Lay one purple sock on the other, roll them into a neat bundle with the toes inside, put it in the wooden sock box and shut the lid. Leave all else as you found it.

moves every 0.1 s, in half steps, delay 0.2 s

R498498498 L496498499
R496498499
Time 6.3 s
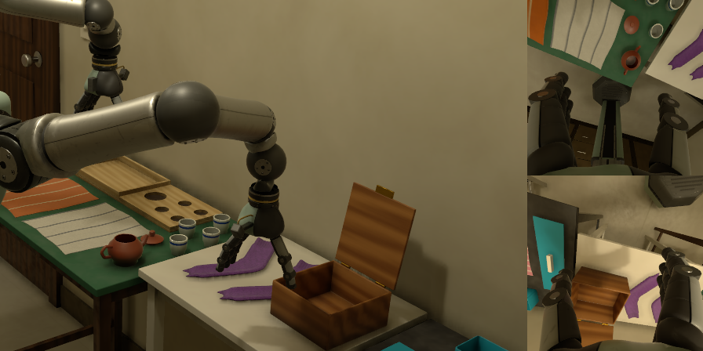C520 R514689628499600499412500548126t500425645i523574647m500574647r477574647e480590567 L417655741500600500588500453126t500576645i523426647m500426647r477426647e346574714

R494500499500502502500
R490504500503504503500
R484508500505506505500
R478510501506506509500
R473514506507508511500
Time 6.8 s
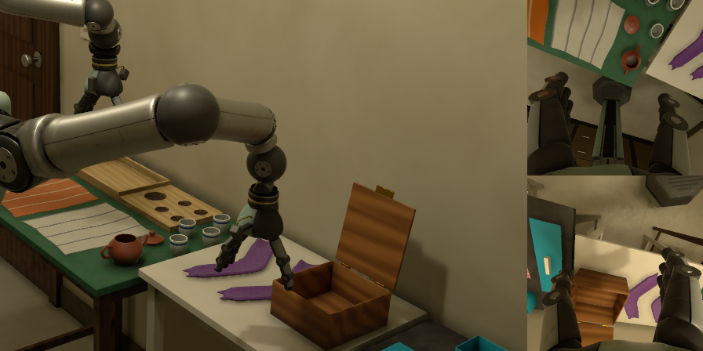C520 R511690628496600502414495551126t500425645i523574647m500574647r477574647e480592565 L417655742500600500588500452126t500576645i523426647m500426647r477426647e346574714

R467518509507512513500
R460520513510512516500e509542486
R451522519511512520500e509546484
R446524524511514522500e510548490
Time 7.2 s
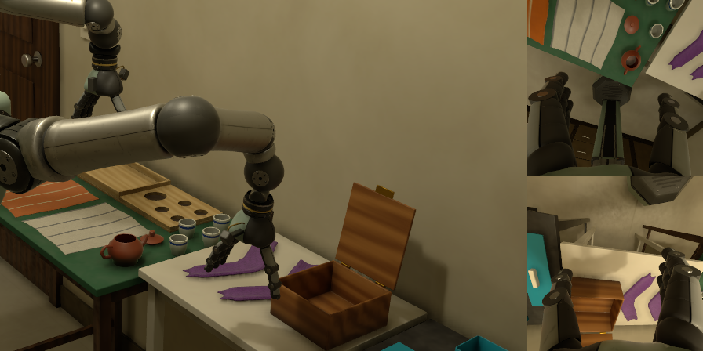C520 R504695631485598509420482557126t500425645i523574647m500574647r477574647e481598562 L417655742500600500588500452126t500576645i523426647m500426647r477426647e346574714

R439524528510514524500e512556491
R430522536510512528500e513558495
R424518544511510530500e513560501 L498500498
R419514551511508532500e513566505
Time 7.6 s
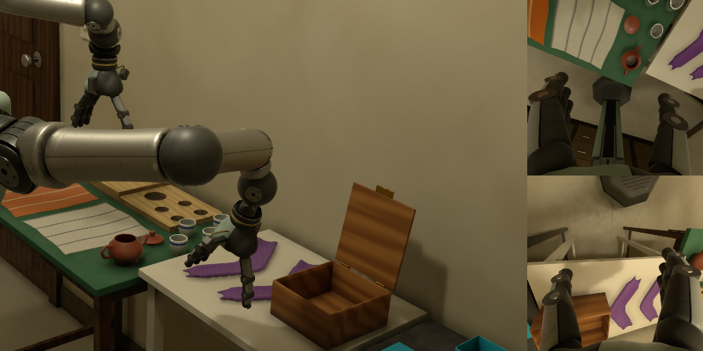C520 R490700639467593519432463563126t500425645i523574647m500574647r477574647e483608560 L417655741500600500588500452126t500576645i523426647m500426647r477426647e346574714

R412508557509506533500e516568515
R407502560507502533500e519564522
R403496563507498533500
R403492561507494529500e517566537
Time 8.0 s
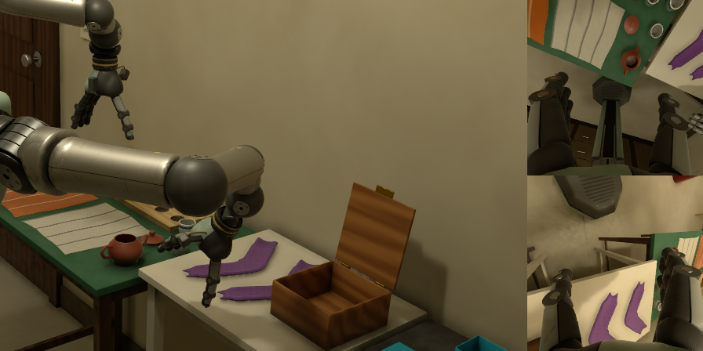C520 R473702650449582526444445562126t500425645i523574647m500574647r477574647e486621563 L417655741500600500588500452126t500576645i523426647m500426647r477426647e346574713

R406488558507488523500e516552546
R414488554510484516500e518542551
R421488551510478508500e515536558
R428490545513474501500e516526564
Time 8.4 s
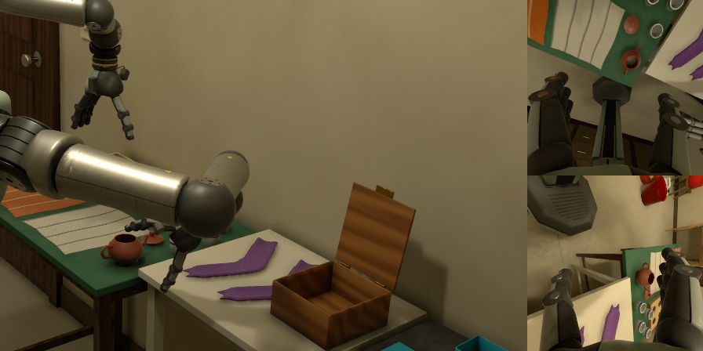C520 R450699664432569524450432553126t500425645i523574647m500574647r477574647e489633572 L417655741500600500588500452126t500576645i523426647m500426647r477426647e346574714

R437492541515472495500e514516564
R443496537516468488500e511510567
R450498534517466484500e512496571
R458498530518466482500e509490568
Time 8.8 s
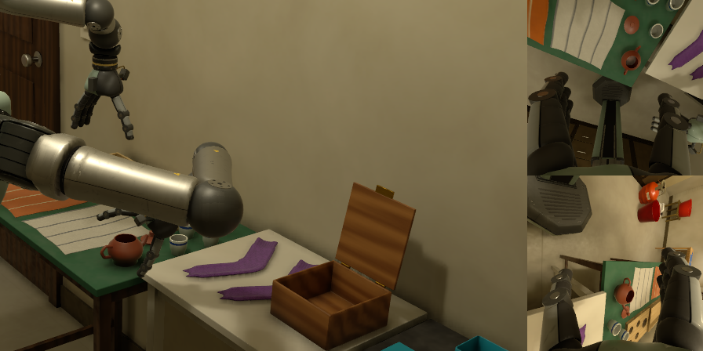C520 R437698673431571515435430532126t500425645i523574647m500574647r477574647e492637586 L417655741500600500588500452126t500576645i523426647m500426647r477426647e346574713

R465498526518466480500e507482566
R468498524518464478500e505470569
R476496520517466476500e504466565
R484496518515468474500e499462560
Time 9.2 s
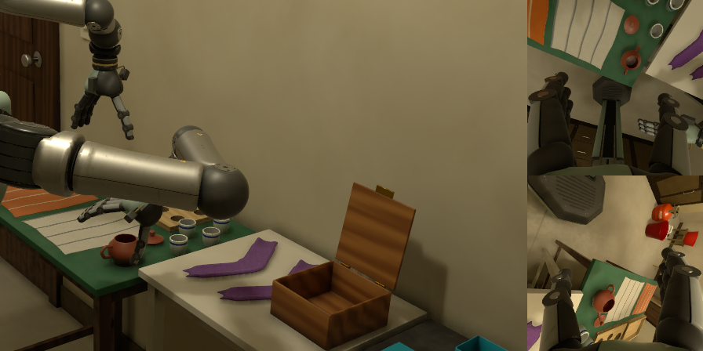C520 R430699679440580508420440503126t500425645i523574647m500574647r477574647e494633600 L417655741500600500588500452126t500576645i523426647m500426647r477426647e346574713

R491496514512468473500e497456560
R496496511512468473500e495450552
R504496509512470473500e492448545
R512494510510472471500e488446546
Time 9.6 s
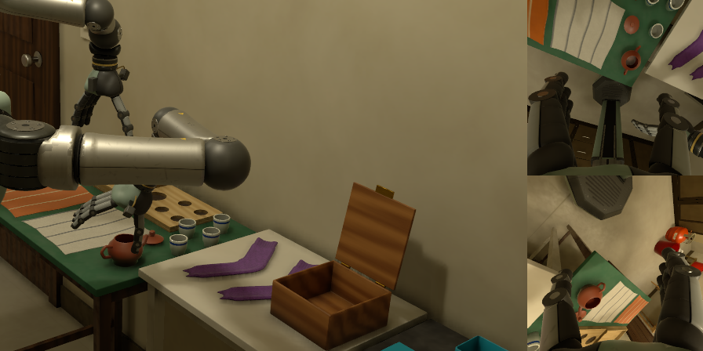C520 R430699682456590503412458477126t500425645i523574647m500574647r477574647e494623612 L417655741500600500588500452126t500576645i523426647m500426647r477426647e346574713

R518492508508474472500e485442542
R522492505506476472500e485446534
R524488505506478474500e482444529
R526488504504480474500e485450524
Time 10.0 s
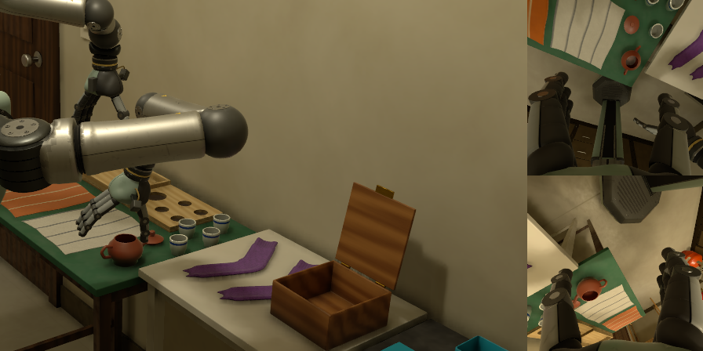C520 R435697684475597502412478457126t500425645i523574647m500574647r477574647e491611620 L417655741500600500588500452126t500576645i523426647m500426647r477426647e346574713

R530488504505482476500e482454520
R529486502503484477500e483454516
R527484502503488479500e483460514
R525486503502490481500e484464512
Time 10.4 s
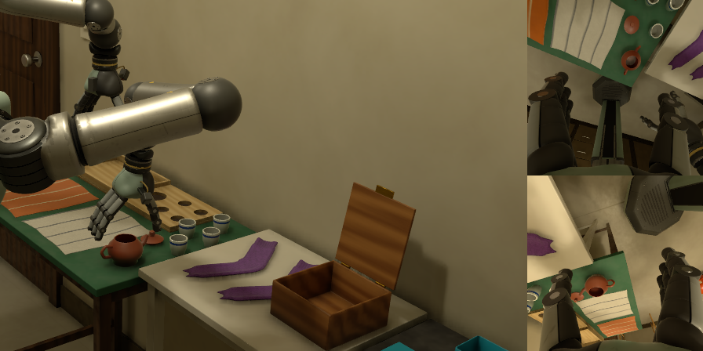C520 R443695685492600503416495446126t500425645i523574647m500574647r477574647e487600624 L417655741500600500588500452126t500576645i523426647m500426647r477426647e346574713

R523486501503490485500e484470510
R518488500501492487500e487474507
R514490499500494490500e490480508
R510492500500496492500e492488508
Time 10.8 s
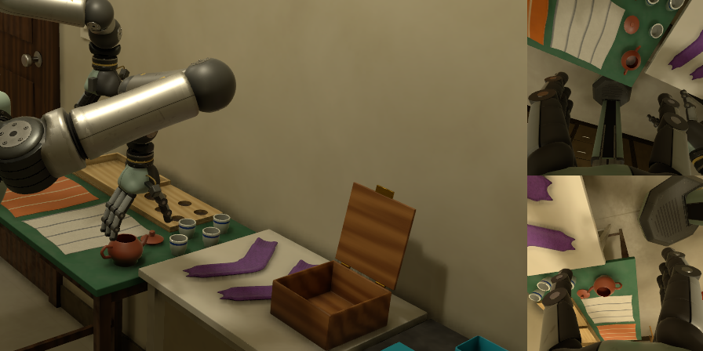C520 R448693685503600504420505440126t500425645i523574647m500574647r477574647e484593625 L417655741500600500588500452126t500576645i523426647m500426647r477426647e346574713

R504494501501498494500e495492505
R500496500
hold
hold
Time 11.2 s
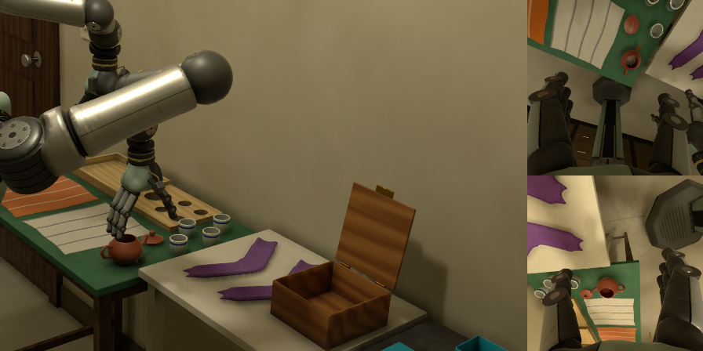C520 R450692685506600505421508439126t500425645i523574647m500574647r477574647e483590626 L417655741500600500588500452126t500576645i523426647m500426647r477426647e346574713

hold
hold
R495498497
R493496497
R496496499
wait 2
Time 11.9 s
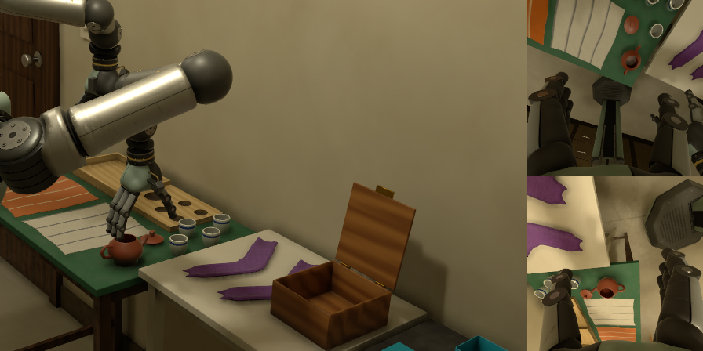C520 R449692685506600504421508439126t500425645i523574647m500574647r477574647e483590626 L417655741500600500588500452126t500576645i523426647m500426647r477426647e346574713

B501499499
B505494494
B511485486
B517476477
B523467469
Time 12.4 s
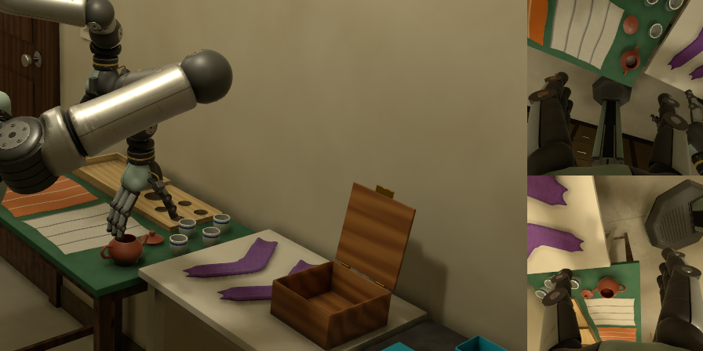C520 R453691684507600504420508441126t500425645i523574647m500574647r477574647e487590624 L422655741501600500587499451126t500576645i523426647m500426647r477426647e352574714

B529459461
B533453456
B534450452
B536447450
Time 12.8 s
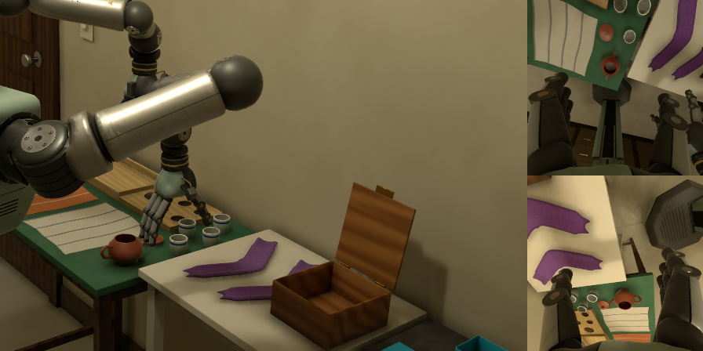C520 R482692673507600503414507450126t500425645i523574647m500574647r477574647e508590610 L458655733500600500581500441126t500576645i523426647m500426647r477426647e384574714

L495496495 B536447449
B535448450
B533451453
B531455457
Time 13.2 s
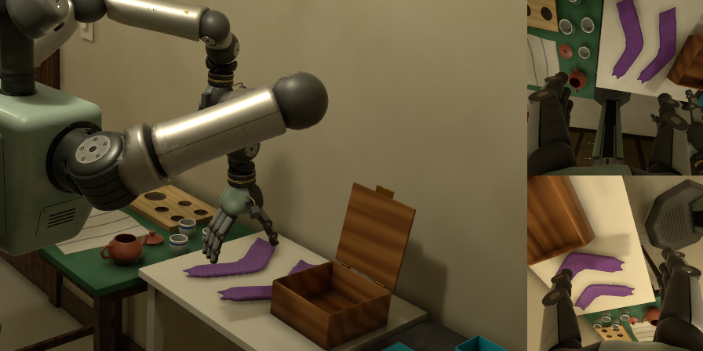C520 R519692653507600503407507464126t500425645i523574647m500574647r477574647e533590587 L504655716500600500571500429126t500576645i523426647m500426647r477426647e427574710

B527462463
B522469470
B517477478
B510486486
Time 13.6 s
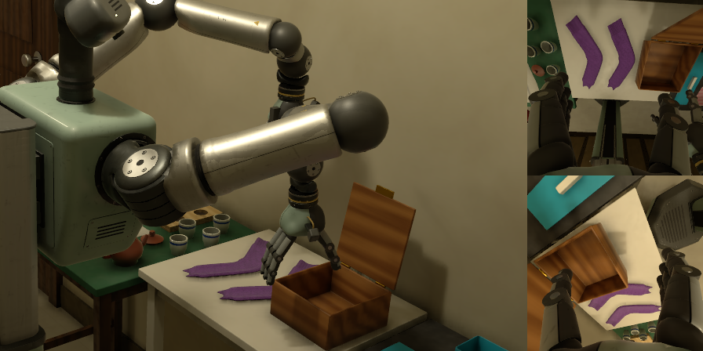C520 R542692636507600502404507474126t500425645i523574647m500574647r477574647e550590567 L534655700500600500563501422126t500576645i523426647m500426647r477426647e459574702

hold
hold
hold
hold
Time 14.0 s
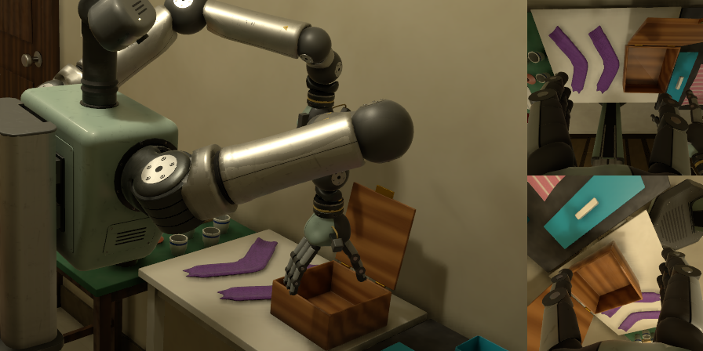C520 R548692630507600502403507477126t500425645i523574647m500574647r477574647e553590563 L543655695500600500560500420126t500576645i523426647m500426647r477426647e465574700

hold
hold
hold
hold
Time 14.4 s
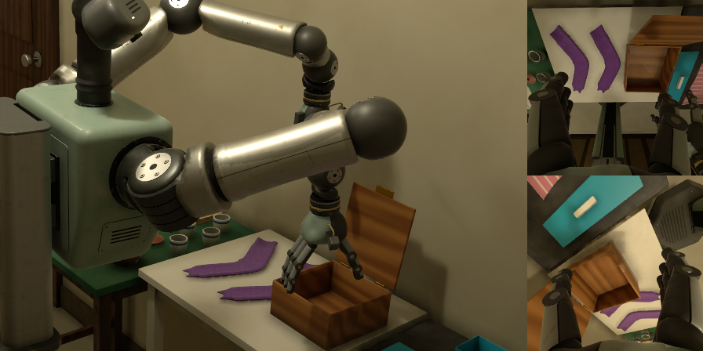C520 R548692630507600502403507477126t500425645i523574647m500574647r477574647e553590563 L542655695500600500560500420126t500576645i523426647m500426647r477426647e466574699

hold
hold
R488500509t500502500i500498500m500498500r500498500 L495510505500488500500t500498500i500502500m500502500r500502500
R478504519t500505500i500495500m500495500r500495500 L496524511500474500500t500494500i500506500m500506500r500506500
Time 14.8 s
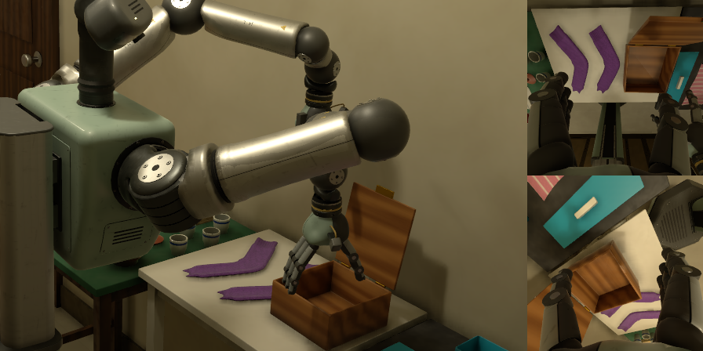C520 R548691630507600502403508477126t500425645i523574647m500574647r477574647e553590563 L542655695500600500560500420126t500576645i523426647m500426647r477426647e465574699

R467506528t500508500i500492500m500492500r500492500 L496532517500466500500t500491500i500509500m500509500r500509500
R461506535t500510500i500490500m500490500r500490500 L495534522500462500500t500490500i500510500m500510500r500510500e506522517
R455506539t500510500i500490500m500490500r500490500 L492536520500462500500t500490500i500510500m500510500r500510500e504518516
R453506539t500508499i500490499m500490499r500490499 L492536518500462498500t500492500i500510500m500510500r500510500e506522519
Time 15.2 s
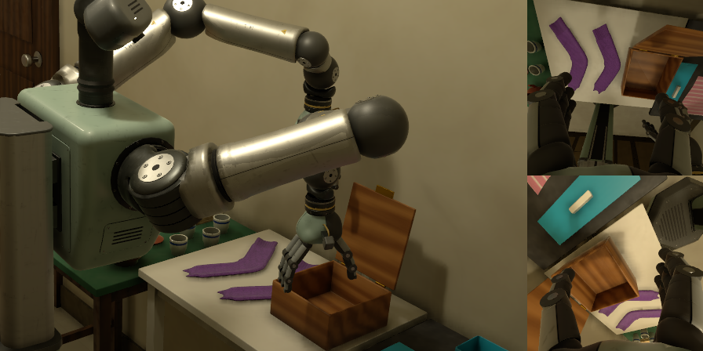C520 R543693635507600501403508477118t500431645i523566647m500566647r477566647e554590570 L542661698500600500575500434117t500568645i523434647m500434647r477434647e466578703

R455506539t500506499i500489499m500489499r500489499 L494536518500462500500t500494500i500510500m500510500r500510500
R456508541t500506500i500489500m500489500r500489500 L494536518500460500500t500494500i500511500m500511500r500511500
R458508540t500507500i500489500m500489500r500489500 L496536517502460500500t500493500i500511500m500511500r500511500
R456508541t500508500i500489500m500489500r500489500e488502558 L496536517500462500500t500492500i500511500m500511500r500511500
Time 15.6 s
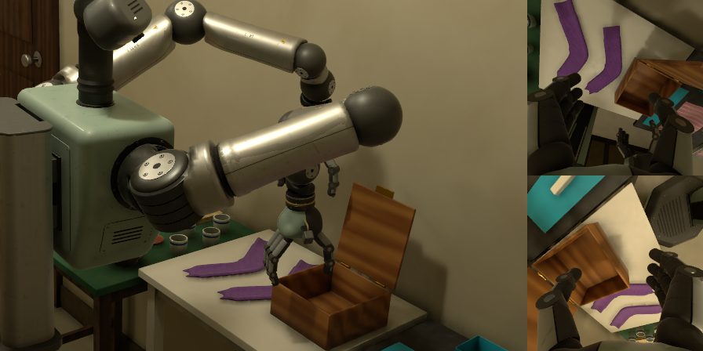C520 R534695644508600501403508477095t500441645i523553646m500553646r477553646e553590583 L541669702500600500591500459095t500559646i523446647m500446647r477446647e467583708

R456510541t500509500i500489500m500489500r500489500e486502558 L496536517500462498500t500492499i500511500m500511500r500511500
R456510541t500509500i500489500m500489500r500489500e486506558 L496534517500462498500t500491499i500511500m500511500r500511500
R458510542t500510499i500488500m500488500r500488500e484508557 L497534515500462500500t500491500i500512500m500512500r500512500
R460510542t500510500i500488500m500488500r500488500 L499536515500462500500t500490500i500512500m500512500r500512500
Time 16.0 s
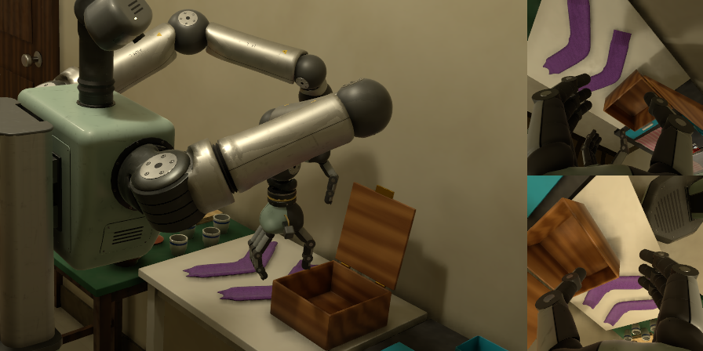C520 R525697653508600501403508477074t500449645i523540646m500540646r477540646e550590596 L541677706500600500599500488074t500551645i523460647m500460647r477460647e467590713

R462514541t500510500i500495500m500495500r500495500 L501536512500462500500t500490500i500505500m500505500r500505500
R462518539t500510500i500495500m500495500r500495500 L501534512502460500500t500490500i500505500m500505500r500505500
R463522537t500511500 L500536510502460500500t500489500
R467522534t500512500i500497500m500497500r500497500 L500536510500462500500t500489500
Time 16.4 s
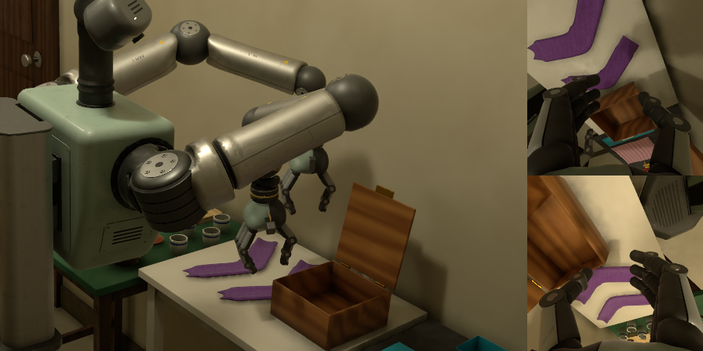C520 R516700662507600501403508477052t500459645i523529647m500529647r477529647e545593609 L541686709500600500599500517053t500541645i523471647m500471647r477471647e469596715

R470526531t500503500i500497500m500497500r500497500 L502534510500462500500t500496499i500503499m500503499r500503499
R474526530t500501500i500499500m500499500r500499500 L502534510500462500500t500499500i500500499m500500499r500500499
R478528528t500502500 L502536510500462500500t500497500
R477530526t500505499i500499500m500499500r500499500 L502536510500462500500t500495499i500501500m500501500r500501500e508524498
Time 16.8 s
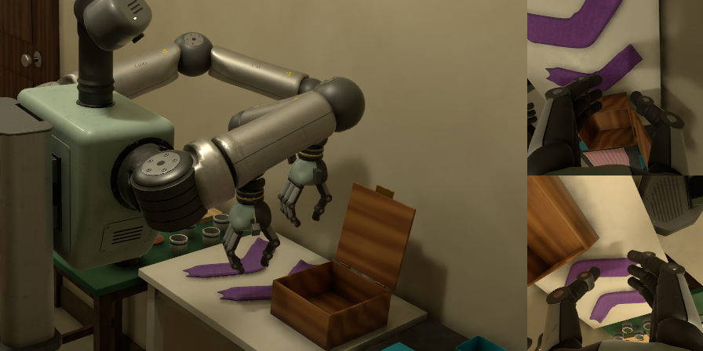C520 R509706670507600501403507477039t500469645i523525647m500525647r477525647e541598618 L542694712500600500589500546040t500532645i523474646m500474646r477474646e471603717

R477532526t500510498i500496499m500496499r500496499 L504538509502460500500t500490497i500505499m500505499r500505499e512520491
R477532526t500503500i500501500m500501500r500501500 L504540509502462500500t500499500i500499501m500499501r500499501e511526493
R479532525 L505552511500462498500t500501501i500498501m500498501r500498501
R479532525 L506560517500462500500
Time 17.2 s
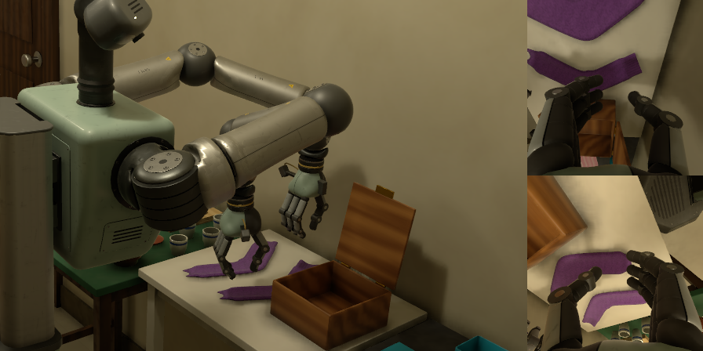C520 R505713676507600501403507477032t500474644i523524646m500524646r477524646e537604626 L543703715499600500571500570032t500526644i523476646m500476646r477476646e472609716

R481532523 L508564517500460500500i500499500m500499500r500499500
R482528520t500499500e479516525 L509562514500462500500
R485520516e486512518 L507550511500468500500
R490512510 L502536508502476500500
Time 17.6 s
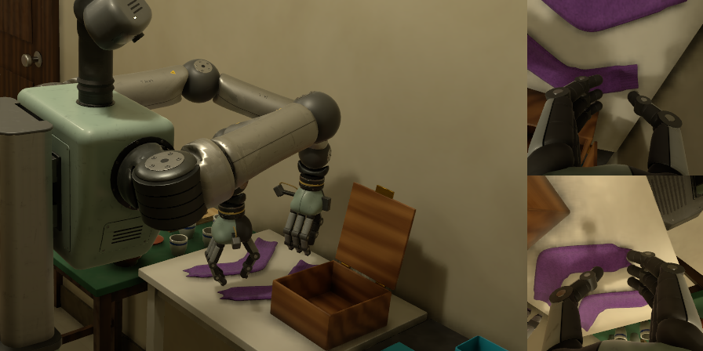C520 R500721682507600501403507477035t500473645i523526646m500526646r477526646e533609633 L545718719499600500545501589037t500528645i523473647m500473647r477473647e476620714

R495506503 L500518502502488498500
hold
L498498498500500500500
L498498498
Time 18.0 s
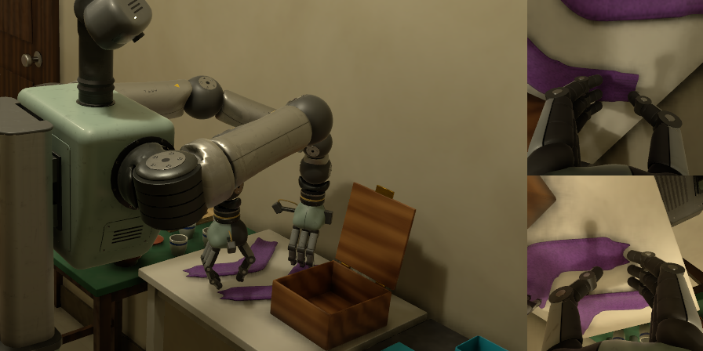C520 R499723684507600501403507477036t500472645i523526646m500526646r477526646e531610634 L546723720500600500534500594037t500528645i523473647m500473647r477473647e476625713

hold
hold
hold
R499498496 L497496497
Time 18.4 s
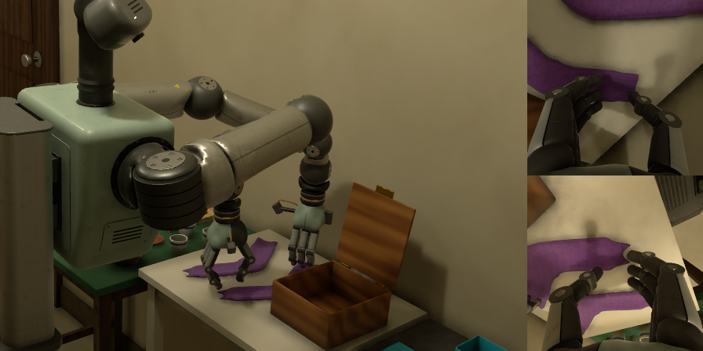C520 R499723684507600501403507477036t500472645i523526646m500526646r477526646e531610634 L546723720500600500534500594037t500528645i523473647m500473647r477473647e477625713

R501498496
L497496497
hold
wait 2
R499502496 L498502498
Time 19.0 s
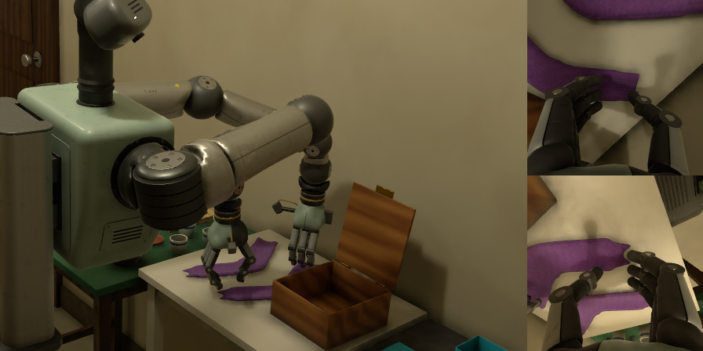C520 R499723684507600501403507477036t500472645i523526646m500526646r477526646e532610634 L546723720500600500534500594037t500528645i523473647m500473647r477473647e477625713

R500510492500498500500 L500510500
R500518490 L504518501
R500520490 L504522499
R500520492 L502522500
R501518494 L500520500
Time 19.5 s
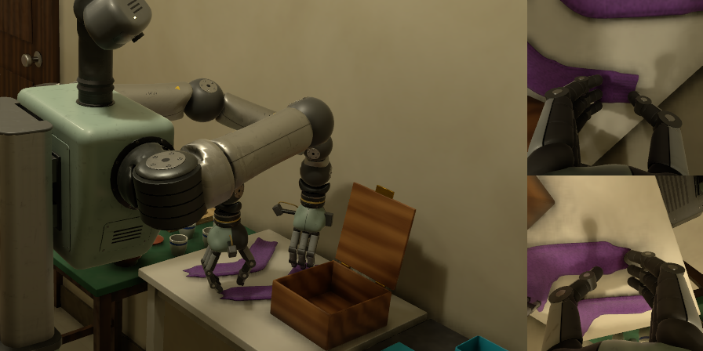C520 R499726682507600501403507476036t500472645i523526646m500526646r477526646e532613634 L547726721500600500534500594037t500528645i523473647m500473647r477473647e478628711

R499514496 L498516498
R499508496 L497510497
L497508497500502500500
L498506498
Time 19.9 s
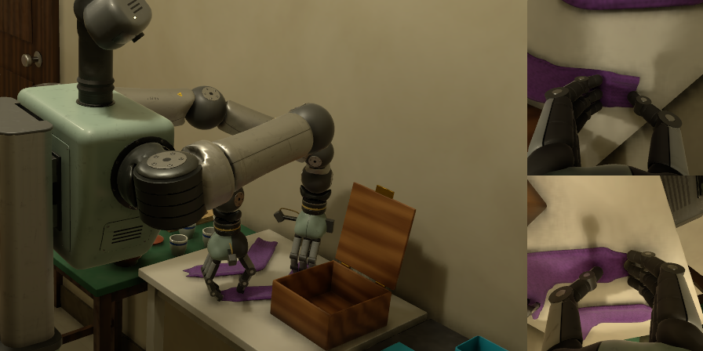C520 R499729682507600502403507476036t500472645i523525646m500526646r477526646e533615634 L548729721500600500534500594037t500528645i523473647m500473646r477473647e479630709

L498504498
Ri500502501 Lt500501500
Ri500502502
hold
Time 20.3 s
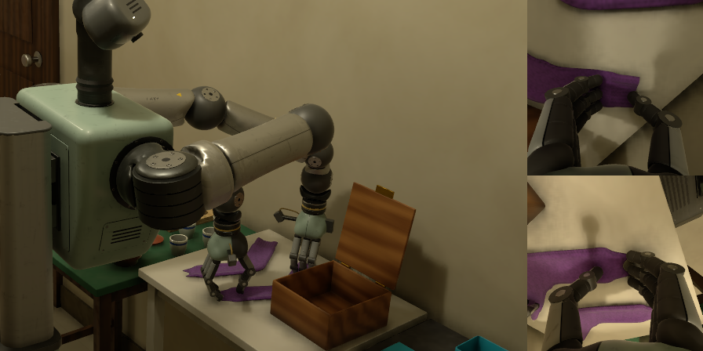C520 R499729682507600501403507477036t500472645i523525646m500526646r477526646e533615634 L548729721500600500535500594037t500528645i523473647m500473646r477473646e479630709

R502502498t500504500i500499501m500497500r500497500 L497502497t500497500i500503500m500503500r500503500
R504502499t500505500i500496501m500495500r500495500 L496502493t500496500i500505500m500505500r500505500
R506502499t500505500 L496502491
R506502499t500505500i500496500m500495500r500495500 L494502491t500496500i500505500m500504500r500505500
R506502499t500505500i500496500m500496500r500495500 L494502491t500496500i500505500m500504500r500505500
R506502501t500505500i500496500m500496500 L494502491i500505500m500504500r500504500
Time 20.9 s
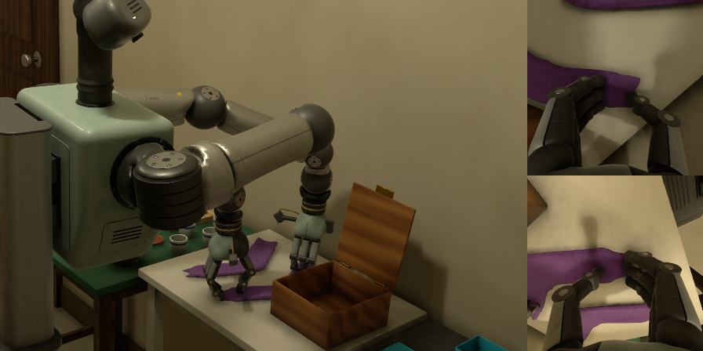C520 R500729682507600501403507477024t500478645i523520646m500520646r477520646e533615634 L547729720500600500535500594028t500524644i523479646m500479646r477479646e478629710

R506502501t500505500i500496501m500495500r500495500 L494504491t500496500i500505500m500504500r500504500
R506500499t500505500i500497501r500495500 L494502491i500505500m500504500r500504500
R506502499t500505500i500497501m500495500 L494502491t500496500i500505500m500504500r500504500
R506502501t500505500i500496500m500495500r500495500 L494504491i500505500m500504500r500504500
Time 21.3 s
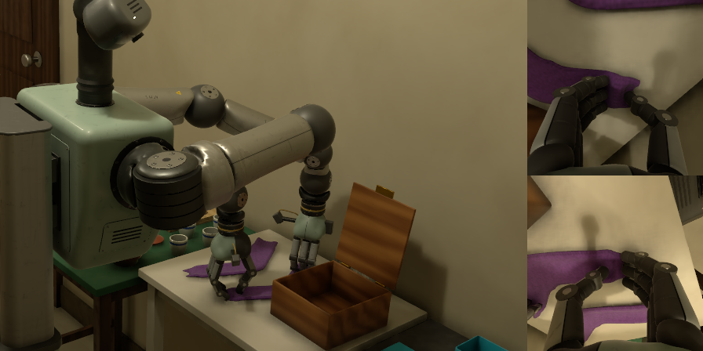C520 R502729682507600501403507477014t500484645i523516646m500515646r477515646e533615633 L547729718500600500535500594019t500521644i523485646m500484646r477484646e478629711

R506502501t500505500i500496500m500495500r500495500 L494504491t500496500i500505500m500504500r500504500
R506502499t500505500i500496501m500495500r500495500 L494502491t500497501m500503501r500504501
R506502499t500505500i500497501m500495500r500495500 L494504491t500497501i500504501m500503501r500504501
R506502499t500505500i500497501m500495500r500495500 L494504491t500496500i500504500m500504500r500504500
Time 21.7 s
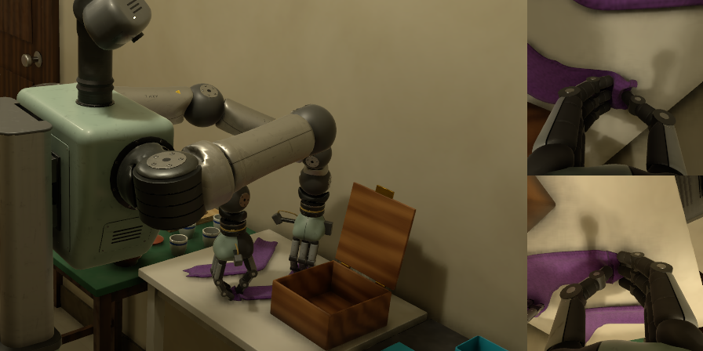C520 R503729682507600501403507477003t500489645i523510646m500510647r477509647e534615633 L546729717500600500535500594011t500517645i523490646m500488646r477489647e477629711

R504502499t500505500i500496501m500495500r500495500 L494504491t500495500i500505500m500505500r500505500
Rt500505500i500496501m500494500r500495500 Lt500495500i500505500m500505500r500505500
Ri500495500m500493499r500495500 Lt500496500i500505500m500504500r500505500
Rt500501499i500494500m500498499r500495500 Lt500496500i500505500m500505500r500505500
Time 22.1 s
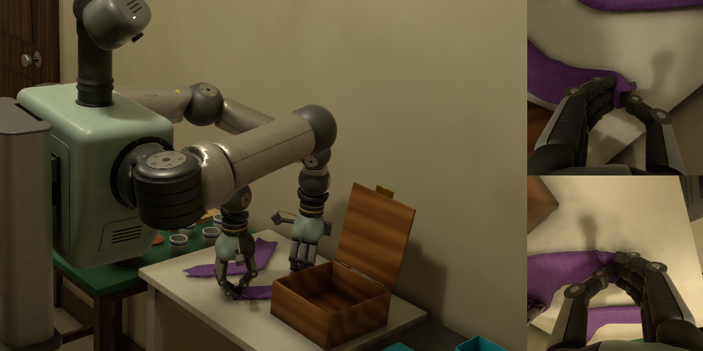C520 R503729683507600502403507477000t500491646i523506647m500508648r477504647e534615633 L546729716500600500535500594002t500513645i523495647m500493647r477494647e477628712

Rt500507497i500498499m500495498r500498499 Lt500495500i500504500m500505500r500505500
Rt500513495i500496498m500491497r500496498 Lt500499500m500506500
Rt500518492i500494497m500488496r500494497 Lt500495498i500503499m500504498r500502499
Rt500518491i500494497m500487495r500494497 Lt500489495i500506497m500507496r500505497
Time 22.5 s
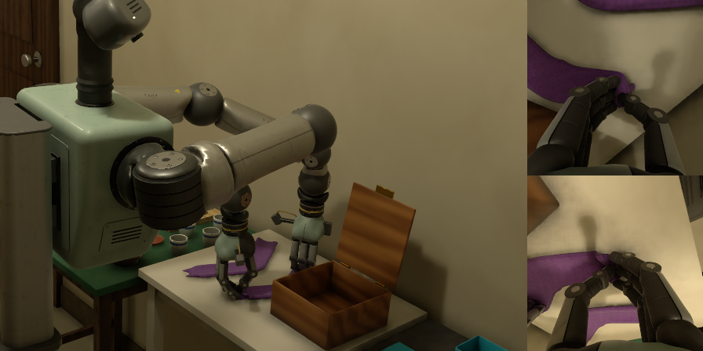C520 R504729683507600502403507477000t500492646i523501646m500509648r477500646e534615633 L546729716500600500535500594000t500513646i523499647m500495648r477499647e477628712

Ri500496498r500496498 Lt500483492i500508496m500509495r500507496
Lm500510496
Lm500511496
hold
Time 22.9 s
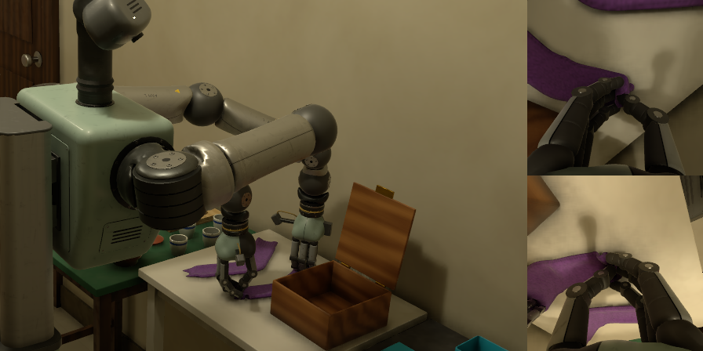C520 R504729683507600502403507477000t500493646i523496643m500510648r477495644e534614633 L546729716500600500535500594000t500511645i523504644m500494647r477505644e477628712

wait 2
R498480502 L492478500
R498456509 L484452502
R493444516 L476438510
R486446522502498500500 L469442517
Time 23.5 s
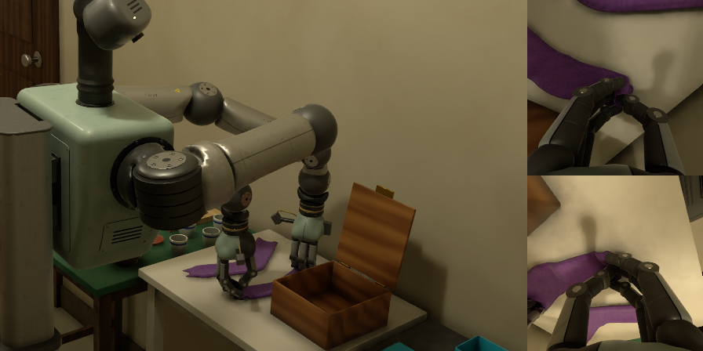C520 R504725684507600502403507476000t500494645i523496643m500510648r477495644e534612632 L545724717500600500535500594000t500510644i523506643m500493648r477506643e475625715

R477456534503496505500 L460458533500496500500
R466472542503494514500 L453480547500492500500
R461488548504492518500 L449494557500492500500
R458496550506492517500 L450496558500494500500
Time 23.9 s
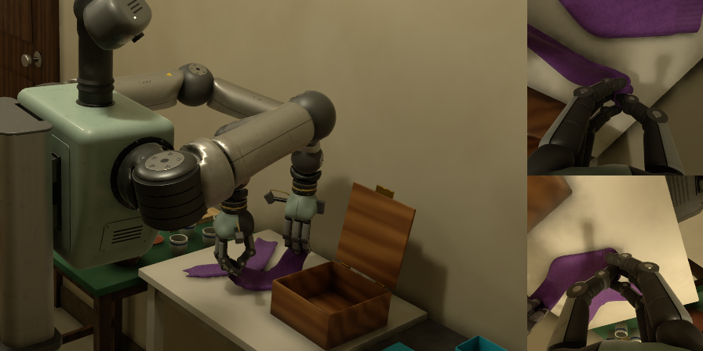C520 R500716689504600503403505475000t500494645i523496643m500510648r477495643e532608633 L538716722500600500533500594000t500510644i523506643m500492648r477506643e467618725

R456500549505492515500e480516521 L451498554500494500500
R455502547505492515500e478516521 L450500552500492500500
R460510540505492513500 L458510548500494500500
R466520532505494511500 L466522542500496500500
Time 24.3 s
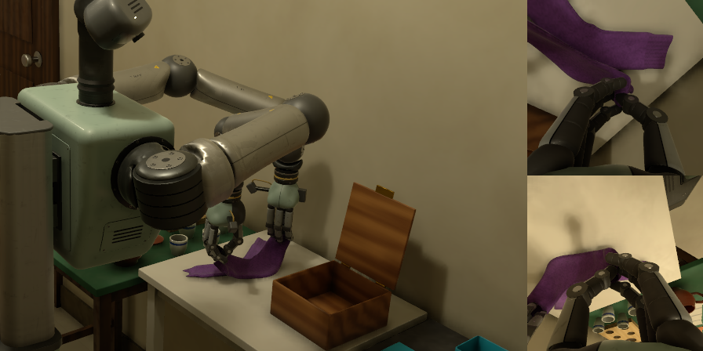C520 R491716701491599506405493469000t500494645i523496643m500511648r477495643e528611638 L527716735500600500528500596000t500509644i523506643m500492648r477506643e456618734

R474530520 L478534530
R482534510 L488540519
R484536504 L493540514
R488532501 L494536512e511518493
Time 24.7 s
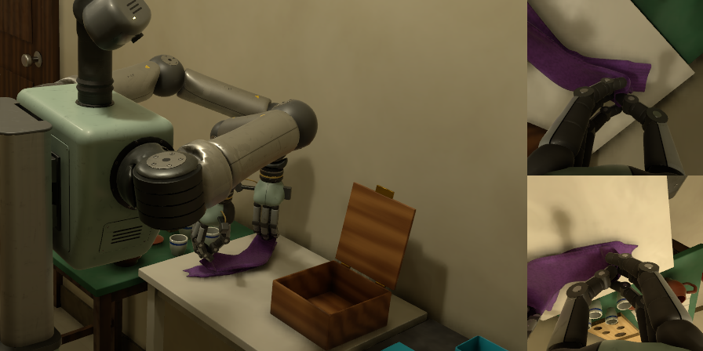C520 R483721708484598508407488465000t500494645i523496643m500511648r477495643e524617642 L521721744500600500525500597000t500509644i523506643m500492648r477506643e452622737

R494520499 L497520505
L498506498
hold
hold
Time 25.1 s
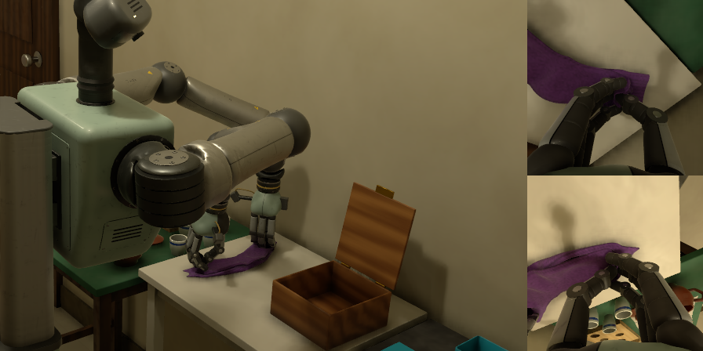C520 R481727709485598508407488466000t500494645i523496643m500511648r477495643e522621643 L520728747500600500525500597000t500509644i523506643m500492648r477506643e453624737

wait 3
L501498496
R499498496
hold
hold
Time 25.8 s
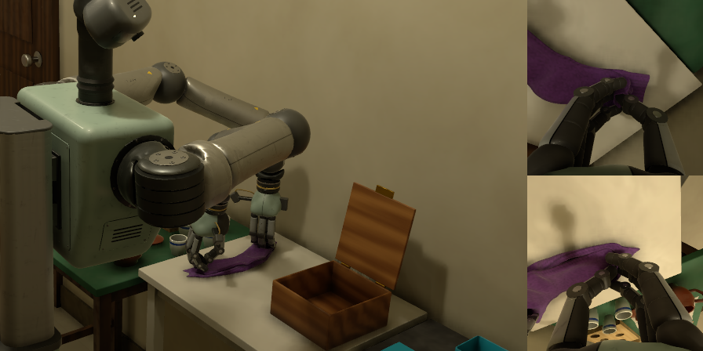C520 R481727709485598508407488466000t500494645i523496643m500511648r477495643e522621643 L520728746500600500525500597000t500509644i523506643m500492648r477506643e453624737

hold
Rt500507495i500507501m500493496r500508501 L500498498t500494496i500493502m500505497r500493502
Rt500490499i500519503m500506498r500519503 Lt500508499i500478503m500491498r500481503
Rt500479500i500528503m500514498r500523503 Lt500518501i500474503m500484499r500476503
Rt500477501m500516499r500524502 Lt500520501m500481499r500475502
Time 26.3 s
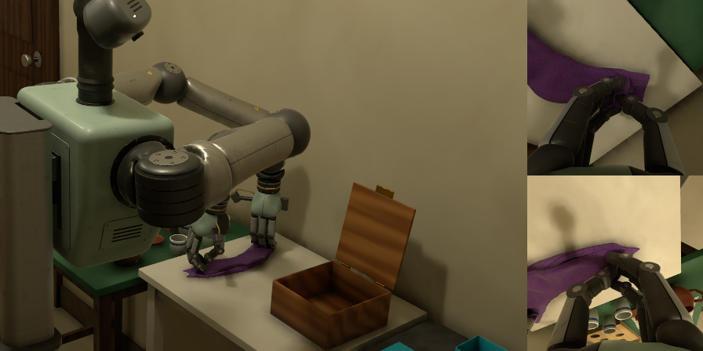C520 R481727709485598508407488466000t500494644i523503644m500511647r477502644e522620643 L520728746500600500525500597001t500510643i523499645m500491647r477499645e453624737

Rt500484501i500515501 Lt500514501i500484501m500487500r500483501
Rt500492500m500505500 Li500490500m500494500
Ri500503500r500504500 Lt500502500
Lr500498500
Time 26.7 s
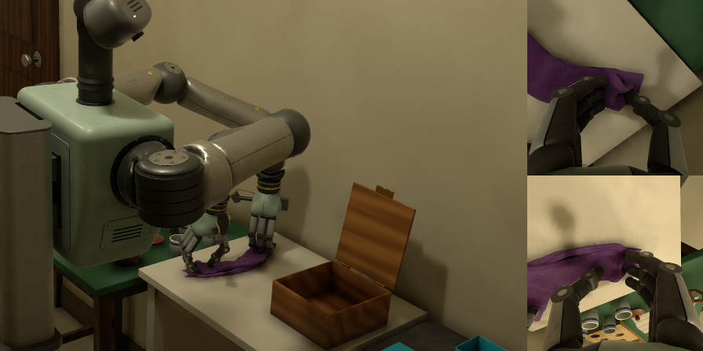C520 R481727708485598508407488466036t500473645i523526647m500526646r477525647e522620643 L520728746500600500525500597036t500528645i523475647m500474646r477475647e453624737

hold
R497498497 L500498498
R495498497 L500498502
R493498495 L498498502
R493498495 L499498504
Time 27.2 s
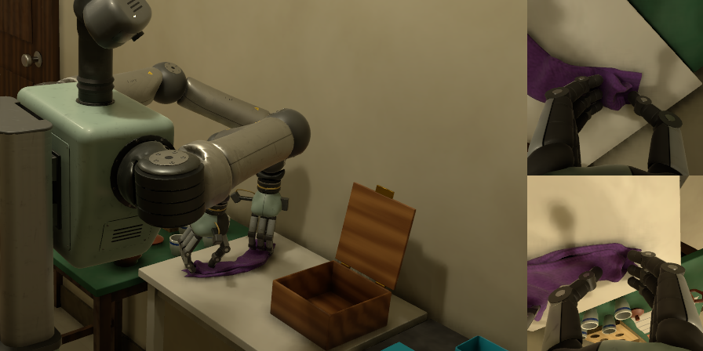C520 R481727708485598508407488465037t500472645i523526647m500526646r477526647e522621643 L520728747500600500525500597037t500528645i523474646m500474646r477474647e454624736

R493498495 L501498504
R495500495 L501498504
R494500493 L501498504
R494498493 L501498504
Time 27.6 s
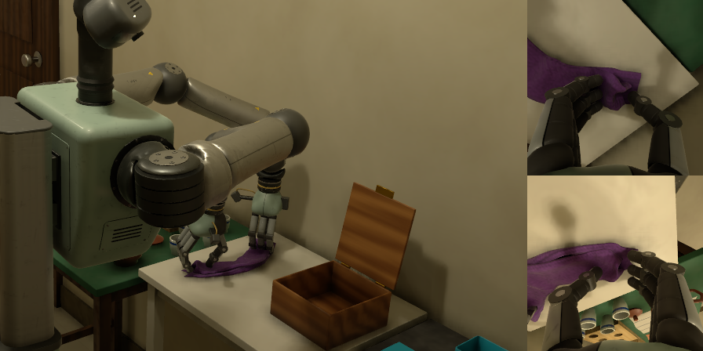C520 R480727708485598508407488465037t500472645i523526647m500526646r477526647e522621643 L521728748500600500525500597037t500528645i523474646m500474646r477474647e454624736

R493498495 L500498502
R493498497 L500498502
R493498495 L501498504
R495498495 L499498504
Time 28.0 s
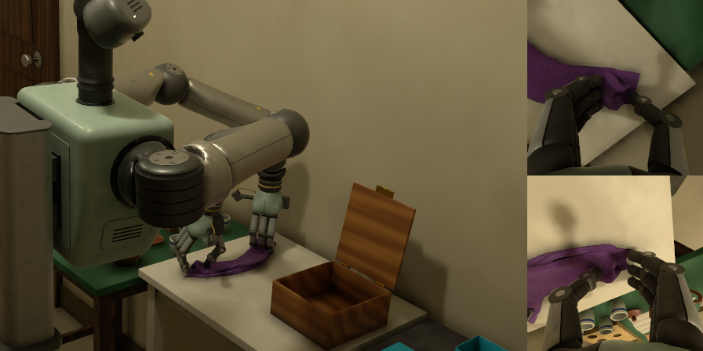C520 R478727707485598508407488466037t500472645i523526647m500526646r477526647e522621643 L521728750500600500525500597037t500528645i523474646m500474646r477474647e455624736

R497494495 L500494502t500502500i500498500m500498500r500498500
R504468491 L500476502t500506500i500495500m500494500r500494500
R513442485 L500456498i500494500
R527428473502498500500 L496444493i500496500
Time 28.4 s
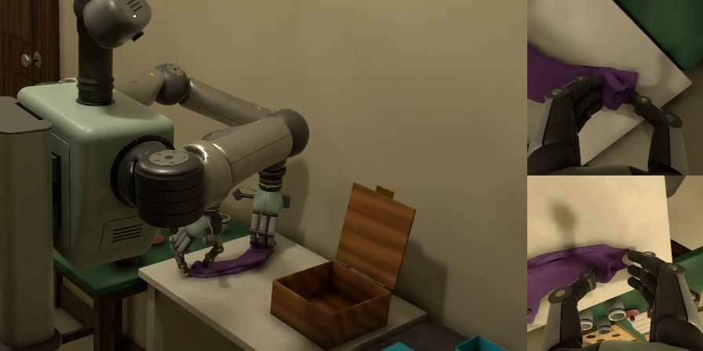C520 R478724707485598508407488465037t500472645i523526647m500526646r477526647e523619643 L521726751500600500525500597040t500530645i523472647m500472646r477472647e455623736

R539426463503494497500 L491444488
R555430453503492495500 L483454481502510500500
R563436445505490493500e546438439 L475470473502520500500
R569438441506488490500e546440430 L470484466502524498500
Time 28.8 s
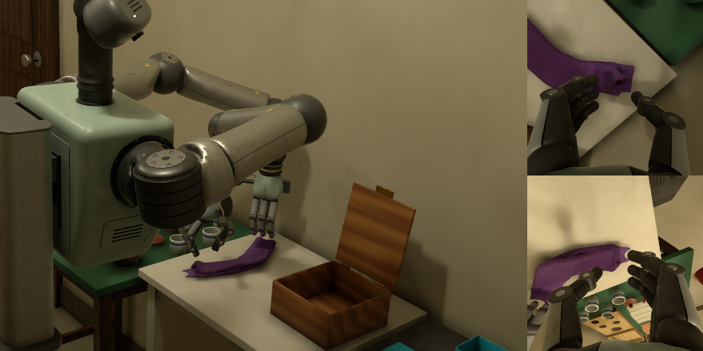C520 R487709700487599510408491462037t500472645i523526647m500526646r477526647e532608634 L520715749501600500528499596048t500533645i523468647m500468646r477468647e451617738

R570440439506488490500e543448427 L465490461502528498500
R574446436504488491500 L462494457503528497500
R578454435505488493500t500498500i500502500m500502500r500502500 L461498455503528497500
R579462433505490493500m500503500r500503500 L461498455502528498500e476488510
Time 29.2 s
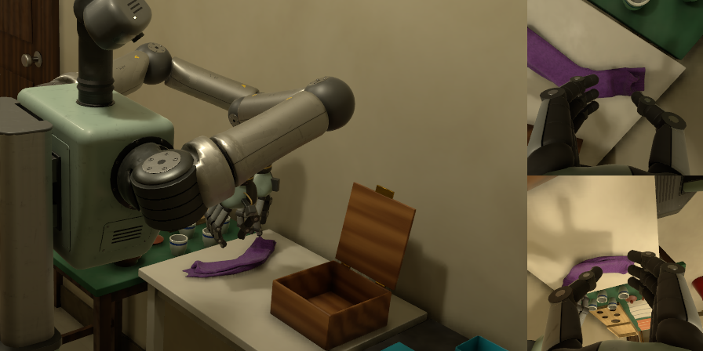C520 R503696687493599514412500453037t500472645i523526647m500526646r477526647e542595617 L512713741503600502547497588048t500534645i523468647m500468646r477468647e442613742

R583470432503494495500t500498500i500502500 L464498457502528500500
R583480430501496496500 L462498457503528497500
R585486430501494496500e525492410 L462498457503528497500
R583486430503494495500e520494407 L462496457503528497500
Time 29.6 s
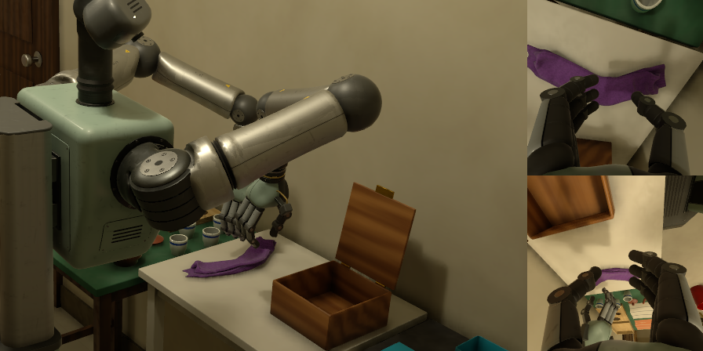C520 R523689670496599516415505448041t500470645i523529647m500529646r477529647e550591596 L503713730505600504567494574048t500534645i523468647m500468646r477468647e435611745

R583486430503494495500e516498408 L462498457502528498500
R585488430503496495500e511502413 L462498457502528498500
R585488432501496496500 L462498457504528499500
R585488432503494495500 L460498458504528499500
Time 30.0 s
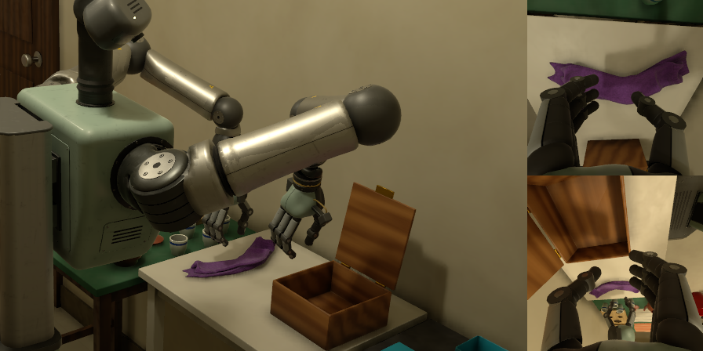C520 R540687657498598518417509445042t500470645i523529647m500529646r477529647e554590575 L496713722508600504579491560048t500534645i523468647m500468646r477468647e430610747

R585488430503494495500 L460500460502528498500
R583486430501496496500 L463500463502528498500
R583488430501496496500 L464502467503528497500
R580488435503494493500 L458508470502518500500
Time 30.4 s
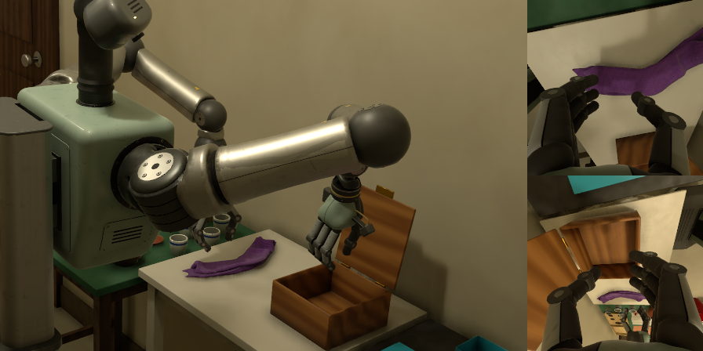C520 R561684640500598521420512441042t500470645i523529647m500529646r477529647e554593556 L487713712511599504591488539048t500534645i523468647m500468646r477468647e426610748

R574490438e494524448 L455516473500506500500e488506503
R555490453501498496500 L458518479
R534494470502498498500 L466516485
R514494489 L480510492
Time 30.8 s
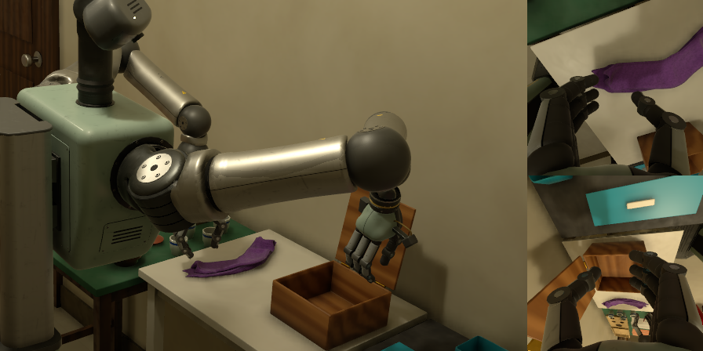C520 R575683629502597522422515440042t500470645i523529647m500529646r477529647e552598543 L479716708511599504593488534048t500534645i523468647m500468646r477468647e423611749

R502498498
hold
L498498500
hold
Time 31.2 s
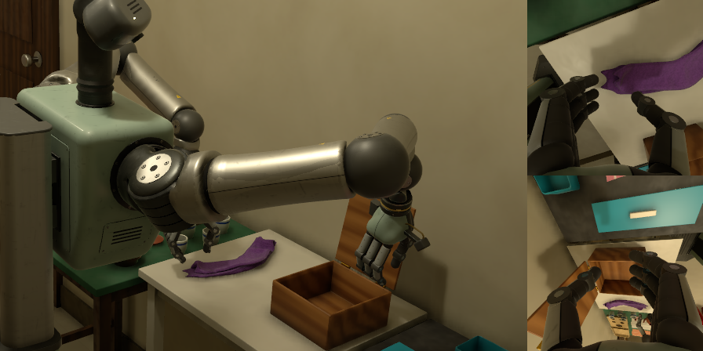C520 R577682628502597523422516439042t500470645i523529647m500529646r477529647e552598542 L477718707511599504593488534048t500534645i523468647m500468646r477468647e422612749

hold
R496496501
L497500503
R496498501
hold
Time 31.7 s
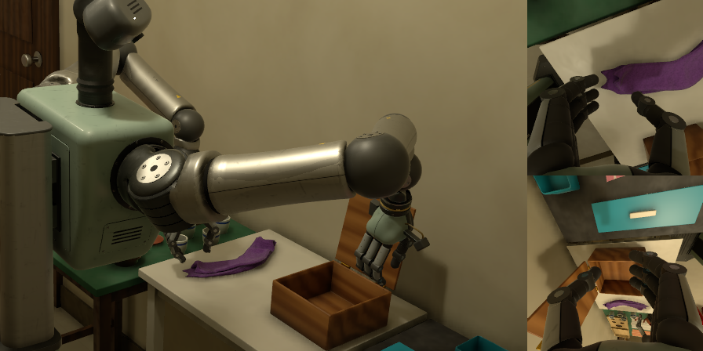C520 R577682628502597523422516439042t500470645i523529647m500529646r477529647e552598542 L476718707511599504593488534048t500534645i523468647m500468646r477468647e422612749

hold
hold
L502504500
L506516501500498500500
L508526500500496500500
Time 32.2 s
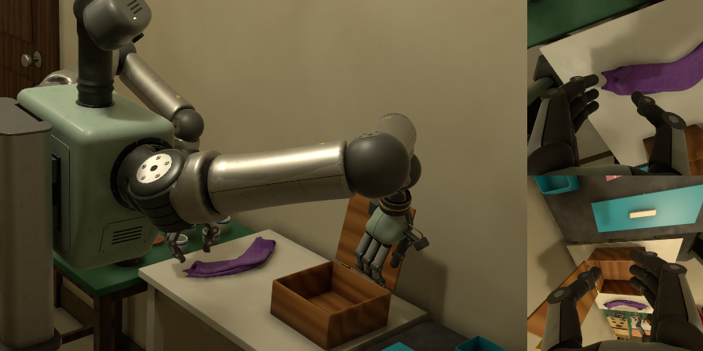C520 R577682628502597523422516439042t500470645i523529647m500529646r477529647e552598542 L477718707511599504593488534048t500534645i523468647m500468646r477468647e422612749

L508530500500494500500
L506530501
L504528501500496500500
L502520502
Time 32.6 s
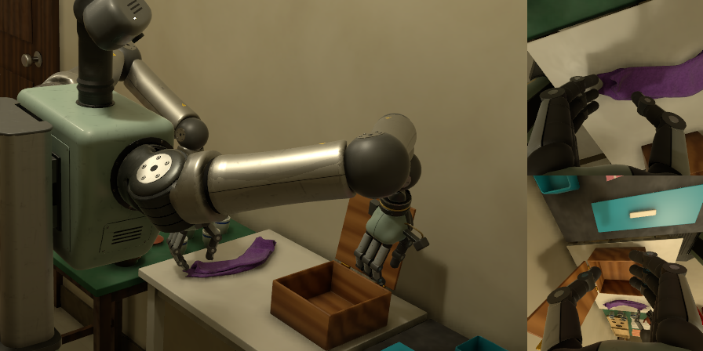C520 R577682628502597523422516439042t500470645i523529647m500529646r477529647e552598542 L479725708511599504592488537048t500534645i523468647m500468646r477468647e426616749

L500510500
L498504498
L498502498
L498502500
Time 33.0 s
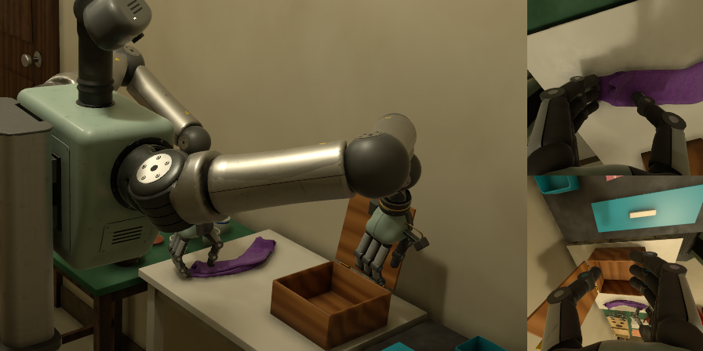C520 R577682628502597523422516439042t500470645i523529647m500529646r477529647e552598542 L479728708511599505592488538048t500534645i523468647m500468646r477468647e427619749

L498504500
L500502500t500497500i500503500m500503500r500504500
L502500502t500495500i500505500m500505500r500505500
L504498501r500505500
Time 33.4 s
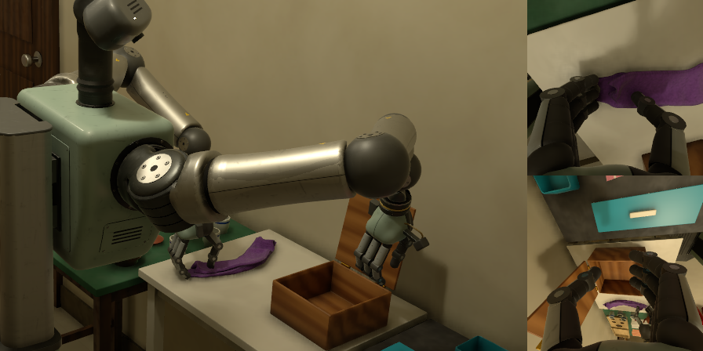C520 R577682628502597523422516439042t500470645i523529647m500529646r477529647e552598542 L480729708511599505592488538046t500533645i523469646m500469646r477469647e427619749

L504498501t500495500i500505500m500505500r500505500
L504498501t500495500i500505500m500505500r500505500
L504500501t500495500i500505500m500505500r500505500
L502500502t500495500i500505500m500505500r500505500
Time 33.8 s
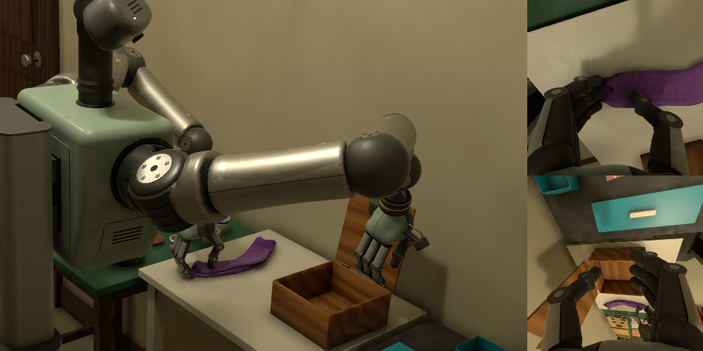C520 R577682628502597523422516439042t500470645i523529647m500529646r477529647e552598542 L481729708511599505592488538034t500527645i523475646m500475646r477475647e428619749

L503498503t500496500i500505500m500505500r500505500
L505500503t500496500i500505500m500505500r500505500
L504502501t500496500i500505500m500505500r500505500
L504502501t500496500i500505500m500505500r500505500
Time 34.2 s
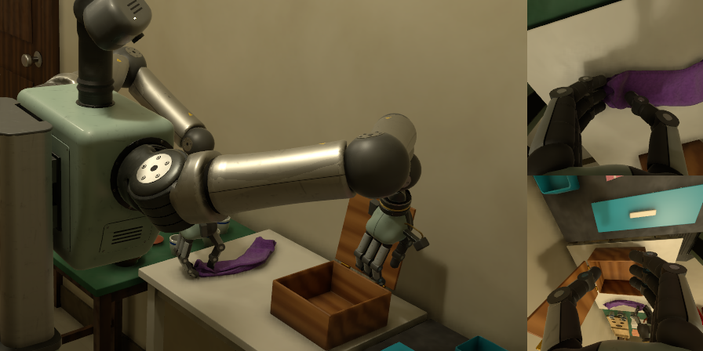C520 R577682628502597523422516439042t500470645i523529647m500529646r477529647e552598542 L482729709511599505592488538024t500522645i523481646m500481647r477481647e428619748

L505502503t500496500i500505500m500505500r500505500
L505504503t500496500i500505500m500505500r500505500
L502504502t500496500i500504500m500505500r500505500
L502504502t500496500i500504500m500505500r500505500
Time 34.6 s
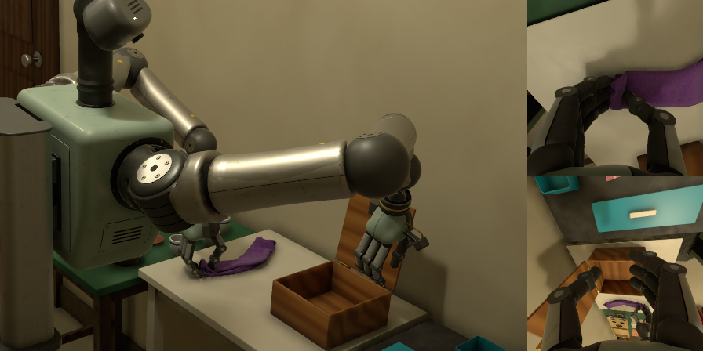C520 R577682628502597523422516439042t500470645i523529647m500529646r477529647e552598542 L484729709511599505592488538015t500518645i523486646m500486646r477486647e429620748

L505502503t500496500i500504500m500505500r500505500
L505502503t500496500i500504500m500504500r500505500
L503502503t500496500i500504500m500505500r500505500
L502502502t500496500i500504500m500505500r500505500
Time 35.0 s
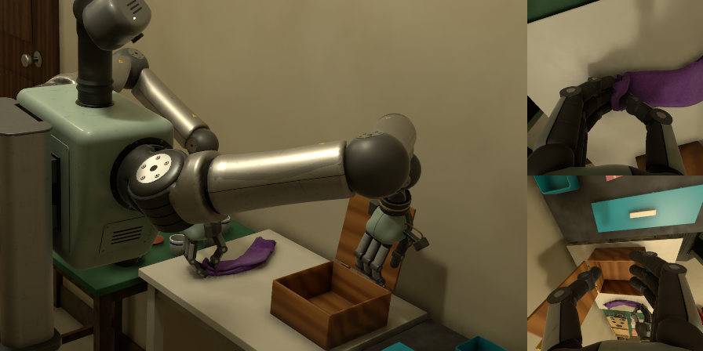C520 R577682628502597523422516439042t500470645i523529647m500529646r477529647e552598542 L485730710511599505592488538005t500514645i523492646m500491647r477493647e430620748

Lt500496501i500504501m500505500r500505500
L498504500t500495500i500504501m500501500r500505500
Lt500500499i500505500
Lt500496498i500502499m500504498r500502499
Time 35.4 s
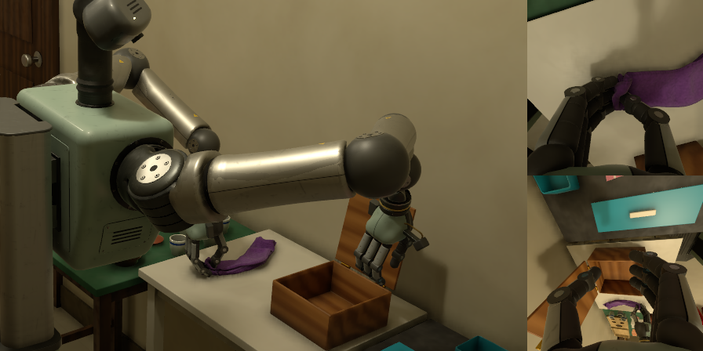C520 R577682628502597523422516439042t500470645i523529647m500529646r477529647e552598542 L485729710511599505592488538003t500513646i523495647m500492648r477497647e430620748

Lt500490496i500504498m500508498r500504498
Lt500484493i500506496m500510496r500507496
Lt500483493i500507497m500511496
hold
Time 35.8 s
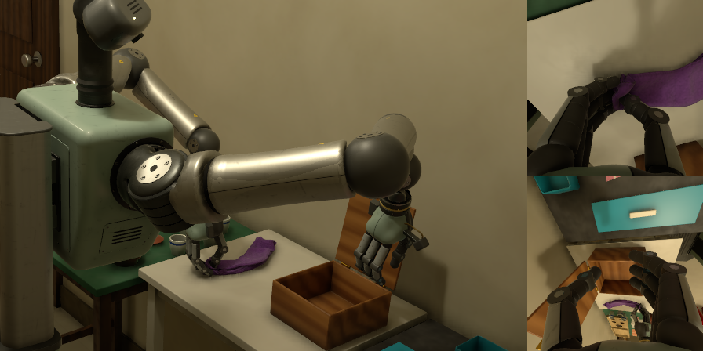C520 R577682628502597523422516439042t500470645i523529647m500529646r477529647e552598542 L486729710511599505592488538002t500511645i523500645m500492647r477502645e430620748

Li500503499
hold
L498496500r500502499
L497486503496494509500
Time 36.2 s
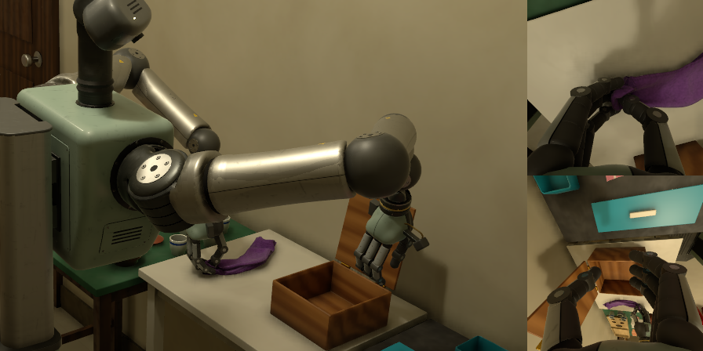C520 R577682628502597523422516439042t500470645i523529647m500529646r477529647e552598542 L486729710511599505592488538002t500510645i523503644m500491648r477504644e430620748

L497474507491488516500
L502466510490488521500t500486493
L507464513489488525500
L518472514488492527500m500514494
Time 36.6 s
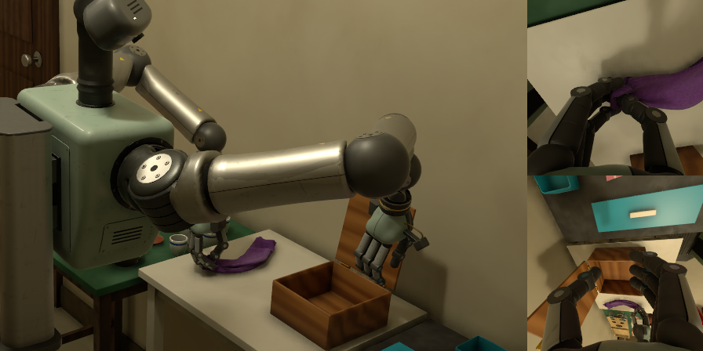C520 R577682628502597523422516439042t500470645i523529647m500529646r477529647e552598542 L486725712500600500590500544001t500509644i523503644m500490648r477505643e432617747

L526480515486498528500
L533490517484500528500
L537498520484500528500
L539510520487500523500e587504448
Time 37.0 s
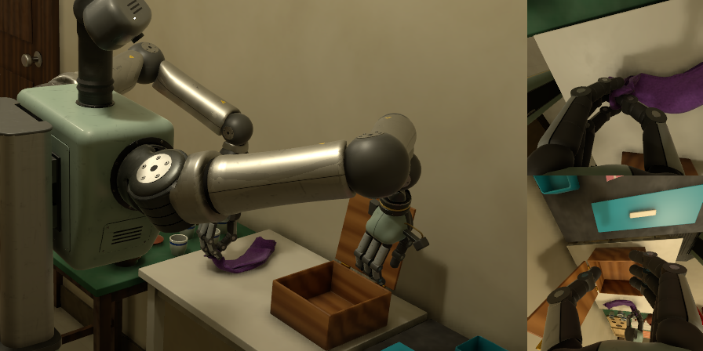C520 R577682628502597523422516439042t500470645i523529647m500529646r477529647e552598542 L491720715480597489586523546001t500508644i523503644m500489648r477505643e443615742

L537518518491500516500e580502445
L530522516498500509500
L521524512500500502500t500488494
L515518511t500494496i500495501m500509496r500495501
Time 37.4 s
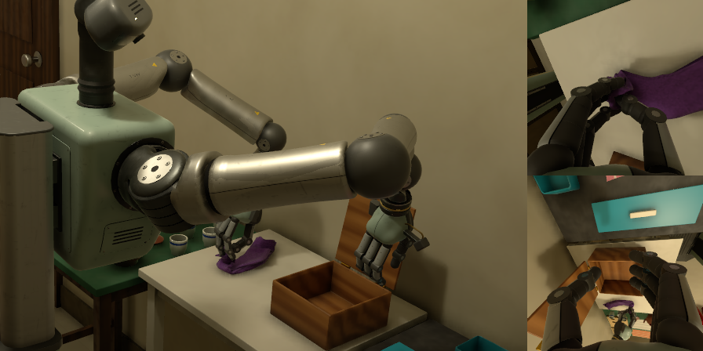C520 R577682628502597523422516439042t500470645i523529647m500529646r477529647e552598542 L500724719466593482581538544001t500508644i523503644m500489649r477505643e459616732

L515508511503500495500t500505500i500484503m500499498r500483503
L508502506506500488500t500513501i500481502m500492498r500482502
L498498502507500484500t500514501i500482502m500491498r500480502
L494496499510500479500t500512501
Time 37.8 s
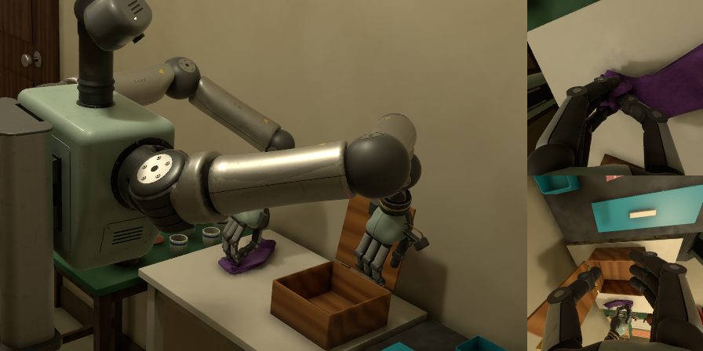C520 R577682628502597523422516439042t500470645i523529647m500529646r477529647e552598542 L503726721471595485583532545012t500514644i523489646m500485647r477491645e460618731

L494496499513500477500t500506501
L498494500515500474500t500502500m500499500
L503494503514500472500
L514494507514500470500
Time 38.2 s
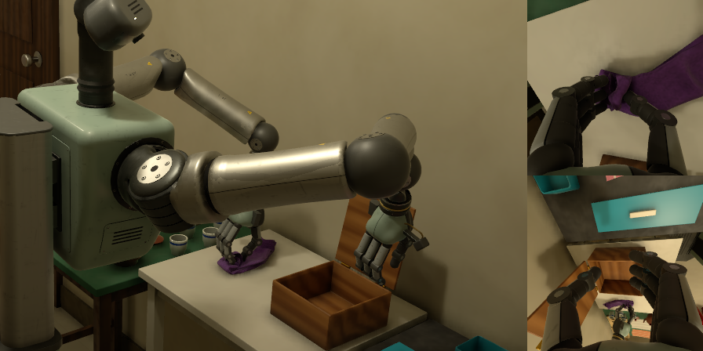C520 R577682628502597523422516439042t500470645i523529647m500529646r477529647e552598542 L503726721486599493587516547025t500522645i523481647m500480646r477480646e450615738

L521494512514500470500
L526494515514500472500
L531494518513500477500
L533494517512500479500
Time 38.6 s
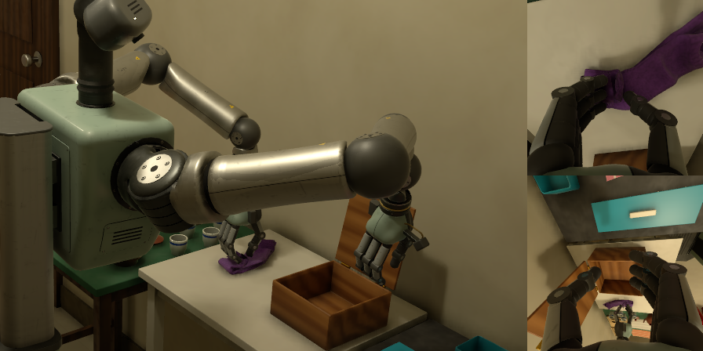C520 R577682628502597523422516439042t500470645i523529647m500529646r477529647e552598542 L508725724508600504588491547024t500522645i523480647m500480646r477480646e442614742

L533494517508500482500e500498500
L526490515507500486500
L517480511506500490500
L498466500
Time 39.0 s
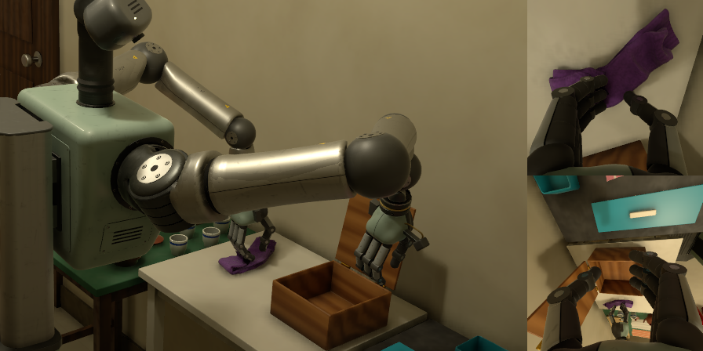C520 R577682628502597523422516439042t500470645i523529647m500529646r477529647e552598542 L516723728521597512586476546024t500522645i523480647m500480646r477480646e441614743

L477456489
L445466473
L419484459
L412496454
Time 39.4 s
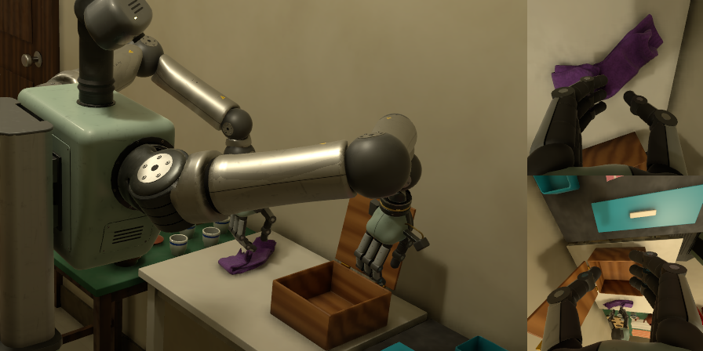C520 R577682628502597523422516439042t500470645i523529647m500529646r477529647e552598542 L510716725523597512585474545024t500522645i523480647m500480646r477480646e436609745

L416502455e462498513
L431510464500500500500e475502508
L451514474e487506505
L474510485
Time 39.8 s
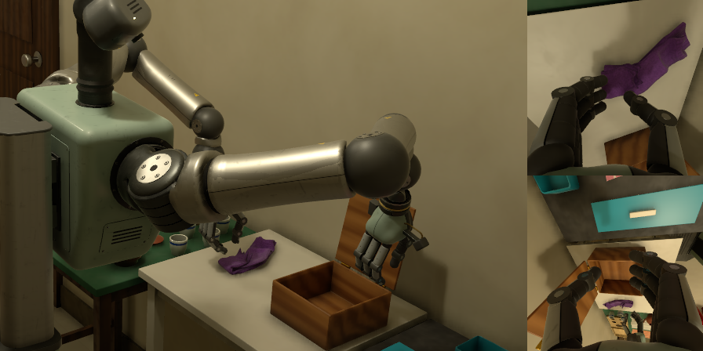C520 R577682628502597523422516439042t500470645i523529647m500529646r477529647e552598542 L493716716523596513585474545024t500522645i523480647m500480646r477480646e427609747

hold
hold
hold
L513510501t500503500i500496500m500497500r500497500
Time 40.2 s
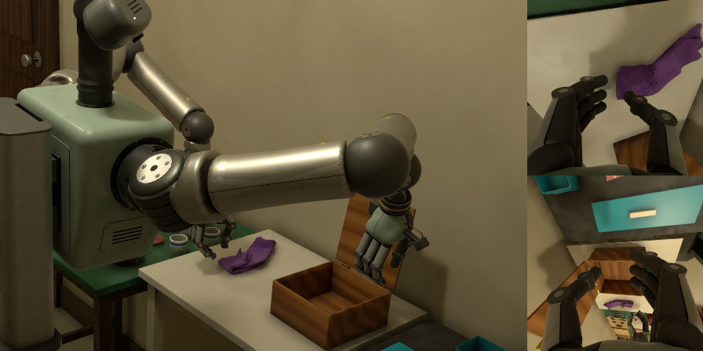C520 R577682628502597523422516439042t500470645i523529647m500529646r477529647e552598542 L490718714523597512585474546024t500522645i523480647m500480646r477480646e427610748

L525524503500500498500
L523530503r500497500
L515532503
L509530502
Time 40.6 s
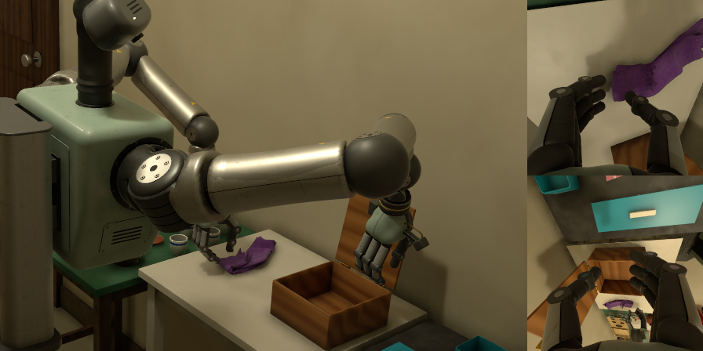C520 R577682628502597523422516439042t500470645i523529647m500529646r477529647e552598542 L494722715523597512585474546029t500524645i523477647m500477646r477477646e430613747

L505528503t500498500i500502500m500501500r500501500
L503516503t500495500i500505500m500504500r500505500
L503504503i500505500
L502498502t500495500i500505500m500504500r500505500
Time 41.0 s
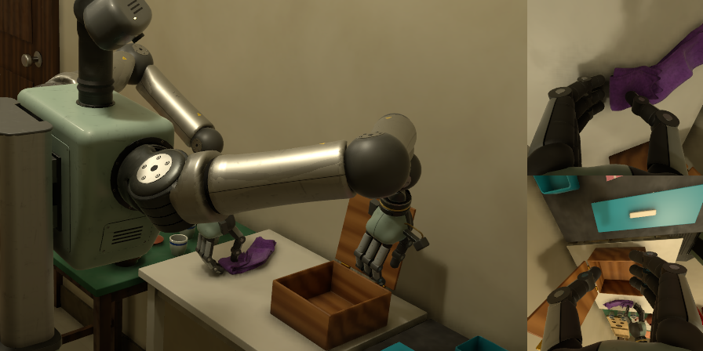C520 R577682628502597523422516439042t500470645i523529647m500529646r477529647e552598542 L496728716523597512585474546027t500523645i523478647m500478646r477478646e432617747

L502498502t500495500i500505500m500504500r500505500
L504498501t500495500i500505500m500504500r500505500
L504498501t500495500i500505500m500504500r500505500
L503498503t500495500i500506500m500504500r500505500
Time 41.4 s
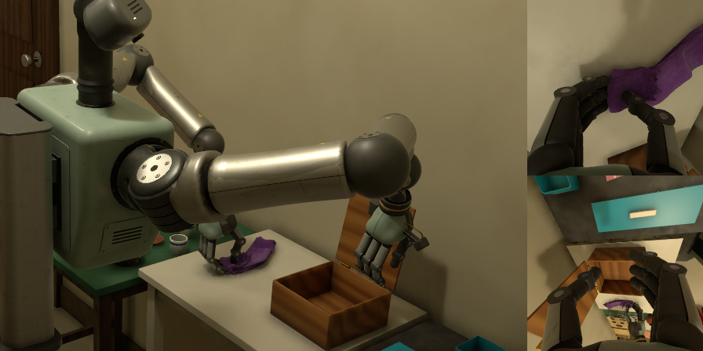C520 R577682628502597523422516439042t500470645i523529647m500529646r477529647e552598542 L497728716523596512585474545017t500517645i523484647m500483646r477484646e433617747

L503498503t500495500i500506500m500504500r500505500
L502498502t500495500i500506499m500504500r500505500
L502498502t500495500i500506499m500504500r500505500
L502500502t500495500i500505500m500504500r500505500
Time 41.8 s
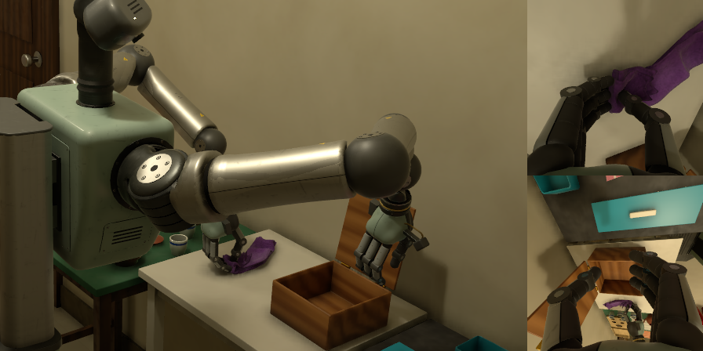C520 R577682628502597523422516439042t500470645i523529647m500529646r477529647e552598542 L498728717523596512585474546007t500512645i523492647m500488646r477490647e433617747

L502500502t500495500i500505500m500505500r500505500
Lt500494500i500505500m500505500r500506500
Lt500493499i500505499m500506499r500506499
Lt500498499i500504500m500508499
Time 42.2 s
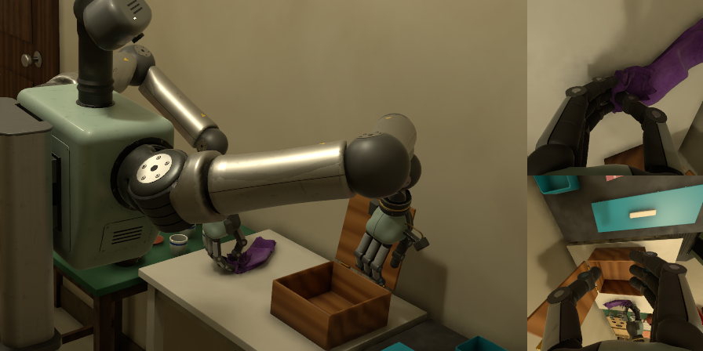C520 R577682628502597523422516439042t500470645i523529647m500529646r477529647e552598542 L499728717523596512585474545004t500510646i523496647m500488648r477495647e433617747

Lt500494497i500502499m500505498r500503499
Lt500488495i500504498m500508497r500504498
Lt500483492i500507496m500510495r500506497
Lt500483492r500507497
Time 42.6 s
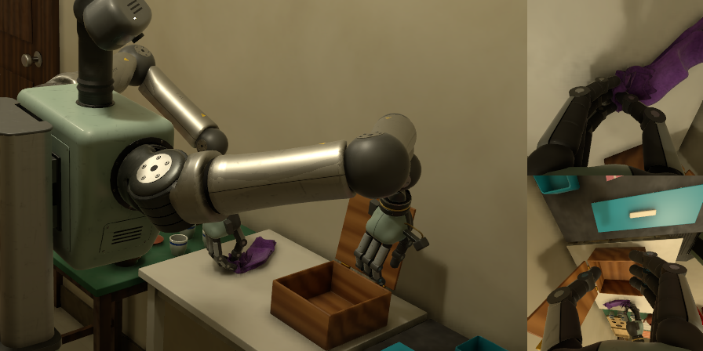C520 R577682628502597523422516439042t500470645i523529647m500529646r477529647e552598542 L499728717523596512585474545003t500510646i523498647m500489648r477498647e433617747

L498494500497500503500
L495482503487496513500
L493472506480494519500r500502499
L493466506476494522500i500503499
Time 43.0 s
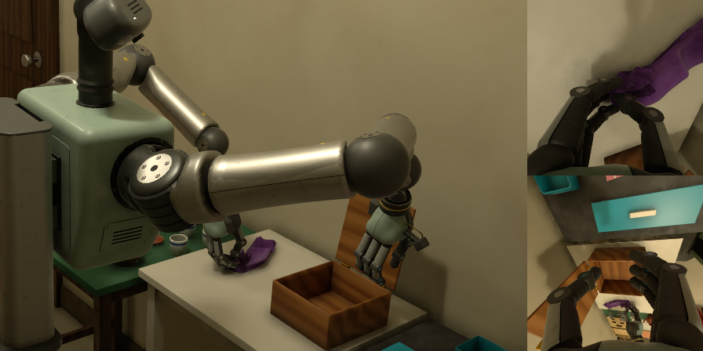C520 R577682628502597523422516439042t500470645i523529647m500529646r477529647e552598542 L498726718517598506586482549002t500505645i523502645m500486649r477503644e433616747

L495466507475492524500e511480493
L502468510472490523500e515484493
L507472511472490521500
L507474515472492521500
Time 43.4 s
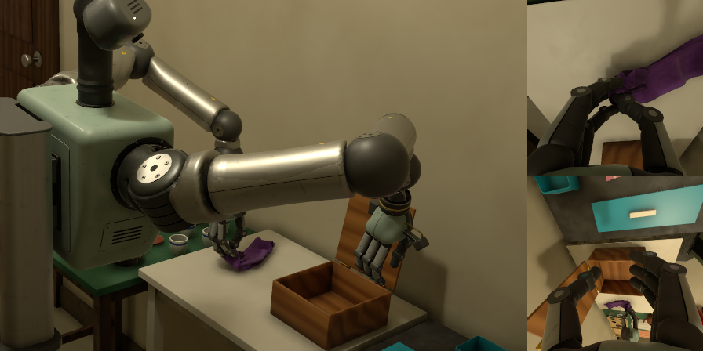C520 R577682628502597523422516439042t500470645i523529647m500529646r477529647e552598542 L498719719501599487583506555001t500504644i523503645m500485649r477503644e434612746

L510474516472492521500
L512476516472490521500
L512478516471488519500
L513480520471488519500
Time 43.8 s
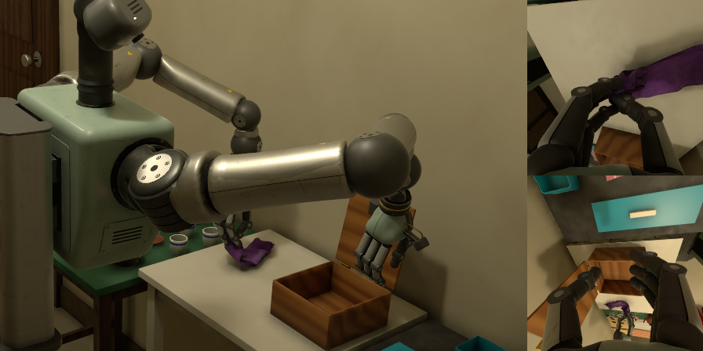C520 R577682628502597523422516439042t500470645i523529647m500529646r477529647e552598542 L501713722488593465576531557001t500504644i523503644m500485649r477503644e440612743

L515482523472486521500
L517488523474484520500
L522496526481480515500e578520446
L527510529494472510500
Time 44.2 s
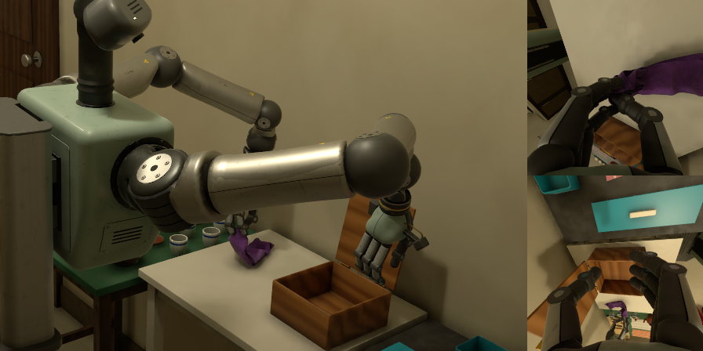C520 R577682628502597523422516439042t500470645i523529647m500529646r477529647e552598542 L504710727480583447565551556001t500503644i523503644m500485649r477504644e455616735

L524524532506468509500
L522538532510468510500
L522540532514470509500
L523538528522474507500
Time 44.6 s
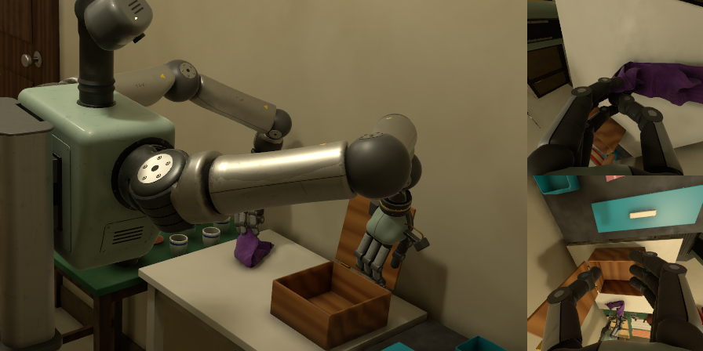C520 R577682628502597523422516439042t500470645i523529647m500529646r477529647e552598542 L511715734487582444547555569001t500503644i523503644m500485649r477504644e462623729

L522532526526480506500
L519526522524484507500
L514518515520490506500t500492496i500500499m500514495r500499500
L504508509t500501498i500491501m500507496r500491501
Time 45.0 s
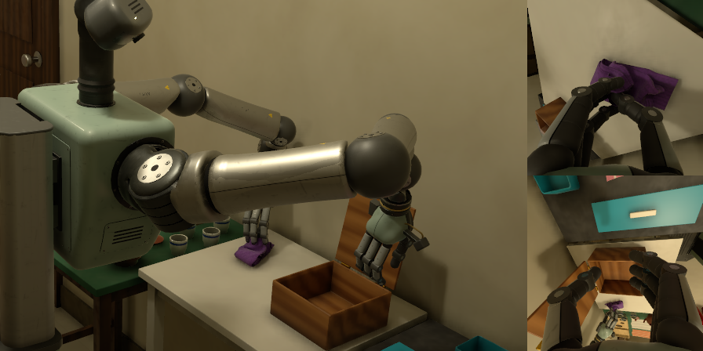C520 R577682628502597523422516439042t500470645i523529647m500529646r477529647e552598542 L517723741489590458531543585001t500503644i523503644m500485649r477504644e466629726

L498502502502498500500t500513500i500482502m500499497r500482502
L494498501t500518501i500479502m500495498r500481502
L495498503t500518502i500482502m500494499r500484502
L497498503t500511501i500491501
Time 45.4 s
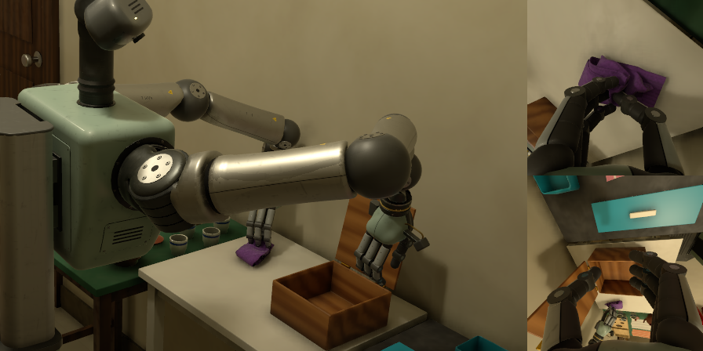C520 R577682628502597523422516439042t500470645i523529647m500529646r477529647e552598542 L518724742489591460529541587010t500512644i523489646m500484646r477489646e467630724

L498498500t500504500m500498500
L498498500t500501500
L494488501505502497500
L494464499515508493500e458444540
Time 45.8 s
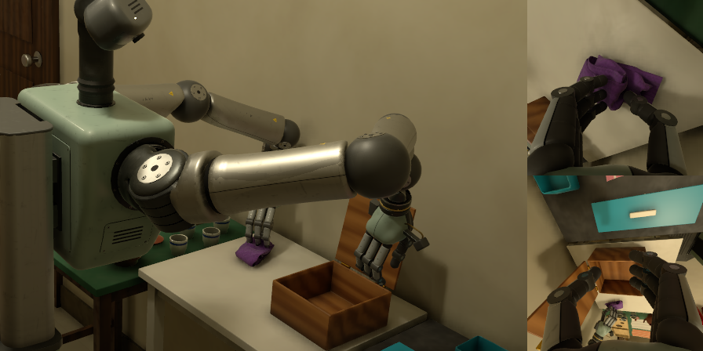C520 R577682628502597523422516439042t500470645i523529647m500529646r477529647e552598542 L518724743489591461529540587024t500522645i523480647m500480646r477481647e468631723

L490444494524514488500e432424562
L487440480529518485500
L483454469529518485500
L481472459529518485500
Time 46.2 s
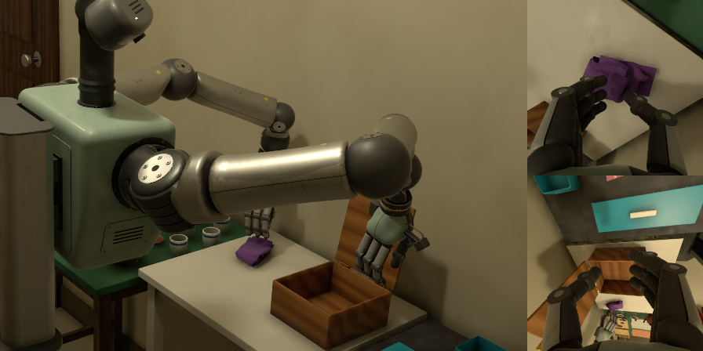C520 R577682628502597523422516439042t500470645i523529647m500529646r477529647e552598542 L516713741495598479541521589024t500522645i523480647m500480646r477480647e454617736

L477486452529518485500
L473494445529518485500
L472500441527518484500
L469508445528516486500
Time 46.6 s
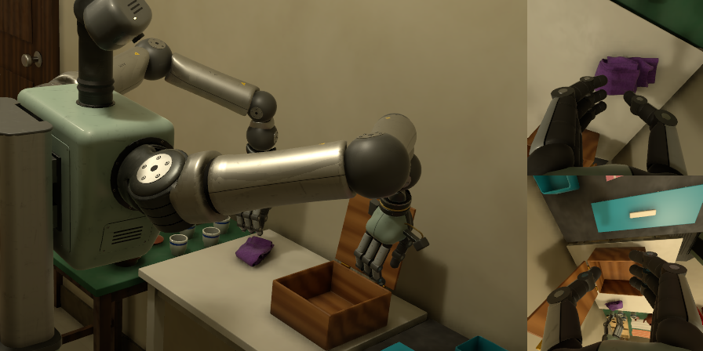C520 R577682628502597523422516439042t500470645i523529647m500529646r477529647e552598542 L512711730505600502554496584024t500522645i523480647m500480646r477480647e442610742

L471518455526514486500
L475532463522512489500
L480532474515510493500
L489516488
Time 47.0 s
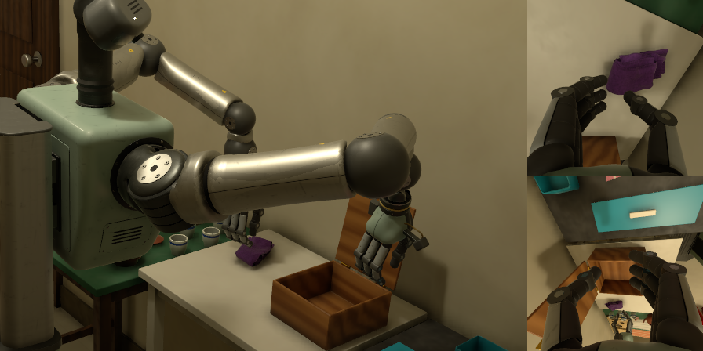C520 R577682628502597523422516439042t500470645i523529647m500529646r477529647e552598542 L507715722515597518560477577024t500522645i523480647m500480646r477480647e441611742

hold
L496500499500500500500
hold
hold
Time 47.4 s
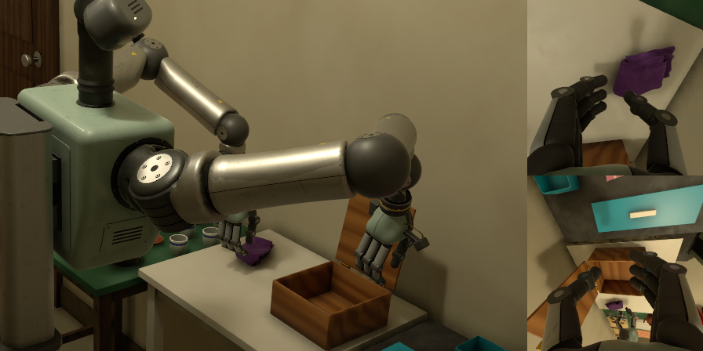C520 R577682628502597523422516439042t500470645i523529647m500529646r477529647e552598542 L506717720516597520561474575024t500522645i523480647m500480646r477480647e442612742

L502510516500498500500t500503500i500497500m500497500r500496500
L503524530500494500500t500504500i500496500m500496500
L502530528r500496500
L504532518
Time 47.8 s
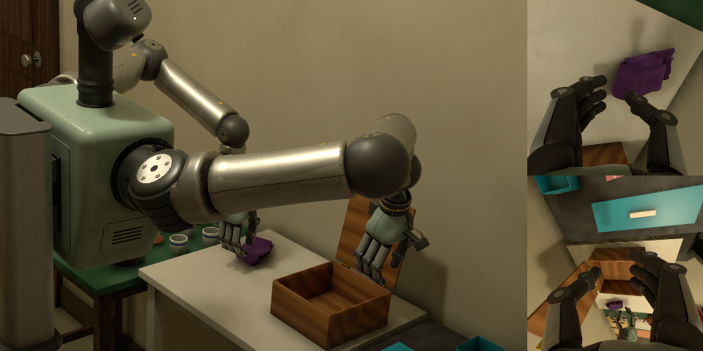C520 R577682628502597523422516439042t500470645i523529647m500529646r477529647e552598542 L507721724516597521560474576029t500524645i523477647m500477646r477477647e441614743

L502532510
L503528505t500498500i500502500m500501500r500503500
L501516504t500495500i500505500m500505500r500506500
L501504504i500505500
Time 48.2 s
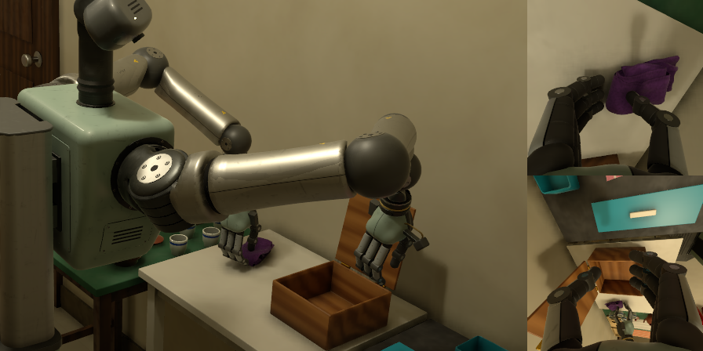C520 R577682628502597523422516439042t500470645i523529647m500529646r477529647e552598542 L508727726516597521560474576031t500525645i523477647m500476646r477476647e442618743

L501500504t500495500i500505500m500505500r500506500
L501498504t500495500i500505500m500505500r500506500
L501498506t500495500i500505500m500505500r500506500
L503498505t500495500i500505500m500505500r500506500
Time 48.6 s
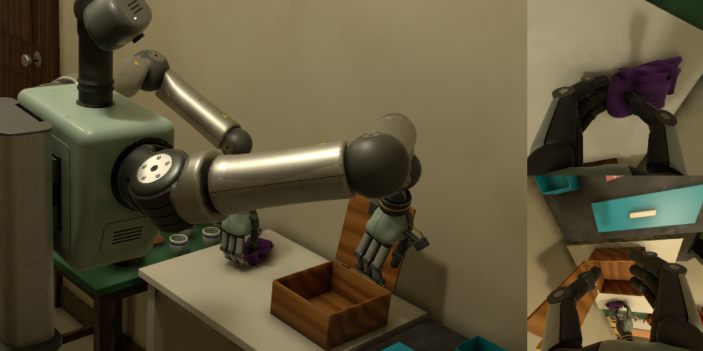C520 R577682628502597523422516439042t500470645i523529647m500529646r477529647e552598542 L508728727516597521560474576020t500520645i523483647m500482646r477483647e442619743

L501500504t500495500i500505500m500505500r500506500
L501500504t500495500i500505500m500505500r500506500
L501498506t500495500i500505500m500505500r500506500
L501498504t500495500i500506500m500505500r500506500
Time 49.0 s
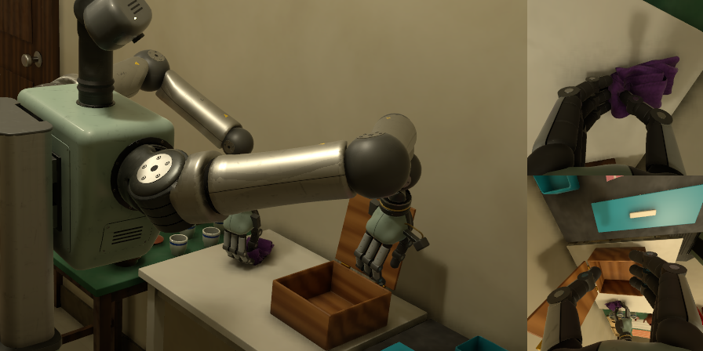C520 R577682628502597523422516439042t500470645i523529647m500529646r477529647e552598542 L509728729516597521560474576009t500515645i523488647m500488647r477490647e443619743

L501500504t500495500i500506500m500505500r500507499
L501500504t500494500i500506500m500506500r500507499
L501500504t500494499i500506499m500507499
Lt500498499i500506499m500508499
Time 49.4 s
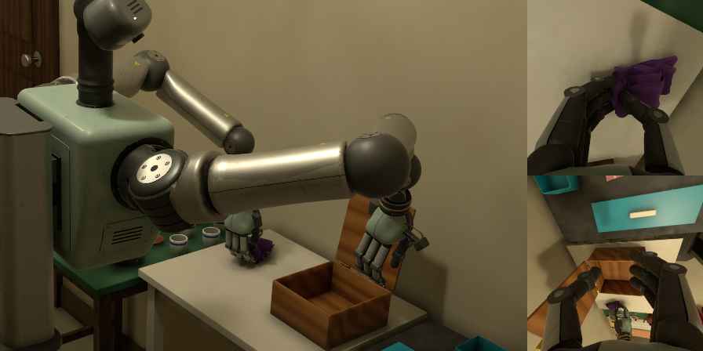C520 R577682628502597523422516439042t500470645i523529647m500529646r477529647e552598542 L510728730516597521560474576004t500512646i523495647m500491648r477497647e443619743

L498500500t500494498i500503499m500505498
Lt500488495i500504498m500508496r500505498
Lt500483493i500506497m500510496r500507497
Lt500483492i500506497m500511495
Lr500505497
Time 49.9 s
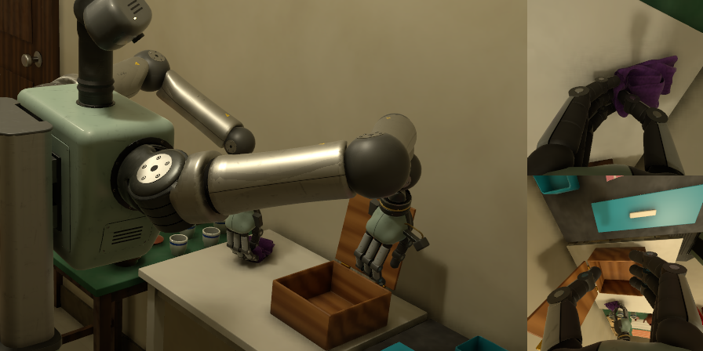C520 R577682628502597523422516439042t500470645i523529647m500529646r477529647e552598542 L510728730516597521560474576003t500511646i523499646m500491648r477501646e443619743

L496492499492500502500
L494480499481500506500
L492468500474500510500
L492462500470498511500
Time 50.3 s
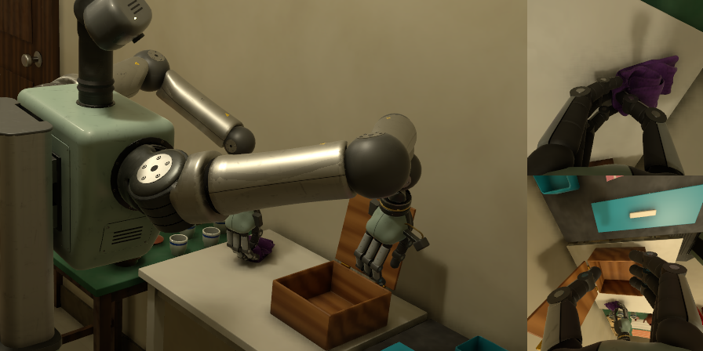C520 R577682628502597523422516439042t500470645i523529647m500529646r477529647e552598542 L510727729515598517560478577002t500509645i523501645m500489648r477503645e441618744

L494462499468498511500
L494466501468500513500
L497470503468500513500
L498472502468500511500
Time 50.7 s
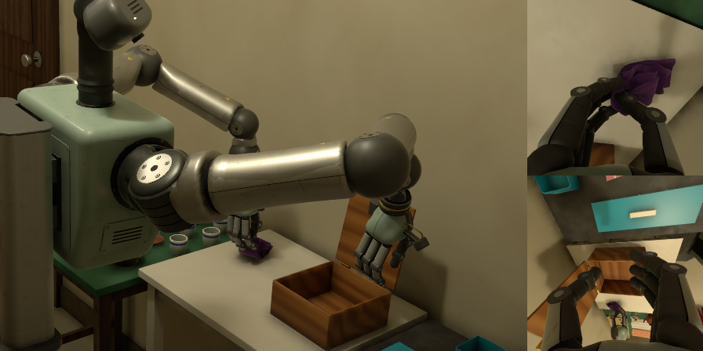C520 R577682628502597523422516439042t500470645i523529647m500529646r477529647e552598542 L508718729505599491560505580002t500508645i523502644m500489649r477503645e438616745

L500474502468500511500
L499474504468500511500
L499474504468500511500
L498474502468500513500
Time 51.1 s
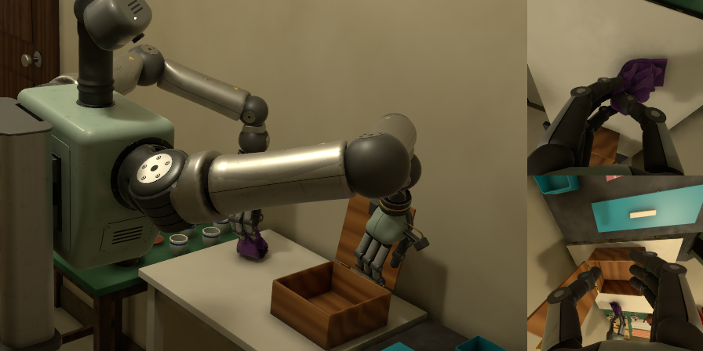C520 R577682628502597523422516439042t500470645i523529647m500529646r477529647e552598542 L509713729497595470559526577002t500508645i523502644m500488649r477503645e442616743

L498478500472500510500e558502465
L500482500475500508500e555492463
L502492508483496508500
L504510518494486508500
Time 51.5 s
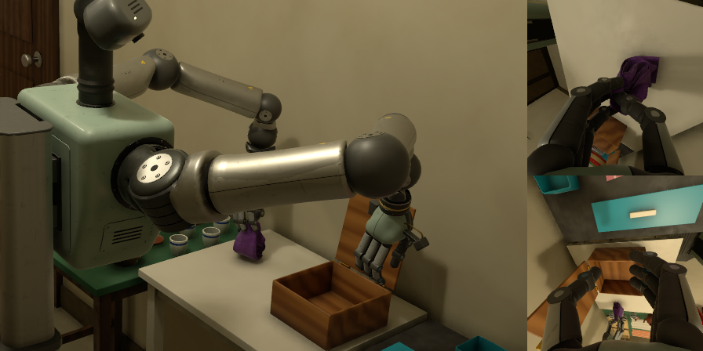C520 R577682628502597523422516439042t500470645i523529647m500529646r477529647e552598542 L509708730489584447555549567002t500507644i523502644m500488649r477503645e452616737

L507524523499480506500
L508530525504480507500
L510530524508482508500
L510528524512484510500
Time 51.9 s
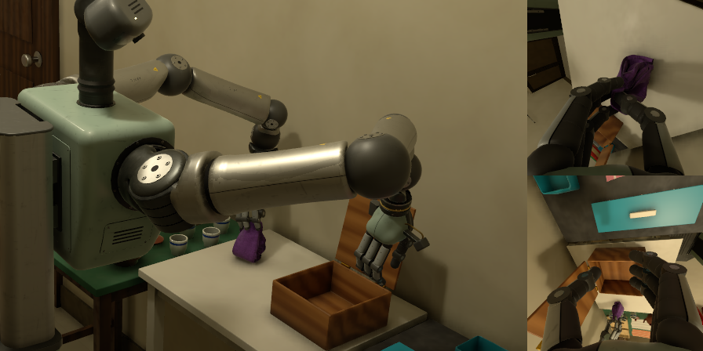C520 R577682628502597523422516439042t500470645i523529647m500529646r477529647e552598542 L511711734491582444546553571002t500507644i523503644m500488649r477503645e458621733

L509528523516486509500
L506530519519488510500
L504530518519490510500
L505530513518494508500
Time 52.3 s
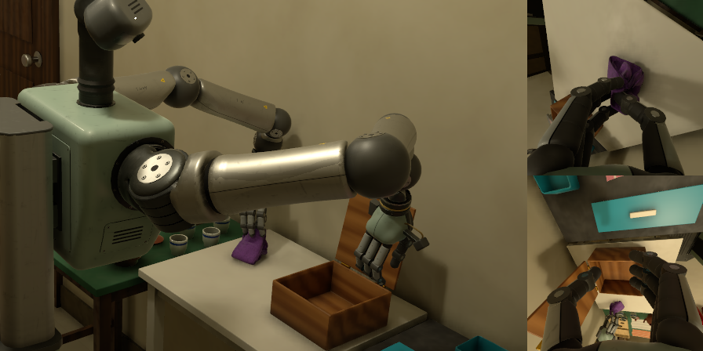C520 R577682628502597523422516439042t500470645i523529647m500529646r477529647e552598542 L514718740491587452532548582001t500507644i523503644m500488649r477503645e463626729

L502520510513496505500t500494497i500496501m500509496r500497501
L499510504t500517503i500476505m500488500r500476505
L497502503t500542503i500451505m500465500r500453505
L496498501t500548502i500449502m500458499r500451502
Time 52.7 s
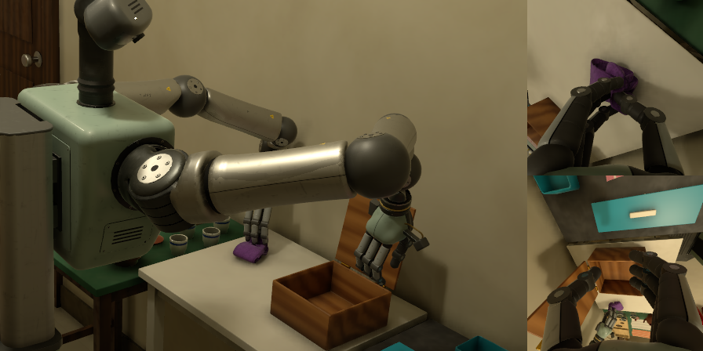C520 R577682628502597523422516439042t500470645i523529647m500529646r477529647e552598542 L515723743488591460527541587002t500507644i523500645m500487649r477501646e466629726

L497498503t500540498i500465498
L498498502i500479496m500482497r500478496
L497498503r500488497
L497498503
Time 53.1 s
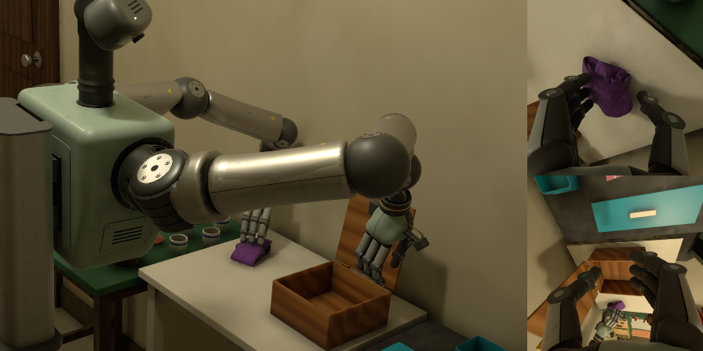C520 R577682628502597523422516439042t500470645i523529647m500529646r477529647e552598542 L516723744488591461527541587090t500554646i523447648m500446648r477449649e467629725

L496496501502500500500m500498499
L496492499506502499500
L493488497507502496500
L493482497507502496500
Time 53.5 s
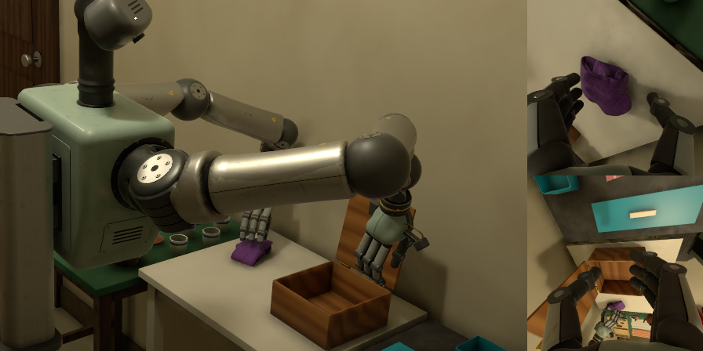C520 R577682628502597523422516439042t500470645i523529647m500529646r477529647e552598542 L516722745488592463528539588099t500559645i523442647m500442647r477442647e467628725

L493480497509504496500
L495478497511504495500
L495480497511504495500
L497480497509504496500
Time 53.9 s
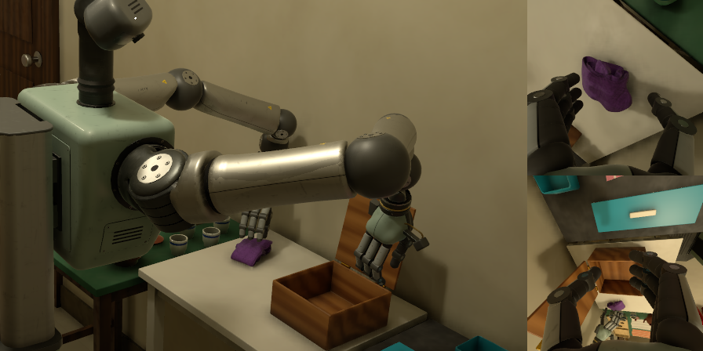C520 R577682628502597523422516439042t500470645i523529647m500529646r477529647e552598542 L516719745490595469531532590100t500559645i523442646m500442646r477442647e460623731

L497480497509504496500
L495482495511504495500
L494484493511504495500
L494486493511502495500
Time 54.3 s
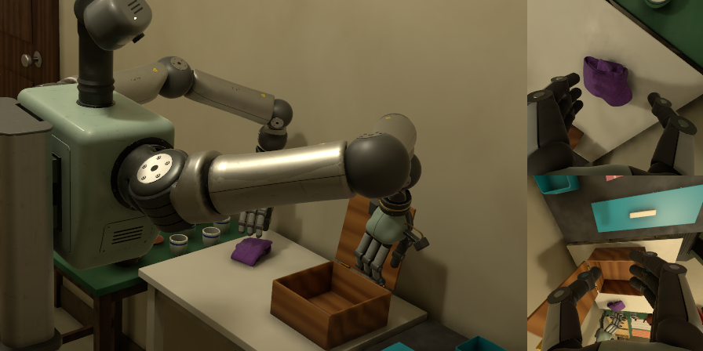C520 R577682628502597523422516439042t500470645i523529647m500529646r477529647e552598542 L515715744492597477535524591100t500559645i523442646m500442646r477442647e455618735

L494488491509502496500
L493490487509504496500e489482505
L490492484511504495500
L489492480511504495500
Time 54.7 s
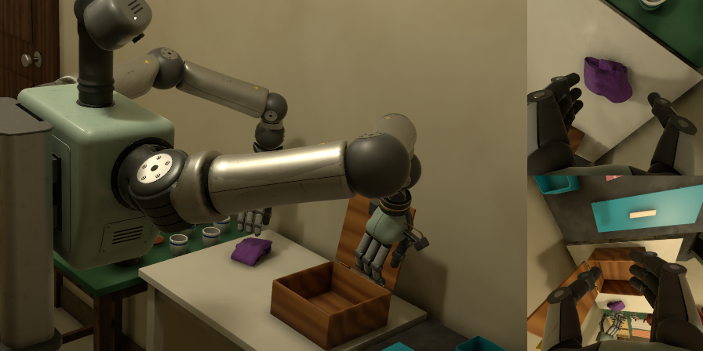C520 R577682628502597523422516439042t500470645i523529647m500529646r477529647e552598542 L515713742495599485537515592100t500559645i523442646m500442646r477442647e450614738

L487496478509504496500
L486500476509504496500
L486502476509504496500
L489500480507502496500
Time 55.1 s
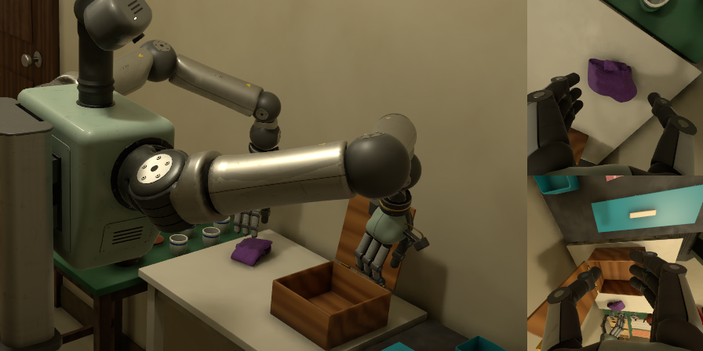C520 R577682628502597523422516439042t500470645i523529647m500529646r477529647e552598542 L513712738497600493540508591100t500559645i523442646m500442646r477442647e445611740

L492500483505502497500
L493500487505502497500
L494500491
hold
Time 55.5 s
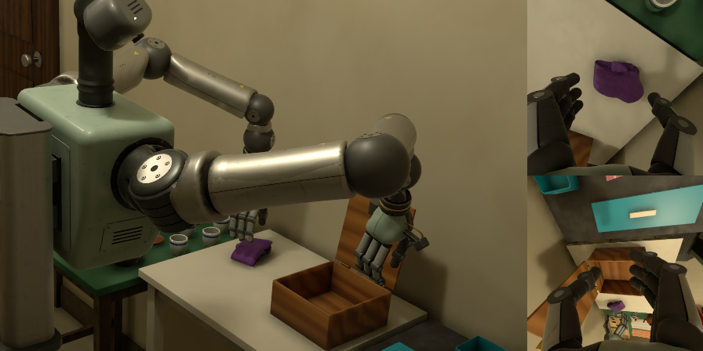C520 R577682628502597523422516439042t500470645i523529647m500529646r477529647e552598542 L511713734500600499542501591100t500559645i523442646m500442646r477442647e443611741

hold
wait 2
L501516506502498502500t500501500m500499500r500499500
L507534511502494502500t500504500i500496500m500496500r500496500
L507540511500494500500
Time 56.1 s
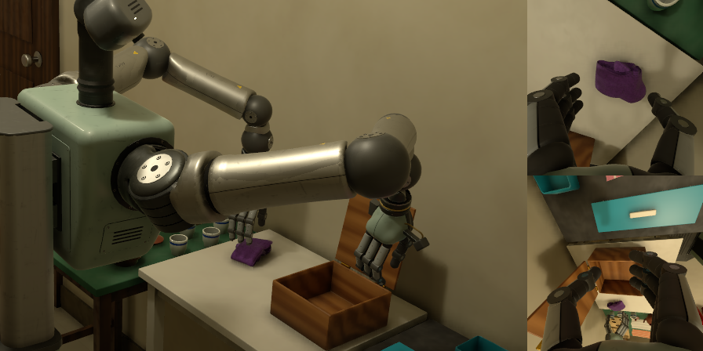C520 R577682628502597523422516439042t500470645i523529647m500529646r477529647e552598542 L511713734500600499542500591100t500559645i523442646m500442646r477442647e444611741

L506536509500496500500
L501534504
L498532500
L498528498
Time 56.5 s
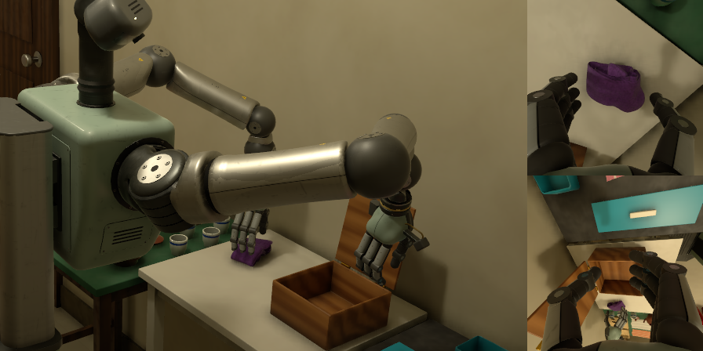C520 R577682628502597523422516439042t500470645i523529647m500529646r477529647e552598542 L513723736499600500539500592107t500563645i523438647m500439647r477439647e447617740

L498526498
L498516500
hold
hold
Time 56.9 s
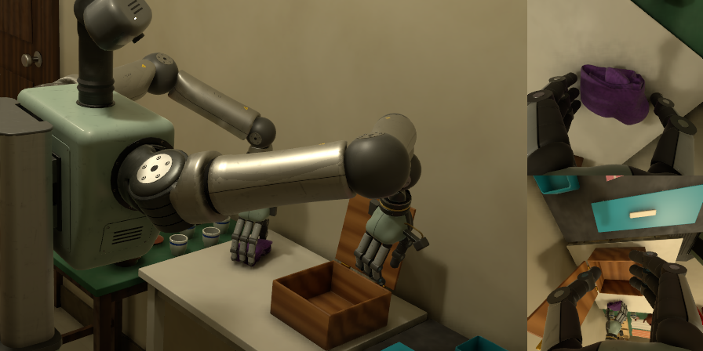C520 R577682628502597523422516439042t500470645i523529647m500529646r477529647e552598542 L513729736499600500539500592107t500563645i523438647m500438647r477439647e448620740

Lt500496500i500502500m500502500r500501500
Lt500493500i500505500m500506500r500504500
Lt500490500i500509500m500509500r500508500
Lt500490500i500510500m500510500r500510500
Lt500492500i500511500m500511500r500511500
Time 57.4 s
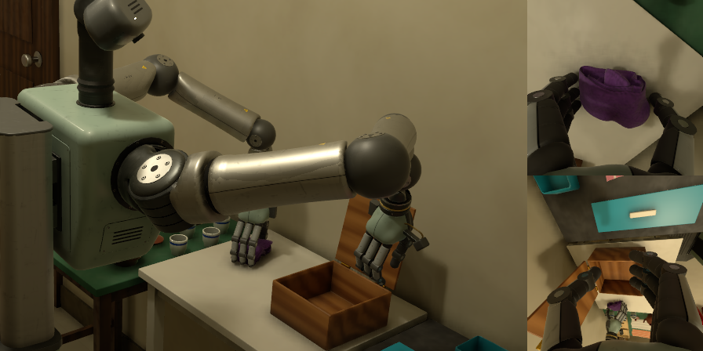C520 R577682628502597523422516439042t500470645i523529647m500529646r477529647e552598542 L513729736499600500539500592099t500559645i523441647m500442646r477441647e448620740

Li500511500m500511500r500511500
Lt500495500i500512500m500512500r500511500
Lt500494500i500512500m500512500r500512500
Lt500492500i500512500m500512500r500512500
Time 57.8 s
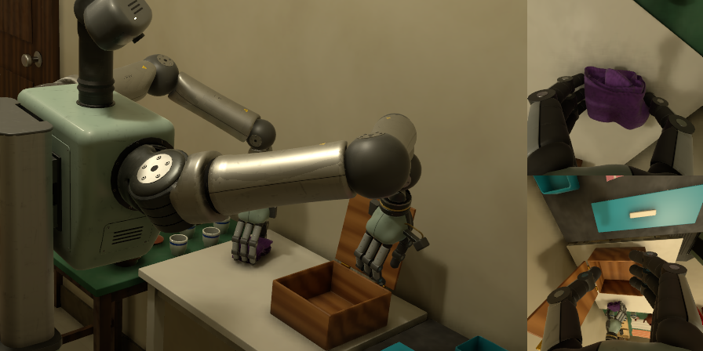C520 R577682628502597523422516439042t500470645i523529647m500529646r477529647e552598542 L513729736499600500539500592076t500550645i523456646m500457646r477455647e448620740

Lt500491500i500512500m500512500r500512500
Lt500491500i500511500m500511500r500512500
Lt500491500i500505500m500505500r500505500
Lt500489500i500504500m500504500r500505500
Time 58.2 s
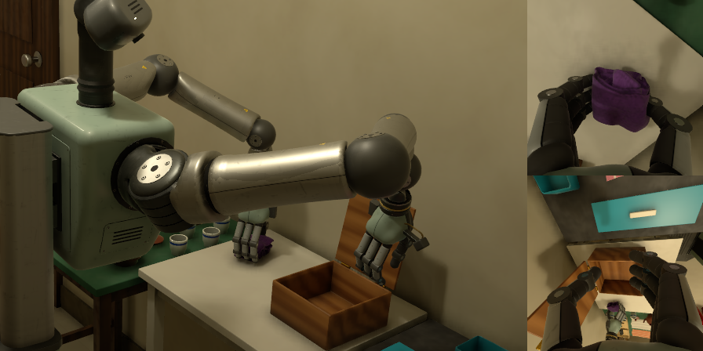C520 R577682628502597523422516439042t500470645i523529647m500529646r477529647e552598542 L513729736499600500539500592056t500543645i523469647m500469647r477468647e448620740

Lt500488500
Lt500498500
Lt500496499i500505499m500505499r500506499
Lt500493498i500508499m500508499r500508499
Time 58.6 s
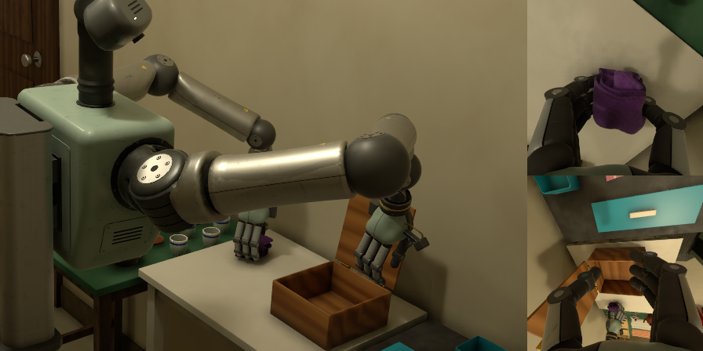C520 R577682628502597523422516439042t500470645i523529647m500529646r477529647e552598542 L513729736499600500539500592040t500532645i523474647m500474647r477474647e448620740

hold
Lt500493498i500505499m500506499r500505499
Li500504500m500504500r500504500
Lt500499500r500502500
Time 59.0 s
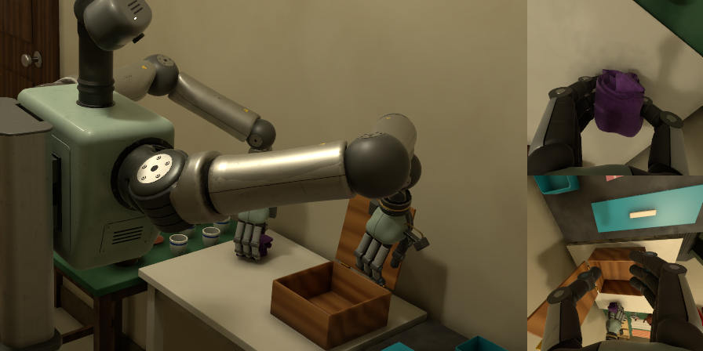C520 R577682628502597523422516439042t500470645i523529647m500529646r477529647e552598542 L513729736499600500539500592029t500527644i523480646m500481646r477481646e448620740

Li500501500
Lt500501501i500501500
Lt500501501
Lt500501501
Li500500501m500500501
Lt500501500
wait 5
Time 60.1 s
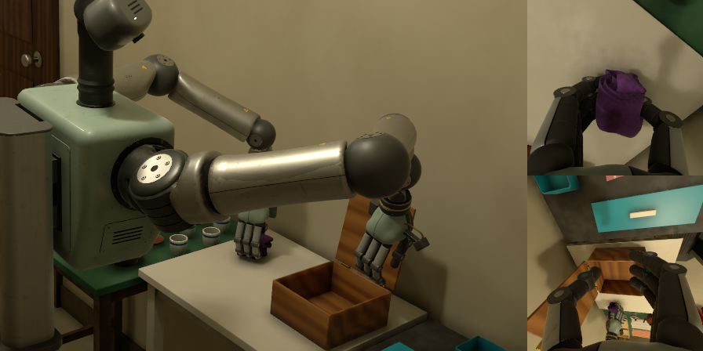C520 R577682628502597523422516439042t500470645i523529647m500529646r477529647e552598542 L513728736499600500539500592028t500528644i523483647m500483647r477483646e448620740

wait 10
L501470494
L505438487
L508412482
L510400479e504444489
L511398477e505440485
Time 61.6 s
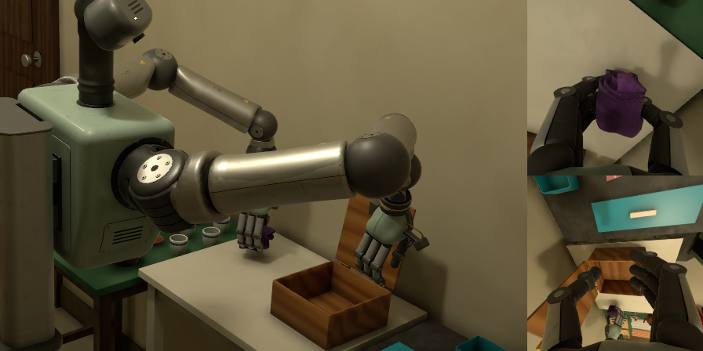C520 R577682628502597523422516439042t500470645i523529647m500529646r477529647e552598542 L514717734500600500539500592028t500528644i523483647m500483647r477483646e447614740

L514400472e510442479
L523412458500502500500e522440468
L535426445500508498500e532450462
L546454430497516497500e542472460
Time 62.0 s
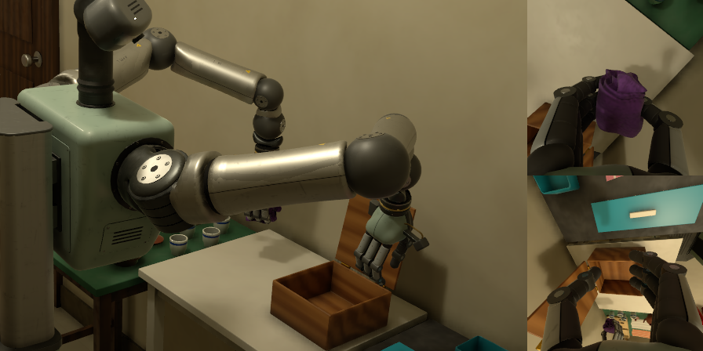C520 R577682628502597523422516439042t500470645i523529647m500529646r477529647e552598542 L519696727500600500539500592028t500528644i523483647m500483647r477483646e449600735

L556478420495520495500e550490458
L559494415495522495500
L558500413497522495500
L558504413496522493500
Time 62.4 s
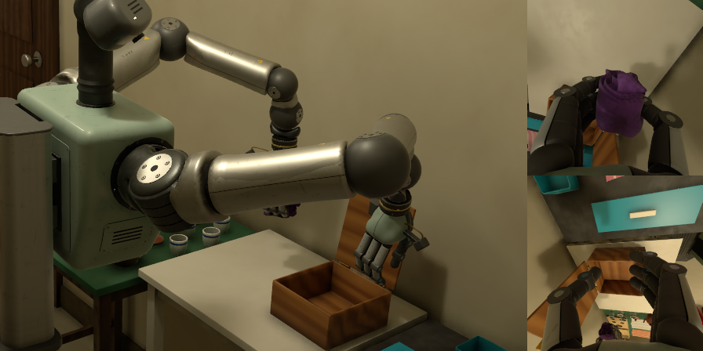C520 R577682628502597523422516439042t500470645i523529647m500529646r477529647e552598542 L531689710503600498552501586028t500528644i523483647m500483647r477483646e458596726

L558504413494522493500
L559504415494520493500
L559504415496520493500
L557504417497520495500
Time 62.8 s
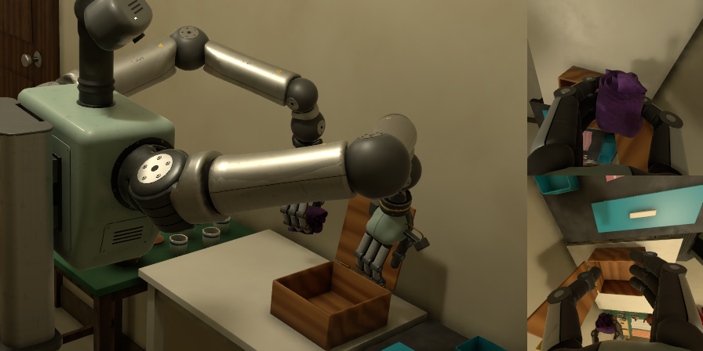C520 R577682628502597523422516439042t500470645i523529647m500529646r477529647e552598542 L547691689507600493566501575028t500528644i523483647m500483647r477483646e470599715

L554502420497520495500
L540502440497516495500
L523500464497510497500
L509500484
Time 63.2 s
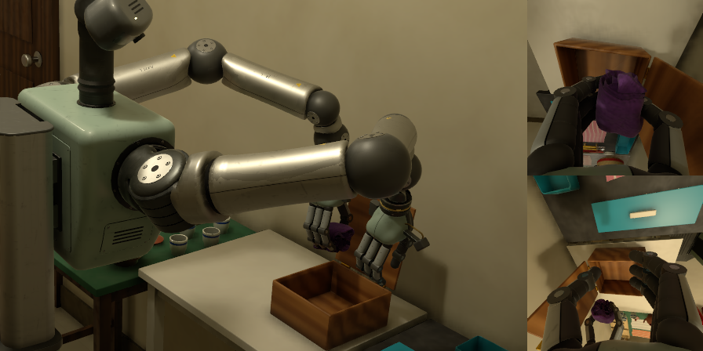C520 R577682628502597523422516439042t500470645i523529647m500529646r477529647e552598542 L557691674509599491575500566028t500528644i523483647m500483647r477483646e479602701

L499498496
L496498501500500498500
hold
hold
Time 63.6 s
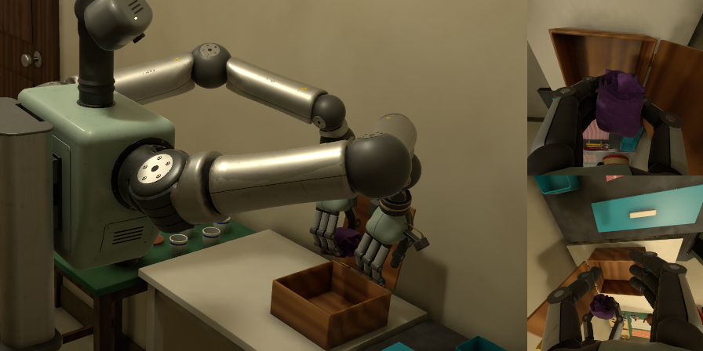C520 R577682628502597523422516439042t500470645i523529647m500529646r477529647e552598542 L559692672510599489576500564028t500528644i523483647m500483647r477483646e481602699

hold
hold
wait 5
L490528494
L483562489
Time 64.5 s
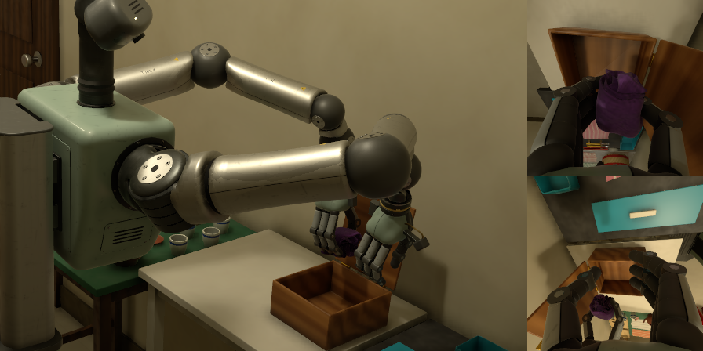C520 R577682628502597523422516439042t500470645i523529647m500529646r477529647e552598542 L559692672510599489576499564028t500528644i523483647m500483647r477483646e480602699

L478580486
L478582486502502498500
L478570486
L481552488
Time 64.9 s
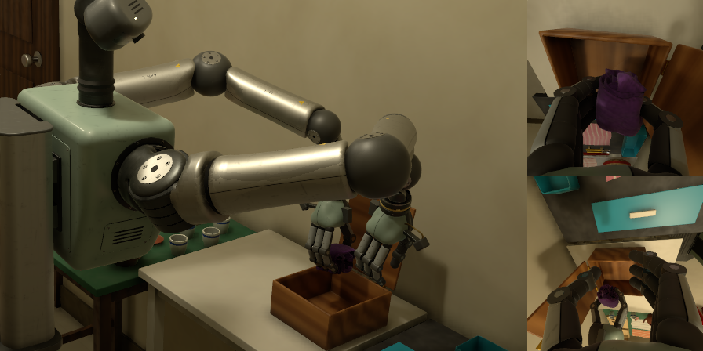C520 R577682628502597523422516439042t500470645i523529647m500529646r477529647e552598542 L556705670510599490577499564028t500528644i523483647m500483647r477483646e481611702

L483544487
L483544487
L483540489
L484536491r500500501
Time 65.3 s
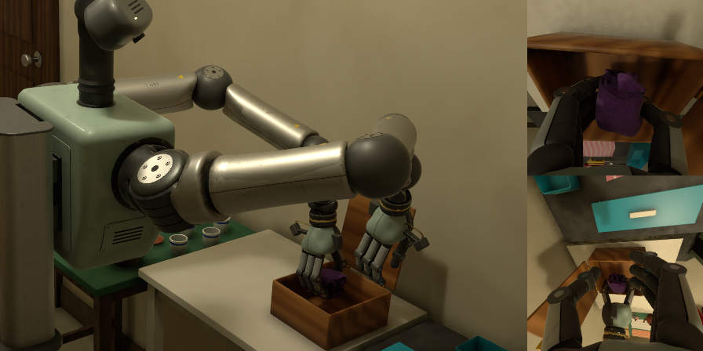C520 R577682628502597523422516439042t500470645i523529647m500529646r477529647e552598542 L552719667510599490577498564028t500528644i523483647m500483647r477483646e482618703

L491520496t500505501i500492501m500493501r500493502
L498506500t500514501i500479501m500480501r500479502
L501498504t500520501i500472500m500475500r500472500
L501498504t500517500i500477499m500476499r500476499
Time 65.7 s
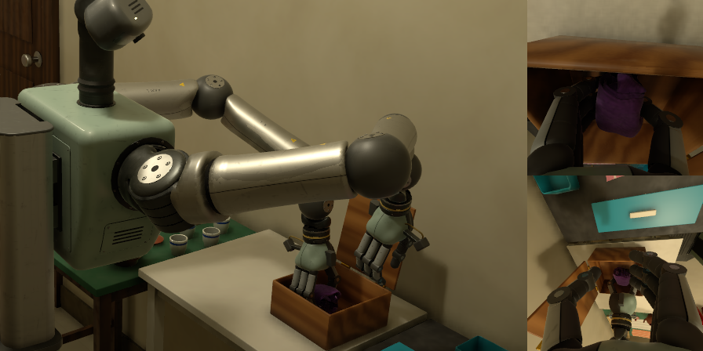C520 R577682628502597523422516439042t500470645i523529647m500529646r477529647e552598542 L550725666510599490577498564040t500533645i523475648m500476648r477476648e482621703

L503498503r500486498
L503498503
L501496504m500497499
L501496504
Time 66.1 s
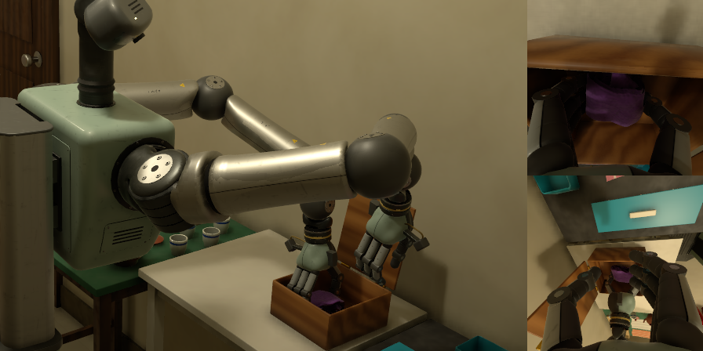C520 R577682628502597523422516439042t500470645i523529647m500529646r477529647e552598542 L551725666510599490577498564077t500548645i523454647m500454647r477453647e482622702

L501496504
L501496504
L501496504
L501496504
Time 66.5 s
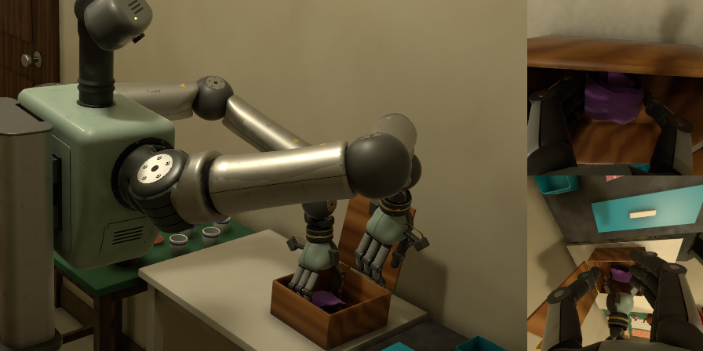C520 R577682628502597523422516439042t500470645i523529647m500529646r477529647e552598542 L552724667510599490577498564080t500549645i523453647m500452646r477452646e482621702

L501494504
L503494503
L503492503
L501490504
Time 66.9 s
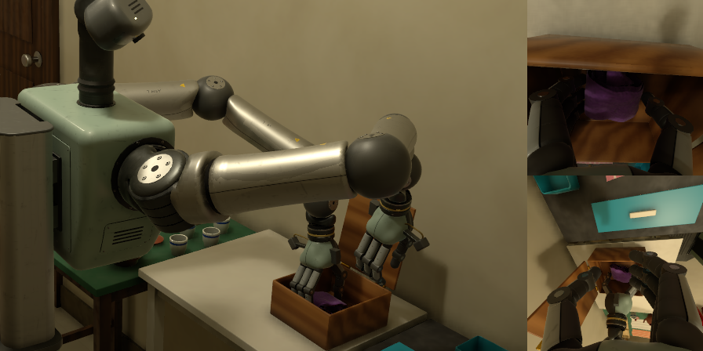C520 R577682628502597523422516439042t500470645i523529647m500529646r477529647e552598542 L553724668510599490577498564080t500549645i523453647m500452646r477452646e483621702

L501488504
L501488504
hold
hold
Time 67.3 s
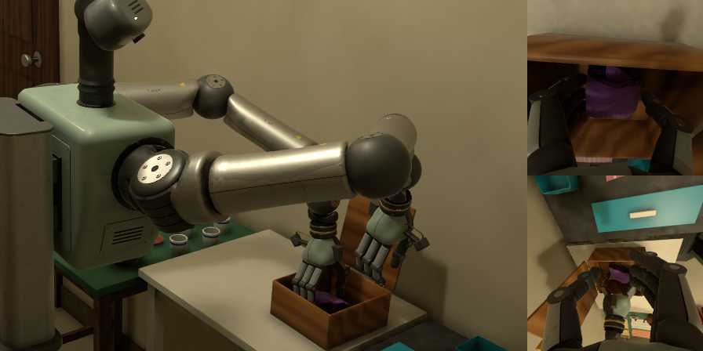C520 R577682628502597523422516439042t500470645i523529647m500529646r477529647e552598542 L554722669510599490577498564080t500549645i523453647m500452646r477452646e483620702

hold
hold
L496498501
L494498501
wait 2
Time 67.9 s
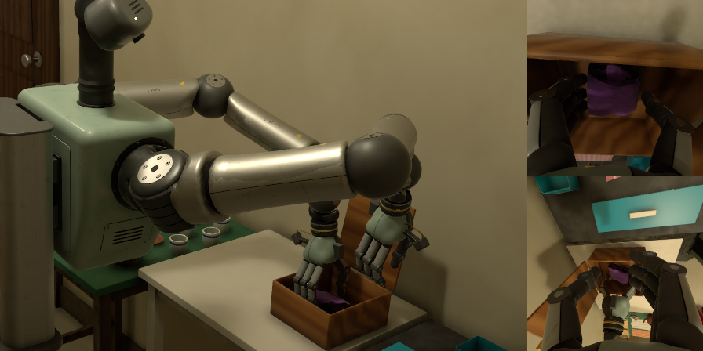C520 R577682628502597523422516439042t500470645i523529647m500529646r477529647e552598542 L554721669510599490577498564080t500549645i523453647m500452646r477452646e483620702

hold
R502482518499500496500 L494478499
R506462538499500494500 L491454496
R508446554498500492500 L491432498
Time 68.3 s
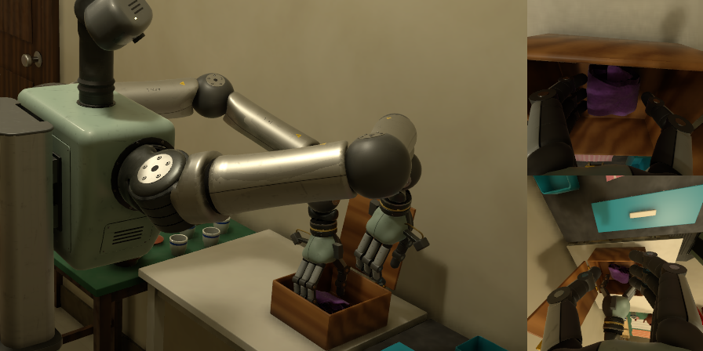C520 R578680630504597522422517439042t500470645i523529647m500529646r477529647e552597544 L554718668510599490577498564080t500549645i523453647m500452646r477452646e482619702

R512438563498500490500 L495416503
R513434567499500488500 L490404510e487442505
R513434569499500488500 L482404520e478436513
R515434568499500488500 L461430548
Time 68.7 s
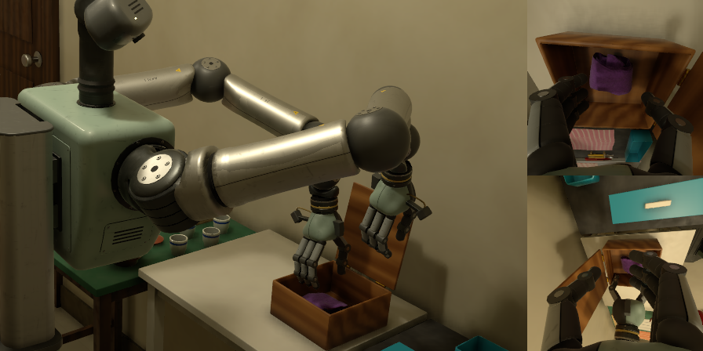C520 R581667644511597521424522439042t500470645i523529647m500529646r477529647e552589556 L552700670511599490577498564080t500549645i523452647m500452646r477452646e479608705

R515434568500502490500 L439464573
R514434571498502490500 L427486586
R512436571497500488500 L427496586
R509446576499500488500e472470586 L427500586
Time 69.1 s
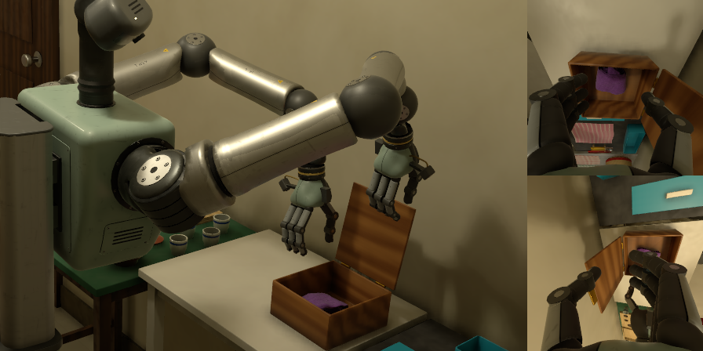C520 R585654657517596520425526439042t500470645i523529647m500529646r477529647e549581572 L542692683511599490577498564080t500549645i523452647m500452646r477452646e468600719

R503462579501500487500 L429500584
R494490581502500491500 L428498582e430492553
R487516579503500495500 L434498578
R486524565503500495500 L448498561
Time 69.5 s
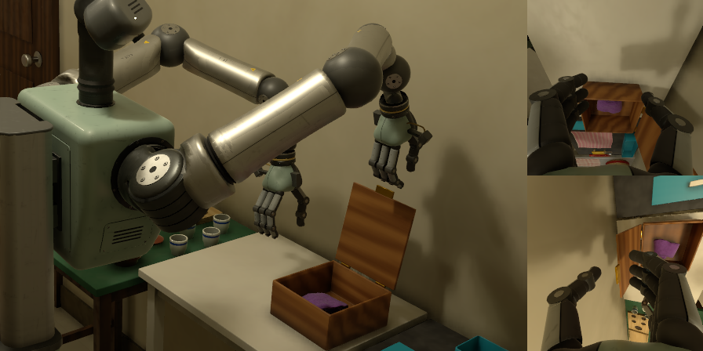C520 R586647677525595520427532439042t500470645i523529647m500529646r477529647e544576590 L524693704510599490577499564080t500549645i523452647m500452646r477452646e451599733

R489522543 L464498541
R494510518 L482498518
hold
hold
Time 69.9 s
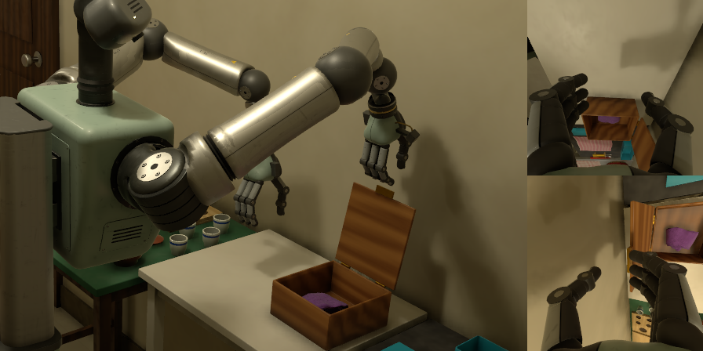C520 R584651686526594521428534439042t500470645i523529647m500529646r477529647e542579599 L517693712510599489577499564080t500549645i523452647m500452646r477452646e442599739

R499498496
hold
hold
hold
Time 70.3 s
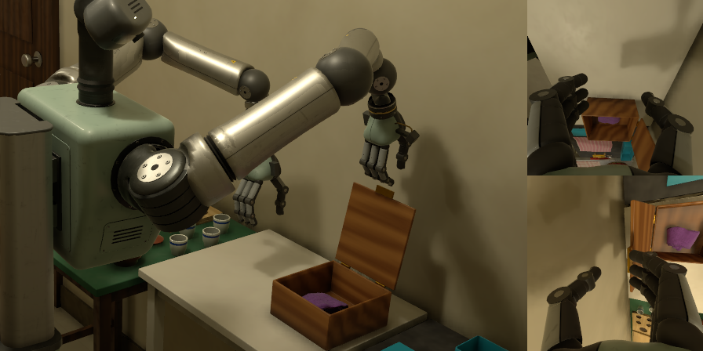C520 R584651686526594521428534440042t500470645i523529647m500529646r477529647e542579599 L518693712510599490577499564080t500549645i523452647m500452646r477452646e442599739

L500498498
hold
hold
L500500498
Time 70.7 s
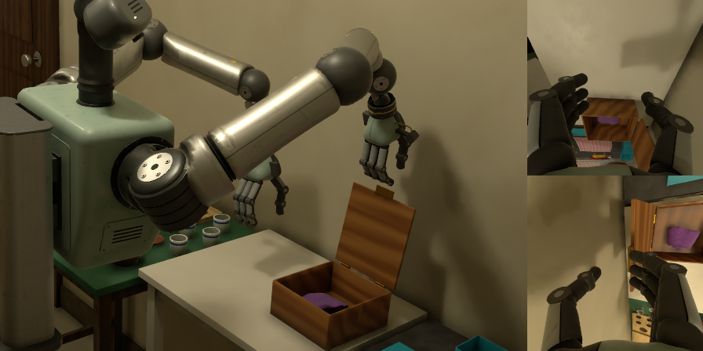C520 R584651686526594521428534440042t500470645i523529647m500529646r477529647e542579599 L518693712510599490577499564080t500549645i523452647m500452646r477452646e442599739

hold
R497508497
R494526493502502500500
R492542490
R489548486
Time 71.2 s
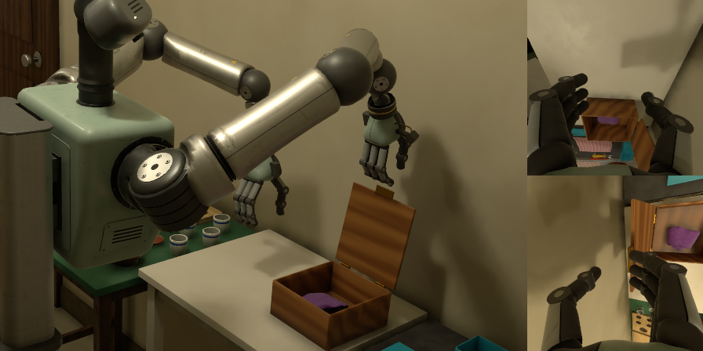C520 R584654685527594522428534440042t500470645i523529647m500529646r477529647e544580598 L518693712510599489577499564080t500549645i523452647m500452646r477452646e442599739

R489546488
R492538492
R485524487
R472504478
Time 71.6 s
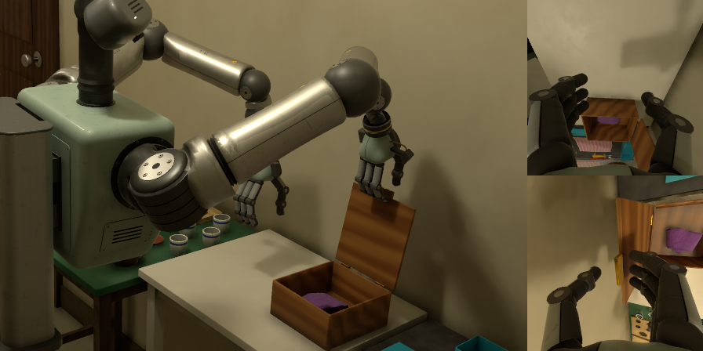C520 R582663683527594522427534440042t500470645i523529647m500529646r477529647e547585595 L518693712510599490577499564080t500549645i523452647m500452646r477452646e442599739

R460492466
R447488455e499484461
R437492447e500484455
R430500442e504490454
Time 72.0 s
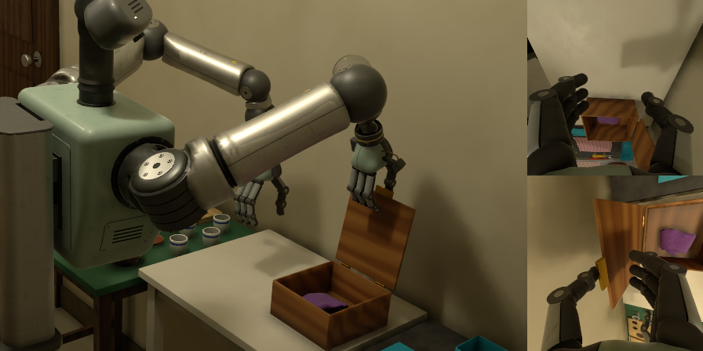C520 R574664677527594522428535440042t500469645i523529647m500529646r477529647e548583588 L518693712510599489577499564080t500549645i523452647m500452646r477452646e442599739

R428510442e505496458
R434520445
R440534452t500496500i500504500m500503500r500503500
R448550458t500495500i500505500m500505500r500505500
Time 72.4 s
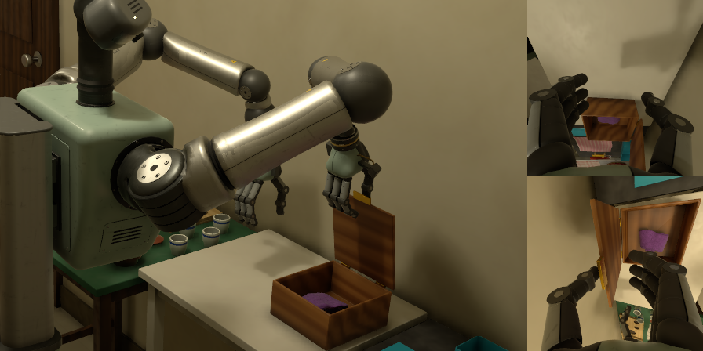C520 R559666664527594522428535441042t500469645i523529647m500529646r477529647e549581577 L518693712510599490577499564080t500549645i523452647m500452646r477452646e442599739

R455564463
R460568466
R465568471e512526510
R470566478500502500500
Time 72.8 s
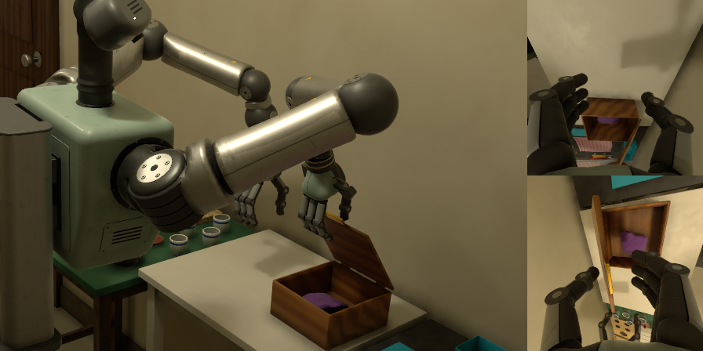C520 R550677657527594522428535441050t500466645i523533647m500533646r477533647e552587575 L518693712510599490577499564080t500549645i523452647m500452646r477452646e442599739

R475564481502502498500
R480558484505500495500
R485550487506500492500
R488542490506500492500
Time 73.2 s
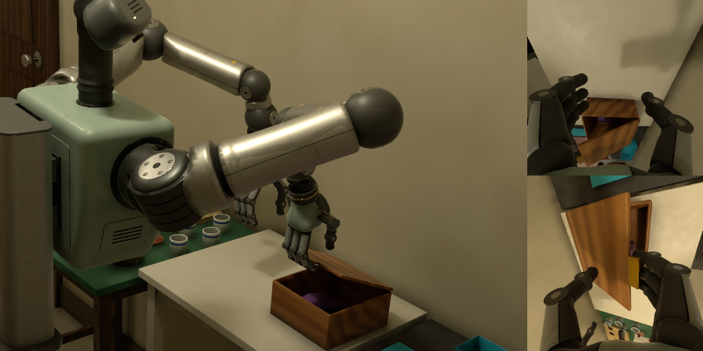C520 R544692652528593523428537441051t500465645i523533647m500534646r477534647e555593578 L518693712510599490577499564080t500549645i523452647m500452646r477452646e442599739

R490532492505500493500
R493520495505500495500
R495510497503500497500
hold
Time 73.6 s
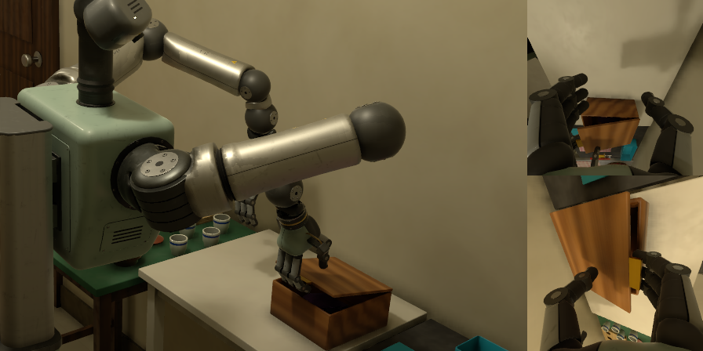C520 R542700650533590527430543443051t500465645i523534647m500534646r477534647e556598581 L518693712510599490577499564080t500549645i523452647m500452646r477452646e442599739

hold
hold
R493502495500498498500
R490508492501498496500
R490512492503498495500e500502508
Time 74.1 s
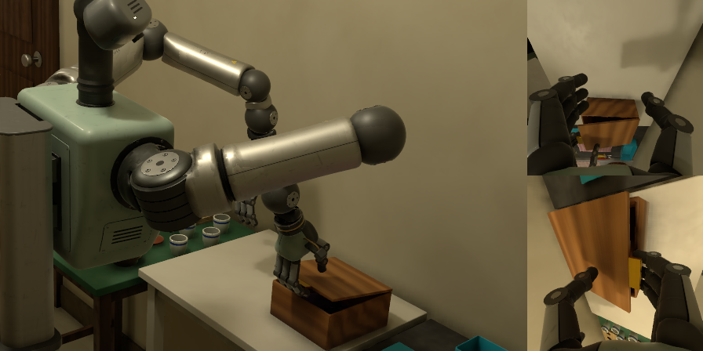C520 R542702650534590528430544444051t500465645i523533647m500534646r477534647e556599581 L518693712510599490577499564080t500549645i523452647m500452646r477452646e442599739

R493514495503500495500e501506512
R498514498
R498512498
R498510498502500500500
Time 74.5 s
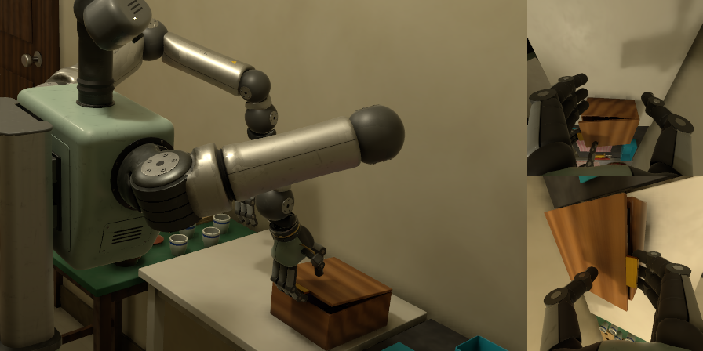C520 R541705649537588530432547444051t500465645i523534647m500534646r477534647e556600584 L518693712510599490577499564080t500549645i523452647m500452646r477452646e442599739

R498508498 L498498498
R498506498
R498504498500500498500
R498504498
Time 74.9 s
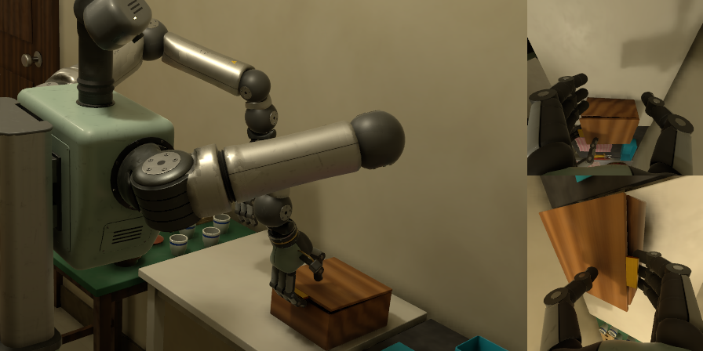C520 R541707649537588530432548444051t500465645i523534647m500534646r477534647e557602584 L518693712510599490577499564080t500549645i523452647m500452646r477452646e442599739

R498504498
R500504498
R500504498
R498504498
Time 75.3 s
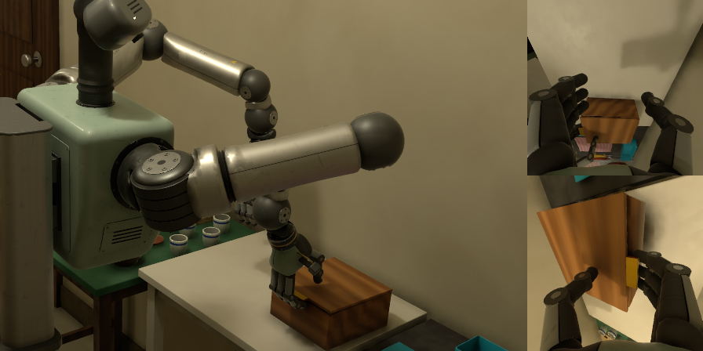C520 R541708649538588530433548444051t500465645i523534647m500534646r477534647e557603585 L518693712510599490577499564080t500549645i523452647m500452646r477452646e442599739

R498504500
R498504500
R495504497
R485502487502500500500
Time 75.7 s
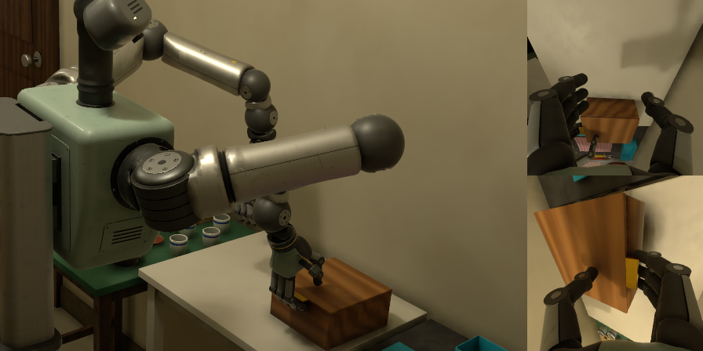C520 R541710649537588530433548444051t500465645i523534647m500534646r477534647e557604585 L518693712510599490577499564080t500549645i523452647m500452646r477452646e442599739

R472496478500500500500
R472478478495500505500
R478458486489500513500
R488442490484500520500e489450461
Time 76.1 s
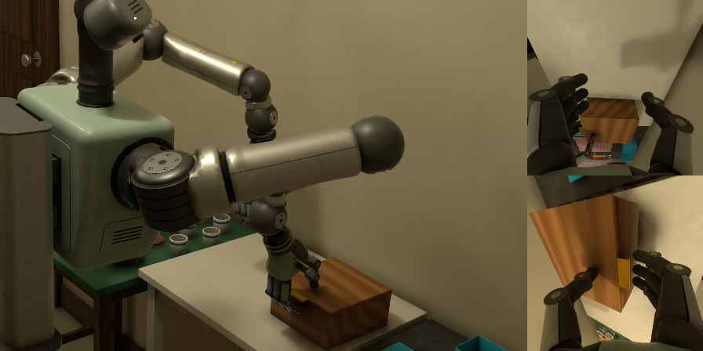C520 R537709646537588530432547444051t500465645i523534647m500534646r477534647e557602586 L518693712510599490577499564080t500549645i523452647m500452646r477452646e442599739

R493432495482500522500e488448456
R493438497486500520500e490460463
R493452497489500515500
R498474498494500510500
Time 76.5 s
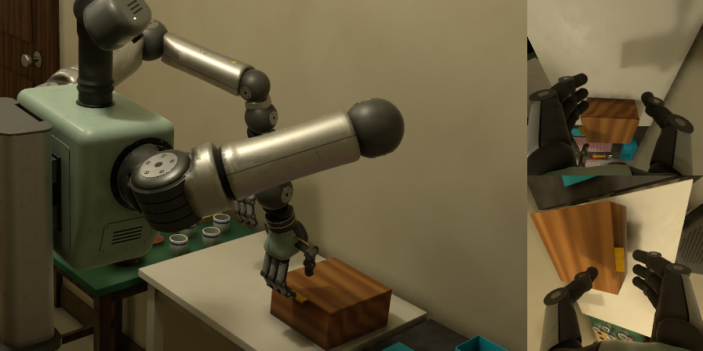C520 R534696644523596518426529439051t500465645i523534647m500534646r477534647e554592577 L518693712510599490577499564080t500549645i523452647m500452646r477452646e442599739

hold
hold
hold
hold
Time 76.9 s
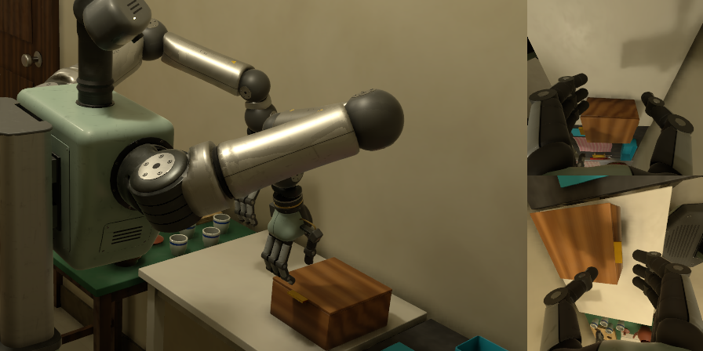C520 R534693644518597516425524438051t500465645i523534647m500534646r477534647e554591575 L518693712510599490577499564080t500549645i523452647m500452646r477452646e442599739

hold
hold
R500500498
hold
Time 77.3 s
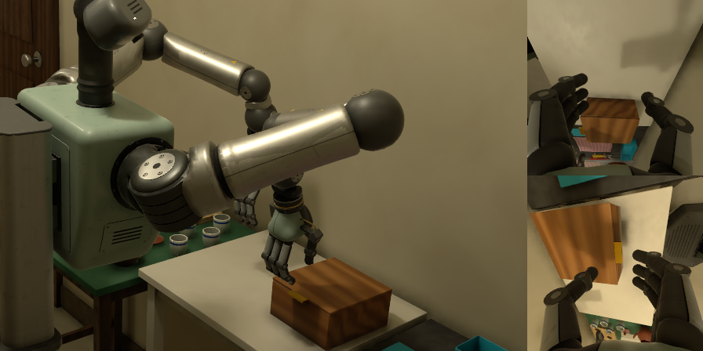C520 R534693644519597516425524438051t500465645i523534647m500534646r477534647e554591575 L518693712510599490577499564080t500549645i523452647m500452646r477452646e442599739

hold
hold
hold
hold
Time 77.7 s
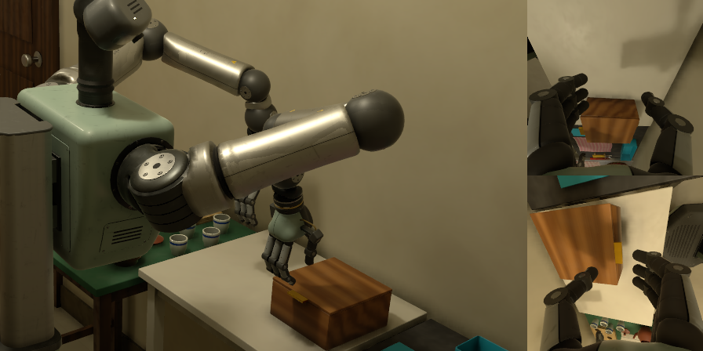C520 R534693644519597516425524438051t500465645i523534647m500534646r477534647e554591575 L518693712510599490577499564080t500549645i523452647m500452646r477452646e442599739

done
